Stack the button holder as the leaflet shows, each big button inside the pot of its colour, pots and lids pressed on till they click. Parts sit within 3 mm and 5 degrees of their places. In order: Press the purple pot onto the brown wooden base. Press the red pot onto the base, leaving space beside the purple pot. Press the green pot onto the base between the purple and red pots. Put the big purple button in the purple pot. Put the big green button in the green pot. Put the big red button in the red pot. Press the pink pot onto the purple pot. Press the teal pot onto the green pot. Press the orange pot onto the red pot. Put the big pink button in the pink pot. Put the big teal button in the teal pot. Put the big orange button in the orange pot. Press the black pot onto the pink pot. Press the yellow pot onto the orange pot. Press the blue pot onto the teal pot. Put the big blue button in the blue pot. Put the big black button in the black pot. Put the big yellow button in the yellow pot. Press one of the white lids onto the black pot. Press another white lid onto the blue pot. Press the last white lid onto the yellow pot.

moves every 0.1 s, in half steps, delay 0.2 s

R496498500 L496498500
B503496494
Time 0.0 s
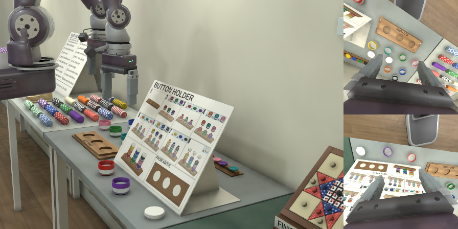C515 R466569549499600500426499567094e438448547 L441566635501600500425500567094e391461622

R498498499 B511485481
B519473465
L512502496 B524465455
B524465455
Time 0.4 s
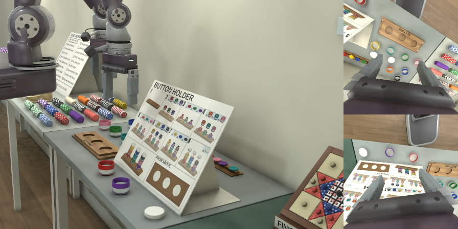C515 R470568544500600500430500571094e444448543 L449565631501600500429501570094e401461620

B519474466
L491496502 B509487484
hold
hold
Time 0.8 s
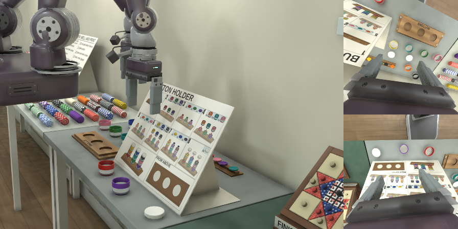C515 R485570530498600500437498578094e455447533 L473566619500600500436499577094e419460614

hold
hold
hold
hold
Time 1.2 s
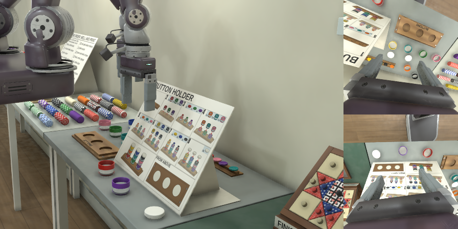C515 R482569532499600500437500577094e455448533 L469566620501600500436501577094e419461614

hold
hold
hold
hold
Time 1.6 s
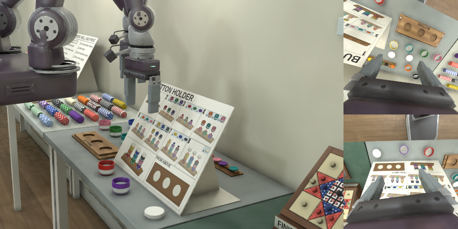C515 R482569531499600500437499577094e455448533 L470566620501600500436500577094e419461614

R496512499500500500476 L493498515500500500476
R490530498 L481498533
R480552498 L465496558
R472570498 L452496580
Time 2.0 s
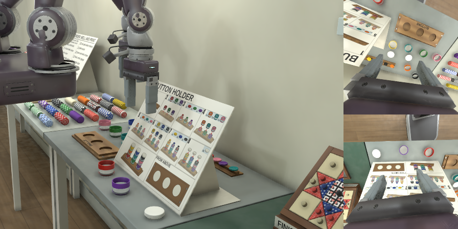C515 R482572531499600500437499577070e457449533 L468566623501600500436500577070e418460616

R470584498 L445496593
R470590496e568578490 L443496596e484492527
R468594495 L442496598
R466592495 L442494600
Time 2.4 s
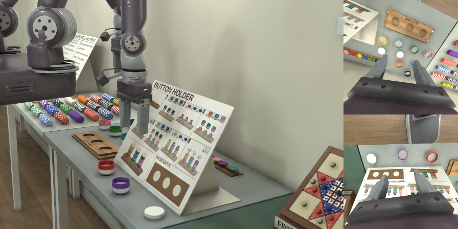C515 R477589530499600500437499577070e472462531 L458565641501600500436501577070e413457625

R468588495 L439494602
R472578496499500496500 L440496600
R480556498 L442496600502500502500
R488534499 L442494600
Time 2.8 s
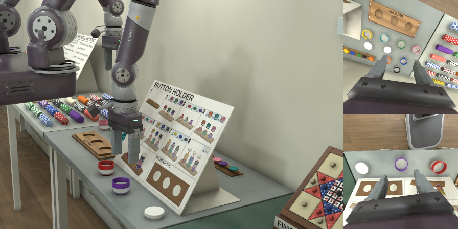C515 R471608530499600500437499577070e483482528 L447564662501600499436501577070e406457635

R496516499 L445494595
R498506500 L449500585
L462506563
R498500500 L475512540
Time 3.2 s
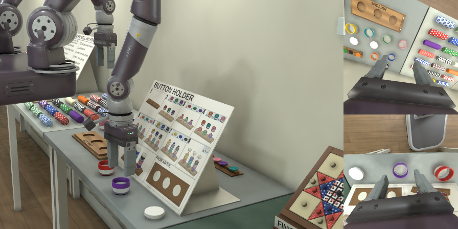C515 R470613529500600500437500577070e485488528 L436564681500600499436501577070e401458645

L488508518
L496502507
hold
hold
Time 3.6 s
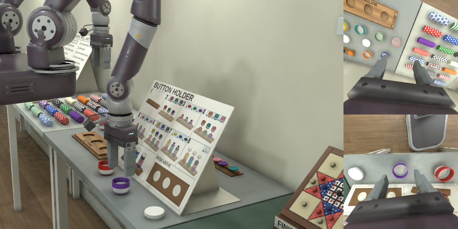C515 R470614530500600500437500577070e485488528 L433566687500600500436500577070e400460649

hold
hold
R498498500 L497498497
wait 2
R496498499
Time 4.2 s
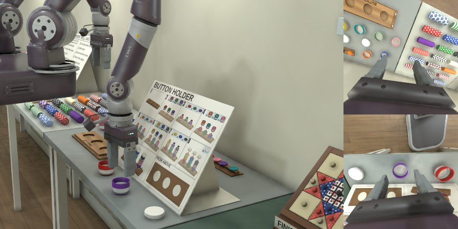C515 R470613530500600500437500577070e485488528 L433566687500600500436500577070e400460648

hold
hold
R498514498
R501532496
R500544498
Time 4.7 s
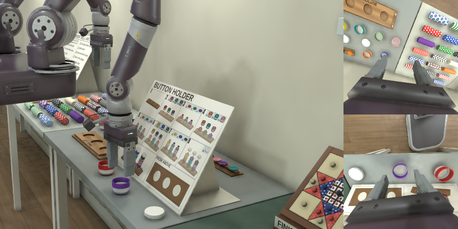C515 R469614530500600500437500577070e485489528 L433566687500600500436500577070e400460648

R500548498
R498540500
R496528499
R498514500
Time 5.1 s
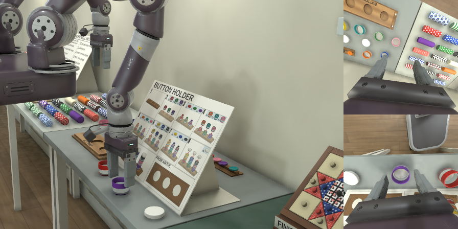C515 R470623529500600500437500577070e488500527 L433566687500600500436500577070e400460648

hold
R498498500
hold
R498498500500500500460
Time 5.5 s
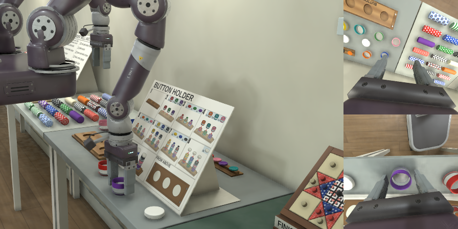C515 R469626529500600500437500577070e489502527 L433566687500600500436500577070e400460648

R498498500500500500460
R498498500500500500460
R498498500500500500490
R498496500500500500490
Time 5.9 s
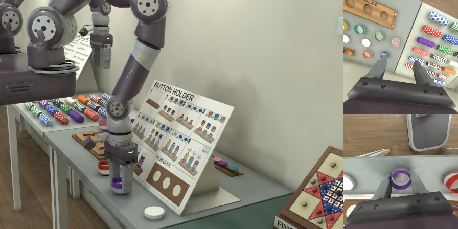C515 R469626529500600500437500577049e489502527 L433566687500600500436500577070e400460648

R499482504500500500490
R497466514
R489452541500500502500
R481448572499498504500
R474452595499498504500
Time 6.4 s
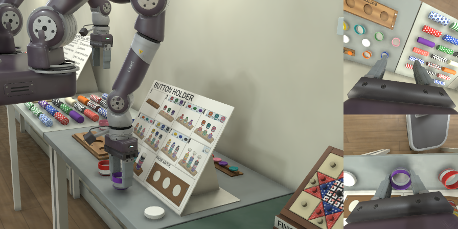C515 R469620533500600499437500578049e488495533 L433565686500600500436500577070e400460648

R469462606499498504500
R460476610502500502500
R452486608504500501500
R443492604506498499500
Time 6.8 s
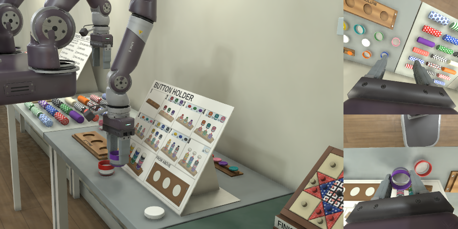C515 R463612554498600496436502577049e478487563 L433566687500600500436500577070e400460648

R439496602506498499500
R441496602
R447492603503500505500
R463492607
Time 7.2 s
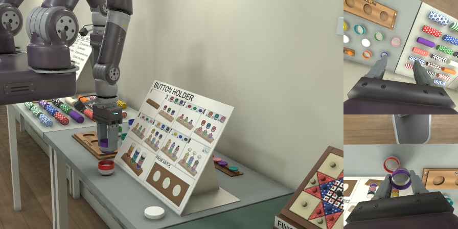C515 R452611576501600498436502577049e457485585 L432566687500600500436500577070e400460648

R482492611502500502500
R501496611502502500500
R511500601502502498500e492506547 Le500502500
R513508574e503512546 Le500504500
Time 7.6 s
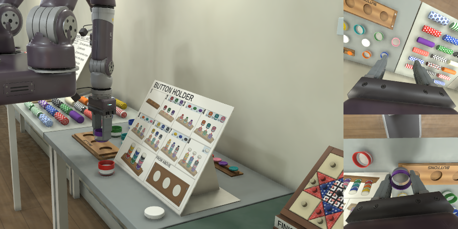C515 R447610598499600498436501577049e445483594 L432566687500600500436500577070e400460648

R507512544504500499500e504516531
R504510519e503512517 Le502500502
R501506504
hold
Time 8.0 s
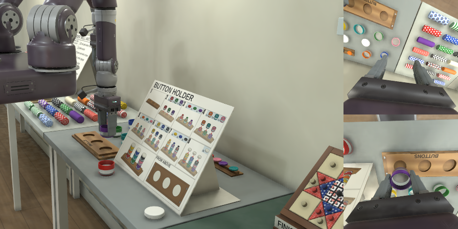C515 R449612610500600500437500577049e446485601 L432566687500600500436500577070e400460648

hold
hold
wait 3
R501498496
hold
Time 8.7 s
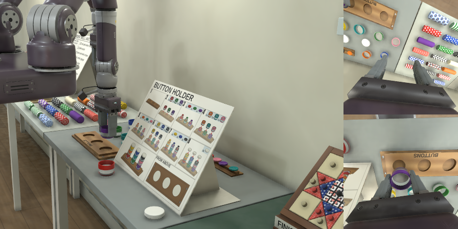C515 R449612610500600500437500577049e446485601 L432566687500600500436500577070e400460648

hold
R499500496
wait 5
R494514491e497516495 Le502502498
R489530485e495530503
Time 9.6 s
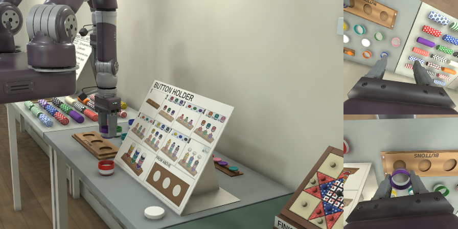C515 R449612610500600500437500577049e446485601 L432566687500600500436500577070e400460648

R491540486e499540512
R496540491e502542519
R497534495e503534515
R498522498
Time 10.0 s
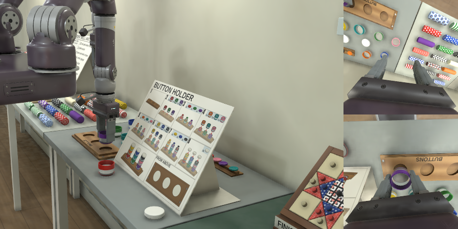C515 R448619608500600500437500577049e446493603 L432566687500600500436500577070e400460648

R498516498
R500512498
R500510498
hold
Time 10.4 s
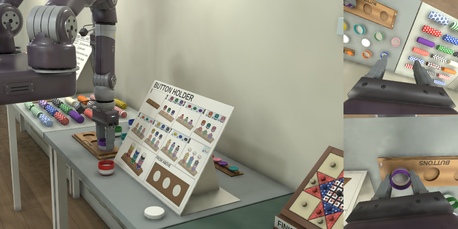C515 R448624608500600500437500577049e446496604 L432566687500600500436500577070e400460648

hold
R500504498
R500500498
R500498498
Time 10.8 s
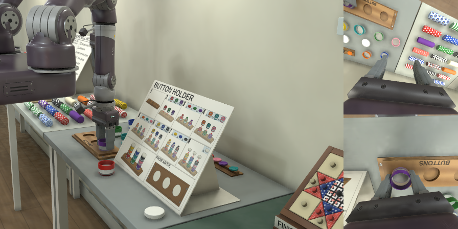C515 R448624608500600500437500577049e446496604 L432566687500600500436500577070e400460648

R500496498
hold
hold
R500496498500500500521
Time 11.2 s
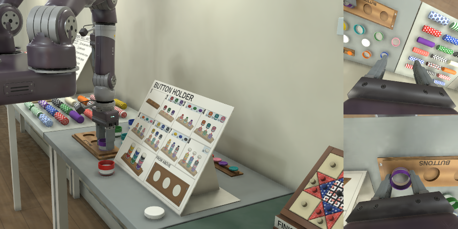C515 R448624608500600500437500577049e446496604 L432566687500600500436500577070e400460648

hold
hold
hold
R498490498
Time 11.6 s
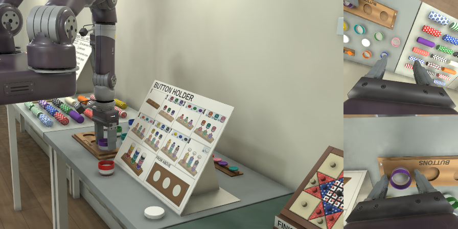C515 R448623608500600500437500577070e446496604 L432566687500600500436500577070e400460648

R498474498
R499458494
R499448487
R497452467500502500500
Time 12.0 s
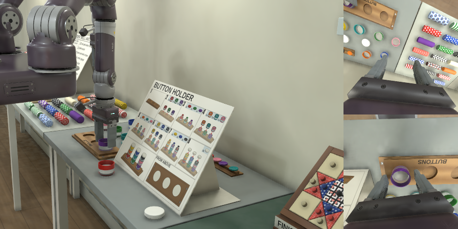C515 R448618607500600500437500577070e446491602 L432566687500600500436500577070e400460648

R497468436500504500500
R501484408
R510494396
R519498392
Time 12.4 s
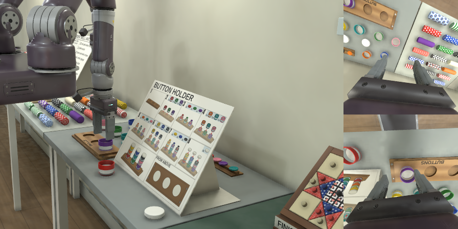C515 R447611596500600500438500578070e448484597 L432566687500600500436500577070e400460648

R525500391
R527500393498498498500
R523500401
R517504420
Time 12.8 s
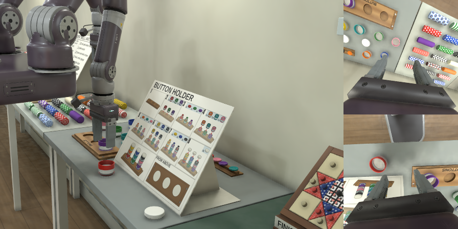C515 R452611574500600501438499578070e462486588 L432566687500600500436500577070e400460648

R512510445498498500500
R507512469
R503510488 L498498500
hold
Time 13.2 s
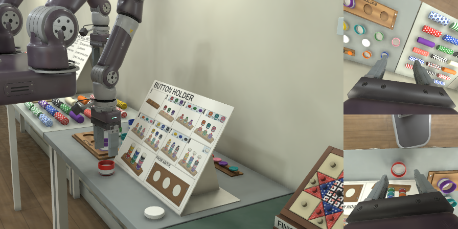C515 R455613562499600501437499577070e473490579 L433566687500600500436500577070e400460648

hold
hold
hold
R500516498
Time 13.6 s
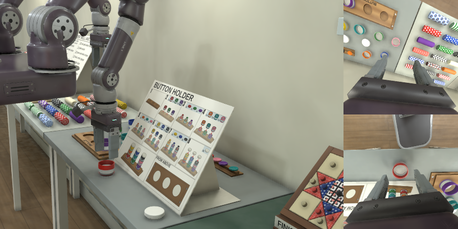C515 R455613562500600500437500577070e473491579 L432566687500600500436500577070e400460648

R500534498
R500546498
R500550498
R498542498
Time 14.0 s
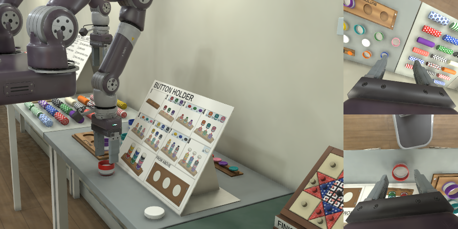C515 R455620562500600500437500577070e475498580 L432565687500600500436500577070e400460648

R498528498
R498514498
hold
hold
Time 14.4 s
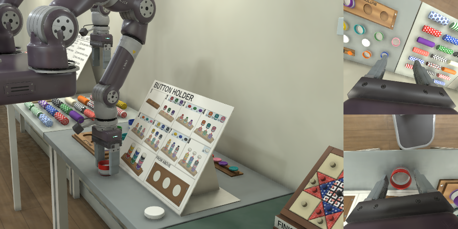C515 R455627562500600500437500577070e476505581 L432565687500600500436500577070e400460648

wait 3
R500498500
R500498502
hold
hold
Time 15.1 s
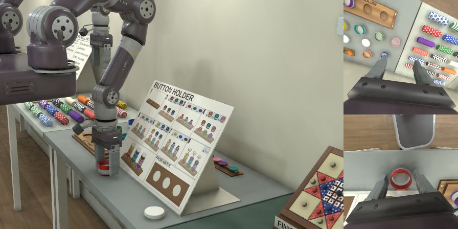C515 R455626562500600500437500577070e476505581 L432565687500600500436500577070e400460648

hold
R498500498500500500460
R498500498500500500460
R498498498500500500460
R498498498500500500490
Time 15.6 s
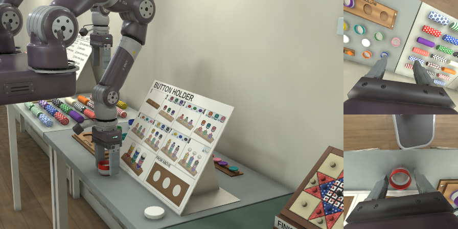C515 R455627562500600500437500577052e476505581 L432565687500600500436500577070e400460648

R498490500500500500490
R497476503500500500490
R491462521
R480452547
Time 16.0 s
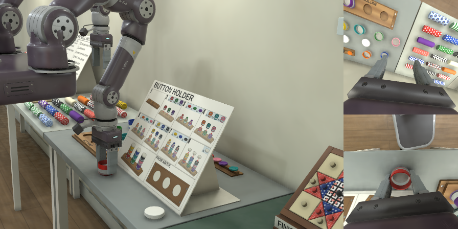C515 R455625562500600500437500577049e475503581 L433566687500600500436500577070e400460648

R468452571
R461456588502498500500
R460464594
R459470596
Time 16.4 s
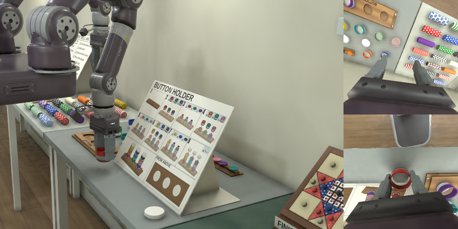C515 R451616573501600499437501577049e458490592 L432565687500600500436500577070e400460648

R461476598
R460480600
R462486602
R466494603
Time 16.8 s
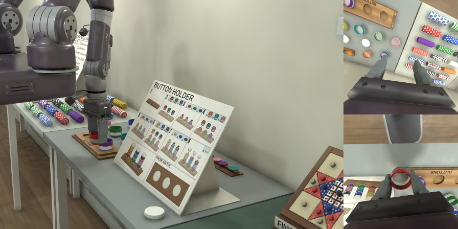C515 R443610593501600500436501577049e441482598 L432566687500600500436500577070e400460648

R472500604
R475500607e470518516 Le500498500
R475498609
R474498605
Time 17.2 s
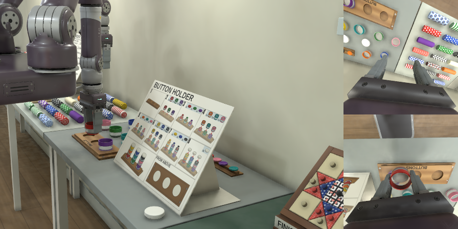C515 R436610615500600500436500577049e433484602 L432566687500600500436500577070e400460648

R475500599502502502500
R476504593
R482508576
R487510550
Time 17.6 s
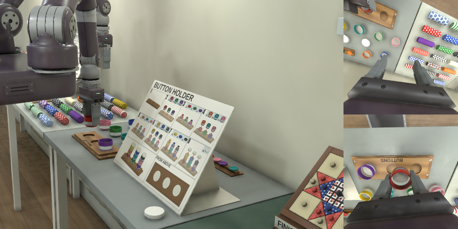C515 R431610637500600499437501577049e428491607 L432566687500600500436500577070e400460648

R492508527
R496506509
R500502500
hold
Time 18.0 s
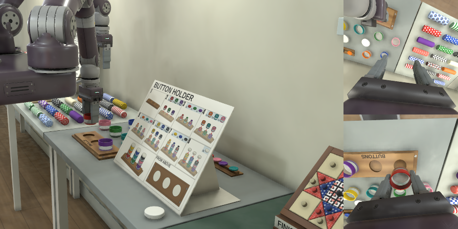C515 R428612647500600499437500578049e427495609 L432566687500600500436500577070e400460648

hold
hold
hold
hold
hold
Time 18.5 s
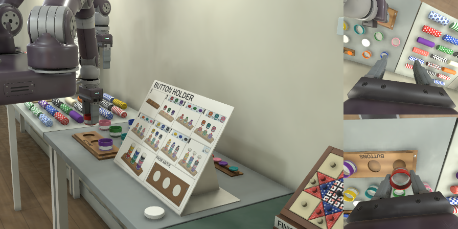C515 R429612647500600500437500578049e427496609 L432566687500600500436500577070e400460648

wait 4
R494516489
R491534484
R491544486
R496542491
R497534493
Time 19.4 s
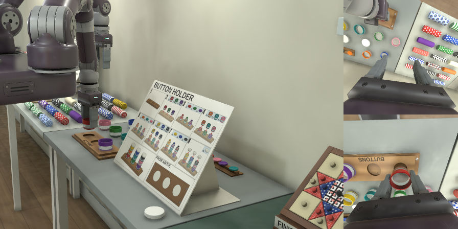C515 R427618645500600500437500577049e426500610 L432566687500600500436500577070e400460648

R499522496
R500516498
R500514498
hold
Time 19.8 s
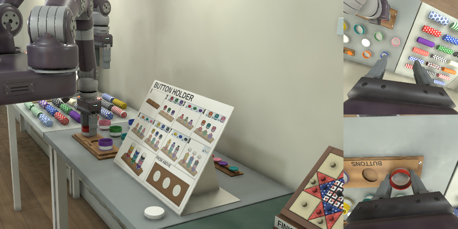C515 R427624645500600500437500578049e426505611 L432566687500600500436500577070e400460648

R501510496
hold
hold
R501504496
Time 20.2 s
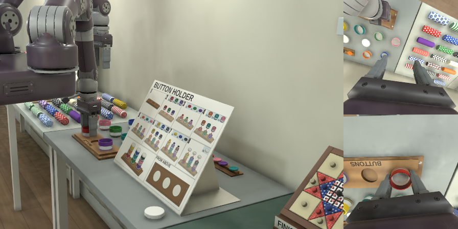C515 R427624645500600500437500577049e426505611 L432566687500600500436500577070e400460649

R501500496
R501498496
R501496496
hold
hold
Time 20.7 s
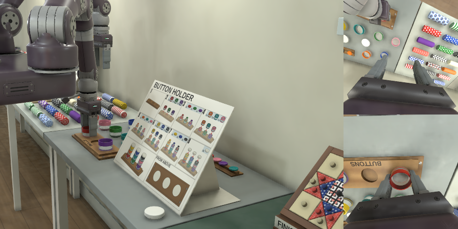C515 R427624645500600500437500577049e426505611 L432566687500600500436500577070e400460648

R501496496500500500519
hold
hold
hold
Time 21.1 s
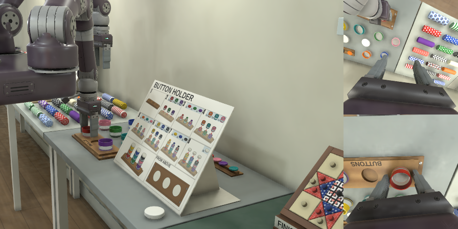C515 R427624644500600500437501577068e426505611 L432565687500600500436500577070e400460648

R498488500
R498472498
R503458497 L502504492
R509452494500498500500 L507516485
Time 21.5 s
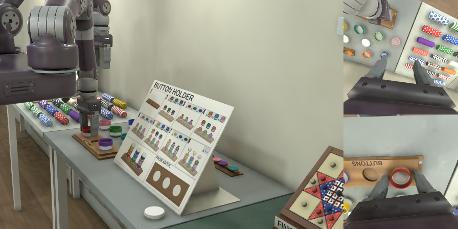C515 R427621645500600500437500577068e426502611 L432566687500600500436500577070e400460648

R527448487500494500500 L514534474500502500500
R554448479500486500500 L522554462500506500500
R578450472500480498500 L527568451500506500500
R593452467500478498500 L530576445500506500500
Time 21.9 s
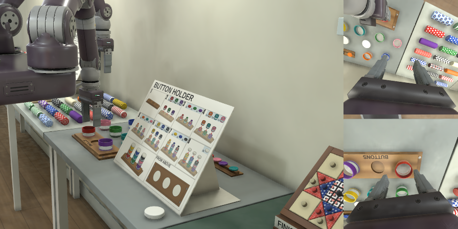C515 R433611642500600500433500574068e430493608 L435573683500600500437500578070e404463649

R598454464500476500500 L533580444500508498500
R598456464498476500500 L533582444500508498500
R600458464498476498500 L531582443500508498500
R600458464498476498500 L531580443500506498500
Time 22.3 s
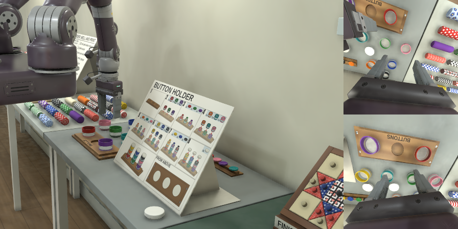C515 R452601636500600501422499562068e443483601 L442590672499600500441500581070e414473648

R600458464496476499500 L530576445500506498500
R600458464496476501500 L529574449500506498500
R600460462496476501500 L522562462500506498500
R601462460494476501500 L513544476
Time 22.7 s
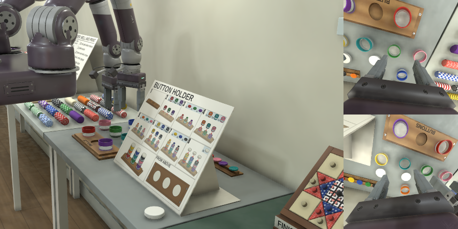C515 R473593629499600500412499548068e455478594 L448606661499600500445500584070e424486645

R601464458492474500500 L505524487
R599466456492472500500 L501510494
R597472449492470500500 L498502498
R596482443492466498500 L498500500
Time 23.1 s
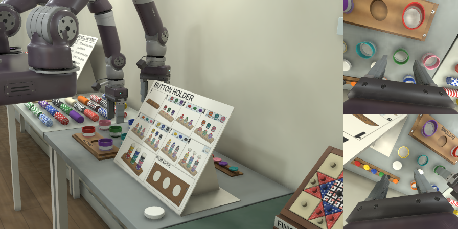C515 R494586620497600496405499530068e466476587 L450613657500600500446500584070e427491644

R593500436494464499500
R590516433496464499500
R586530432498464498500
R580542433501462496500
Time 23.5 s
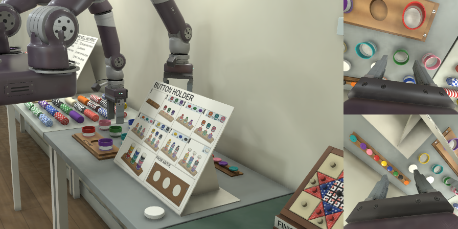C515 R513585608498600492400499506068e476479580 L450613657500600500446500584070e427491644

R574554432503462497500
R569560435504464499500
R567564437506466499500
R564566438506466499500
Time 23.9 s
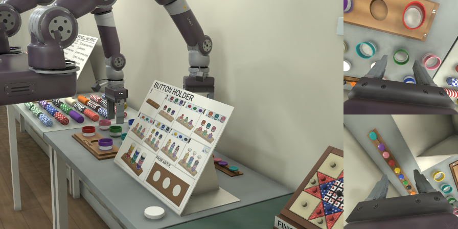C515 R529595594500600494402499479068e487488573 L450613657500600500446500584070e427491644

R560568439506468499500
R555568444504470499500
R542560456504476499500
R527546471502484498500
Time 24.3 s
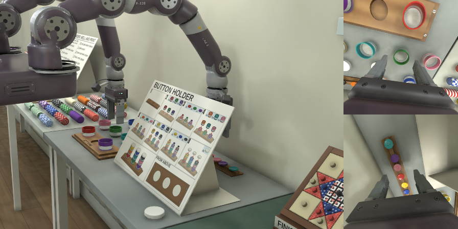C515 R542610582500600499409499458068e496502565 L450613657500600500446500584070e427491644

R514528484502490498500
hold
R500500500
hold
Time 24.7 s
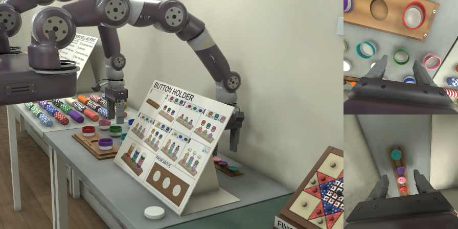C515 R546616578500600500413500450068e499509561 L450613657500600500446500584070e427491644

hold
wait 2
R495498503
hold
hold
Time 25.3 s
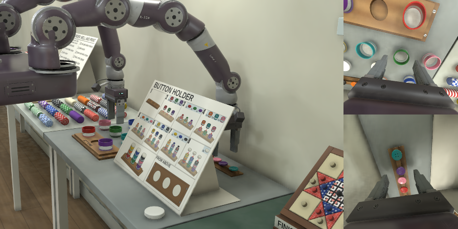C515 R546617578500600500413500450068e499510562 L450613657500600500446500584070e427491644

hold
L500514500
L500532502
L498544502
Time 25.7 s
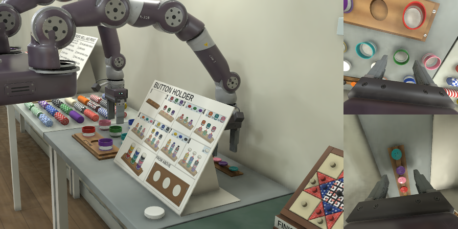C515 R546616578500600500413500450068e499509562 L451614657500600500446500584070e428492644

L498548502
L498540502
L498528500
L498512500
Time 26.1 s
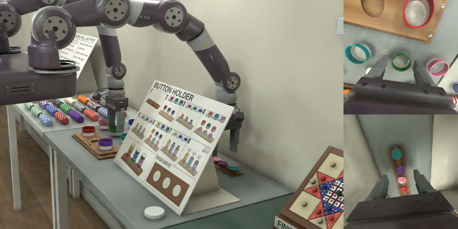C515 R546617579500600500413500450068e499509562 L451624658500600500446500584070e430501646

hold
L498498500
hold
L498498500500500500460
L498498500500500500460
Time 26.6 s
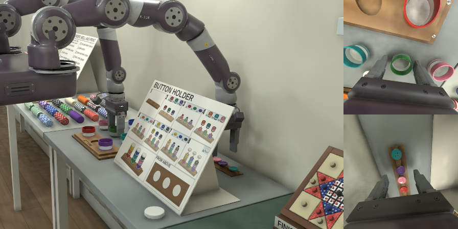C515 R546617578500600500413500450068e499509562 L451626658500600500446500584070e430503646

L498498500500500500460
L498498500500500500490
L498496500500500500490
L496482499500500500490
L493466492
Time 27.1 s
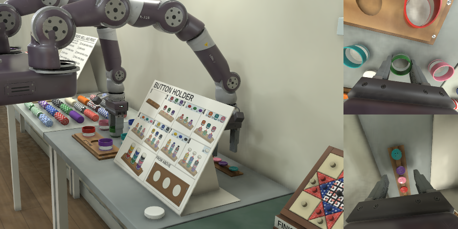C515 R546617578500600500413500450068e499510562 L451626658500600500446500584049e430503646

L486458468
L476460442
L468462420
L463464406
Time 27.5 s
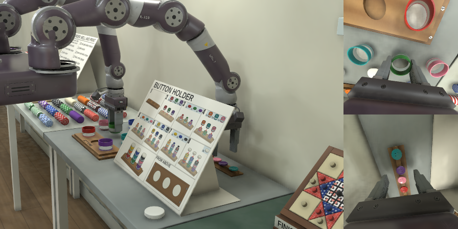C515 R546617579500600500413500450068e499510562 L449619653500600500446500584049e429494641

L463468406
L465474417
L472486439
L483498464
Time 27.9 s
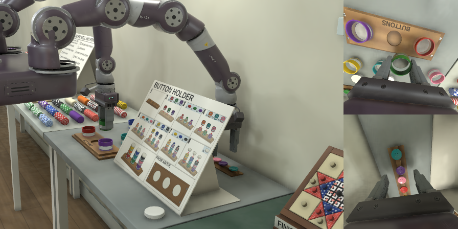C515 R546617578500600500413500450068e499510562 L442612635500600500446500584049e430486629

L491504484
L497506495
hold
hold
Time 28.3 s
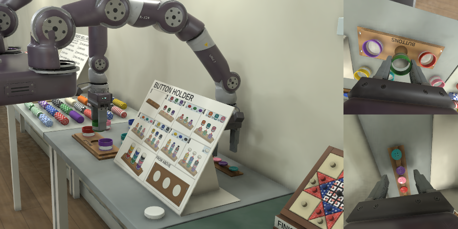C515 R546617578500600500413500450068e499510562 L439612628500600500446500584049e430486625

hold
hold
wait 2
L491514496
L485530493
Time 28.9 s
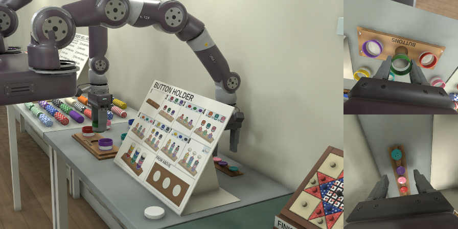C515 R546617578500600500413500450068e499510562 L439612628500600500446500584049e430486625

L485540493
L493538496
L494530499
L496522501
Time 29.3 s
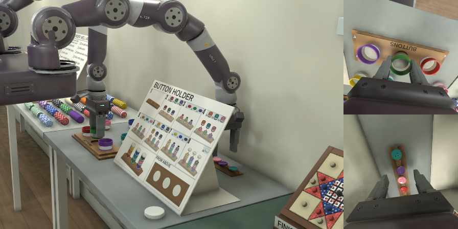C515 R546617578500600500413500450068e499510562 L438620627499600500446500584049e432493625

L498518502
L498514500
L498510500
Le467514491
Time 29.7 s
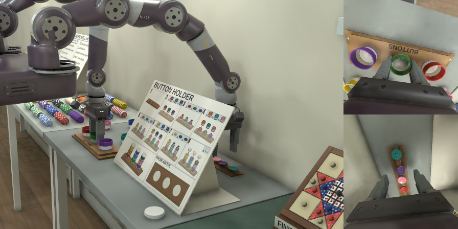C515 R546616578500600500413500450068e499510562 L437623627500600500446500584049e433496626

Le467514491
Le467514491
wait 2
L498506500
L498500500
L498498500
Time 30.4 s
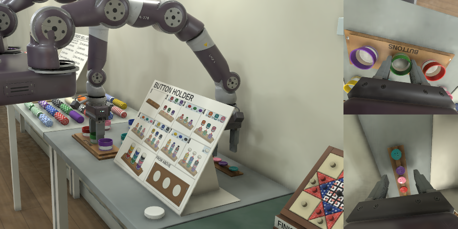C515 R546617578500600500413500450068e499510562 L437623627500600500446500584049e433496626

L498496500
hold
hold
L498496500500500498522
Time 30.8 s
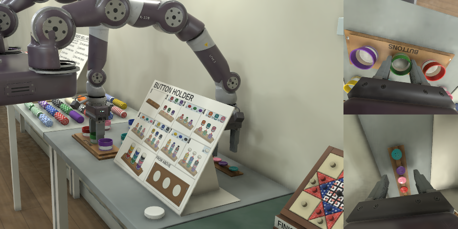C515 R546617578500600500413500450068e499510562 L437623627500600500446500584049e433496626

hold
hold
hold
L498488502
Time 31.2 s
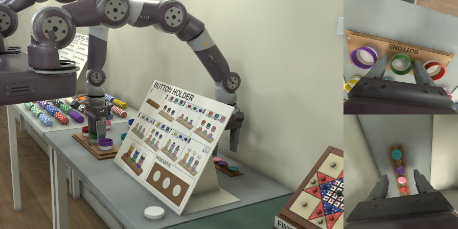C515 R546617578500600500413500450068e499510562 L437623627500600500446500584071e433496625

L498470502
L495456505
L491446514e472450508
L485446540
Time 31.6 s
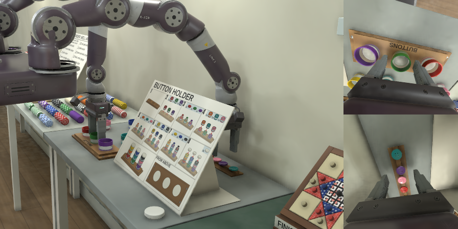C515 R546617578500600500413500450068e499510562 L437618627501600500446500584071e431491625

L476454573500498502500
L469464598500496502500
L466470609
L466468611500496500500
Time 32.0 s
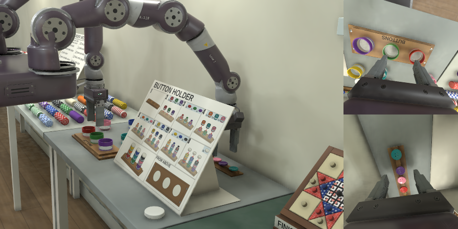C515 R546617578500600500413500450068e499510562 L433608640500600500445500584071e423482636

L466466609500496500500
L464466609500496500500
L464466611502496500500
L466468609502496500500
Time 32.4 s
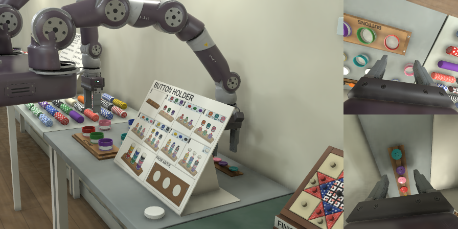C515 R546617578500600500413500450068e499510562 L426601663500600499444501583071e412477650

L468470604
L471480586502496502500
L479494561
L488504536
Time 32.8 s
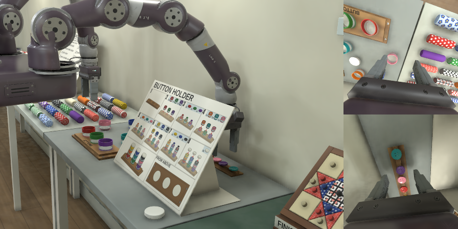C515 R546616579500600500413500450068e499510562 L420596684500600499442501581071e402475659

hold
hold
hold
hold
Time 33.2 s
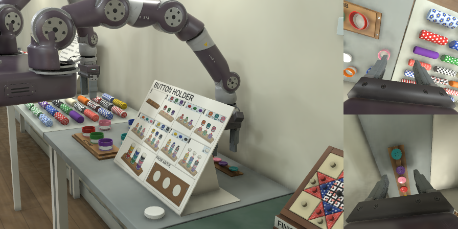C515 R546616579500600500413500450068e499510562 L419596688500600500441500581071e401477661

R500518498500500500472
R501536496 L498498500
R499542496
R498534498
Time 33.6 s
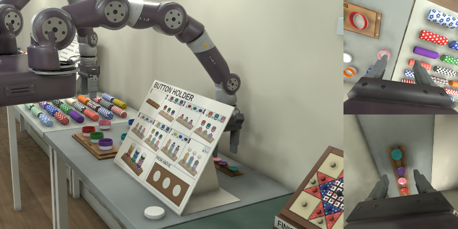C515 R546620578500600500413500450041e499514562 L419596688500600500441500581071e401477661

R498520500
R498506500
hold
hold
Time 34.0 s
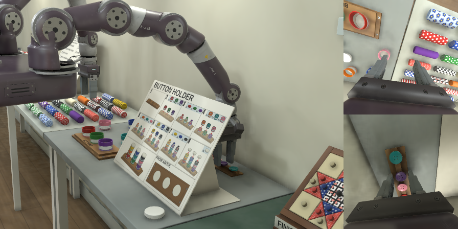C515 R546625578500600500413500450040e499518562 L419596688500600500441500581071e401477661

R498498500500500500493
hold
hold
R498496498500500500493
hold
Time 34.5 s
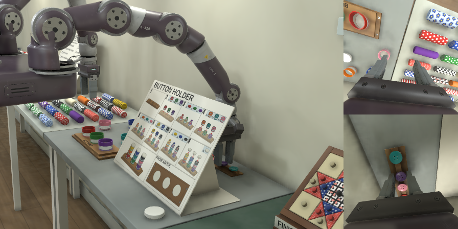C515 R546625578500600500413500450033e499518562 L419596688500600500441500581071e401477661

R498498500500500500493
hold
R498498500500500500493
R496488499
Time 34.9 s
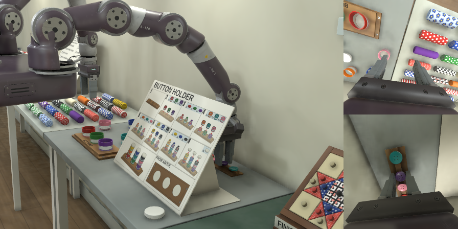C515 R546625578500600500413500450029e499518562 L419596688500600500441500581071e401477661

R493474503500502498500
R483456515497506497500
R463442529492514498500
R448434544490518498500
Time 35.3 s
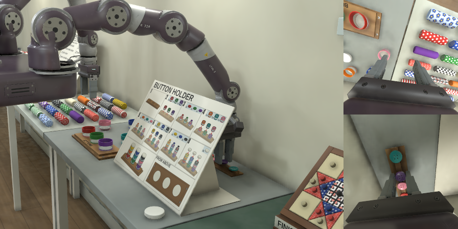C515 R545622579501600500413501451029e499513563 L419596688500600500441500581071e401477661

R435432556491522496500
R430434561488524497500
R429438563488524497500
R429442563488522499500
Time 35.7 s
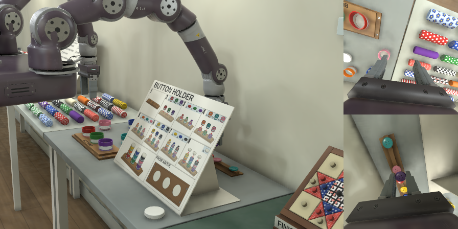C515 R535609589504600493407501463029e490497572 L419596688500600500441500581071e401477661

R429442563486520499500
R429442563486518499500
R427444564488514499500
R420450561490512500500
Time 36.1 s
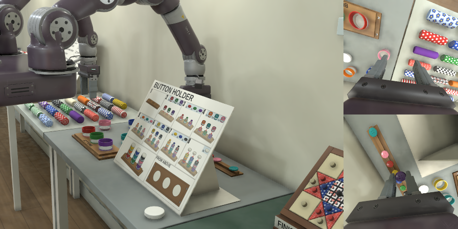C515 R521597602504598483402500478029e479488582 L419596688500600500441500581071e401477661

R411458553490508500500
R402472536494502501500
R396488519498496502500 L498498498
R391506501502492502500
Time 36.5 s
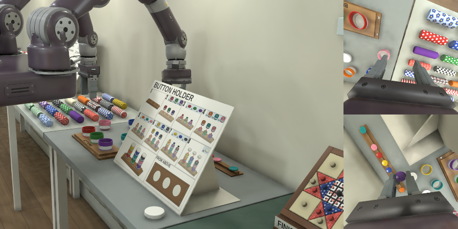C515 R504587614504597476401501485029e467482590 L419596689500600500441500581071e401477661

R390522491507488504500
R393534483513484507500
R396540480515480507500
R399544476516478510500
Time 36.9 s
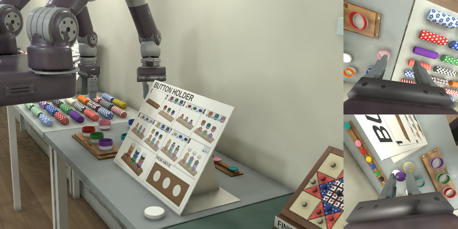C515 R482590615505598479403501478029e456477591 L418596689500600500441500581071e401477661

R399548476520476512500
R405550478520476510500
R412550479517476508500
R430544481513480505500
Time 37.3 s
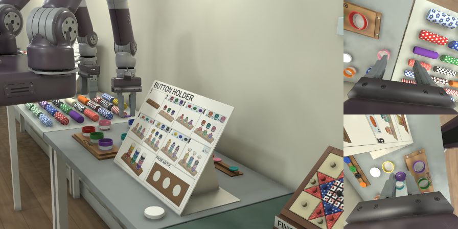C515 R461600611502600492407498462029e448477593 L419596689500600500441500581071e401477661

R454534486508486502500
R475522491504492499500
R489512494
R497504497502500500500
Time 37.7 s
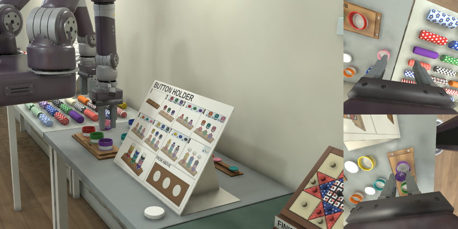C515 R448608608500600499413500451029e444482596 L418596689500600500441500581071e401477661

hold
R500500498
hold
hold
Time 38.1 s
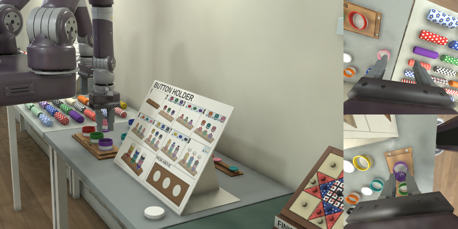C515 R447609608500600500413500450029e444483596 L419596689500600500441500581071e401477661

hold
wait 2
R501498494
hold
hold
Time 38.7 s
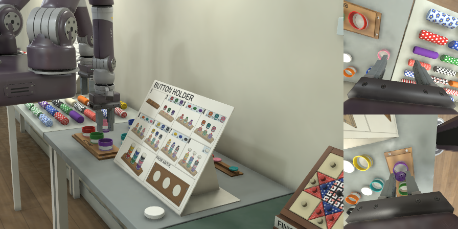C515 R448609608500600500413500450029e444483596 L419596689500600500441500581071e401477661

hold
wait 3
R500516500
R498532500
R498538500e501538504 Le502502500
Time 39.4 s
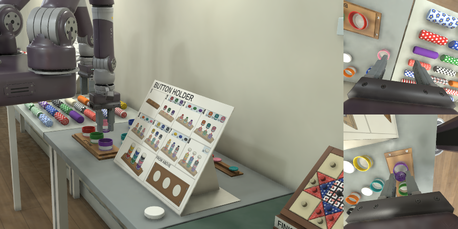C515 R448609608500600500413500450029e444484597 L419596689500600500441500581071e401477661

R498532498
R500518498
R500506498
hold
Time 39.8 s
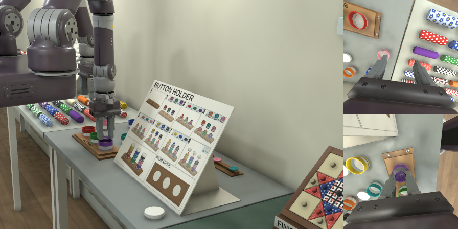C515 R448617608500600500413500450029e444490598 L419596689500600500441500581071e401477661

hold
hold
R498498498500500500511
hold
hold
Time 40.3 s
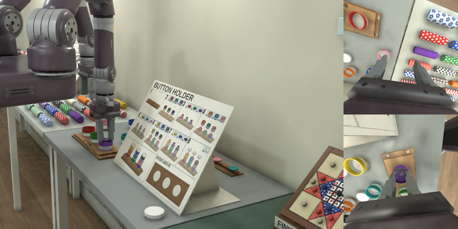C515 R448617608500600500413500450034e444491598 L419596689500600500441500581071e401477661

hold
hold
hold
R500498498
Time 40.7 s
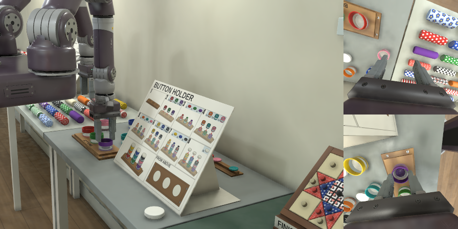C515 R448617608500600500413500450040e444491598 L419596689500600500441500581071e401477661

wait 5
R503486503
R509474514498502500500e506478509
R524476540494508501500e513486515
R543488565492512500500e521510519
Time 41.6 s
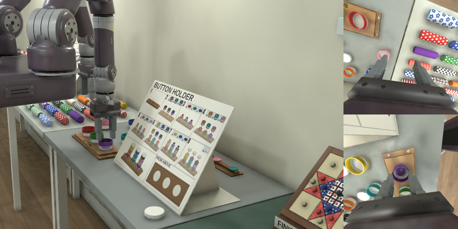C515 R448615609500600500413500451040e445488598 L418596688500600500441500581071e401477662

R562500575491510496500e522528519
R574504577490506492500
R586508565493500492500
R597508553499494496500
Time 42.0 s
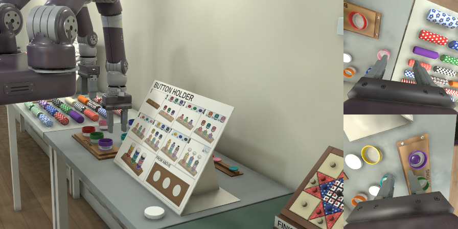C515 R460614624502600492410498457040e449493602 L419596689500600500441500581071e401477662

R605508535503490497500
R611508518504488499500
R613504500506488501500
R611500487508492502500
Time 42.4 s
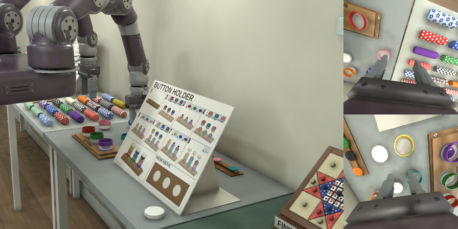C515 R482616633503600492412499452040e461502602 L419596689500600500441500581071e401477662

R610496474508496502500
R607492470508498502500
R603490467508502502500
R593492469506504499500
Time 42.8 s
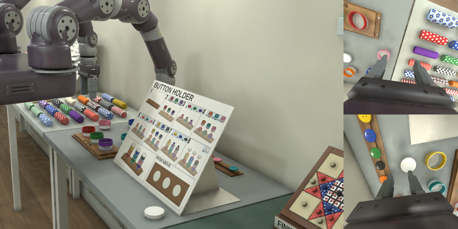C515 R505616629501600497414499448040e474506595 L419596689500600500441500581071e401477662

R569500474504502499500
R543504483502502500500
R518506492
R505504497
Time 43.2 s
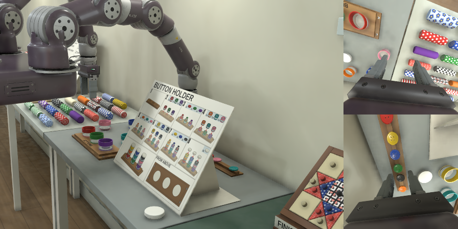C515 R520616624499600500413499450040e482511589 L419596688500600500441500581071e401477662

hold
hold
hold
hold
R498520498
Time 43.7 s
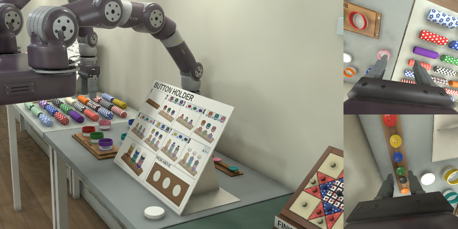C515 R520616624500600500413499451040e482512589 L419596688500600500441500581071e401477662

R498540498
R498544498
R500534500
R500518500502500498500
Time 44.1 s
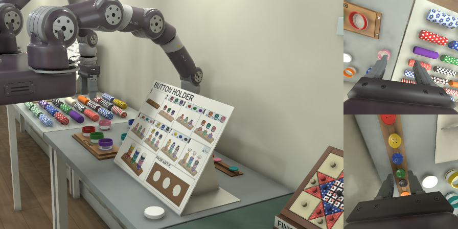C515 R520623624499600499413499450040e483518589 L419596688500600500441500581071e401477662

hold
hold
R498498498
R498498498500500500493
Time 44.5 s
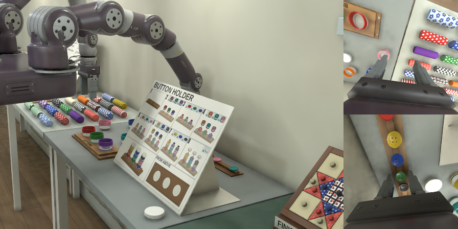C515 R520626624500600500413500451040e483521589 L419596688500600500441500581071e401477662

hold
R498498498500500500493
hold
R498498498500500500493
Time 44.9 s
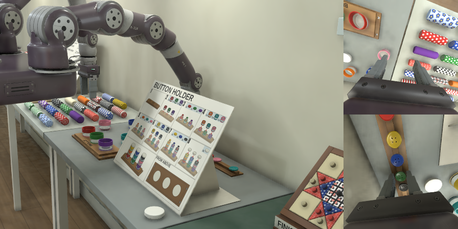C515 R520626624500600500413500451029e483521589 L419596688500600500441500581071e401477662

hold
R498496498500500500493
R496482499
R485468501
R455464511497502497500
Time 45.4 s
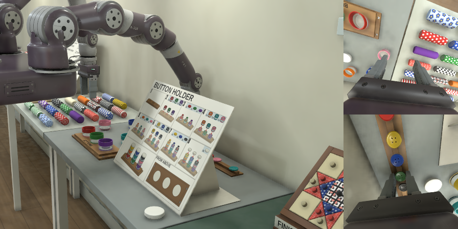C515 R520625624500600500413500451029e483519589 L419596688500600500441500581071e401477662

R422470518493504496500
R401480524493504496500
R392488526492504498500
R388490525492504498500
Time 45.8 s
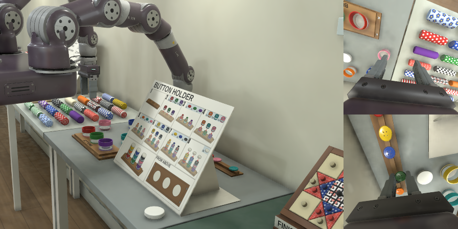C515 R509619627502600497412501452029e475509594 L419596688500600500441500581071e401477662

R387490523492506498500
R384486514496508499500
R385482504500510502500
R383478491503512503500
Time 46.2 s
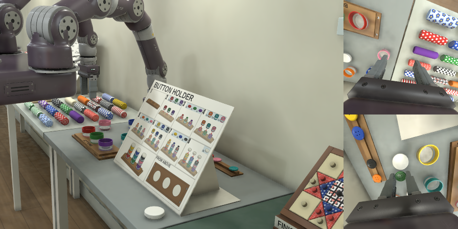C515 R486617633505600492410500455029e461502602 L419596689500600500441500581071e401477662

R385476484505514505500
R386472478505514505500
R389472476505514505500
R392476477507514506500
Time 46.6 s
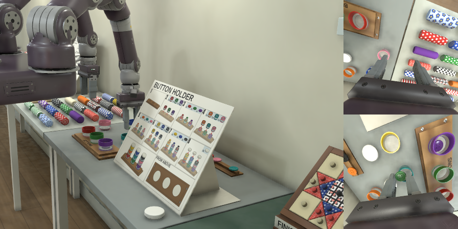C515 R463612631503600494407501463029e447492603 L418596689500600500441500581071e401477662

R402480479507514506500
R426490484505510503500
R452500488503506503500
R477504495
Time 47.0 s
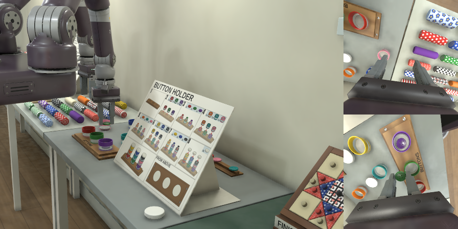C515 R441608627501600499404501473029e435485602 L418596689500600500441500581071e401477662

R493504496
hold
hold
hold
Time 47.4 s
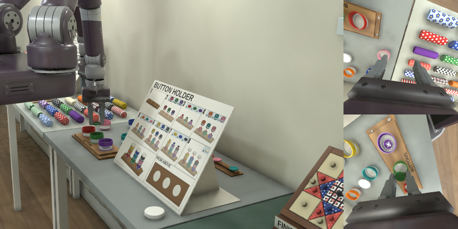C515 R437609627500600500403500474029e434486602 L419596689500600500441500581071e401477662

hold
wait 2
R498516498
R499532496
R501538496
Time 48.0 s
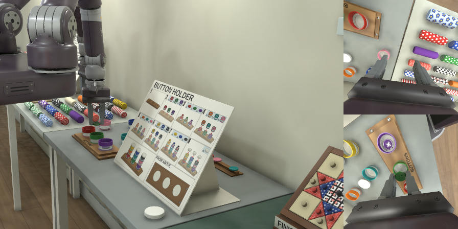C515 R437609627500600500403500474029e434487602 L419596689500600500441500581071e401477662

R500532498
R500520498
R498508498
hold
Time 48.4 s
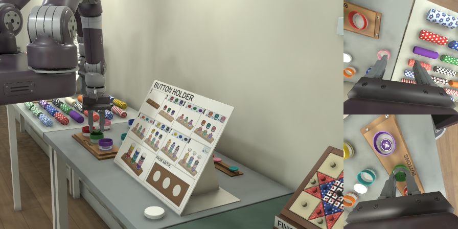C515 R437617627500600500403500474029e434493604 L419596689500600500441500581071e401477662

hold
hold
R500498498500500500511
hold
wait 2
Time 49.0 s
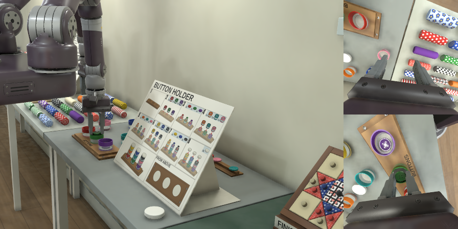C515 R437617626500600500403500474029e434493605 L419596689500600500441500581071e401477662

hold
hold
hold
hold
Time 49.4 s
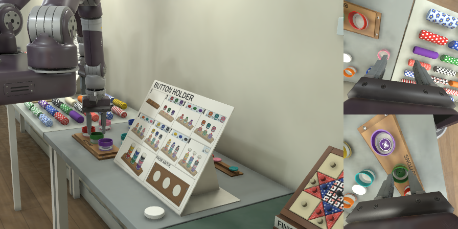C515 R437617626500600500403500474040e434493605 L419596689500600500441500581071e401477662

R500496498
hold
hold
hold
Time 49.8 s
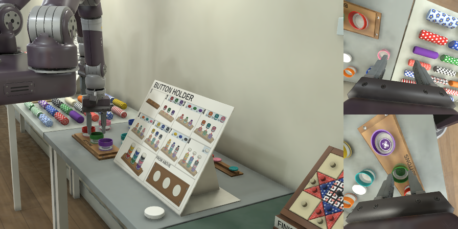C515 R437617627500600500403500474040e434493604 L419596689500600500441500581071e401477662

R507484495
R518468492498500500500
R542450486494500499500
R567440484490500498500
R584436481489500496500
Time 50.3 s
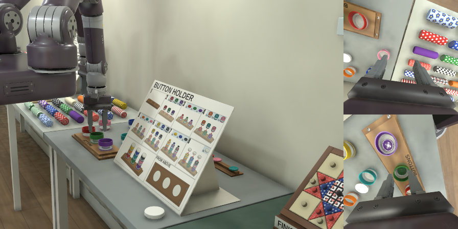C515 R440613626500600499403500474040e437488602 L418596689500600500441500581071e401477662

R592438479487500495500
R599440478487500495500
R601442479486500497500
R602446481487500495500
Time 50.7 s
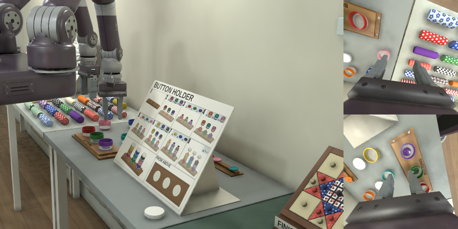C515 R457600622502600491403499474040e447479596 L419596689500600500441500581071e401477662

R606452484487498495500
R609462487487498495500
R612472491489498496500
R612492491493498496500
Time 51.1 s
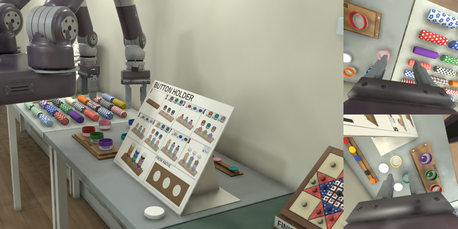C515 R479589619504598483404499473040e457477592 L419596689500600500441500581071e401477662

R613512487497494497500
R605532475502490498500
R599544466508488500500
R589552456514486501500
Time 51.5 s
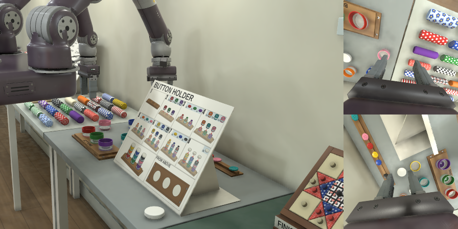C515 R502589617505598479404498471040e470485590 L419596689500600500441500581071e401477662

R583556448516484501500
R580560443516484503500
R578562443515484505500
R572560448515486505500
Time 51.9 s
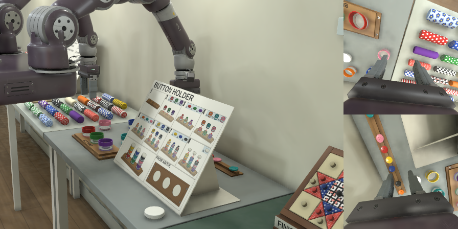C515 R520600608504599488408499461040e483494582 L419596688500600500441500581071e401477662

R563556454514488503500
R544546464510490502500
R525532477506494499500
R510518490
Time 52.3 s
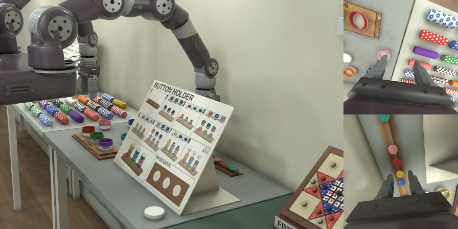C515 R534613598500600498412499452040e492506574 L419596688500600500441500581071e401477662

R503508497
hold
R498500500500500500500
hold
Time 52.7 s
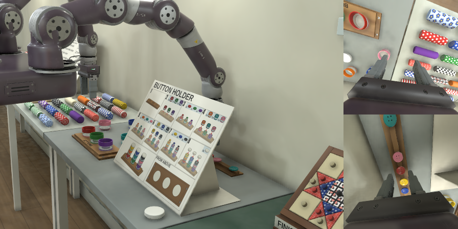C515 R537616596500600500413500451040e493509573 L419596688500600500441500581071e401477662

hold
R498498498
hold
R498508498
R498528498
R498542498
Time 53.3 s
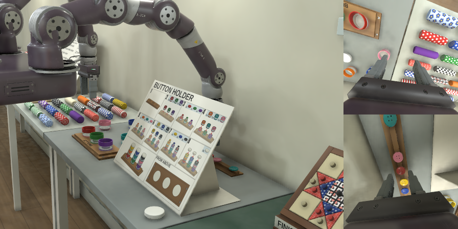C515 R537617596500600500413500451040e493510573 L419596688500600500441500581071e401477662

R500540498
R500526498
R498510498
R498500500
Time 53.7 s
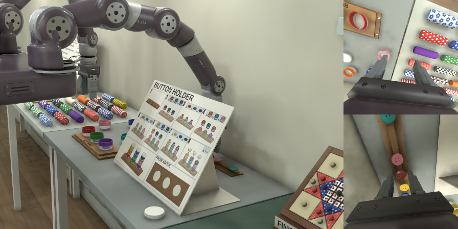C515 R537625596499600500413499451040e494517573 L419596688500600500441500581071e401477662

hold
hold
hold
hold
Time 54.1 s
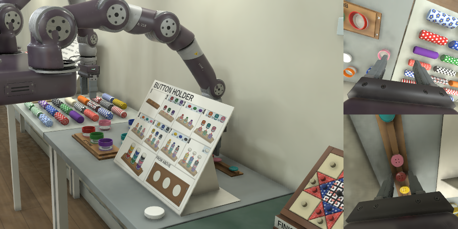C515 R537625596500600500413500451040e494517573 L419596688500600500441500581071e401477662

R498498500
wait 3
R498498500500500500493
hold
R498498498500500500493
hold
R498498498500500500493
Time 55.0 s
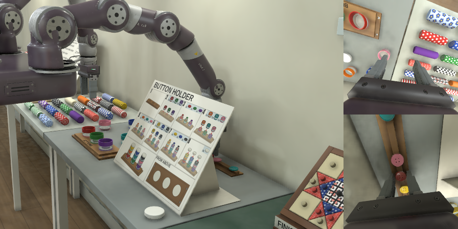C515 R537625596500600500413500451029e494518573 L419596688500600500441500581071e401477662

hold
R496490501500500500493
R493474505
R475466519498496498500
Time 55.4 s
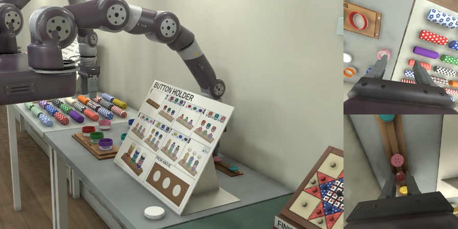C515 R537625596500600500413500451029e494517573 L419596688500600500441500581071e401477662

R450470541497494497500
R430478559495492497500
R418486568493494496500
R409490571493496496500
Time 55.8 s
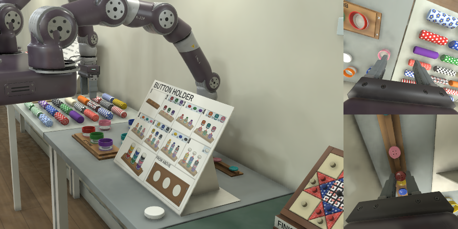C515 R530620602502600498414501448029e489509579 L419596688500600500441500581071e401477662

R408494568493498496500
R406494566493500496500
R401492561492506498500
R400488556492510498500
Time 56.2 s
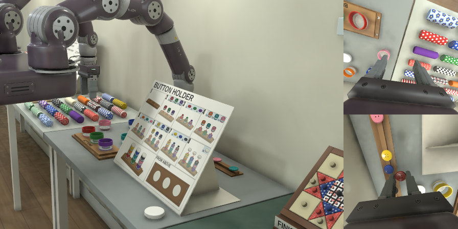C515 R512618617506600492416501446029e476505592 L419596689500600500441500581071e401477662

R397486552493514496500
R394486545494516499500
R391484540496518499500
R391482534498518500500
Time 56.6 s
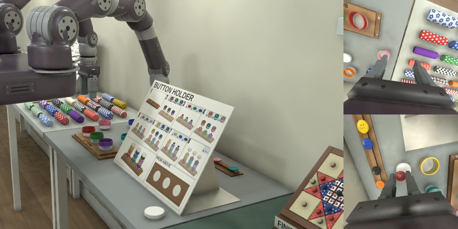C515 R491616629508599486412500453029e462503601 L419596689500600500441500581071e401477662

R387482529500518502500
R386482525503518505500
R387480523507516506500
R385480520511512504500
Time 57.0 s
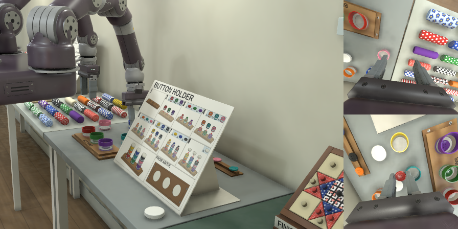C515 R468613636507598484407501464029e448500606 L418596689500600500441500581071e401477662

R384482518513510505500
R386484518515508507500
R392488518515504507500
R411494514513502507500
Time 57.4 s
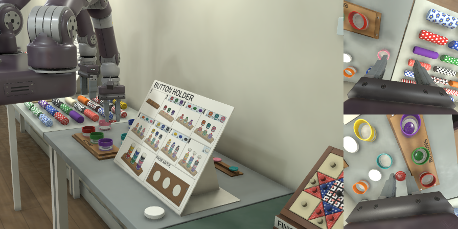C515 R444609641504600491404501472029e434494607 L418596689500600500441500581071e401477662

R439500509509502506500
R466504505505502503500
R487504501
R498504498
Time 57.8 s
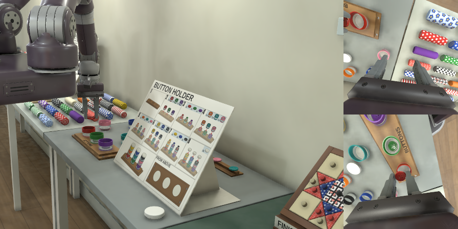C515 R427608644501600499403500474029e426492606 L418596689500600500441500581071e401477662

hold
R500498498502500500500
hold
hold
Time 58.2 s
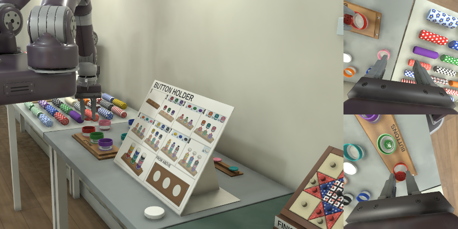C515 R427609644500600500403500475029e426493606 L419596689500600500441500581071e401477662

hold
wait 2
R498514500
R498530502
R500538500
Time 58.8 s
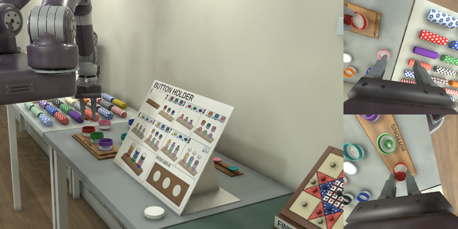C515 R427609645500600500403500475029e426494607 L419596689500600500441500581071e401477662

R500532498
R501520496
R498508498
hold
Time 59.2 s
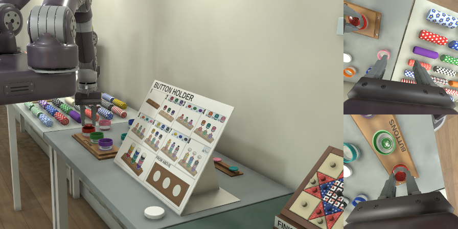C515 R426617645500600500403500475029e426500608 L419596689500600500441500581071e401477662

hold
R500498498
hold
hold
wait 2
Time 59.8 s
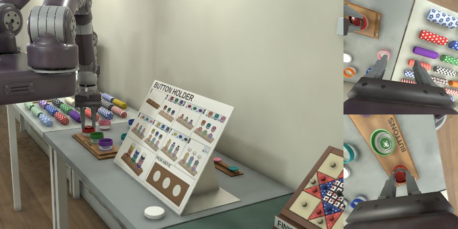C515 R426618645500600500403500475029e426500609 L419596689500600500441500581071e401477662

R501498496
hold
hold
hold
R500498498500500500511
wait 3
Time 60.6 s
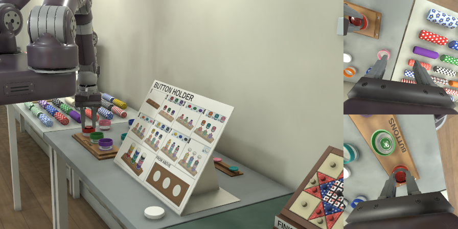C515 R427618645500600500403500475040e426500609 L419596689500600500441500581071e401477662

hold
R498496498
hold
hold
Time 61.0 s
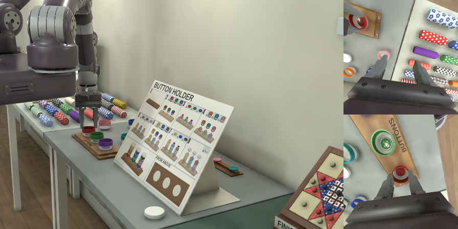C515 R427618645500600500403500475040e426500609 L419596689500600500441500581071e401477662

hold
R508484493 L510508492
R519470490498500500500 L523518487
R543456483494500499500 L542534476
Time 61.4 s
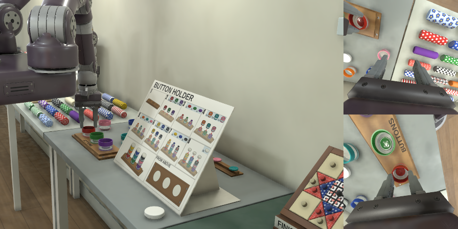C515 R427616645500600500403500475040e426499608 L419597688500600500441500581071e402477662

R567450473490498498500 L556546469
R585448467488498497500 L562552466
R596450463485498495500 L560550468
R598454464485498495500 L542540476
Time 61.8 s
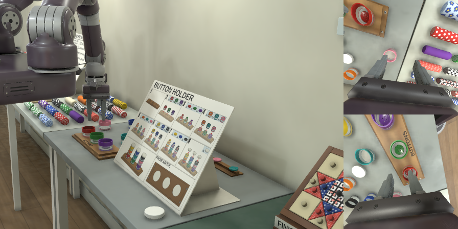C515 R439607640501600495404500474040e434491605 L430606683499600500441500581071e411486660

R598456464485496495500 L524528485
R600456464485496495500 L510514492
R602458464485496495500 L503506495
R604462465487496495500
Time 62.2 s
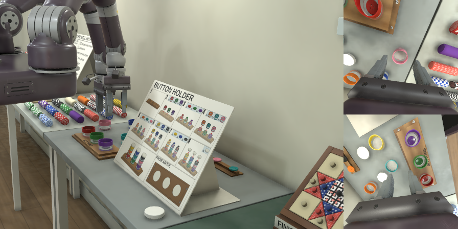C515 R460597633504599485404499471040e445485601 L436613680499600500441500581071e416492659

R606466465487496493500
R606472465489496494500 L498498498
R608480464491496496500
R605494459
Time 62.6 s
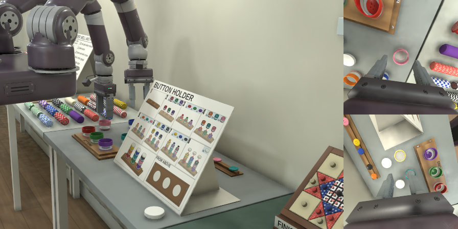C515 R481591626507597477405499469040e456484597 L436613680500600500441500581071e416492659

R602508454500498498500
R595524449506500499500
R590534444510502500500
R584540440512504503500
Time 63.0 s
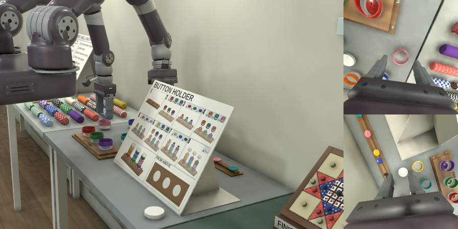C515 R502592618507597476405499468040e468487592 L436613680500600500441500581071e416492659

R581544438514504503500
R579544437514504501500
R579544437514504501500
R577542435514504501500
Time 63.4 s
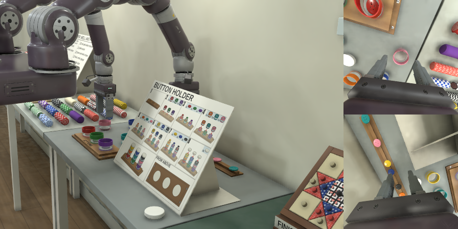C515 R519601605504599485404499471040e481493583 L436613680500600500441500581071e416492659

R577542435514504501500
R570542439514504503500
R563540444512504503500
R548534459510502500500
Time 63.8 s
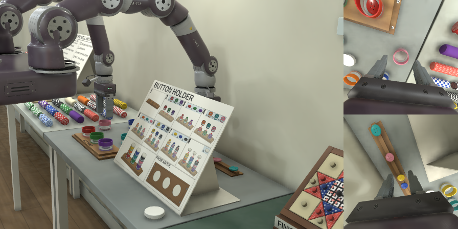C515 R535610592500600495404499474040e492503572 L436613680500600500441500581071e416492659

R528528475
R511514488502500498500
R501504496
hold
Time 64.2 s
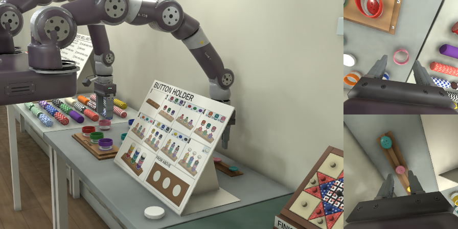C515 R542616586499600500403499474040e496510567 L436613680500600500441500581071e416492659

hold
hold
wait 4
L498514500
R496498499 L500532502
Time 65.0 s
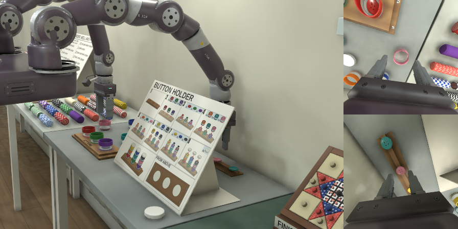C515 R542616586500600500403500474040e496510567 L436613680500600500441500581071e416492659

L500544502
R498498502 L498548500
L498540500
L498528500
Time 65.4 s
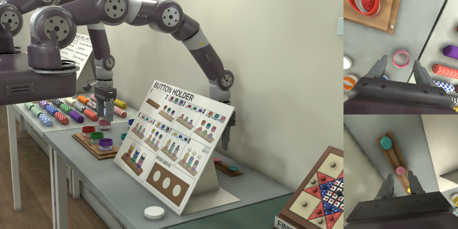C515 R542616587500600500403500474040e496510567 L437620680500600500441500581071e418500661

L498514500
hold
hold
hold
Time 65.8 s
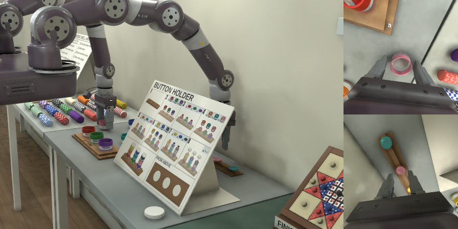C515 R542616587500600500403500474040e496510567 L437626680500600500441500581071e418504661

L498498498500500500460
L498498498500500500460
L498498500500500500460
L498498500500500498460
L498498500500500498490
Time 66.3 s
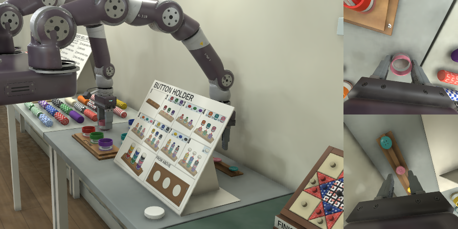C515 R542616587500600500403500474040e496510567 L437626680500600500441500581048e418504661

L498498500500500500490
L498488498500500500490
L499474494
L504462472
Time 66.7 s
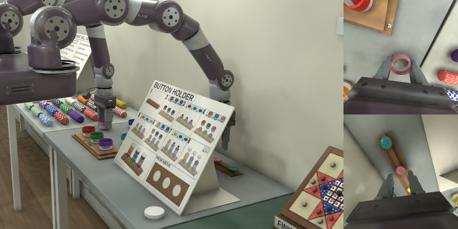C515 R542616587500600500403500474040e496510567 L436626680500600500441500581048e418503661

L511456441
L516460414
L520468396
L521472390
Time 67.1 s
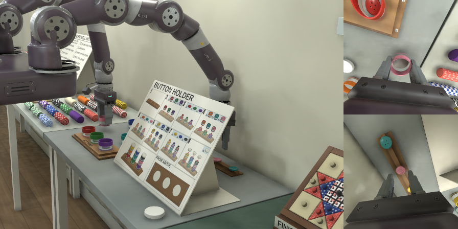C515 R542616587500600500403500474040e496510567 L438618672500600501441500581048e421494654

L519474390
L518474389
L518472387
L518472389
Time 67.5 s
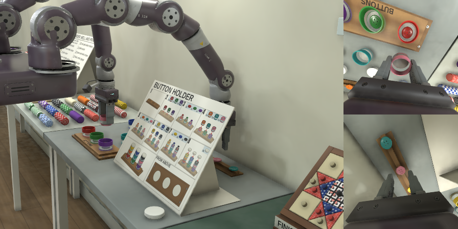C515 R542616587500600500403500474040e496510567 L443612649500600501441499581048e427487638

L518470389
L517472393
L516476397
L512484415
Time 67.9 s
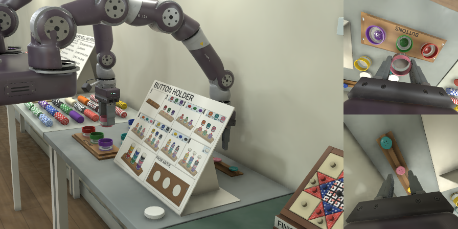C515 R542616587500600500403500474040e496510567 L447607626500600501441500581048e430481620

L507494440
L503502466
L501504486
L498502498
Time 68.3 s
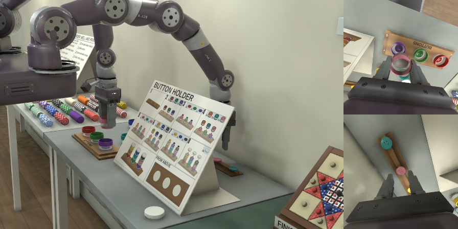C515 R542616586500600500403500474040e496510567 L450604611500600500441500581048e430480609

L498500502500500500500
hold
hold
hold
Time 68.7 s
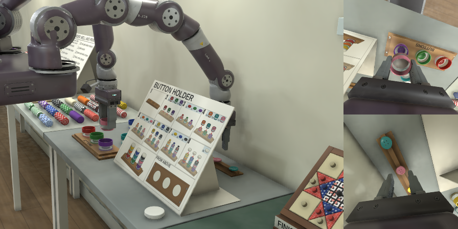C515 R542616587500600500403500474040e496510567 L450605610500600500441500581048e431480609

hold
hold
L493514494
L488530489
L488540491
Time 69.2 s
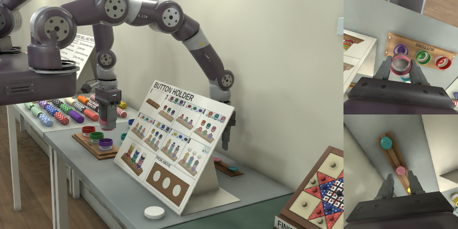C515 R542616587500600500403500474040e496510567 L450606609500600500441500581048e431481609

L493540496
L496532499
L496522499
L496516499
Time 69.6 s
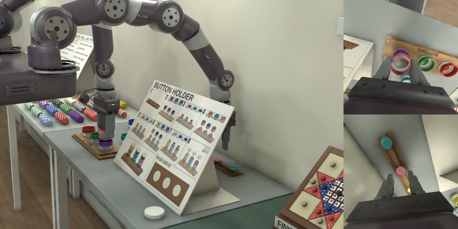C515 R542617587500600500403500474040e496510567 L448614608500600500441500581048e434489608

L498512500
L498512500
hold
hold
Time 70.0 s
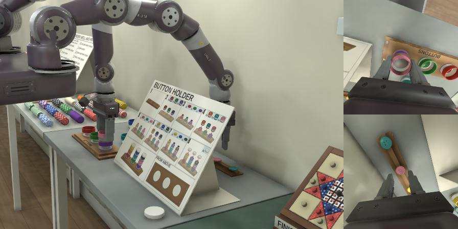C515 R542616587500600500403500474040e496510567 L448616608500600500441500581048e435490608

L498506500
L498502500
L498498500
L498496500
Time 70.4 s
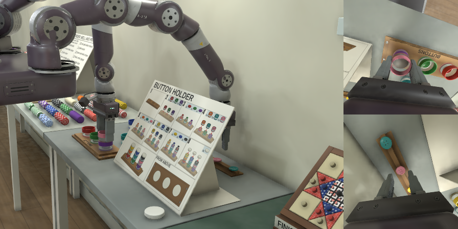C515 R542617587500600500403500474040e496510567 L448616608500600500441500581048e435490608

hold
hold
L498496500500500500522
hold
hold
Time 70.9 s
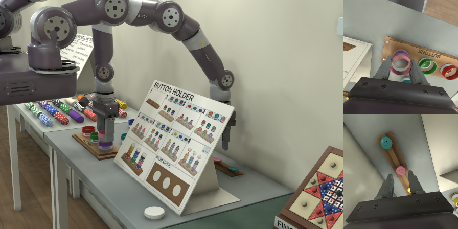C515 R542616587500600500403500474040e496510567 L448616608500600500441500581053e435490608

hold
L498490502
L498476502
L498462502
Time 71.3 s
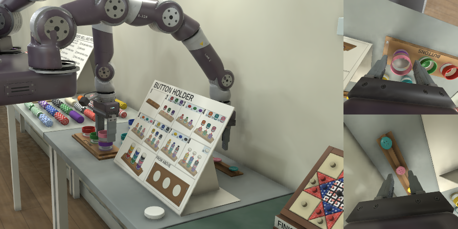C515 R542616587500600500403500474040e496510567 L448615608500600500441500581070e434489608

L499452504
L509460516
L523482536
L537504557
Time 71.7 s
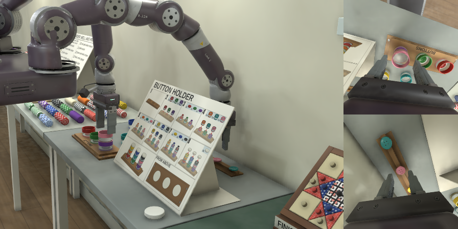C515 R542616587500600500403500474040e496510567 L449606609500600500441500581070e431482609

L545518575
L548522580
L547520577
L538518561
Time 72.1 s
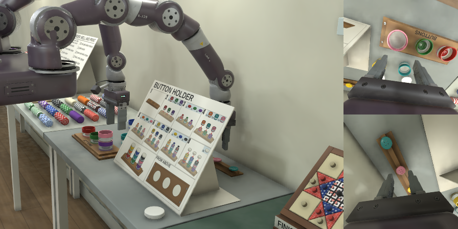C515 R542617587500600500403500474040e496510567 L458609624499600499441500581070e434487620

L522518540
L510514521
L502508509
L500504502
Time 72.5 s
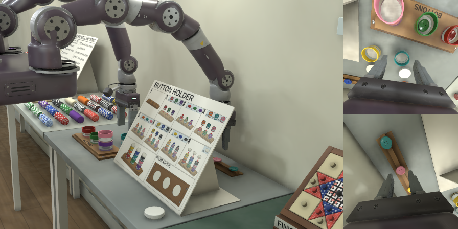C515 R542617587500600500403500474040e496510567 L464613633499600499441500581070e435493626

hold
hold
hold
L497514503
L499530506
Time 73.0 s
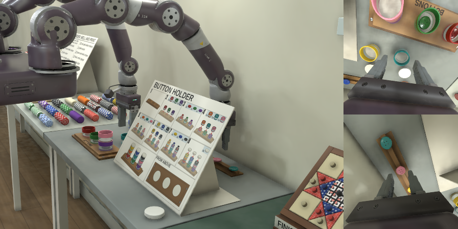C515 R542616587500600500403500474040e496510567 L465614633500600500441500581070e435493626

L499544506
L500546502
L498540500
L496528499
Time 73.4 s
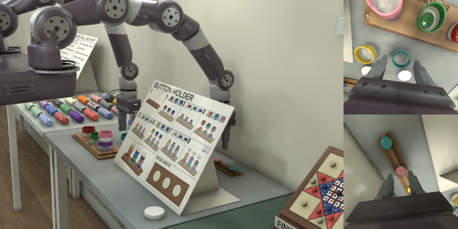C515 R542616587500600500403500474040e496510567 L465621634499600500441500581070e437501627

L496514501
hold
L498498500
hold
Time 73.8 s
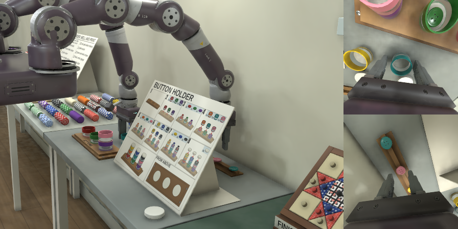C515 R542616587500600500403500474040e496510567 L465626634499600500441500581070e438505627

L498498500500500498460
L498498500500500500460
L498498500500500500460
L498498502500500500490
L498496502500500500490
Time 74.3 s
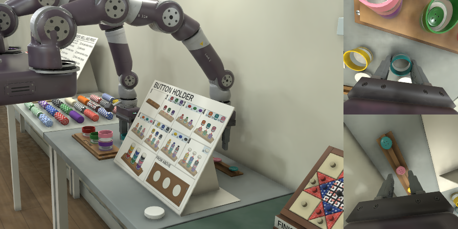C515 R542616587500600500403500474040e496510567 L465626634500600500441500581049e438504627

L496482499500500500490
L492466498
L471448494
L446438486
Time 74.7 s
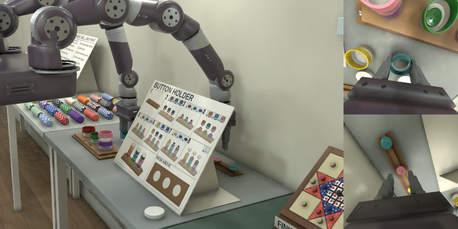C515 R542617587500600500403500474040e496510567 L464623634500600500441500581049e437501627

L426434482
L414438480
L418446480
L428458483
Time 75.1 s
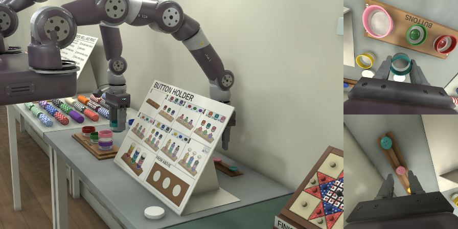C515 R542616587500600500403500474040e496510567 L451610631501600500441500581049e431486625

L448476487
L467492493
L482502496
hold
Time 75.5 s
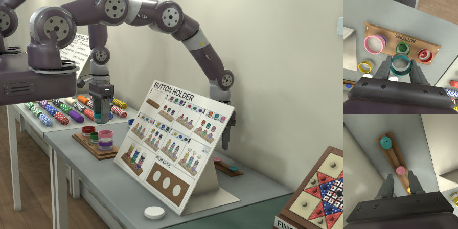C515 R542616587500600500403500474040e496510567 L440604628500600500441500581049e426479624

L498502500
hold
Re498502500 Le507500504
hold
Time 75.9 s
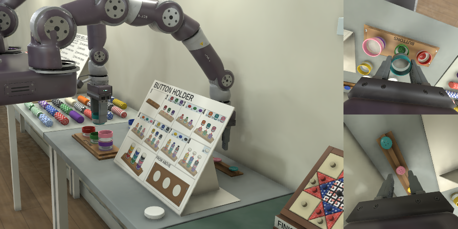C515 R542617587500600500403500474040e496510567 L440605628500600500441500581049e426479624

hold
hold
hold
hold
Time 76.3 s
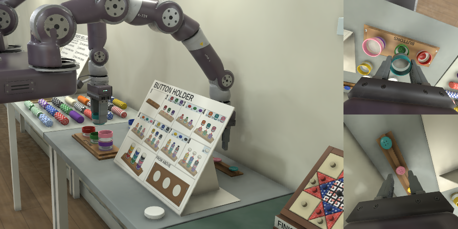C515 R542617587500600500403500474040e496510567 L440605628500600500441500581049e427479624

L488514497
L483528494
L487538495
L493538496
L494532499
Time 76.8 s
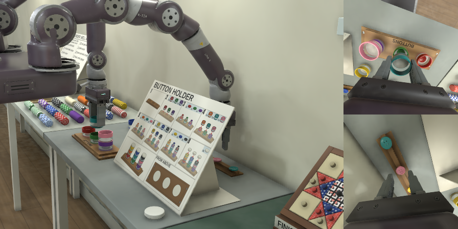C515 R542616587500600500403500474040e496510567 L438610627500600500441500581049e429484625

L496522499
L498516500
L498514500
hold
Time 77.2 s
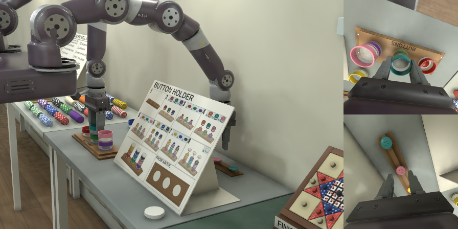C515 R542616587500600500403500474040e496510567 L437616627500600500441500581049e431489625

R498498500
hold
hold
L496504499
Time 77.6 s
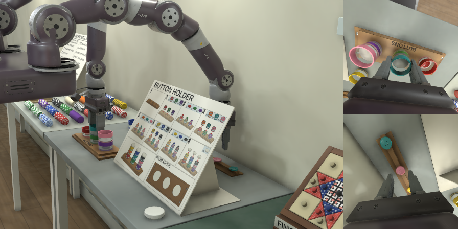C515 R542616586500600500403500474040e496510567 L437616627500600500441500581049e431489625

L496500499
L496498499
L496496499
hold
hold
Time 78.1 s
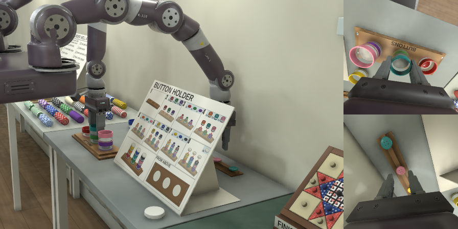C515 R542617587500600500403500474040e496510567 L437616627500600500441500581049e431489625

L496494499500500500521
hold
hold
hold
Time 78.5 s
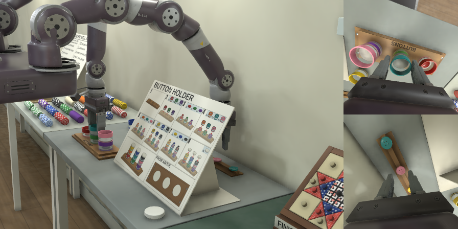C515 R542616587500600500403500474040e496510567 L437615627500600500441500581070e431488625

L498490502
L498474502
L502458502
L509452508
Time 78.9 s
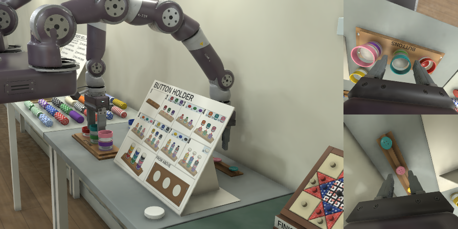C515 R542617587500600500403500474040e496510567 L437613627500600500441500581070e430486625

L528462522
L555482540
L576500555
L587510564
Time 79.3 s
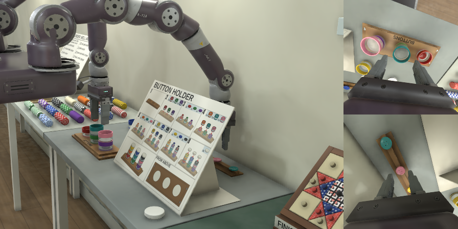C515 R542616586500600500403500474040e496510567 L443606631500600500441500581070e428480626

L590514566
L592512567
L592510569
L592508569
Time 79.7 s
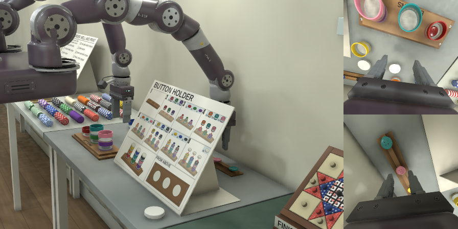C515 R542616587500600500403500474040e496510567 L463608645499600500441500581070e432489633

L590510566
L585512563
L569514552
L546516534
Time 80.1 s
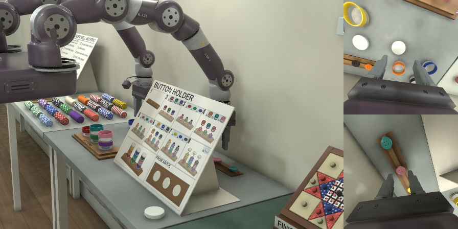C515 R542616587500600500403500474040e496510567 L482610659499600499441500581070e436504639

L523514517
L507508506
L502504500
L498502500
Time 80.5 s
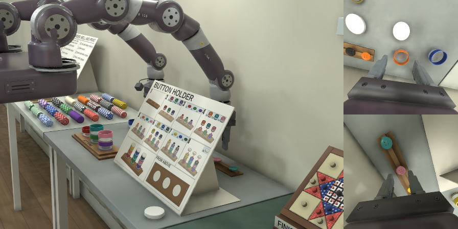C515 R542616587500600500403500474040e496510567 L488613663499600500441500581070e437514640

hold
hold
hold
L498512502
L497530503
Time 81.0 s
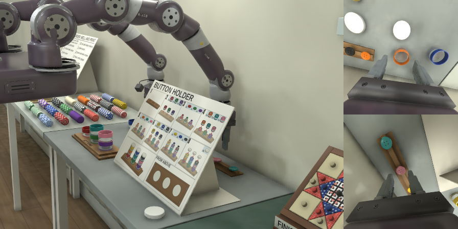C515 R542616587500600500403500474040e496510567 L489614664500600500441500581070e437515640

L495544503
L496546501
L498538502
L498528500
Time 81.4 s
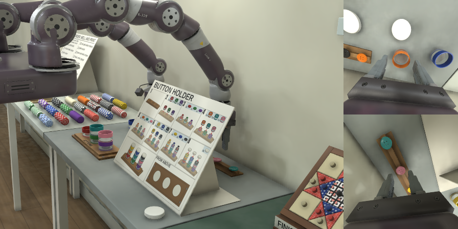C515 R542616587500600500403500474040e496510567 L488620664499600500441500581070e437524640

L496514499
hold
hold
hold
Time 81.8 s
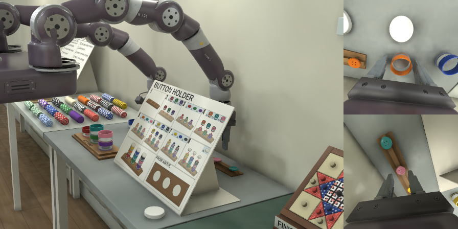C515 R542616587500600500403500474040e496510567 L488626664500600500441500581070e437528640

hold
L496498499500500500460
L496498499500500500460
L498498500500500500460
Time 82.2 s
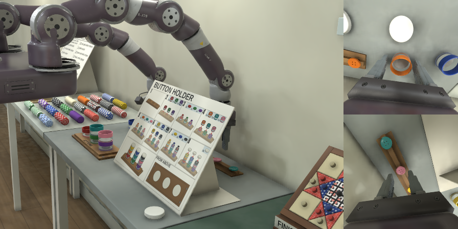C515 R542616587500600500403500474040e496510567 L488626664500600500441500581055e437528640

L498496500500500500490
L496490499500500500490
L494476499500500498490
L477464495
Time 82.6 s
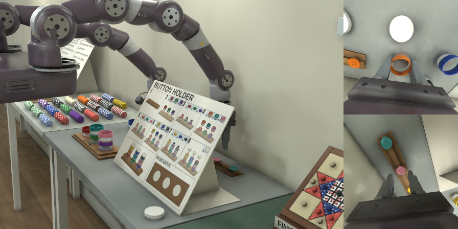C515 R542616587500600500403500474040e496510567 L488625664500600500441500581048e437528640

L452456488500502500500
L425456478
L408464472498504502500
L400470470498504502500
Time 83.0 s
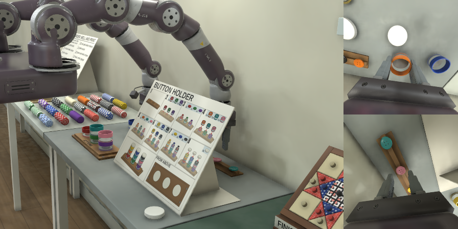C515 R542617587500600500403500474040e496510567 L480618662501600501442500581048e436510641

L398472470499504504500
L398470470499504504500
L398470470500504502500
L400470470500504502500
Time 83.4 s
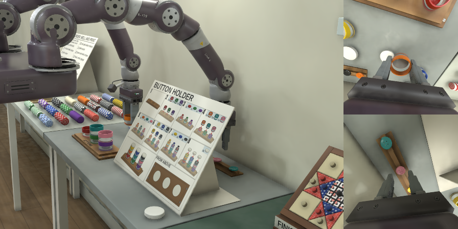C515 R542616587500600500403500474040e496510567 L460612656501600500444500583048e430493640

L400470470500504502500
L404472471498504502500
L410474473
L427484478500502502500
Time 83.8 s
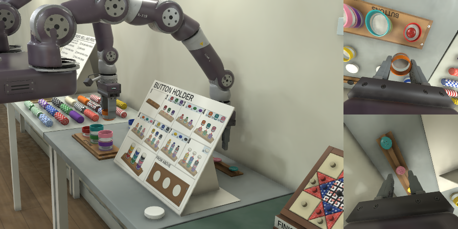C515 R542616587500600500403500474040e496510567 L440606650501600500447500585048e422481640

L450496485500502502500
L471504492
L486504497
L496502499
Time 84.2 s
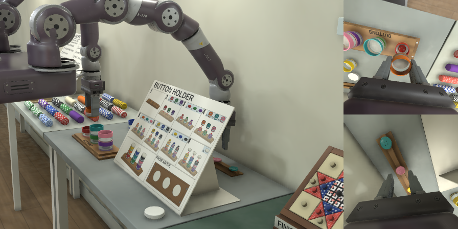C515 R542616587500600500403500474040e496510567 L429604646500600500448500585048e419478640

hold
hold
hold
hold
hold
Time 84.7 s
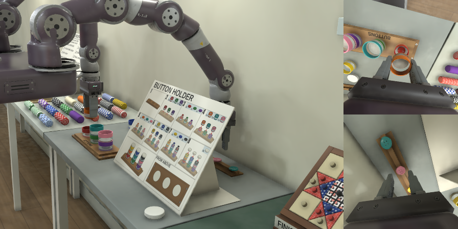C515 R542616587500600500403500474040e496510567 L429605646500600500448500585048e419479640

hold
L493514496
L487530493
L487540493
L491540496
L494532499
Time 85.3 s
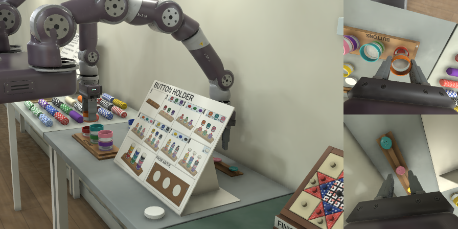C515 R542616587500600500403500474040e496510567 L427610645500600500448500585048e420484641

L496522499
L498516500
L498514500
hold
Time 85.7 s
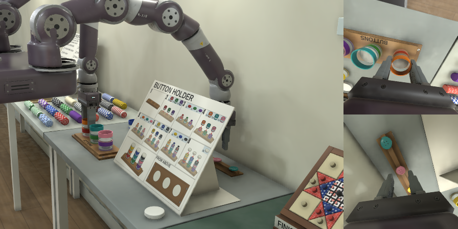C515 R542616587500600500403500474040e496510567 L427616645500600500448500585048e422489642

hold
hold
L498506500
L498502500
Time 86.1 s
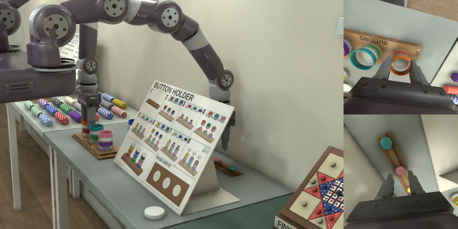C515 R542616587500600500403500474040e496510567 L427616645500600500448500585048e422489642

L498498500
L498496500
hold
hold
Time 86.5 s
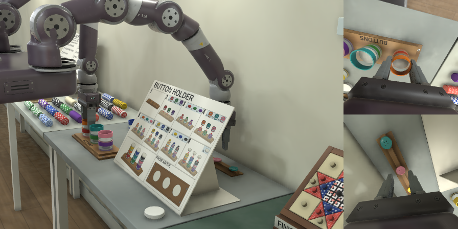C515 R542616587500600500403500474040e496510567 L426616645500600500448500585048e422489642

L498496500500500500522
hold
hold
hold
L498490500
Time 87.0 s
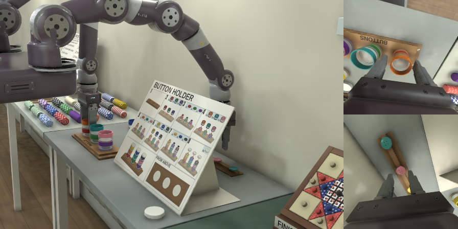C515 R542616587500600500403500474040e496510567 L427615645500600500448500585070e422489642

L498474500
L499456504
L497446512
L496450536
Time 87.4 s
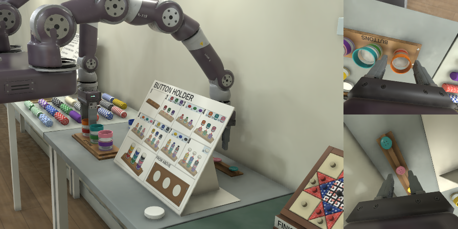C515 R542616587500600500403500474040e496510567 L427612645500600500448500585070e420484641

L497460571
L499472598
L497476608500498500500
L497476612
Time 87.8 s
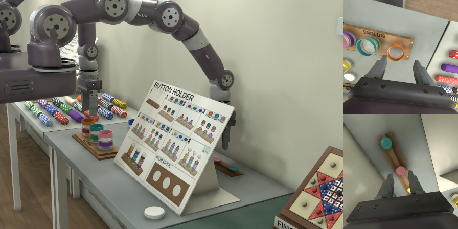C515 R542616586500600500403500474040e496510567 L427602655500600500448500585070e413477647

L497476612
L497476608
L499476602502498500500
L498484585
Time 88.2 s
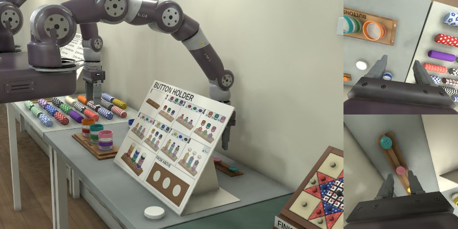C515 R542616587500600500403500474040e496510567 L426598678500600499447501585070e406477657

L498500559
L498508530
L497504512
L498500502500500500500
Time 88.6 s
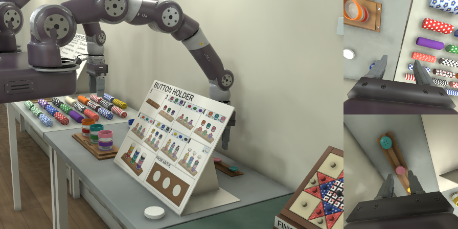C515 R542616587500600500403500474040e496510567 L426596694500600500446500584070e404481663

hold
hold
R500518498
R501538496
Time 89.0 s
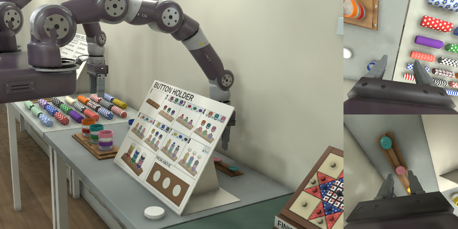C515 R542616587500600500403500474040e496510567 L426596695500600500446500584070e404481663

R499544496
R498534498
R498520498
hold
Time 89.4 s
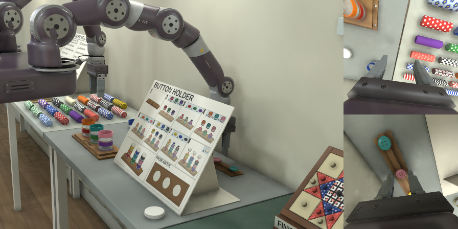C515 R542624586499600500403499474040e497518567 L426596695500600500446500584070e404481663

hold
hold
R498498500500500500493
hold
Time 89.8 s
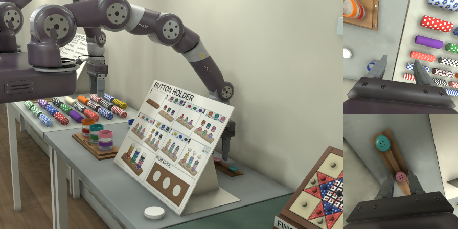C515 R542625586500600500403500474040e497519566 L426596695500600500446500584070e404481663

R498498500500500498493
hold
R498498500500500500493
hold
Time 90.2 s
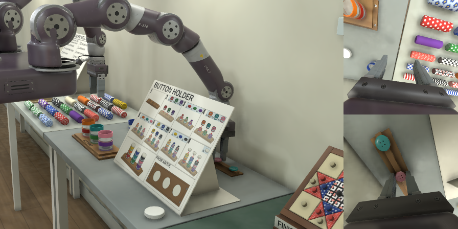C515 R542625586500600500403500474029e497518567 L426596695500600500446500584070e404481663

R496488499500500500493
R493474503
R480458518500498500500
R457448538498496500500
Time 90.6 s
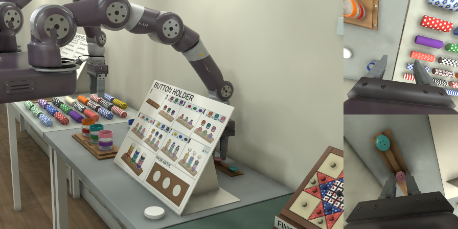C515 R542623587500600500403500474029e496516567 L426596695500600500446500584070e404481663

R437444556496494499500
R429446567494492501500
R424448570494490501500
R422450567494490501500
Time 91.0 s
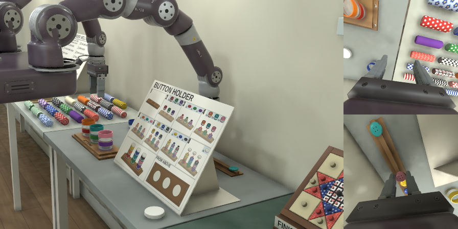C515 R531613597502600497404501471029e490503575 L426596695500600500446500584070e404481663

R423448565492488498500
R421446563490488498500
R420444559488486497500
R418440550486486497500
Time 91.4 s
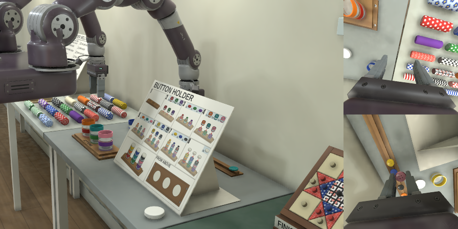C515 R515602611504600492407501463029e478492584 L426596695500600500446500584070e404481663

R413440535487488495500
R406442519489490496500
R400454499494496501500
R394474479501504504500
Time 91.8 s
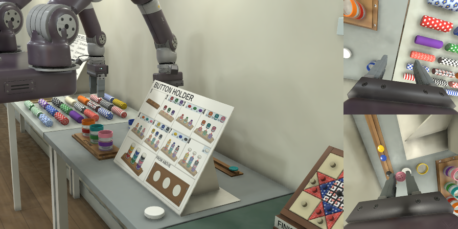C515 R498590619509598484411501455029e464482590 L426596695500600500446500584070e404481663

R391494466507510506500
R391510462510512508500
R393524463512516509500
R395534467514518509500
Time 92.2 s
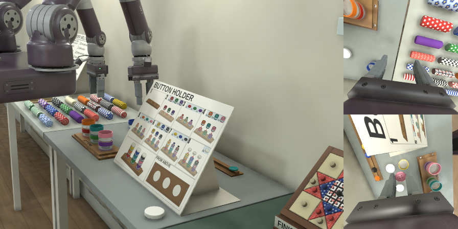C515 R475588615506599487409501459029e453472588 L426596695500600500446500584070e404481663

R398540472515516507500
R405544476513516507500
R424542482511512504500
R452534488507508504500
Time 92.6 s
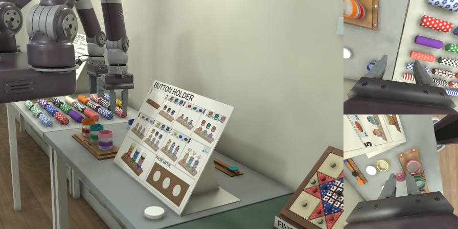C515 R454596609501600497404500471029e445473589 L426596695500600500446500584070e404481663

R475522493
R491512494502502500500
R498504498
R498502498
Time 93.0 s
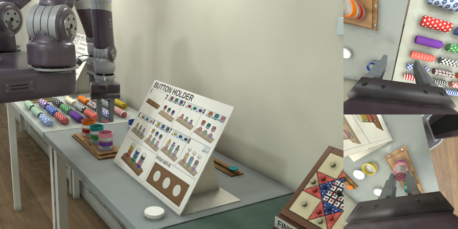C515 R448601608500600500403500474029e442476591 L426596695500600500446500584070e404481663

hold
hold
hold
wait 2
R501498496
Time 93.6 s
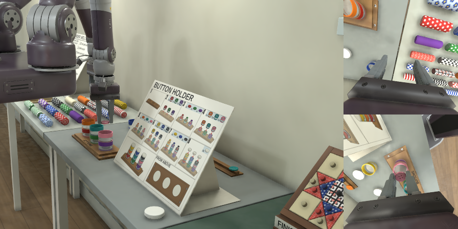C515 R448602608500600500403500474029e442476591 L426596695500600500446500584070e404481663

hold
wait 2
R500516500
R500532500
R500536500
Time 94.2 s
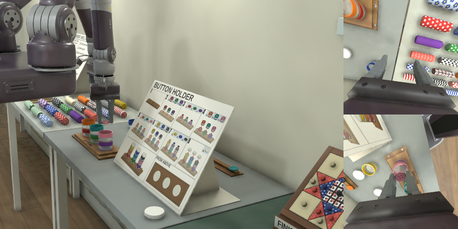C515 R448602608500600500403500474029e443477592 L426596695500600500446500584070e404481663

R500532498
R500520498
R500508498
hold
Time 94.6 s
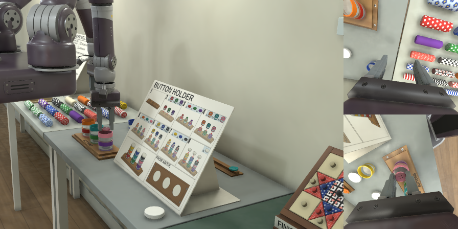C515 R448609608500600500403500474029e443483595 L426596695500600500446500584070e404481663

hold
hold
R498498498500500500511
hold
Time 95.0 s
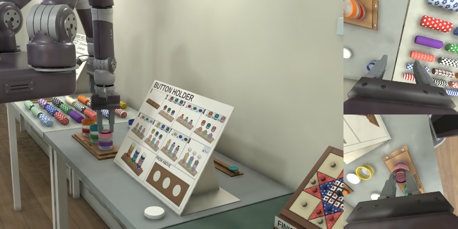C515 R448610608500600500403500474029e444484595 L426596695500600500446500584070e404481663

hold
hold
hold
R500498498
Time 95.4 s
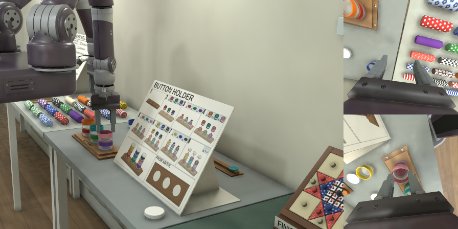C515 R448610608500600500403500474040e443484595 L426596695500600500446500584070e404481663

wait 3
R505482497498500500500
R515464499496500501500
R538446502490498500500
R564438506482496498500
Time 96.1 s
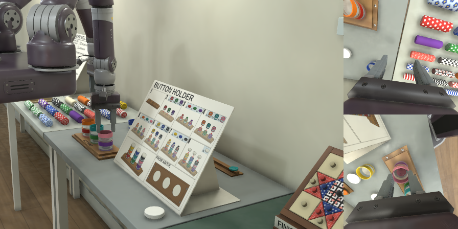C515 R449607608500600499403500474040e444481593 L426596695500600500446500584070e404481663

R586436508475494495500
R598440511471494490500
R605450514472494488500
R609462517474494488500
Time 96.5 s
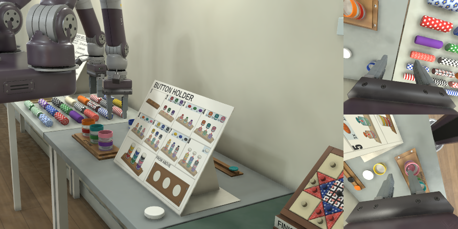C515 R463595610502599486404498471040e450475590 L426596695500600500446500584070e404481663

R613478518477496491500
R614492514483498492500
R614512504489498494500
R612526493
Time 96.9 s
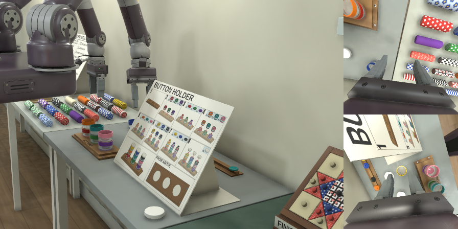C515 R485588614508595469405498469040e460481593 L426596695500600500446500584070e404481663

R605538475502496498500
R597542457508496500500
R590544442512496501500
R584540434516494501500
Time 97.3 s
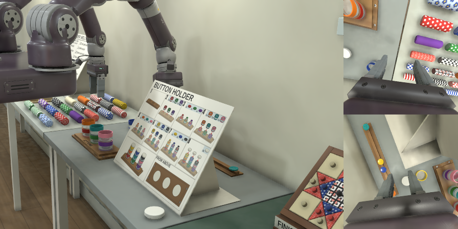C515 R508594611509594467406498467040e473492591 L426596695500600500446500584070e404481663

R581538427518492504500
R577534425518490504500
R576532420516490503500
R575530418516490503500
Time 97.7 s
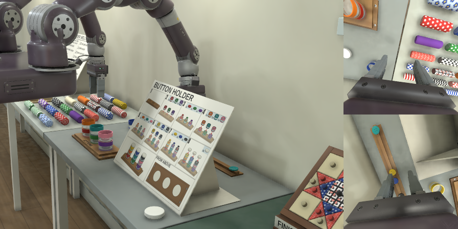C515 R525603598507597478407498463040e485496579 L426596695500600500446500584070e404481663

R573530417516490503500
R572530419516490503500
R568530422515490505500
R560528429515490505500
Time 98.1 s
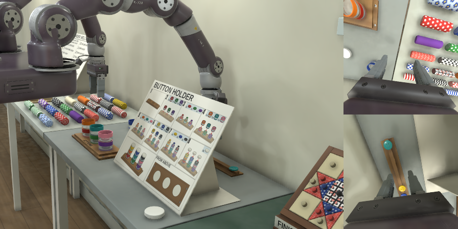C515 R541609581504599490410499456040e495503565 L426596695500600500446500584070e404481663

R544524446511492504500
R526520465508494502500
R512512482
R503504495
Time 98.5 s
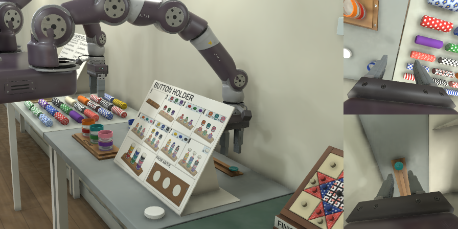C515 R552615568499600499413499451040e501512555 L426596695500600500446500584070e404481663

R498500500
hold
hold
hold
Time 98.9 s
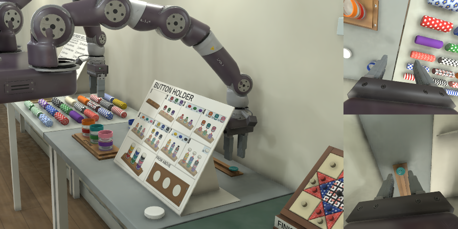C515 R553616567500600500413500450040e501513554 L426596695500600500446500584070e404481663

hold
hold
R496498501
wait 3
R498518502
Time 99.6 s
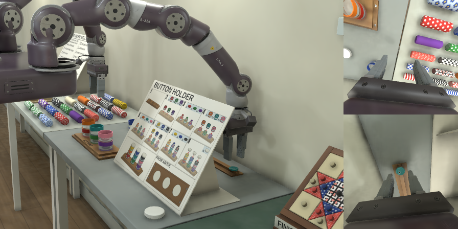C515 R553616567500600500413500450040e501513554 L426596695500600500446500584070e404481663

R499538504
R498544502
R498534500
R498520500
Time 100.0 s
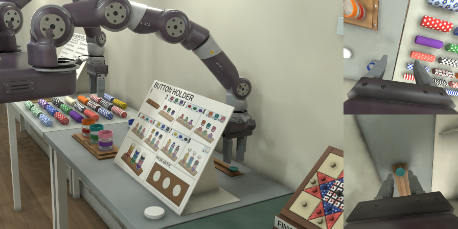C515 R553622568500600500413500450040e501520555 L426596695500600500446500584070e404481663

hold
hold
hold
R498496500500500500493
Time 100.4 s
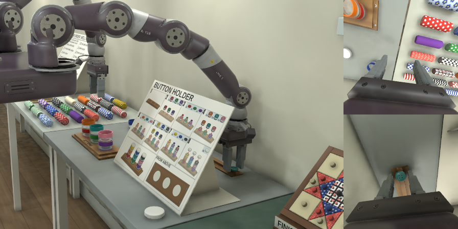C515 R553626568500600500413500450040e501522555 L426596695500600500446500584070e404481663

hold
R498498498500500500493
R497498497500500500493
R496498499500500500493
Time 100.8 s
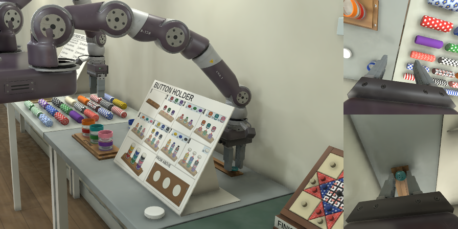C515 R553625568500600500413500450030e501522555 L426596695500600500446500584070e404481663

hold
R498496500500500500493
R495482503
R488466510498502498500
R469454530495506497500
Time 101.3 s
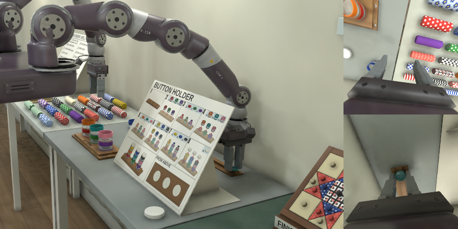C515 R552625568500600500413500450029e501521555 L426596695500600500446500584070e404481663

R450448551491508496500
R435446566487510495500
R429450573487512495500
R427454574487512495500
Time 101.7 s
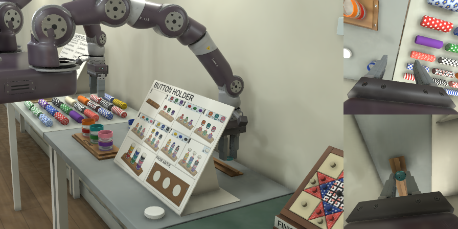C515 R546616575503600495411501454029e497506563 L426596695500600500446500584070e404481663

R427456574486512497500
R425456574486512497500
R425456574486512497500
R423454572486512497500
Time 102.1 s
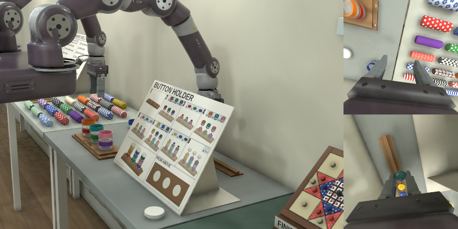C515 R531606591506599485408500462029e486496577 L426596695500600500446500584070e404481663

R422452569486512497500
R419452564486510497500
R415454562488510499500
R407458552492508500500
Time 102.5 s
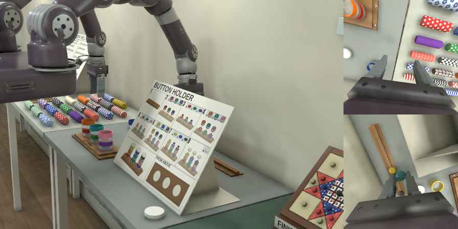C515 R516597606508596475405500470029e475490588 L426596695500600500446500584070e404481663

R401464542498506500500
R391474530503506503500
R387486523507504504500
R386498517511502504500
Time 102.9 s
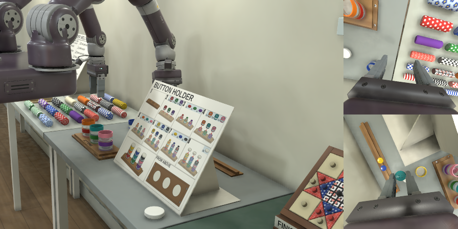C515 R496589617508595471403501474029e462483593 L426596695500600500446500584070e404481663

R384506514515502505500
R384514514517500508500
R384522514519500508500
R387526513519500506500
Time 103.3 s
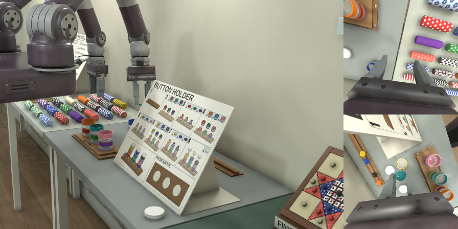C515 R473589621506598479403501476029e450477594 L426596695500600500446500584070e404481663

R389530513519500506500
R395534514519498506500
R405534512517498508500
R430530510513498507500
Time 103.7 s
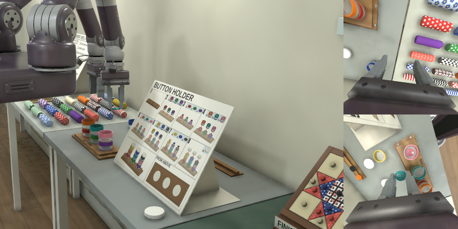C515 R450595624503600491403501475029e438477596 L426596695500600500446500584070e404481663

R458522505509500504500
R481514502
R494508499
hold
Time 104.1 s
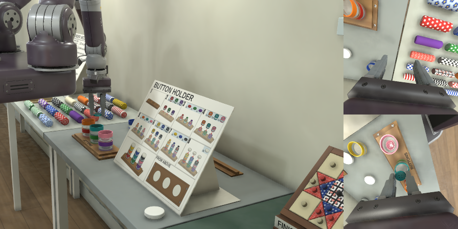C515 R437601626500600499403500475029e433480597 L426596695500600500446500584070e404481663

hold
R498498498
hold
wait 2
R501500496
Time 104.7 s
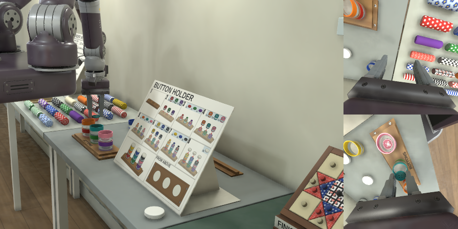C515 R437601626500600500403500475029e433480598 L426596695500600500446500584070e404481663

R501500494
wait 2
R500498498
hold
R500506498
R500522500
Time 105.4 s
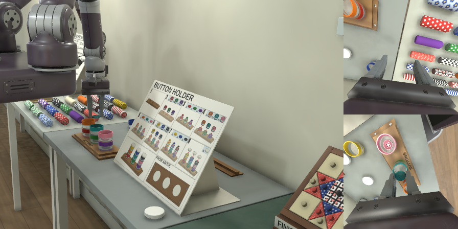C515 R437602626500600500403500475029e433480598 L426596695500600500446500584070e404481663

R500534500
R500534500
R500526498
R500512498
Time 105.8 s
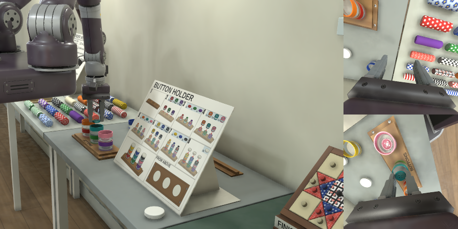C515 R437608626500600499403500475029e433485600 L426596695500600500446500584070e404481663

R501504496
hold
hold
hold
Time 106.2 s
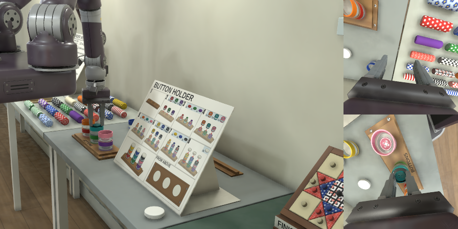C515 R437610626500600500403500475029e433487601 L426596695500600500446500584070e404481663

R498498498500500500511
hold
hold
hold
hold
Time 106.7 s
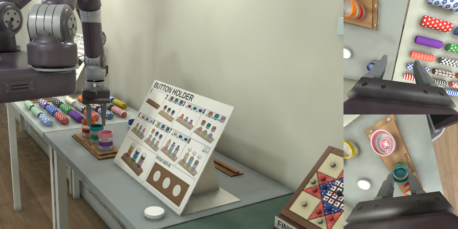C515 R437610626500600500403500475040e433487601 L426596695500600500446500584070e404481663

R500496498
hold
hold
hold
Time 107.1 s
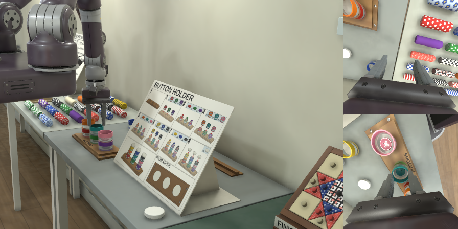C515 R437609627500600500403500475040e433487601 L426596695500600500446500584070e404481663

R508486500
R522476505502498500500
R550482513502496500500
R581494523502494500500
R600506530504494501500
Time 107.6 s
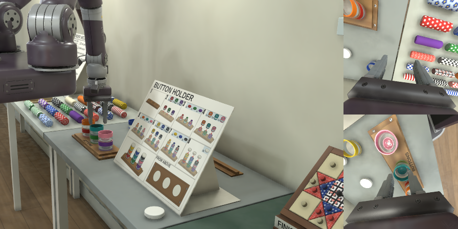C515 R440607628500600500403500474040e437485600 L426596695500600500446500584070e404481663

R608514531504494501500
R610516532504494499500
R612516530504492499500
R613514528506494499500
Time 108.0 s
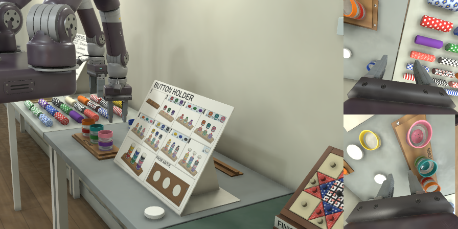C515 R461609634498600502405499470040e451491600 L426596695500600500446500584070e404481663

R613512524506496499500
R614510520508496500500
R615510518510496500500
R611510516510496502500
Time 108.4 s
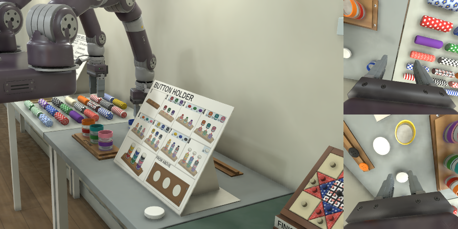C515 R484612640497600505406499466040e465501598 L426596695500600500446500584070e404481663

R602510512510496502500
R574512508508496500500
R546514504
R520512502
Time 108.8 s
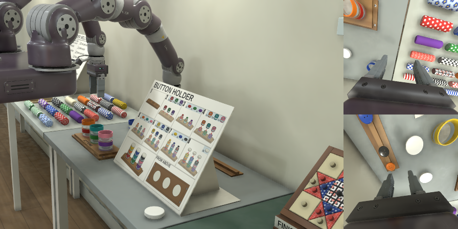C515 R506614643494599511407499463040e475514595 L426596695500600500446500584070e404481663

hold
R500500500
R498500498502500500500
hold
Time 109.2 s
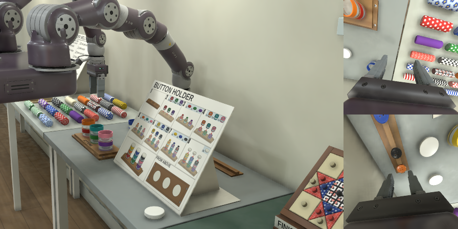C515 R510616644495599512407500462040e476518594 L426596695500600500446500584070e404481663

hold
R497518495
R495536495
R495542495
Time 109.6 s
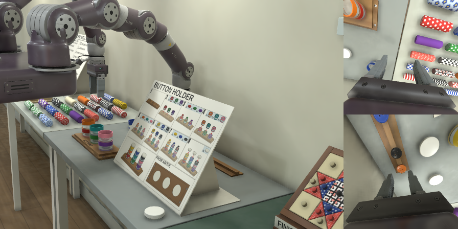C515 R510617644495599513407500462040e476519594 L426596695500600500446500584070e404481663

R499534496
R499520496
hold
hold
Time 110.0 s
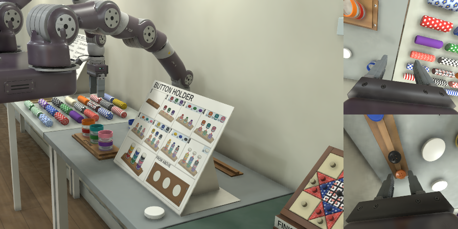C515 R510625643494599513407499462040e476526594 L426596695500600500446500584070e404481663

hold
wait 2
R498496500
hold
hold
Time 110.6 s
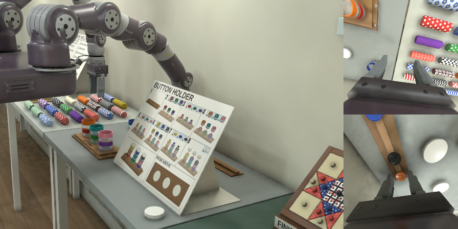C515 R510625643494599513407500462040e476526594 L426596695500600500446500584070e404481663

hold
R498498498500500500493
hold
R500498498500500500493
hold
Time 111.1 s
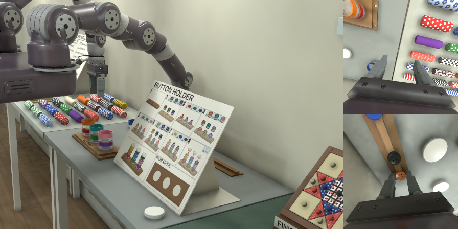C515 R509625643494599513407500462033e476526594 L426596695500600500446500584070e404481663

R499498496500500500493
hold
R497490497500500500493
R492474498
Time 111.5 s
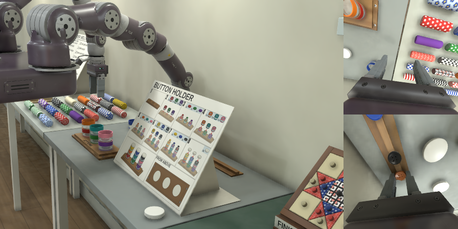C515 R510625643494599513407500462029e476526594 L426596695500600500446500584070e404481663

R471460500500504500500
R437456499500510500500
R408458499498512500500
R392464497498514500500
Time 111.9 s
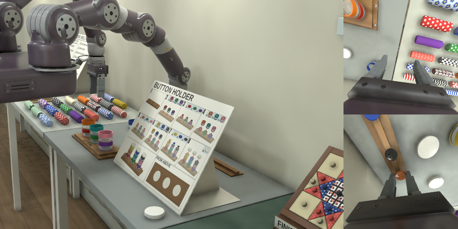C515 R504619644495599514406500465029e473515595 L426596695500600500446500584070e404481663

R388472499498516500500
R385474500498516500500
R387474500498514502500
R386472498500514502500
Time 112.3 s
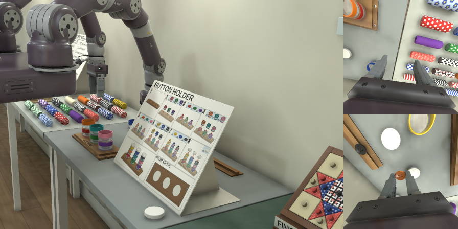C515 R481613644499599513403502476029e461500599 L426596695500600500446500584070e404481663

R386470498500516502500
R385470500500516502500
R385470500500514502500
R387470500502514502500
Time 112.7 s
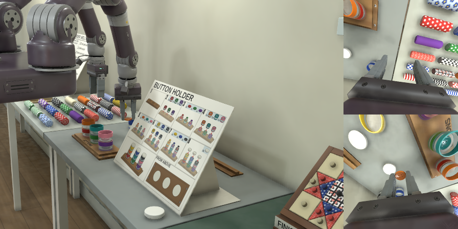C515 R458607645500599513401502487029e446490601 L426596695500600500446500584070e404481663

R390472499501514504500
R394476498501514504500
R413484498499510504500
R439494499500508502500
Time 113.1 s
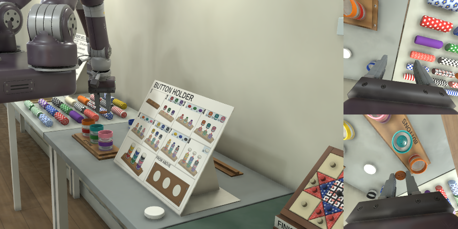C515 R435601645501599514400501498029e431484601 L426596695500600500446500584070e404481663

R464502498
R484504499
R497502497
hold
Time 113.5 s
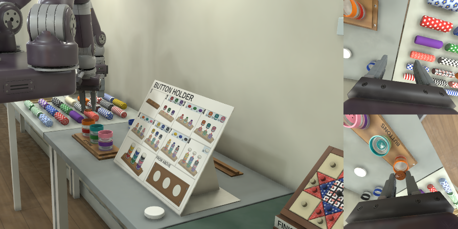C515 R427601645501599514400500501029e426484601 L426596695500600500446500584070e404481663

hold
hold
R498516500
R500532500
R500538500
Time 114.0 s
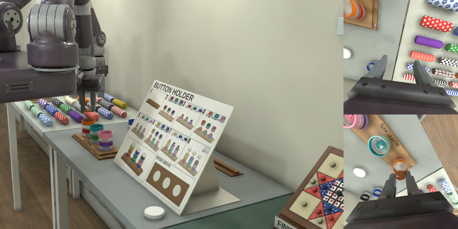C515 R427601645500599514400500501029e426485602 L426596695500600500446500584070e404481663

R500532500502500500500
R500520498
R501508496
hold
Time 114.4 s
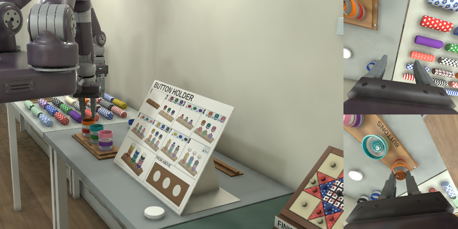C515 R427609646500599513400500501029e426491604 L426596695500600500446500584070e404481663

R498498498
hold
hold
R500498498500500500511
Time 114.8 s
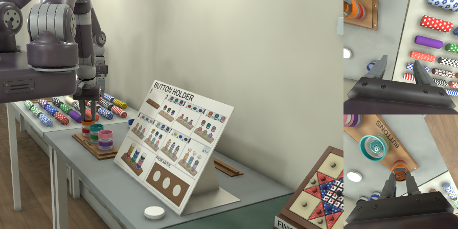C515 R427610646500599514400500501029e426491604 L426596695500600500446500584070e404481663

hold
hold
hold
hold
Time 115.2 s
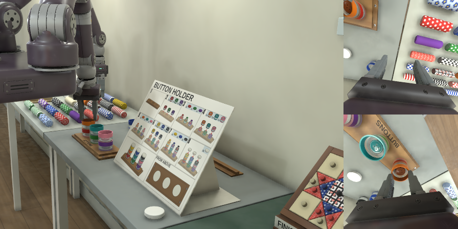C515 R427610646500599514400500501040e426491604 L426596695500600500446500584070e404481663

hold
R498496498
hold
hold
hold
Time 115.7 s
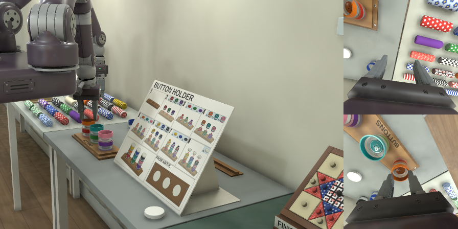C515 R427609646500599514400500501040e426491604 L426596695500600500446500584070e404481663

R509488496 L517502496502500498500
R522478494498500500500 L538506494503500497500
R551478492494498501500 L565512491506500493500
R580488490490496500500 L588518492506500491500
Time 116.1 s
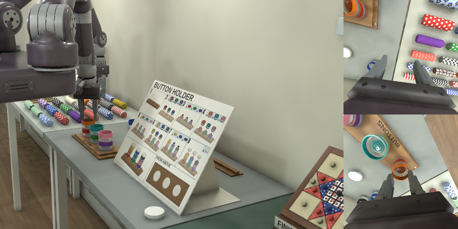C515 R428607645500599513400500501040e427489604 L430597695501600501446500584070e406482662

R601498489488496499500 L604522492506500489500
R609504488488496499500 L610524491509500488500
R611506487488494499500 L611524489509500486500
R611508487488494497500 L611522487509500486500
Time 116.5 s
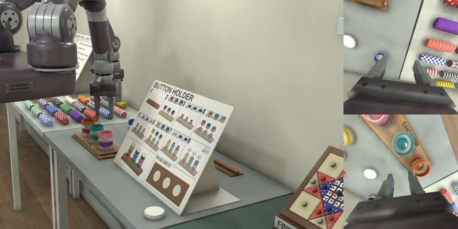C515 R448606644499600505400499498040e440490603 L450602693508600505446500584070e416490659

R612508485486494497500 L613522489509500486500
R612506483488494497500 L613522489509500486500
R611506479490494498500 L606522490507500485500
R610508474491494496500 L596520490507500487500
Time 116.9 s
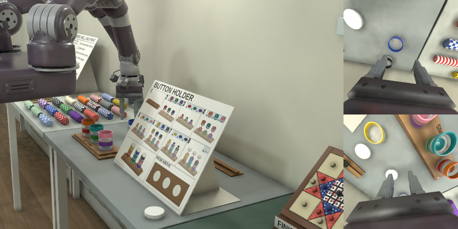C515 R471608641499600497400499493040e454496603 L473607692516598511446499584070e425501655

R609508468493492496500 L569520492506500489500
R606508463497492497500 L540518494
R601508456500490498500 L517512497
R597508449503490497500 L504504499
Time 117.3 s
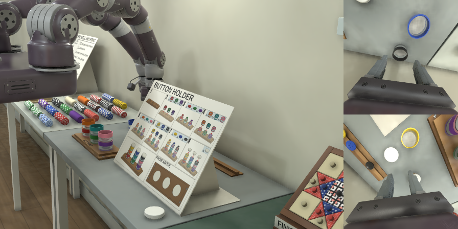C515 R493610635500600492401499488040e466503599 L489612690522596514446500584070e430513651

R594508442505490497500
R591510440508488500500
R585514438508488500500
R576514443508490500500
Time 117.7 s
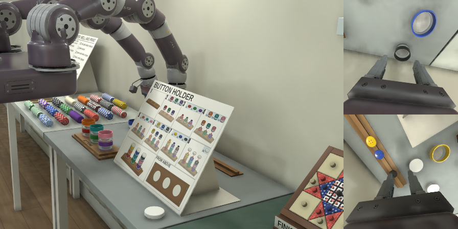C515 R513612624500600495402499480040e478506591 L489613690523596515446500584070e431514651

R554516458506492499500
R532516474 L498498500
R513510488
R503502497500500498500
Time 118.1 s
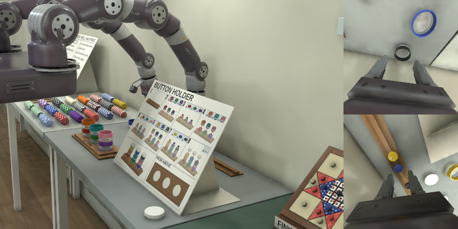C515 R525616615499600500403499475040e485510584 L490613690523596515446500584070e431514651

hold
hold
L498512502
L497530503
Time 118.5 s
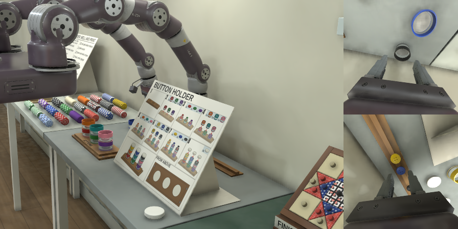C515 R526616615500600500403500475040e486511583 L489613690523596515446500584070e431514651

L495544503
L498546502
L498538500
L497526497
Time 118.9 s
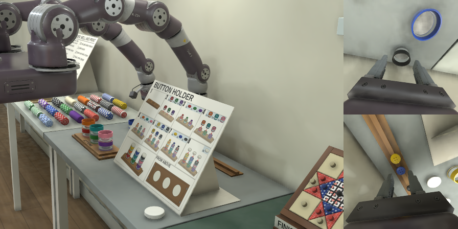C515 R526616615500600500403500475040e486511583 L489621691523596514446500584070e430523652

L497510497
hold
L498498500
hold
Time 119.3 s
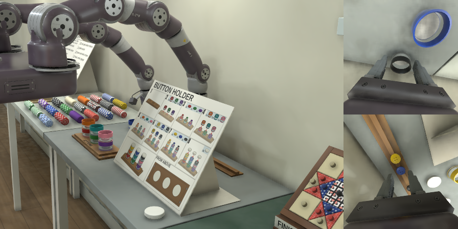C515 R526616615500600500403500475040e486511583 L489625691523596515446500584070e430527651

hold
L498496500500500498460
L498496498500500498460
L497498497500500500460
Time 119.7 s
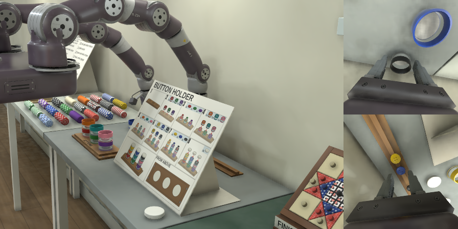C515 R526616615500600500403500475040e486511583 L489625691523596515446500584053e430527651

L497498497500500500490
L498496500500500500490
L497482495500502500490
L492468488
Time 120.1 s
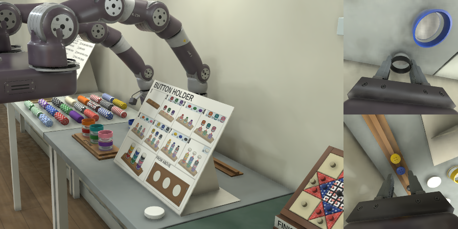C515 R526616615500600500403500475040e486511583 L489625691523596515446500584049e430527651

L482456461500506500500
L467454434500510502500
L458458411500512502500
L455466403500514502500
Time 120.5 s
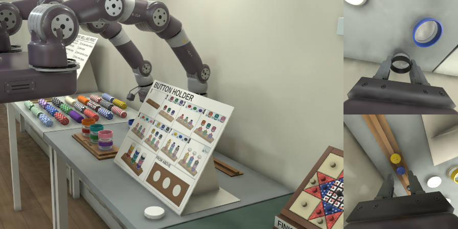C515 R526616615500600500403500475040e486511583 L486617684524596514449500586049e431512649

L454472400499516504500
L452472400499516504500
L452472400500516502500
L454470400500516502500
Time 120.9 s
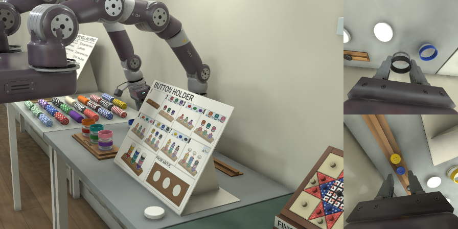C515 R526616615500600500403500475040e486511583 L477611664525596512459499591049e430496640

L454470400500518502500
L454470398500520502500
L455470396498520502500
L455468394498520500500
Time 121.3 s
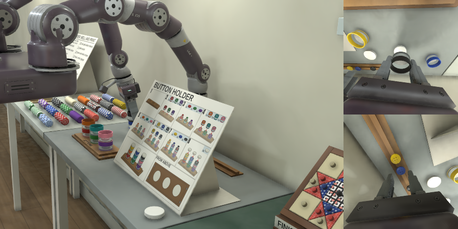C515 R526616615500600500403500475040e486511583 L467605644526596509471499596049e428485630

L455468394498520500500
L453470396498520500500
L455474404498520502500
L459478414498520500500
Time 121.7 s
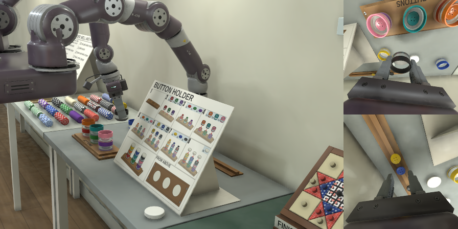C515 R526616615500600500403500475040e486511583 L458598623527596505484499599049e424476617

L469490434498514500500
L479498455498510500500
L490502478
L495504493
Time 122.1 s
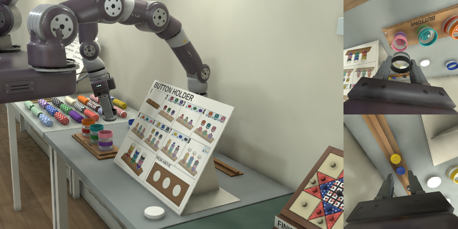C515 R526616614500600500403500475040e486511583 L452596609528596502495500600049e421473608

hold
hold
hold
hold
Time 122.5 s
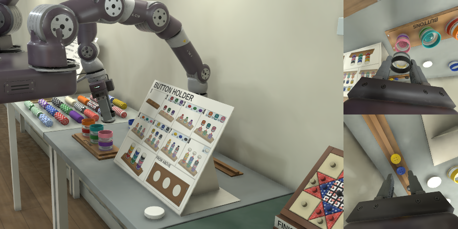C515 R526616615500600500403500475040e486511583 L451597608528596501496500600049e422473607

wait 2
L490514500
L484530499
L486538499500500500500
L492538500
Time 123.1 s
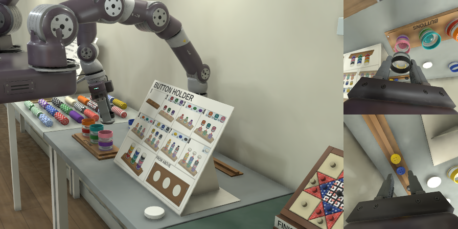C515 R526616615500600500403500475040e486511583 L450600608528596501496500600049e423476607

L494530501
L496522499
L498516500
L498514500
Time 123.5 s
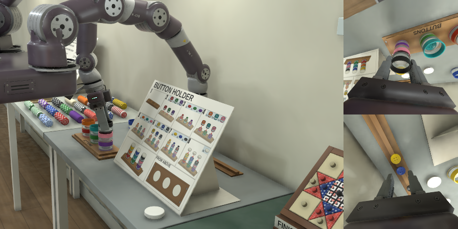C515 R526616615500600500403500475040e486511583 L449607608527596501496500600049e426482607

hold
hold
hold
L498504500
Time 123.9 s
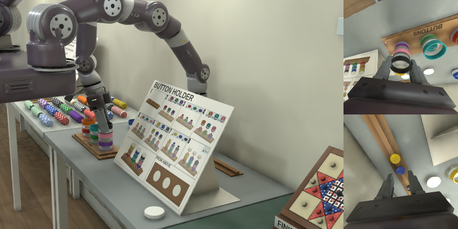C515 R526616615500600500403500475040e486511583 L449607608528596501495500600049e427483607

L498500500
L498498500
L498496498
hold
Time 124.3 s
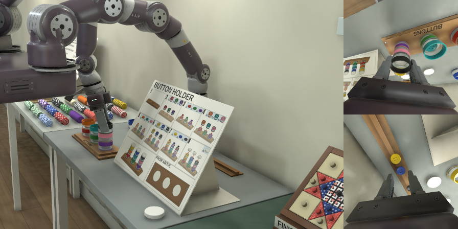C515 R526616615500600500403500475040e486511583 L449607608527596501496500600049e427483607

hold
L498496500500500500522
hold
hold
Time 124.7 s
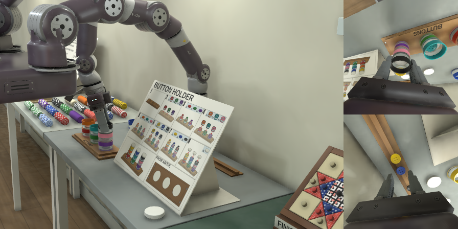C515 R526616615500600500403500475040e486511583 L449607608527596501495500600053e427483607

L498498500
L498490500
L498474500
L500458500
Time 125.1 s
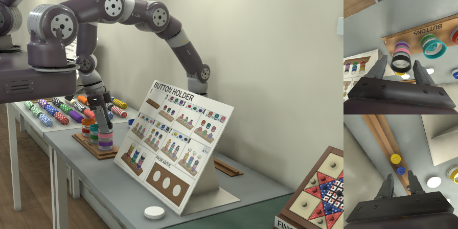C515 R526616615500600500403500475040e486511583 L449606608527596501495500600071e426482607

L506450501500502500500
L522466505499508504500
L545494508500518508500
L564518516504524511500
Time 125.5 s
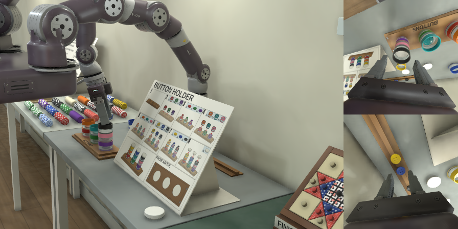C515 R526616614500600500403500475040e486511583 L451598608527596500498500600071e423474608

L570530525510528512500
L568532525510530512500
L557528518508530510500
L550524515502528509500
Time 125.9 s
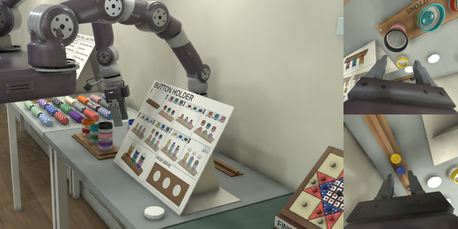C515 R526616615500600500403500475040e486511583 L465604613518598501518496598071e432481611

L549524508497528505500
L551524501493530503500
L542522495492524498500
L526520495494516499500
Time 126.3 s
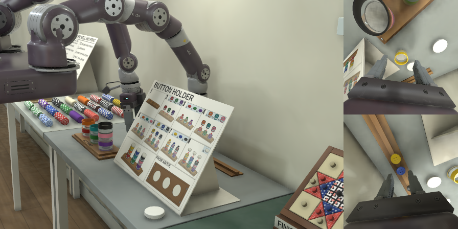C515 R526616615500600500403500475040e486511583 L476609615512599497538498592071e438490613

L511514496
L502508498
hold
hold
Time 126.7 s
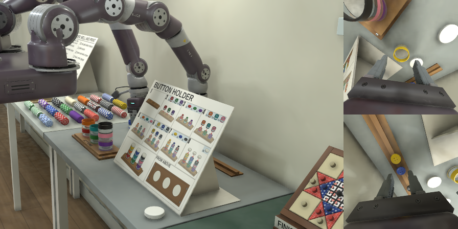C515 R526616615500600500403500475040e486511583 L480613614512599494545500589071e439495614

hold
L498514502
L498532502
L496546501
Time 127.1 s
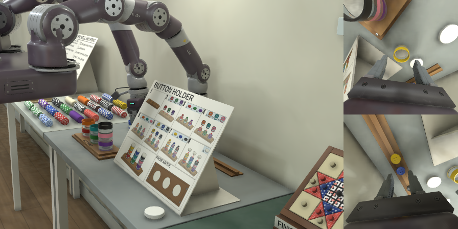C515 R526616614500600500403500475040e486511583 L480614614512599494545500589071e440496614

L496550501
L496542499
L496528499
L498514500
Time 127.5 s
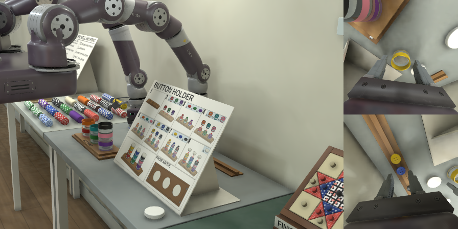C515 R526616615500600500403500475040e486511583 L480624614512599494545500590071e441505615

hold
hold
hold
L496498499500500500460
L496498499500500500460
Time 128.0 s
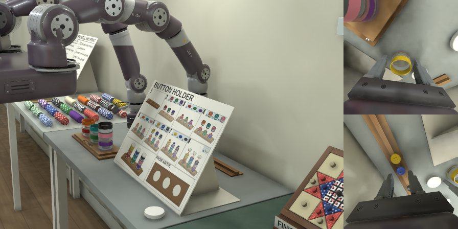C515 R526616615500600500403500475040e486511583 L480626614512599494545500589071e442507615

L498498500500500500460
L498498502500500498490
L496488501500500498490
L493472503502498500490
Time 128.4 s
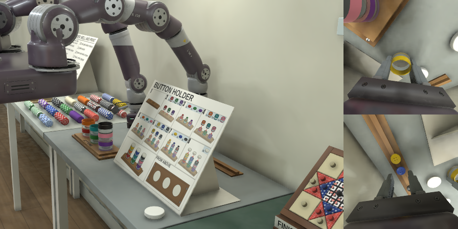C515 R526616615500600500403500475040e486511583 L480626614512599494545500589049e442506615

L483458513504490501500
L466452527508478502500
L449452538508468502500
L438456542504464501500
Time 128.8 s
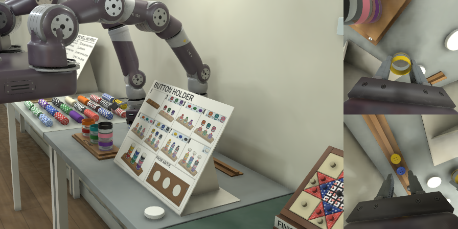C515 R526616614500600500403500475040e486511583 L478620616513599496540498592049e440498615

L434460543502462502500
L433462545500462502500
L431462547498460500500
L431462547498460500500
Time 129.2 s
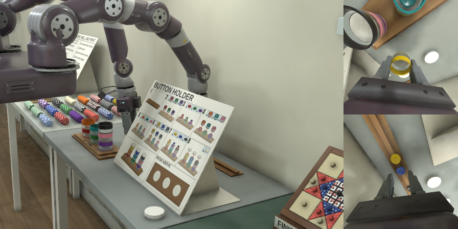C515 R526616615500600500403500475040e486511583 L466611625512599502515496599049e435487620

L429462544498460500500
L427464544498462500500
L425466543498462500500
L423468543498460500500
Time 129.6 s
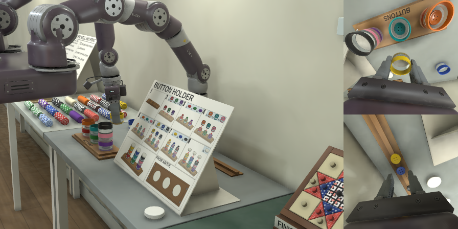C515 R526616615500600500403500475040e486511583 L452603634513599504487498599049e427477628

L426472539498460500500
L429478538498464500500
L440486530500470500500
L457496521500478500500
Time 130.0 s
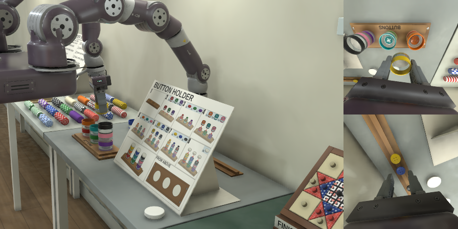C515 R526616615500600500403500475040e486511583 L437597642513599506460500592049e418471635

L475502513502488500500
L489504506
hold
hold
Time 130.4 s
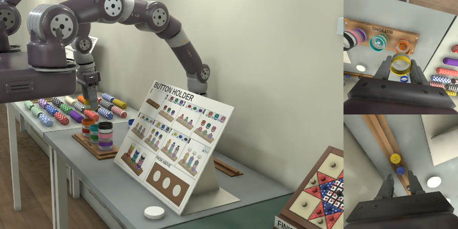C515 R526616615500600500403500475040e486511583 L429597646512599507448500585049e416471638

L498500498
hold
hold
hold
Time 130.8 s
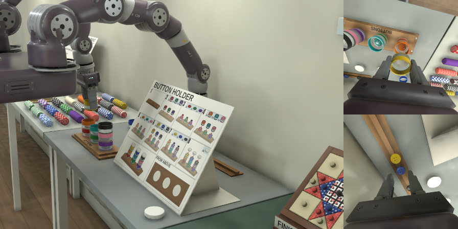C515 R526616615500600500403500475040e486511583 L429597646512599508448500585049e416471638

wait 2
L493514496
L487530495
L489540496
L493540496
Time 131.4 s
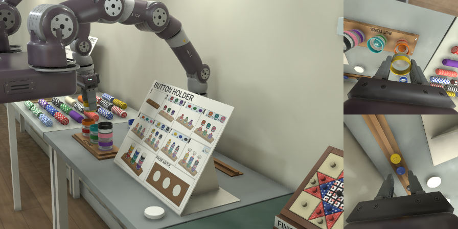C515 R526616615500600500403500475040e486511583 L428600646512599508448500586049e417474639

L495532497
L497522497
L498516500
L500514500
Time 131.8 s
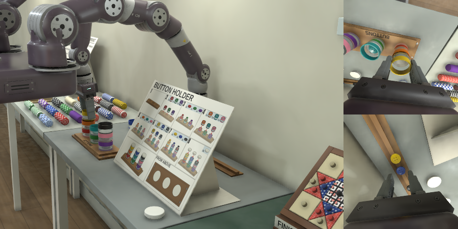C515 R526616615500600500403500475040e486511583 L427608645512599507448500586049e420481641

hold
hold
L500504502
L500500500
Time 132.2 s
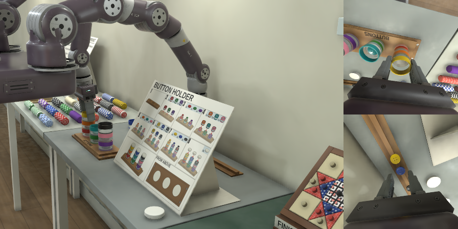C515 R526616614500600500403500475040e486511583 L427608645512599507448500586049e421482641

L500498500
L500496500
hold
hold
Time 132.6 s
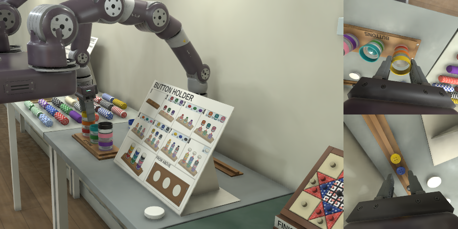C515 R526616615500600500403500475040e486511583 L427608645512599507448500586049e420482641

L500494500500500500521
hold
hold
hold
L498490500
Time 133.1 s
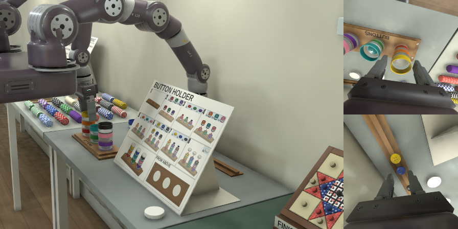C515 R526616615500600500403500475040e486511583 L427608646512599507448500586070e420481641

L498476500
L500462502
L503454505
L517464518500498502500
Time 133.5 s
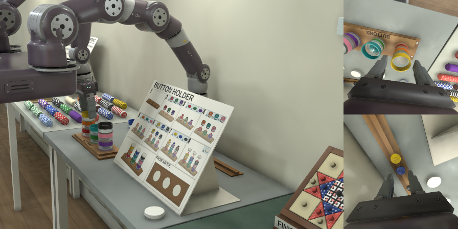C515 R526616615500600500403500475040e486511583 L427603646512599507448500586070e418477640

L537486537497498503500
L556510555497500505500
L567524570496500507500
L572528573496500507500
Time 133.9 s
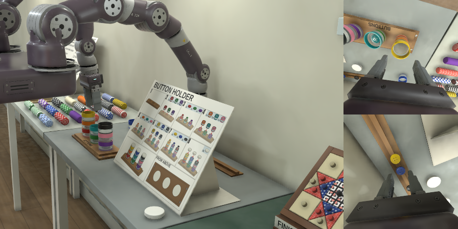C515 R526616614500600500403500475040e486511583 L434600653510599506448500585070e417474642

L574526573497500505500
L572524573497500503500
L574524573497500503500
L570524572497500503500
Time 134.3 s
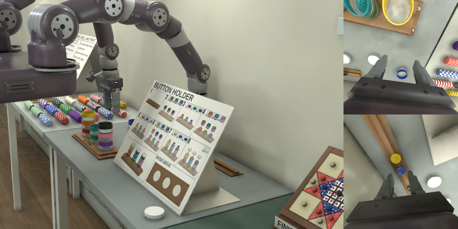C515 R526616615500600500403500475040e486511583 L450606668504600503448500585070e423486649

L567524568497500505500
L554522554
L536522534
L517516518502500500500
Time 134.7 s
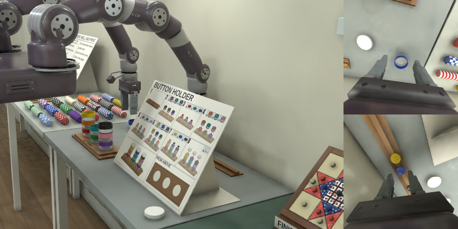C515 R526616615500600500403500475040e486511583 L464611682500600499448500585070e427501654

L505510505
hold
hold
hold
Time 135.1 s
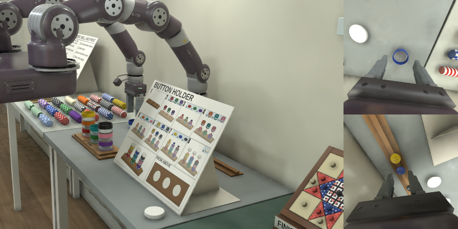C515 R526616615500600500403500475040e486510583 L466613685499600500448500585070e428506655

L498514498
L500532498
L498546498
L498548500
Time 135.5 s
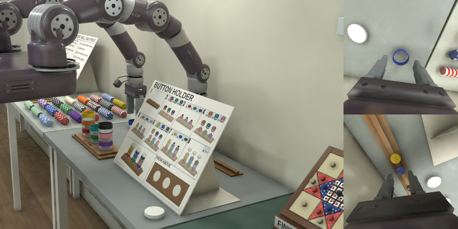C515 R526616615500600500403500475040e486511583 L467617685499600500448500585070e428510655

L498540498
L498528498
hold
L498502500
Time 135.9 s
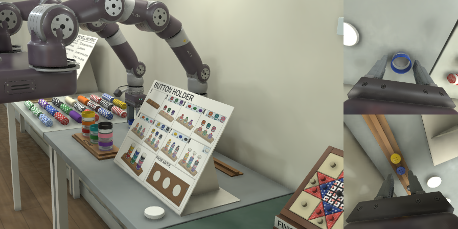C515 R526616615500600500403500475040e486511583 L467626684499600500448500585070e428518655

hold
hold
L498498498500500498460
L498498498500500500460
L498498500500500500460
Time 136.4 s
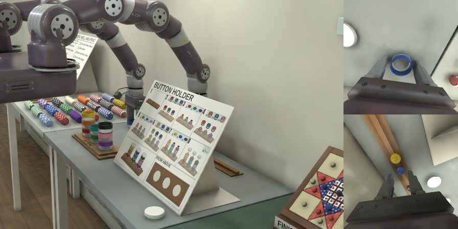C515 R526616615500600500403500475040e486511583 L467626685500600500448500585068e428518655

L498498500500500500490
L497496497500500500490
L497482495500500500490
L494466491
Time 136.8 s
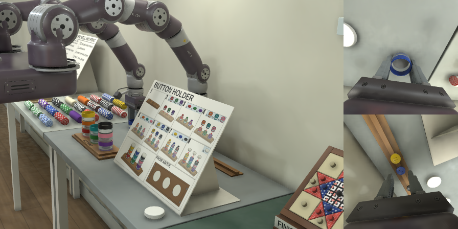C515 R526616615500600500403500475040e486511583 L467626685500600500448500585049e428518655

L484452468
L471448443
L462452420
L456458411
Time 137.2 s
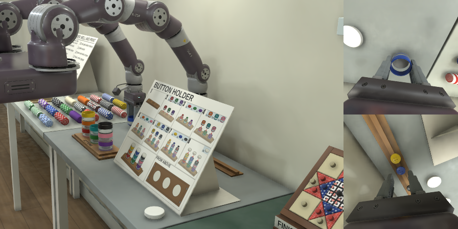C515 R526616615500600500403500475040e486511583 L465619680500600501448500585049e428505653

L453460406
L452458408
L454458408
L454458408
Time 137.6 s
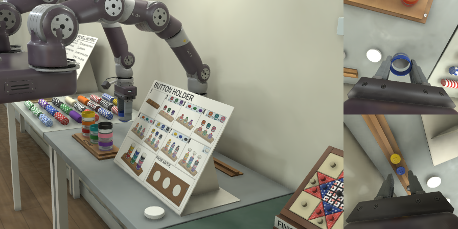C515 R526616615500600500403500475040e486511583 L456611662500600501448499585049e428489644

L455456406
L454456408
L457462415
L461468424
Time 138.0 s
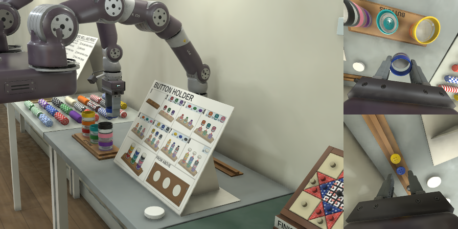C515 R526616615500600500403500475040e486511583 L447602643500600501448500585049e425477632

L471482443
L481494463
L490502481
L495504493
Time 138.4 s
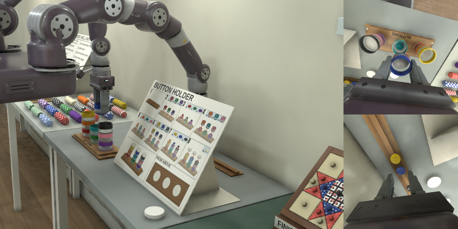C515 R526616614500600500403500475040e486511583 L440597629500600500448500585049e423472624

hold
L498500500
hold
hold
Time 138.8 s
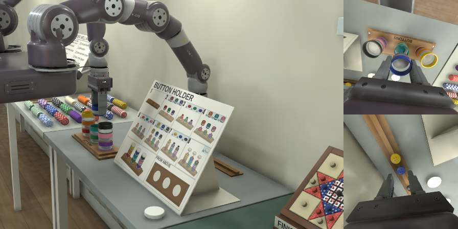C515 R526616615500600500403500475040e486511583 L440597628500600500448500585049e424472623

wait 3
L491514496
L485530493
L487540495
L492540498
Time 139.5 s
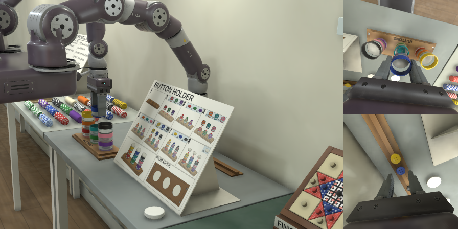C515 R526616615500600500403500475040e486511583 L438601627499600500448500585049e425475624

L496532499
L497522497
L497516497
L498514500
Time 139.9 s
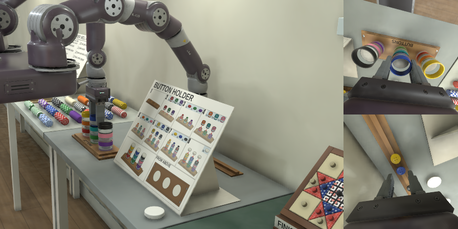C515 R526616615500600500403500475040e486511583 L438608627499600500448500585049e429481624

hold
hold
hold
L498504500
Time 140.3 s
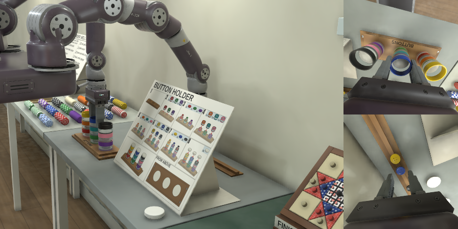C515 R526616614500600500403500475040e486511583 L438609627500600500448500585049e429482625

L498500500
L498498500
L498496500
hold
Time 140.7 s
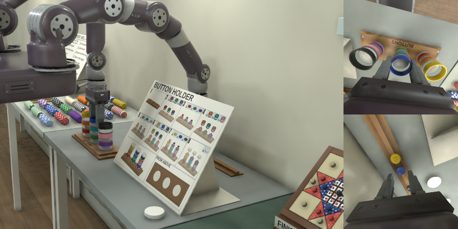C515 R526616615500600500403500475040e486511583 L438609627500600500448500585049e429482624

hold
L498496500500500500519
hold
hold
hold
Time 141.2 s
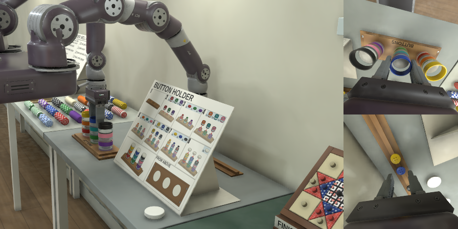C515 R526616615500600500403500475040e486511583 L438608627500600500448500585068e429482624

L498490500
L498474500
L496460501
L491452506
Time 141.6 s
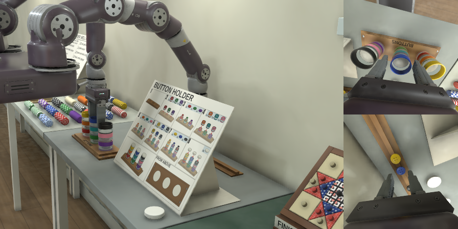C515 R526616615500600500403500475040e486511583 L438606627500600500448500585068e428480624

L475456519
L456468542
L440482563
L427492574
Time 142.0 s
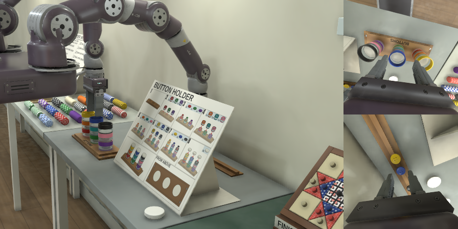C515 R526616614500600500403500475040e486511583 L433597631500600500448500585068e421471627

L422494577
L422494577
L426492578
L426490580
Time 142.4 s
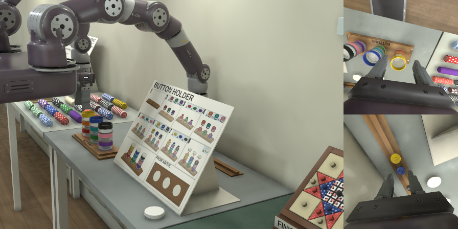C515 R526616615500600500403500475040e486511583 L417596647500600500448500585068e411470643

L426488580
L427486583
L430488581
L433490576500500500500
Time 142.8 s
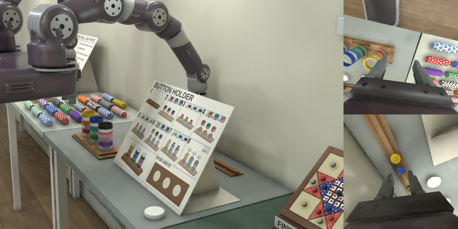C515 R526616615500600500403500475040e486511583 L402595663500600500448501585068e397468657

L446496562
L464504545
L482506529
L493500515e490506492
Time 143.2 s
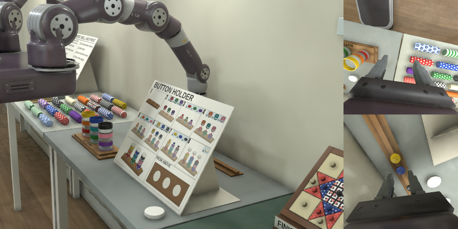C515 R526616615500600500403500475040e486511583 L390596675500600499448501585068e387469667

Le490504471
Le491504474
Le494504478
L500498500500500500500
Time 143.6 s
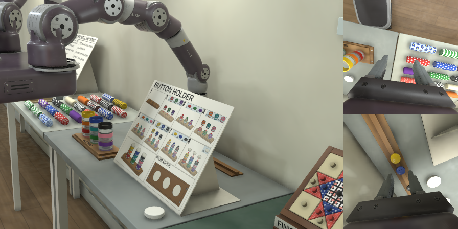C515 R526616615500600500403500475040e486511583 L389596677500600500448500585068e386469667

hold
R498510498
R499528496
R501540496
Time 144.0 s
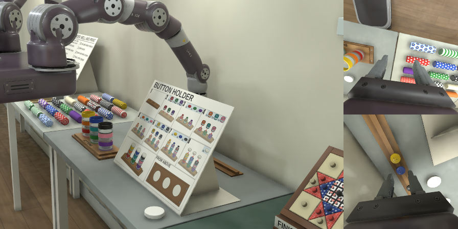C515 R526617615500600500403500475040e486512583 L389596677500600500448500585068e386469667

R501540496
R500528498
R498512498
hold
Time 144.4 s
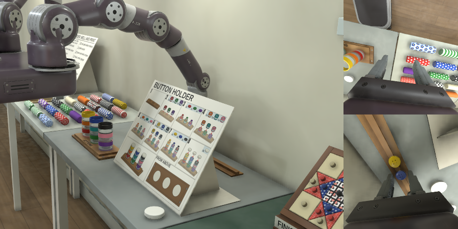C515 R526625614500600500403500475040e486519583 L389596677500600500448500585068e386469668

R498498498
hold
R500498498500500500493
hold
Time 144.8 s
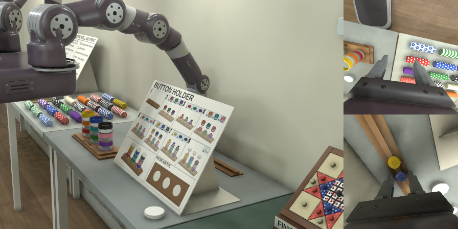C515 R526625614500600500403500475040e486519583 L389596677500600500448500585068e386469668

R498498498500500500493
R498498498500500500493
R498498498500500500493
hold
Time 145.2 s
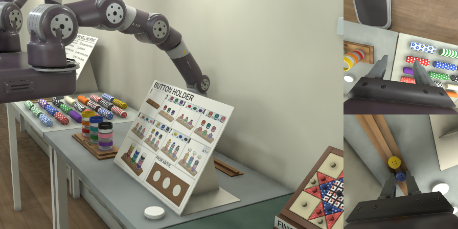C515 R526625614500600500403500475029e486520583 L389596677500600500448500585068e386469668

R496490499500500500493
R493472503500498500500
R477454513496494499500
R451444526490490498500
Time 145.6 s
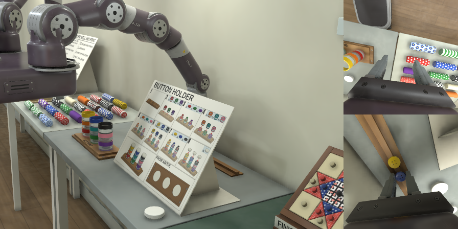C515 R526623615500600500403500474029e486517584 L389596677500600500448500585068e386469668

R430442540485486495500
R418442550481484494500
R410448550480484496500
R406450549482486496500
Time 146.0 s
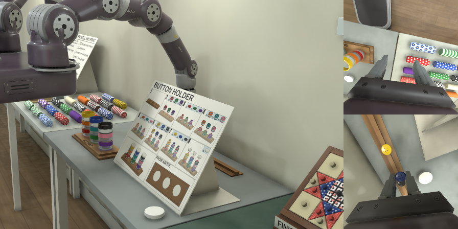C515 R513612623504599491406501466029e477505592 L389596677500600500448500585068e386469668

R403452543486488497500
R397456531490492498500
R390462517496498499500
R385468502503504503500
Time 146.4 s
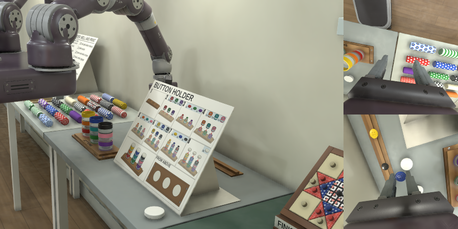C515 R493602632509598481409500458029e463497600 L389596677500600500448500585068e386469668

R382474489509508506500
R381478481512512509500
R384480477512514509500
R384480477513514507500
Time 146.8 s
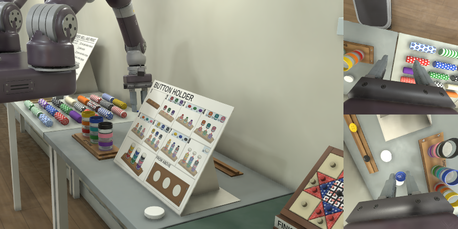C515 R469597632507599487408501462029e450485599 L389596677500600500448500585068e386469668

R386482478513512507500
R390486479513512507500
R408492482513512507500
R435500486509508506500
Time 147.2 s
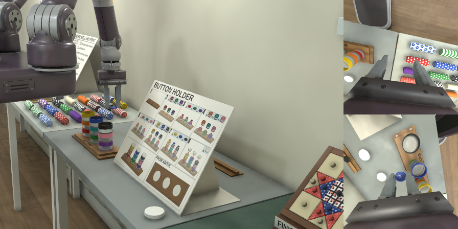C515 R446593628502600496404501471029e437475595 L389596677500600500448500585068e386469668

R463504490
R485506495502502502500
hold
hold
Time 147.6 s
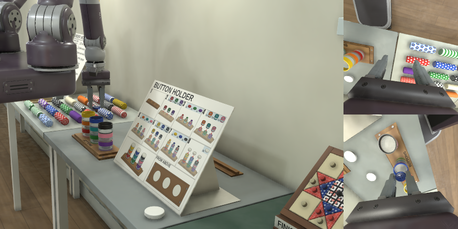C515 R437594626500600500403500474029e433474594 L389596677500600500448500585068e386469668

hold
R501514496
R500532498
R500538498
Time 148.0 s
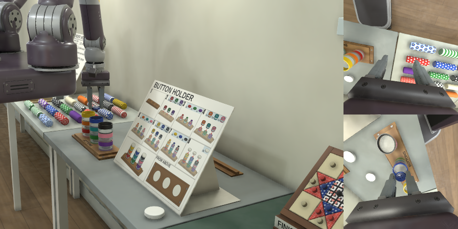C515 R437595626500600500403500475029e433475595 L389596677500600500448500585068e386469668

R500534498
R500520498
R499508496
L499498496
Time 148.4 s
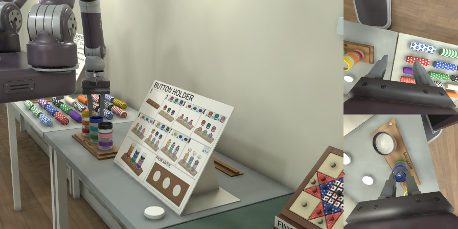C515 R437602626500600500403500475029e433481598 L389596677500600500448500585068e386469668

hold
R500498498
hold
hold
hold
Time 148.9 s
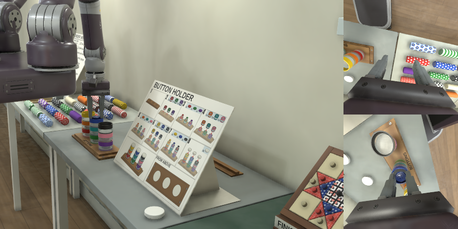C515 R437602626500600500403500475029e433481598 L389596677500600500448500585068e386469668

R500498498
hold
R502498500
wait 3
R499498496500500500511
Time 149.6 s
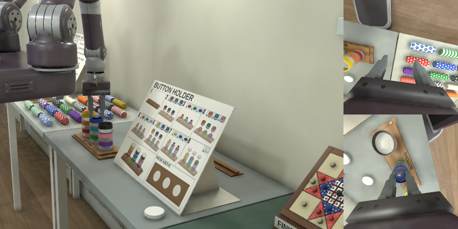C515 R437602627500600500403500475029e433481598 L389596677500600500448500585068e386469668

hold
hold
hold
hold
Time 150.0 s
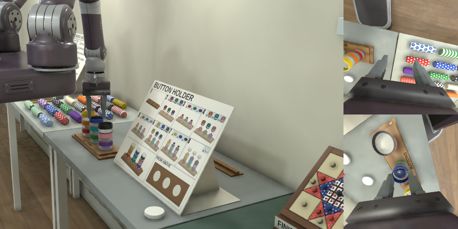C515 R437602626500600500403500475040e433481598 L389596677500600500448500585068e386469668

hold
hold
hold
R506486499
R518476502500498500500
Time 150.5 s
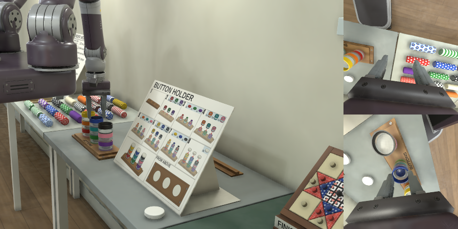C515 R437602626500600500403500475040e433481598 L389596677500600500448500585068e386469668

R545480510498494500500
R574494516497492497500
R594508520495490497500
R602516522495488497500
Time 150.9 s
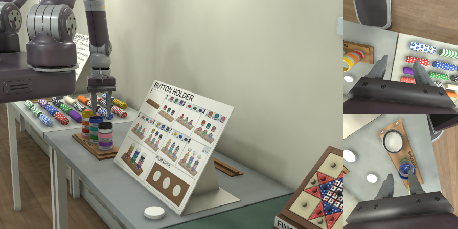C515 R446599629500600499404500471040e439480597 L389596677500600500448500585068e386469668

R604522522495488497500
R604524522495488497500
R604528520495488495500
R605530514497488495500
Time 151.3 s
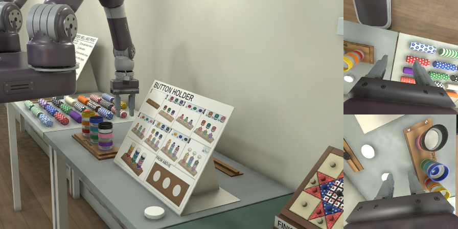C515 R467604634501600494407499463040e451489600 L389596677500600500448500585068e386469668

R607528507500488498500
R609524499504490499500
R608520490506492499500
R606518484508492500500
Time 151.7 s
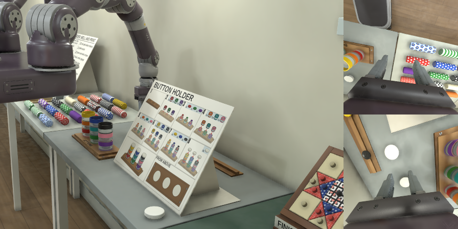C515 R489610636502600493410499456040e464501599 L389596677500600500448500585068e386469668

R598520482508494502500
R588522482508494502500
R564520487506496501500
R539516490
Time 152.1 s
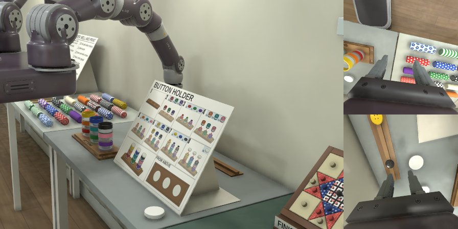C515 R510614633500600498413499451040e475510594 L389596677500600500448500585068e386469668

R517512496502500498500
R505506497502500498500
hold
hold
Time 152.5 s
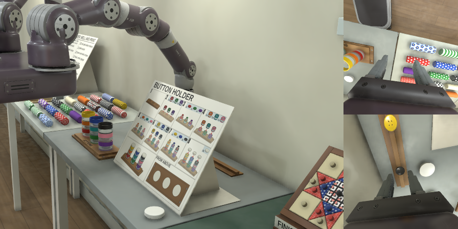C515 R515617632500600500413500450040e478515592 L389596677500600500448500585068e386469668

hold
R502520498
R504538499
R502542498
R500534498
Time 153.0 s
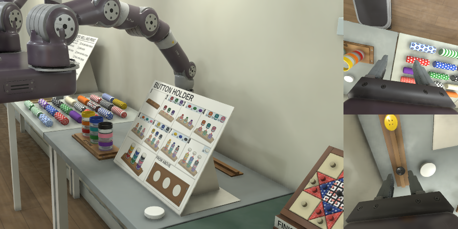C515 R515620632500600500413500450040e478520592 L389596677500600500448500585068e386469668

R498520498
hold
hold
hold
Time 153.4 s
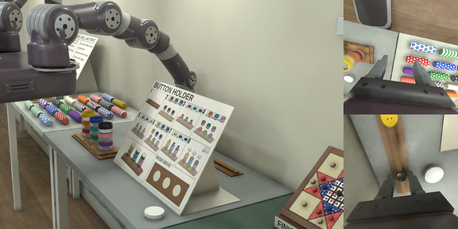C515 R516626632500600500413500450040e478525592 L389596677500600500448500585068e386469668

R498498498500500500493
hold
R498498498500500500493
hold
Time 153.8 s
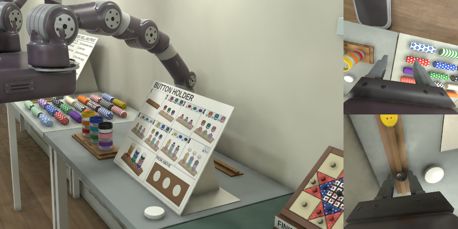C515 R516626632500600500413500450033e478525592 L389596677500600500448500585068e386469668

R501498496500500500493
hold
R498496498500500500493
R494482499
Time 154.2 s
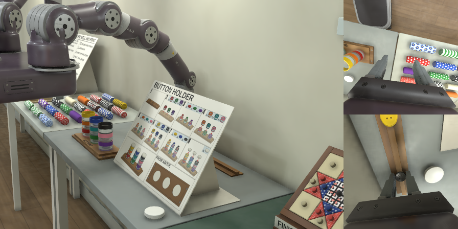C515 R516626632500600500413500450029e478525592 L389596677500600500448500585068e386469668

R486468499498502500500
R461456500493506496500
R430454501487510493500
R407456505485512493500
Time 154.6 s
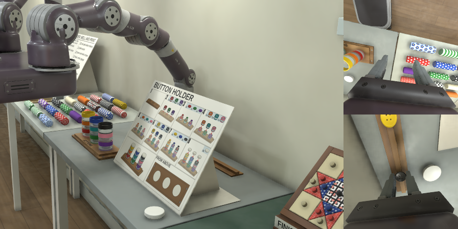C515 R514622632501600499413500451029e476517594 L389596677500600500448500585068e386469668

R397464503483514494500
R395466496483514494500
R394466490486514497500
R397462476492514500500
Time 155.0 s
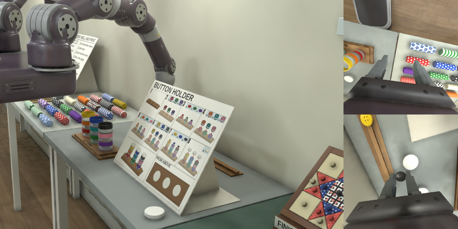C515 R495614633506599488409501459029e464504600 L389596677500600500448500585068e386469668

R402458461500512502500
R409456448507508506500
R415456439511506506500
R418456433513506507500
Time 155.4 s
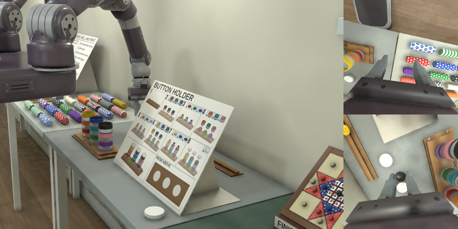C515 R474606628506599485405501468029e453490599 L389596677500600500448500585068e386469668

R422456434513506507500
R425460439513506507500
R433468443511506506500
R448480456507504504500
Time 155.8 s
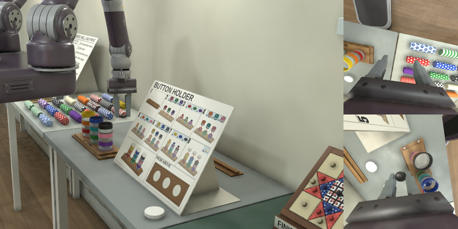C515 R458597615502600495404501471029e445474590 L389596677500600500448500585068e386469668

R465492470503504503500
R483502486
R495504495
hold
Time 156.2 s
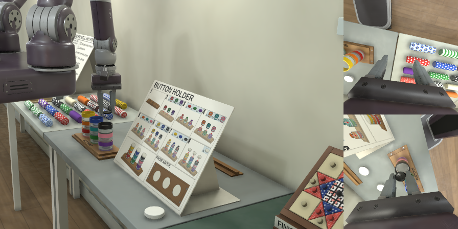C515 R448593608500600500403500475029e441470586 L389596677500600500448500585068e386469668

hold
hold
hold
hold
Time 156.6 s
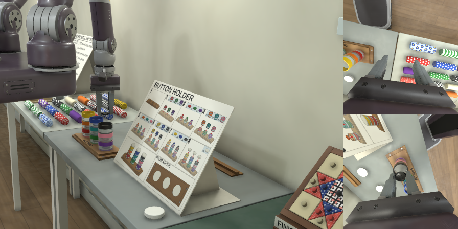C515 R448594608500600500403500475029e441470586 L389596677500600500448500585068e386469668

hold
R501500496
hold
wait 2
R498516500
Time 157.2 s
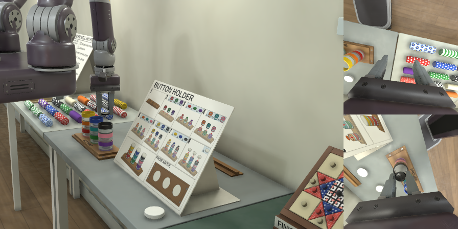C515 R448594608500600500403500475029e441470586 L389596677500600500448500585068e386469668

R498532500
R500536500
R500530500
R500520498
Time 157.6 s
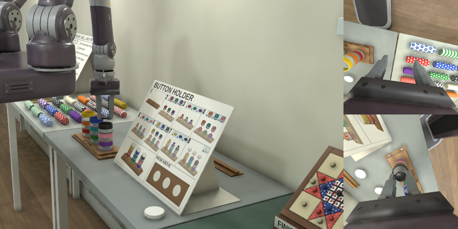C515 R448600608500600499403500475029e442475589 L389596677500600500448500585068e386469668

R499508496
hold
hold
R500500498
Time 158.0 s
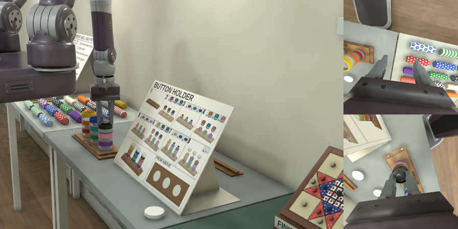C515 R448602608500600500403500475029e442477591 L389596677500600500448500585068e386469668

hold
R500498498502500500511
hold
hold
hold
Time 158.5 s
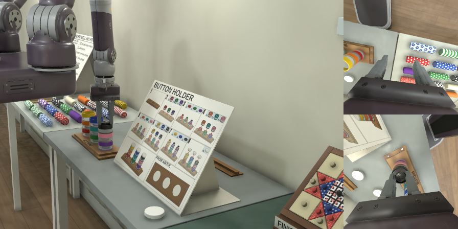C515 R448602608500600500403500475040e442477591 L389596677500600500448500585068e386469668

hold
hold
hold
hold
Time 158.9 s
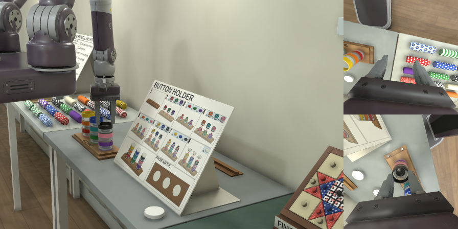C515 R448602608500600500403500475040e442477591 L389596677500600500448500585068e386469668

R506482499498498500500
R520468500
R548460504494494499500
R576458510488492497500
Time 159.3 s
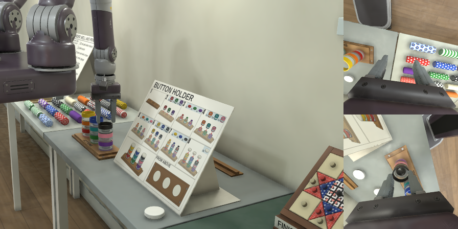C515 R450599608500600499403500474040e443475589 L389596677500600500448500585068e386469668

R597460515483490494500
R607464517481490494500
R610468519481492492500
R610474521481492492500
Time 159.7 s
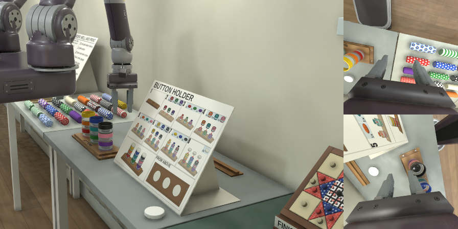C515 R468591611502599489405498468040e451473587 L389596677500600500448500585068e386469668

R610484521484494490500
R610496521486496491500
R610518513493496494500
R604540502500494498500
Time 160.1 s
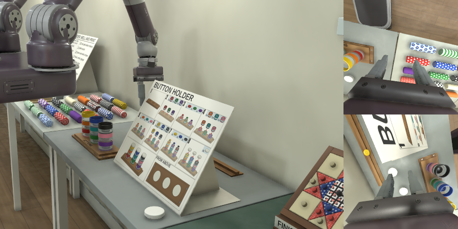C515 R491588616507597478407499464040e461480590 L389596677500600500448500585068e386469668

R597556486510492500500
R589562474516490503500
R585564465520488504500
R582564460521488507500
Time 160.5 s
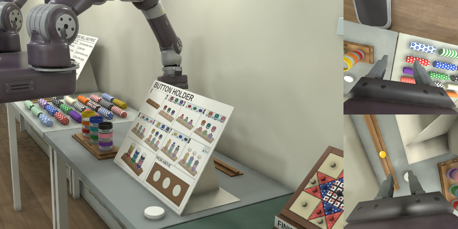C515 R511598615506598482409498459040e474492589 L389596677500600500448500585068e386469668

R576564459521490507500
R565562463519490506500
R547548473514492503500
R528534484508496502500
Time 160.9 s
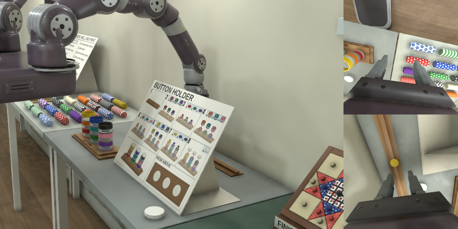C515 R526612607501600496412499452040e486504580 L389596677500600500448500585068e386469668

R512518492
R501508496502500498500
R498502500
hold
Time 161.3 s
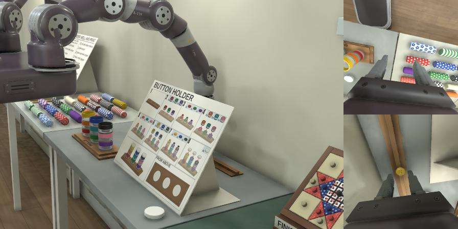C515 R530617605500600500413500451040e489509578 L389596677500600500448500585068e386469668

hold
hold
R500518500
R500536500
R498542500
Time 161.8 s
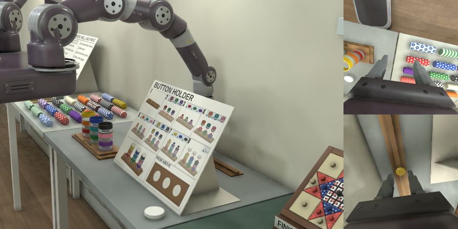C515 R530617605500600500413500451040e489511578 L389596677500600500448500585068e386469668

R498534500
R498520498
hold
hold
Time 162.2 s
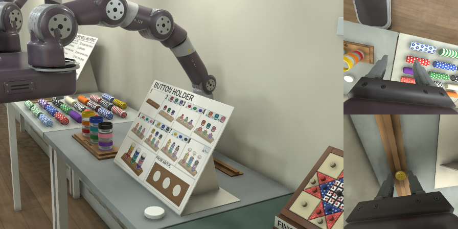C515 R530625605500600500413500451040e490518578 L389596677500600500448500585068e386469668

hold
hold
R500498500500500500493
hold
R498498498500500500493
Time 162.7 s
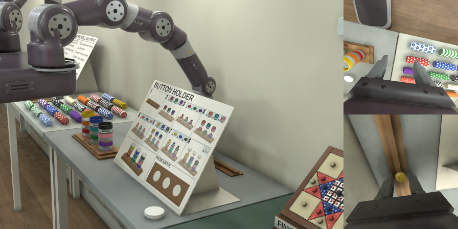C515 R530626605500600500413500451040e490518578 L389596677500600500448500585068e386469668

R498498498500500500493
R498498498500500500493
hold
R498496500500500500493
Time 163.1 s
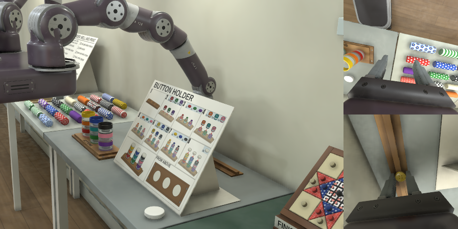C515 R530626605500600500413500451029e490518578 L389596677500600500448500585068e386469668

R496482501
R491464504498500500500
R472444518495502497500
R452432533489506494500
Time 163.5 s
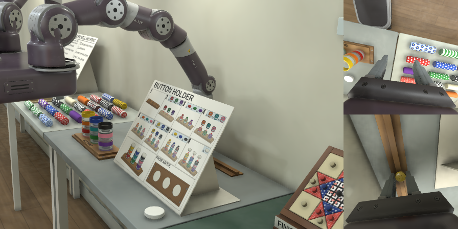C515 R530622606500600499413500451029e489514579 L389596677500600500448500585068e386469668

R437428546485508493500
R429430552483510494500
R423432553483512494500
R422438551485512495500
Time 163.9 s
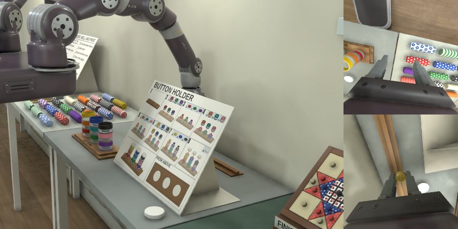C515 R518608615506599490411501455029e479501587 L389596677500600500448500585068e386469668

R416442549485512495500
R410446548486514497500
R403454545492518500500
R397464539498522502500
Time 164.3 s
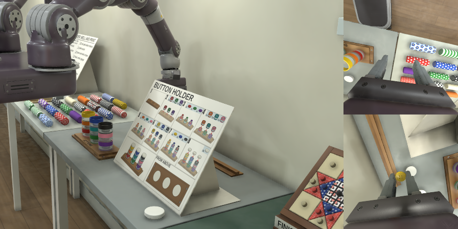C515 R501596626509597479407501463029e466493595 L389596677500600500448500585068e386469668

R391478532502526502500
R386488525507528504500
R383496522511528504500
R383500520514528503500
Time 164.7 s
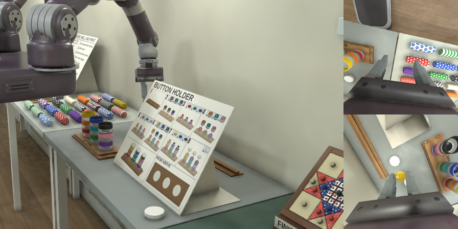C515 R479591633505598479402501480029e455487599 L389596677500600500448500585068e386469668

R384502518514530503500
R384502518516530503500
R383502520516530503500
R385500520514530501500
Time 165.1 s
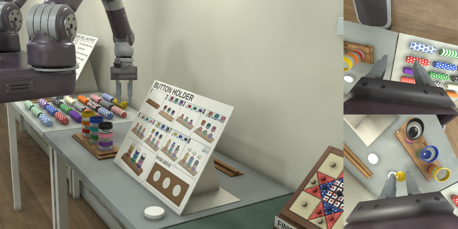C515 R455591638501599488400501501029e442482600 L389596677500600500448500585068e386469668

R391502520512528501500
R400506518512526501500
R426510513510520502500
R454510506508512502500
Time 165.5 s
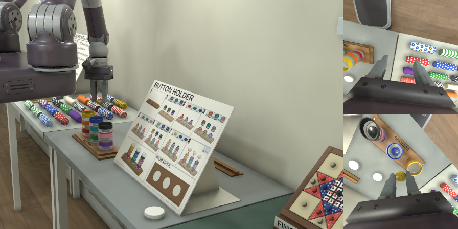C515 R433592643501600497402501521029e429480600 L389596677500600500448500585068e386469668

R477508501
R492506498
hold
hold
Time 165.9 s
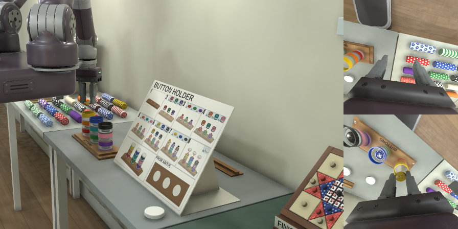C515 R427594644500600500403500526029e426481601 L389596677500600500448500585068e386469667

hold
R500514500
R500530500
R500536500
R500532500
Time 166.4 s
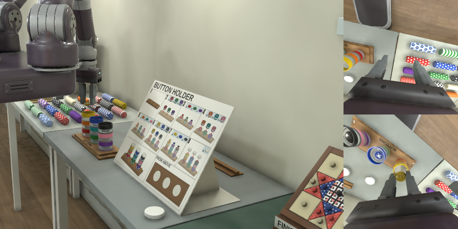C515 R427597644500600500403500526029e426484602 L389596677500600500448500585068e386469668

R498520498
R498508498
hold
hold
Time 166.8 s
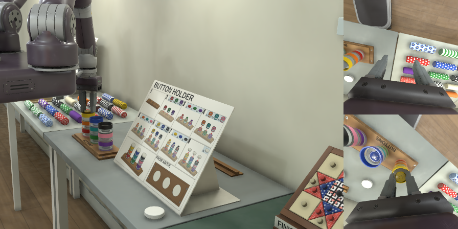C515 R427602645500600500403500526029e426488604 L389596677500600500448500585068e386469667

hold
R501498496500500500511
hold
hold
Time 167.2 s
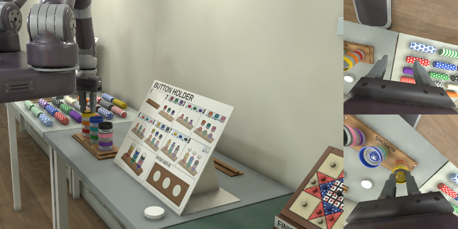C515 R427602645500600500403500526040e426488604 L389596677500600500448500585068e386469668

hold
hold
hold
hold
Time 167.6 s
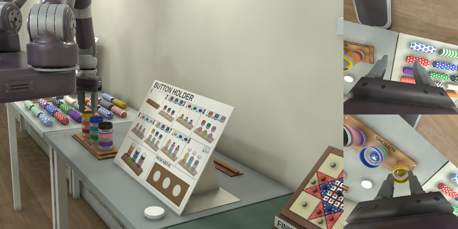C515 R427602645500600500403500526040e426488604 L389596677500600500448500585068e386469668

hold
R507484495500502500530
R520474492500506500500
R550476484500514500500
R579490474500522500500
R599504468500526500500
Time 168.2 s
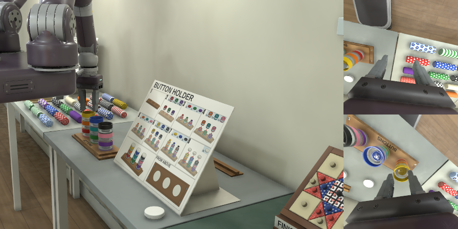C515 R430599644500600500404500529040e429485602 L389596677500600500448500585068e386469668

R606516465500528500500
R608526466500528498500
R607532468498528498500
R605534467500528498500
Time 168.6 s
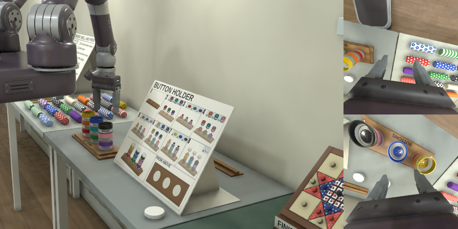C515 R450601638499600500411499547070e443486600 L389596677500600500448500585068e386469668

R605536467500528498500
R606536465500528498500
R606534465500528498500
R601534468500526498500
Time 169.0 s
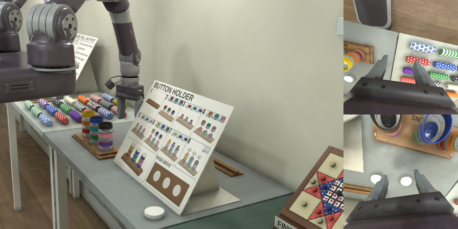C515 R472609631499600500423499563070e457493597 L389596677500600500448500585068e386469668

R590534472500524498500
R566530479500518498500
R540524486500512498500
R518514494
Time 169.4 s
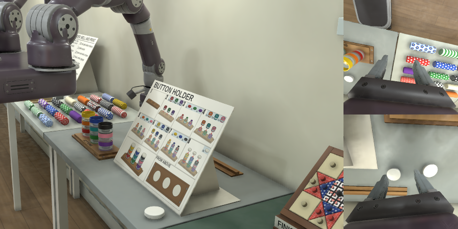C515 R491616625499600500435499576070e469501594 L389596677500600500448500585068e386469668

R507506497
R500502498
hold
hold
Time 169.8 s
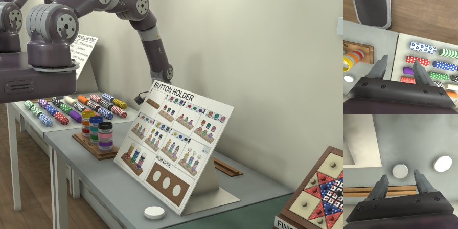C515 R495619624500600500438500579070e471503593 L389596677500600500448500585068e386469668

hold
R501518496
R503536497
R503542497
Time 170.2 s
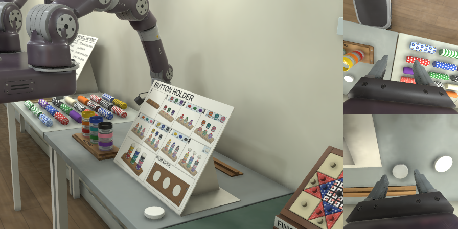C515 R495620624500600500438500578070e471505593 L389596677500600500448500585068e386469668

R500532498
R498518498
hold
hold
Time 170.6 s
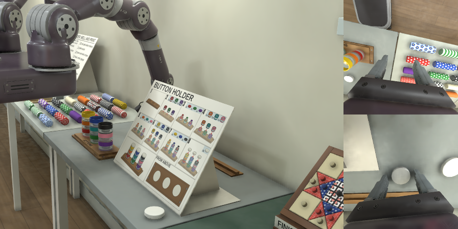C515 R495627624500600500438500579070e471511594 L389596677500600500448500585068e386469668

hold
R500498498500500500460
R500498498500500500460
R500498498500500500460
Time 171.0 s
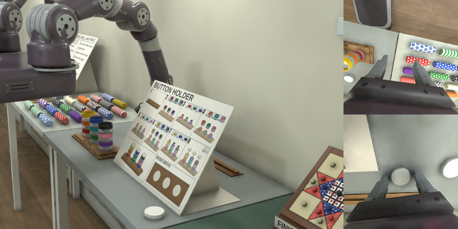C515 R495627624500600500438500578055e471511594 L389596677500600500448500585068e386469668

R500498498500500500490
R498496498500500500490
R497482497500500500490
R491464496
R466448495500496500500
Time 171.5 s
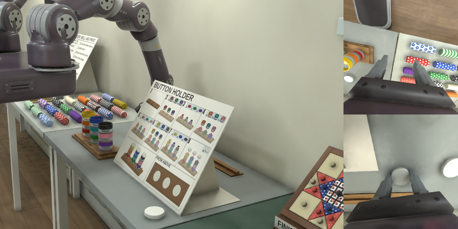C515 R495626624500600500438500578049e471510594 L389596677500600500448500585068e386469668

R437438491500494500500
R417434488498494502500
R407436484497494503500
R409434476497494503500
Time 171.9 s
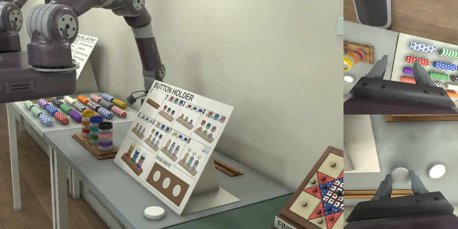C515 R484614623501600500436500576049e464496594 L389596677500600500448500585068e386469668

R413432469
R416430462500498502500
R419434456
R424440455
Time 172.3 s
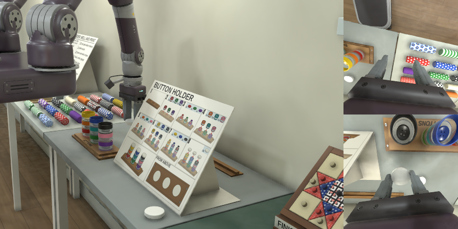C515 R466600618500600500433500575049e452480591 L389596677500600500448500585068e386469668

R431452459500498502500
R447470470
R465488480
R484500490
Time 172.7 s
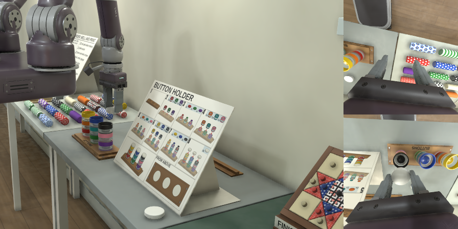C515 R452590610500600500432500574049e443468585 L389596677500600500448500585068e386469668

R495504495500500500500
hold
hold
hold
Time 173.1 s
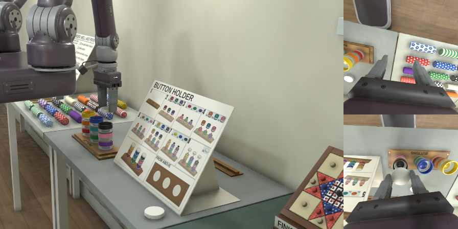C515 R450591609500600500432500574049e441468585 L389596677500600500448500585068e386469668

hold
hold
hold
R493514492
R488530489
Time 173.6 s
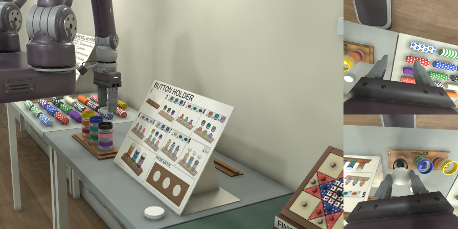C515 R450591609500600500432500574049e441468585 L389596677500600500448500585068e386469668

R490540490
R495542493
R499534496
R499522496
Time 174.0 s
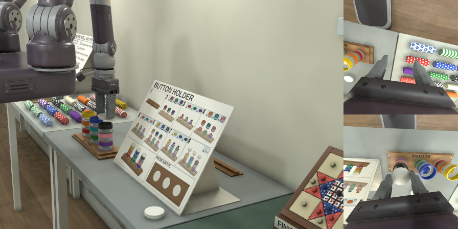C515 R448599608500600500432500574049e442474589 L389596677500600500448500585068e386469668

R500516498
R500514498
hold
hold
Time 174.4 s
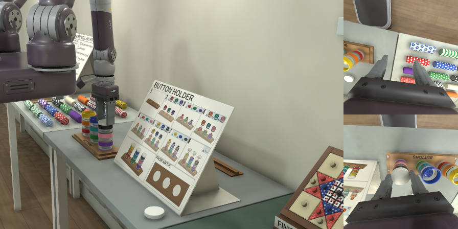C515 R448602608500600500432500574049e442477590 L389596677500600500448500585068e386469668

hold
R500504498
R498500498
R498498498
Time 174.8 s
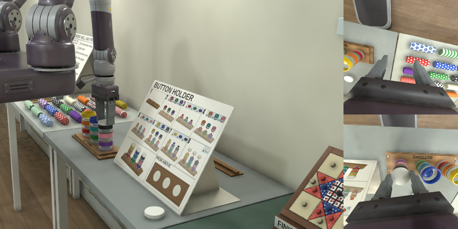C515 R448602608500600500432500574049e442477590 L389596677500600500448500585068e386469668

R500496498
hold
hold
R498496498500500500522
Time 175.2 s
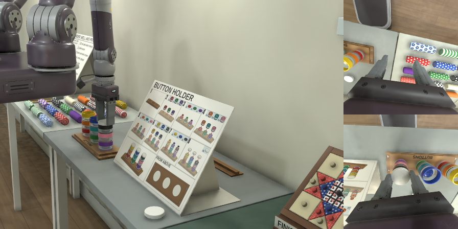C515 R448602608500600500432500574049e442477590 L389596677500600500448500585068e386469668

hold
hold
hold
R501492496
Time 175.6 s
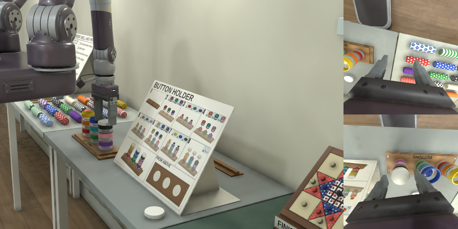C515 R448602608500600500432500574071e442477590 L389596677500600500448500585068e386469668

R501478496
R507470485500502500500
R518474465
R531484439498504502500
R544496417496506501500
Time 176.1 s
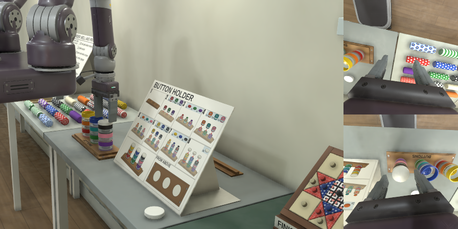C515 R449597606500600500433500574071e443472586 L389596677500600500448500585068e386469668

R551504407495506503500
R552510401493508503500
R552514401493508505500
R548516398494508507500
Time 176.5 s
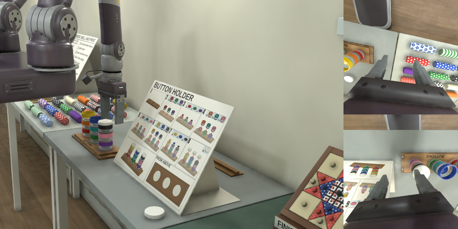C515 R458597590498600498436500577071e454471578 L389596677500600500448500585068e386469668

R548518400494510507500
R544520399496510509500
R541522402498508510500e567524426
R541522404500508508500
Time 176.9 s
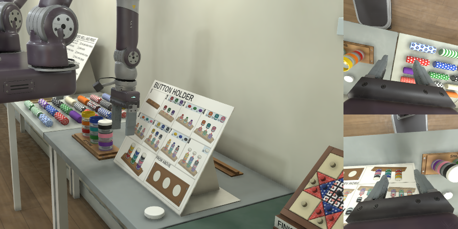C515 R468600569492600494441500581071e470474566 L389596677500600500448500585068e386469668

R537524404501506504500
R537524404504502499500
R539522404506496493500
R537520402504492491500
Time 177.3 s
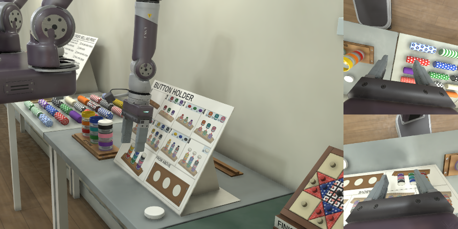C515 R477606548487599497445495583071e483479547 L389596677500600500448500585068e386469668

R538516400503490488500
R539514396501490488500
R537512395498490489500
R537512393500490492500
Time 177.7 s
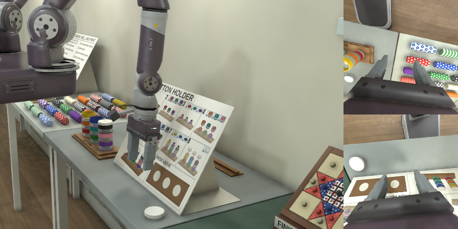C515 R484610527493600501440495580071e483484525 L389596677500600500448500585068e386469668

R535514395500490492500
R532518400497492493500
R528516418497494495500
R518514445497496497500
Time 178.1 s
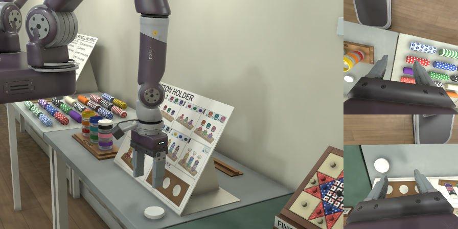C515 R490614506498600502435498576071e485487507 L389596677500600500448500585068e386469668

R511510470
R507506485
R503502495
hold
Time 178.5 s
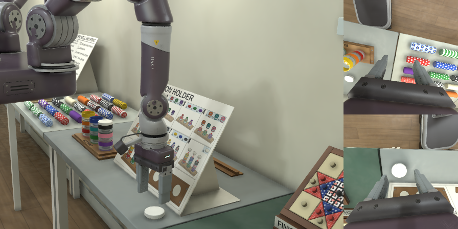C515 R493617496500600500433500574071e486490501 L389596677500600500448500585068e386469668

hold
hold
hold
hold
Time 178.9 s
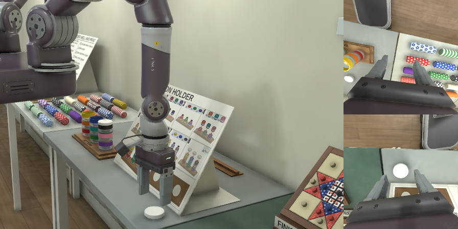C515 R493617496500600500433500574071e486491501 L389596677500600500448500585068e386469668

R498498502
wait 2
R500510502
R502524502
R500534502
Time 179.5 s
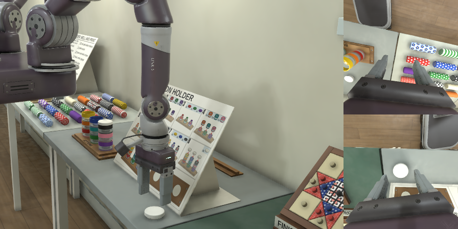C515 R494618496500600500433500574071e486491501 L389596677500600500448500585068e386469668

R500536500
R500530498
R500520500
R498510500
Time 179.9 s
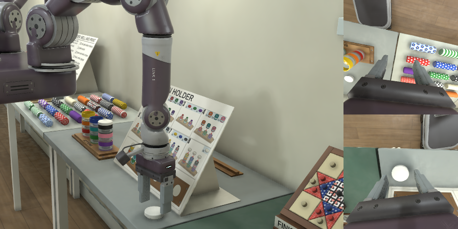C515 R494625497500600500433500574071e486499501 L389596677500600500448500585068e386469668

hold
R498498500
hold
R500498500500498500460
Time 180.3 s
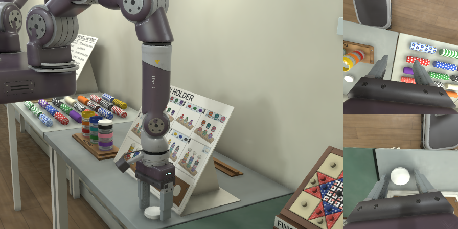C515 R494627497500600500433500574071e486500501 L389596677500600500448500585068e386469668

R500498500500498500460
R498498500500500500460
R498498500500500500490
R498496500500500500490
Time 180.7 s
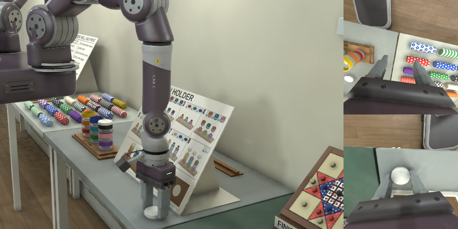C515 R494627497500600500432500574049e486500501 L389596677500600500448500585068e386469668

R495484503500500500490
R489470512
R471464539500500502500
R453468568499500506500
R440474587496498509500
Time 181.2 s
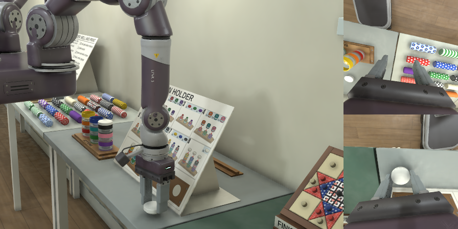C515 R492622500499600499433500574049e483495505 L389595677500600500448500585068e386469668

R434482598494498511500
R434488600493498513500
R434490600495500513500
R439492602497500514500e498490587
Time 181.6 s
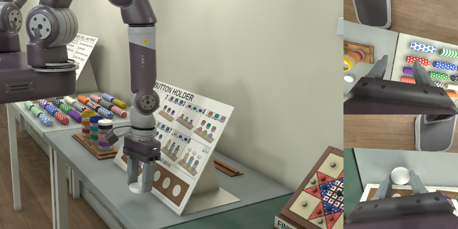C515 R480618519493600494432500573049e472492526 L389596677500600500448500585068e386469668

R443490602497500514500e511490594
R447488603497500514500e519488600
R451484606497500512500
R455476605496500509500
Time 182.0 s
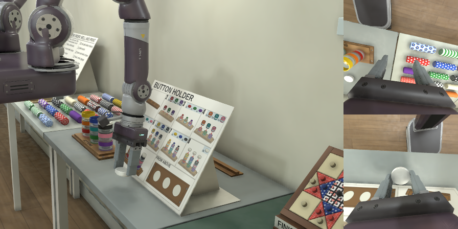C515 R469615541484598488432498573049e470490546 L389596677500600500448500585068e386469668

R458468601495498505500
R463460598496498501500
R467452597499498496500
R469446598502498492500
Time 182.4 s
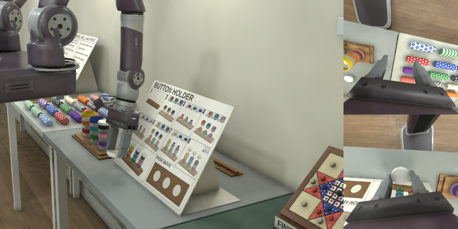C515 R461609563482597483431500572049e464484567 L389596677500600500448500585068e386469668

R469446598504498491500
R468448600506500491500
R468450602510500492500
R465456605513500495500
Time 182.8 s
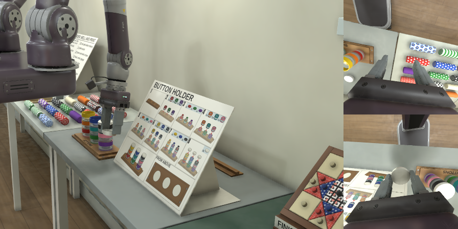C515 R454598583491598483430505571049e449475575 L389596677500600500448500585068e386469668

R463464607515502495500
R459472608515502497500
R458478610513504497500
R459486606511502496500
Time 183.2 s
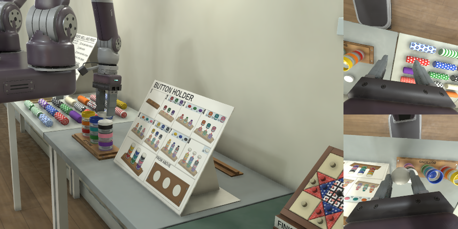C515 R447591605496600492431503572049e440471580 L389596677500600500448500585068e386469668

R463494596511502494500
R472500572509502496500
R482504545507502497500
R491506521
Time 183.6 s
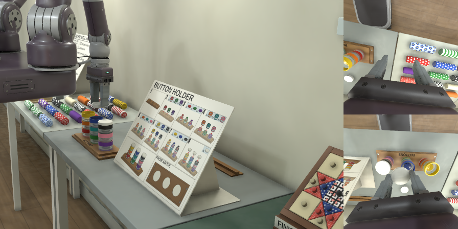C515 R440590625500600498432501574049e434474587 L389596677500600500448500585068e386469668

R497504505
hold
hold
hold
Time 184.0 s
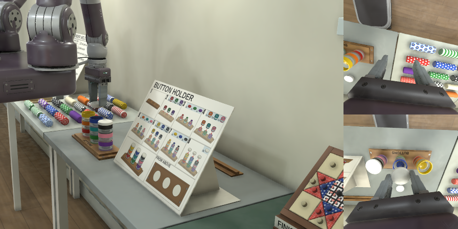C515 R439591628500600500433500574049e433476588 L389596677500600500448500585068e386469668

hold
hold
R501500496
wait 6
R495514493
R492530488
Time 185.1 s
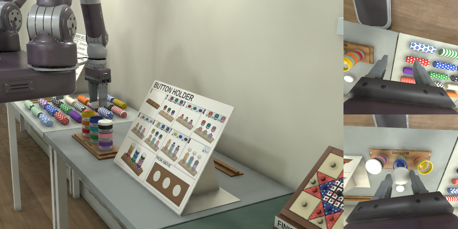C515 R439591628500600500433500574049e433476588 L389596677500600500448500585068e386469668

R494540491
R497538495
R499532496
R499522496
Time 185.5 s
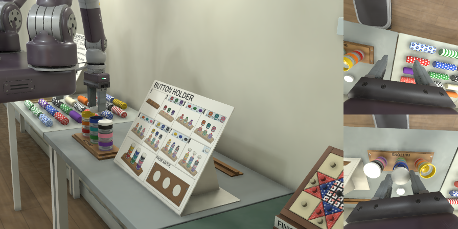C515 R438597627500600499433500574049e433481591 L389596677500600500448500585068e386469668

R499516496
R498514498
hold
R500508498
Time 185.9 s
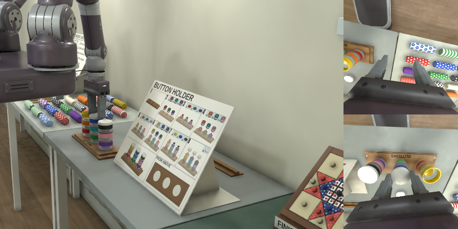C515 R438602626500600500433500574049e433484593 L389596677500600500448500585068e386469668

hold
hold
R500504498
R500500498
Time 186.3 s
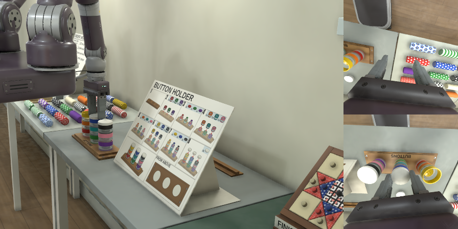C515 R438602626500600499433501574049e433484593 L389596677500600500448500585068e386469668

R500498498
R500496498
hold
hold
R498494498502500500522
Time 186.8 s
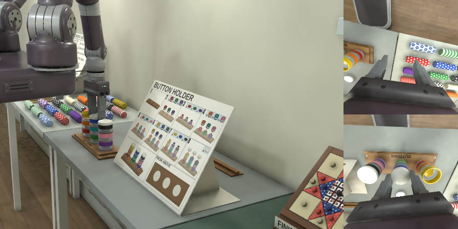C515 R438602626500600499433500574049e433483592 L389596677500600500448500585068e386469668

hold
hold
R500500498
R500492498
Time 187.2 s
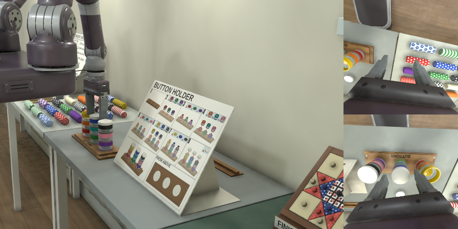C515 R438601626500600500433500574071e433483592 L389596677500600500448500585068e386469668

R500478498
R508472502
R522480511
R541500521
R558524535
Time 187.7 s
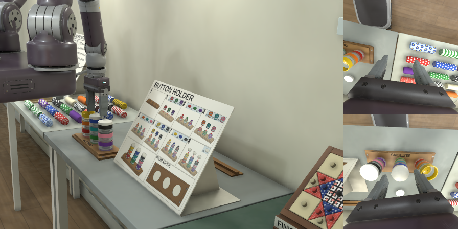C515 R439597627500600500433500574071e434480591 L389596677500600500448500585068e386469668

R571540542
R580546546500500498500
R582544548
R582544548
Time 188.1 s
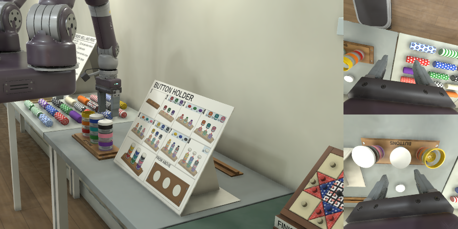C515 R451603635499600499433500574071e442490597 L389596677500600500448500585068e386469668

R580542548
R574540545
R558536535
R537530520
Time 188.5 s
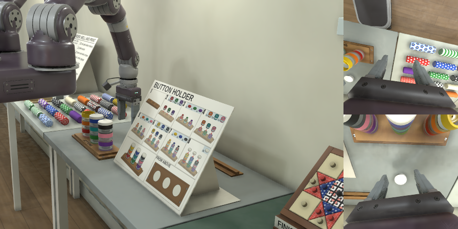C515 R468612645499600499433500574071e452506602 L389596677500600500448500585068e386469668

R518520510
R506510501
R500504498
hold
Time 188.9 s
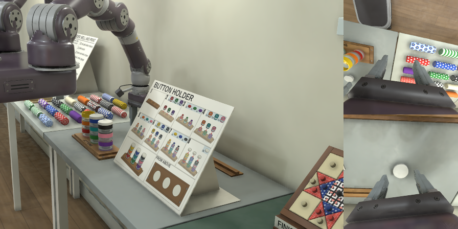C515 R475618650500600499433500574071e454513603 L389596677500600500448500585068e386469668

hold
hold
R501518496
R501538496
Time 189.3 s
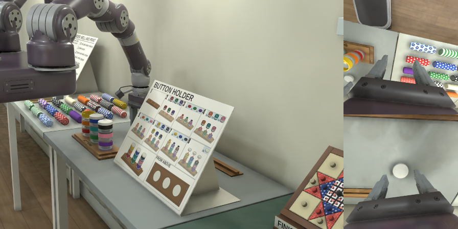C515 R475619650500600500433500574071e454513603 L389596677500600500448500585068e386469668

R501544496
R500532498
R499518496
hold
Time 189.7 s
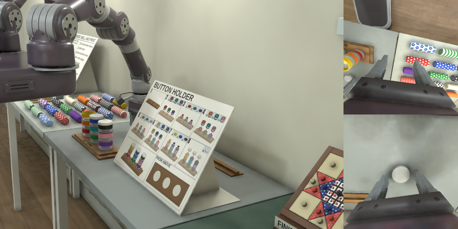C515 R475627649500600500433500574071e455521603 L389596677500600500448500585068e386469668

hold
hold
R500498498500500500460
R500498498500500500460
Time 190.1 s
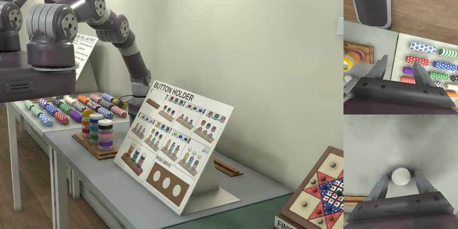C515 R475628649500600500433500574071e455521603 L389596677500600500448500585068e386469668

R500498498500500500460
R498498498500500500490
R498496498500500500490
R497482497500500500490
R493464496
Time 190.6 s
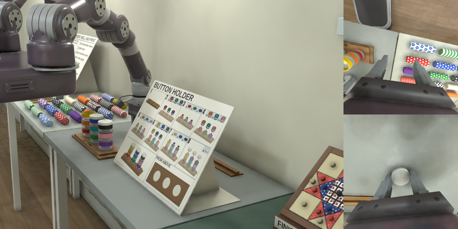C515 R475627649500600500433500574048e455521603 L389596677500600500448500585068e386469668

R470444496
R444434492
R424428492
R412430489
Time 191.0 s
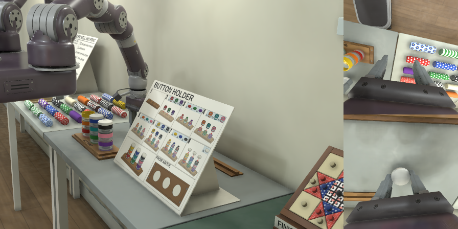C515 R469618649501600500433500574048e451510603 L389596677500600500448500585068e386469668

R410432491
R410432489
R410432489e447444480
R410434491500500502500
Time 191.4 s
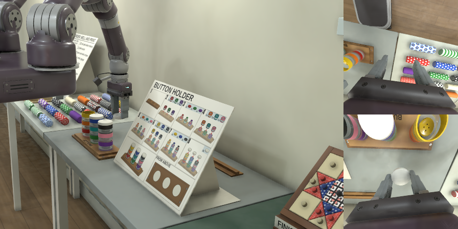C515 R451603648501600500433500574048e440494601 L389596677500600500448500585068e386469668

R412442489
R421452489
R440472491
R462488496
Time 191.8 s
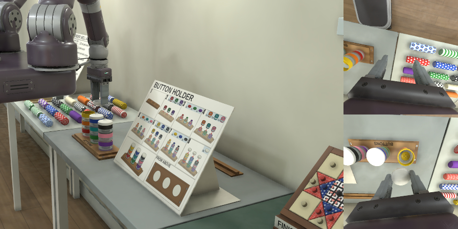C515 R434591646501600501433500574048e429484597 L389596677500600500448500585068e386469668

R482500496
R495502497
hold
hold
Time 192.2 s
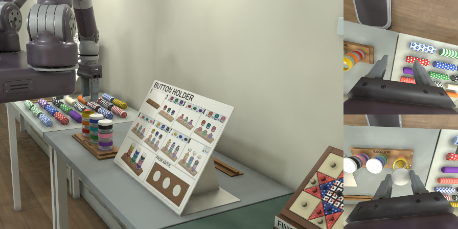C515 R429591646500600500433500574048e427483597 L389596677500600500448500585068e386469668

R498498498
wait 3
R495516493
R490532490
R490542490
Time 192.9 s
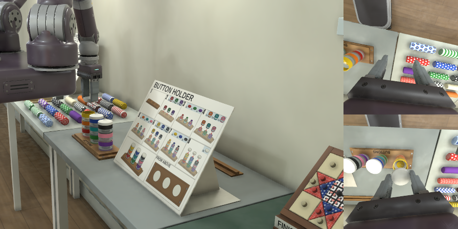C515 R428591646500600500433500574048e426484597 L389596677500600500448500585068e386469668

R493540492
R497534495
R498524498
R499516496
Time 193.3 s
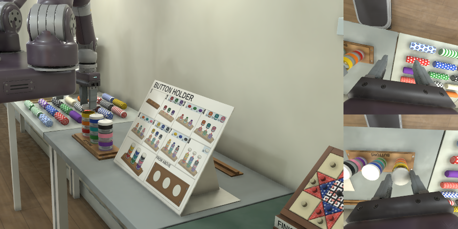C515 R427600645500600500433500574048e426490599 L389596677500600500448500585068e386469668

R500512498
hold
R498508498
hold
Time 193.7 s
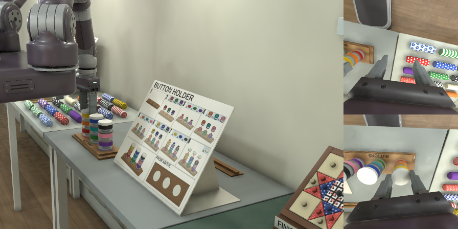C515 R427602645500600500433500574048e426491600 L389596677500600500448500585068e386469668

hold
R498504498
R500500498
R500498498
R498496498
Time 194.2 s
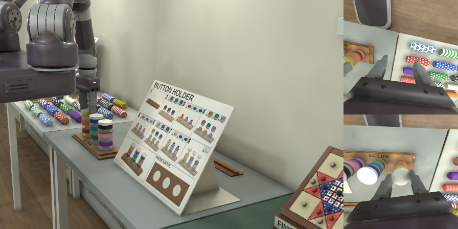C515 R427602645501600500433501574048e426491600 L389596677500600500448500585068e386469668

hold
hold
R500496498500500500527
hold
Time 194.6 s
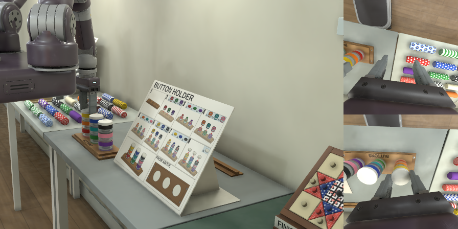C515 R427602645500600500433500574048e426491600 L389596677500600500448500585068e386469668

hold
R499498496
R499490496
R499472496
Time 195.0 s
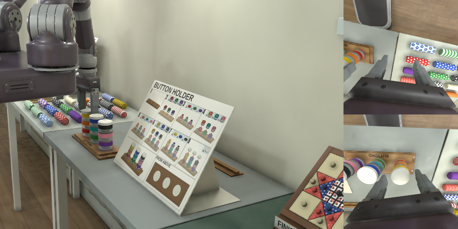C515 R427602645501600500433501574075e426491600 L389596677500600500448500585068e386469668

R503450484
R508432461500502500500
R513422439500504500500
R518416426
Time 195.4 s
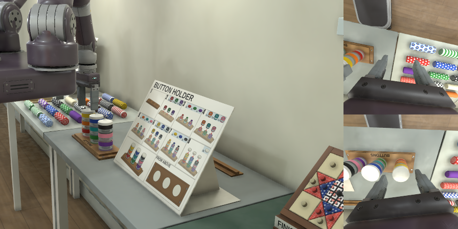C515 R427595643501600500433500574075e426482595 L389596677500600500448500585068e386469668

R518420426498504500500
R516430434498504502500
R511450447498504502500
R508474465
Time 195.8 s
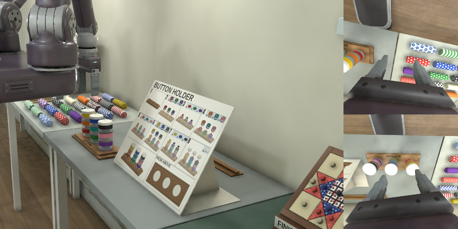C515 R430578629500600501435500576075e428467581 L389596677500600500448500585068e386469668

R505492478
hold
hold
hold
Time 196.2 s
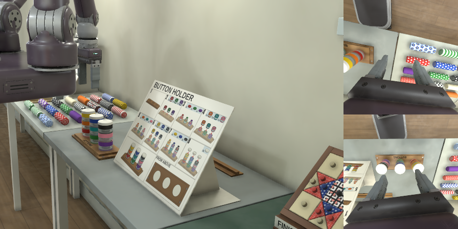C515 R432574623500600500436500577075e428463577 L389596677500600500448500585068e386469668

hold
hold
hold
hold
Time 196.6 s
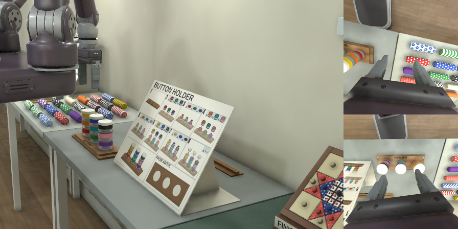C515 R432574623500600500436500577075e428463577 L389596677500600500448500585068e386469668

hold
hold
hold
hold
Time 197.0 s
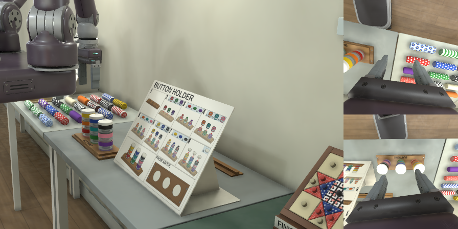C515 R432574623500600500436500577075e428463577 L389596677500600500448500585068e386469668

done
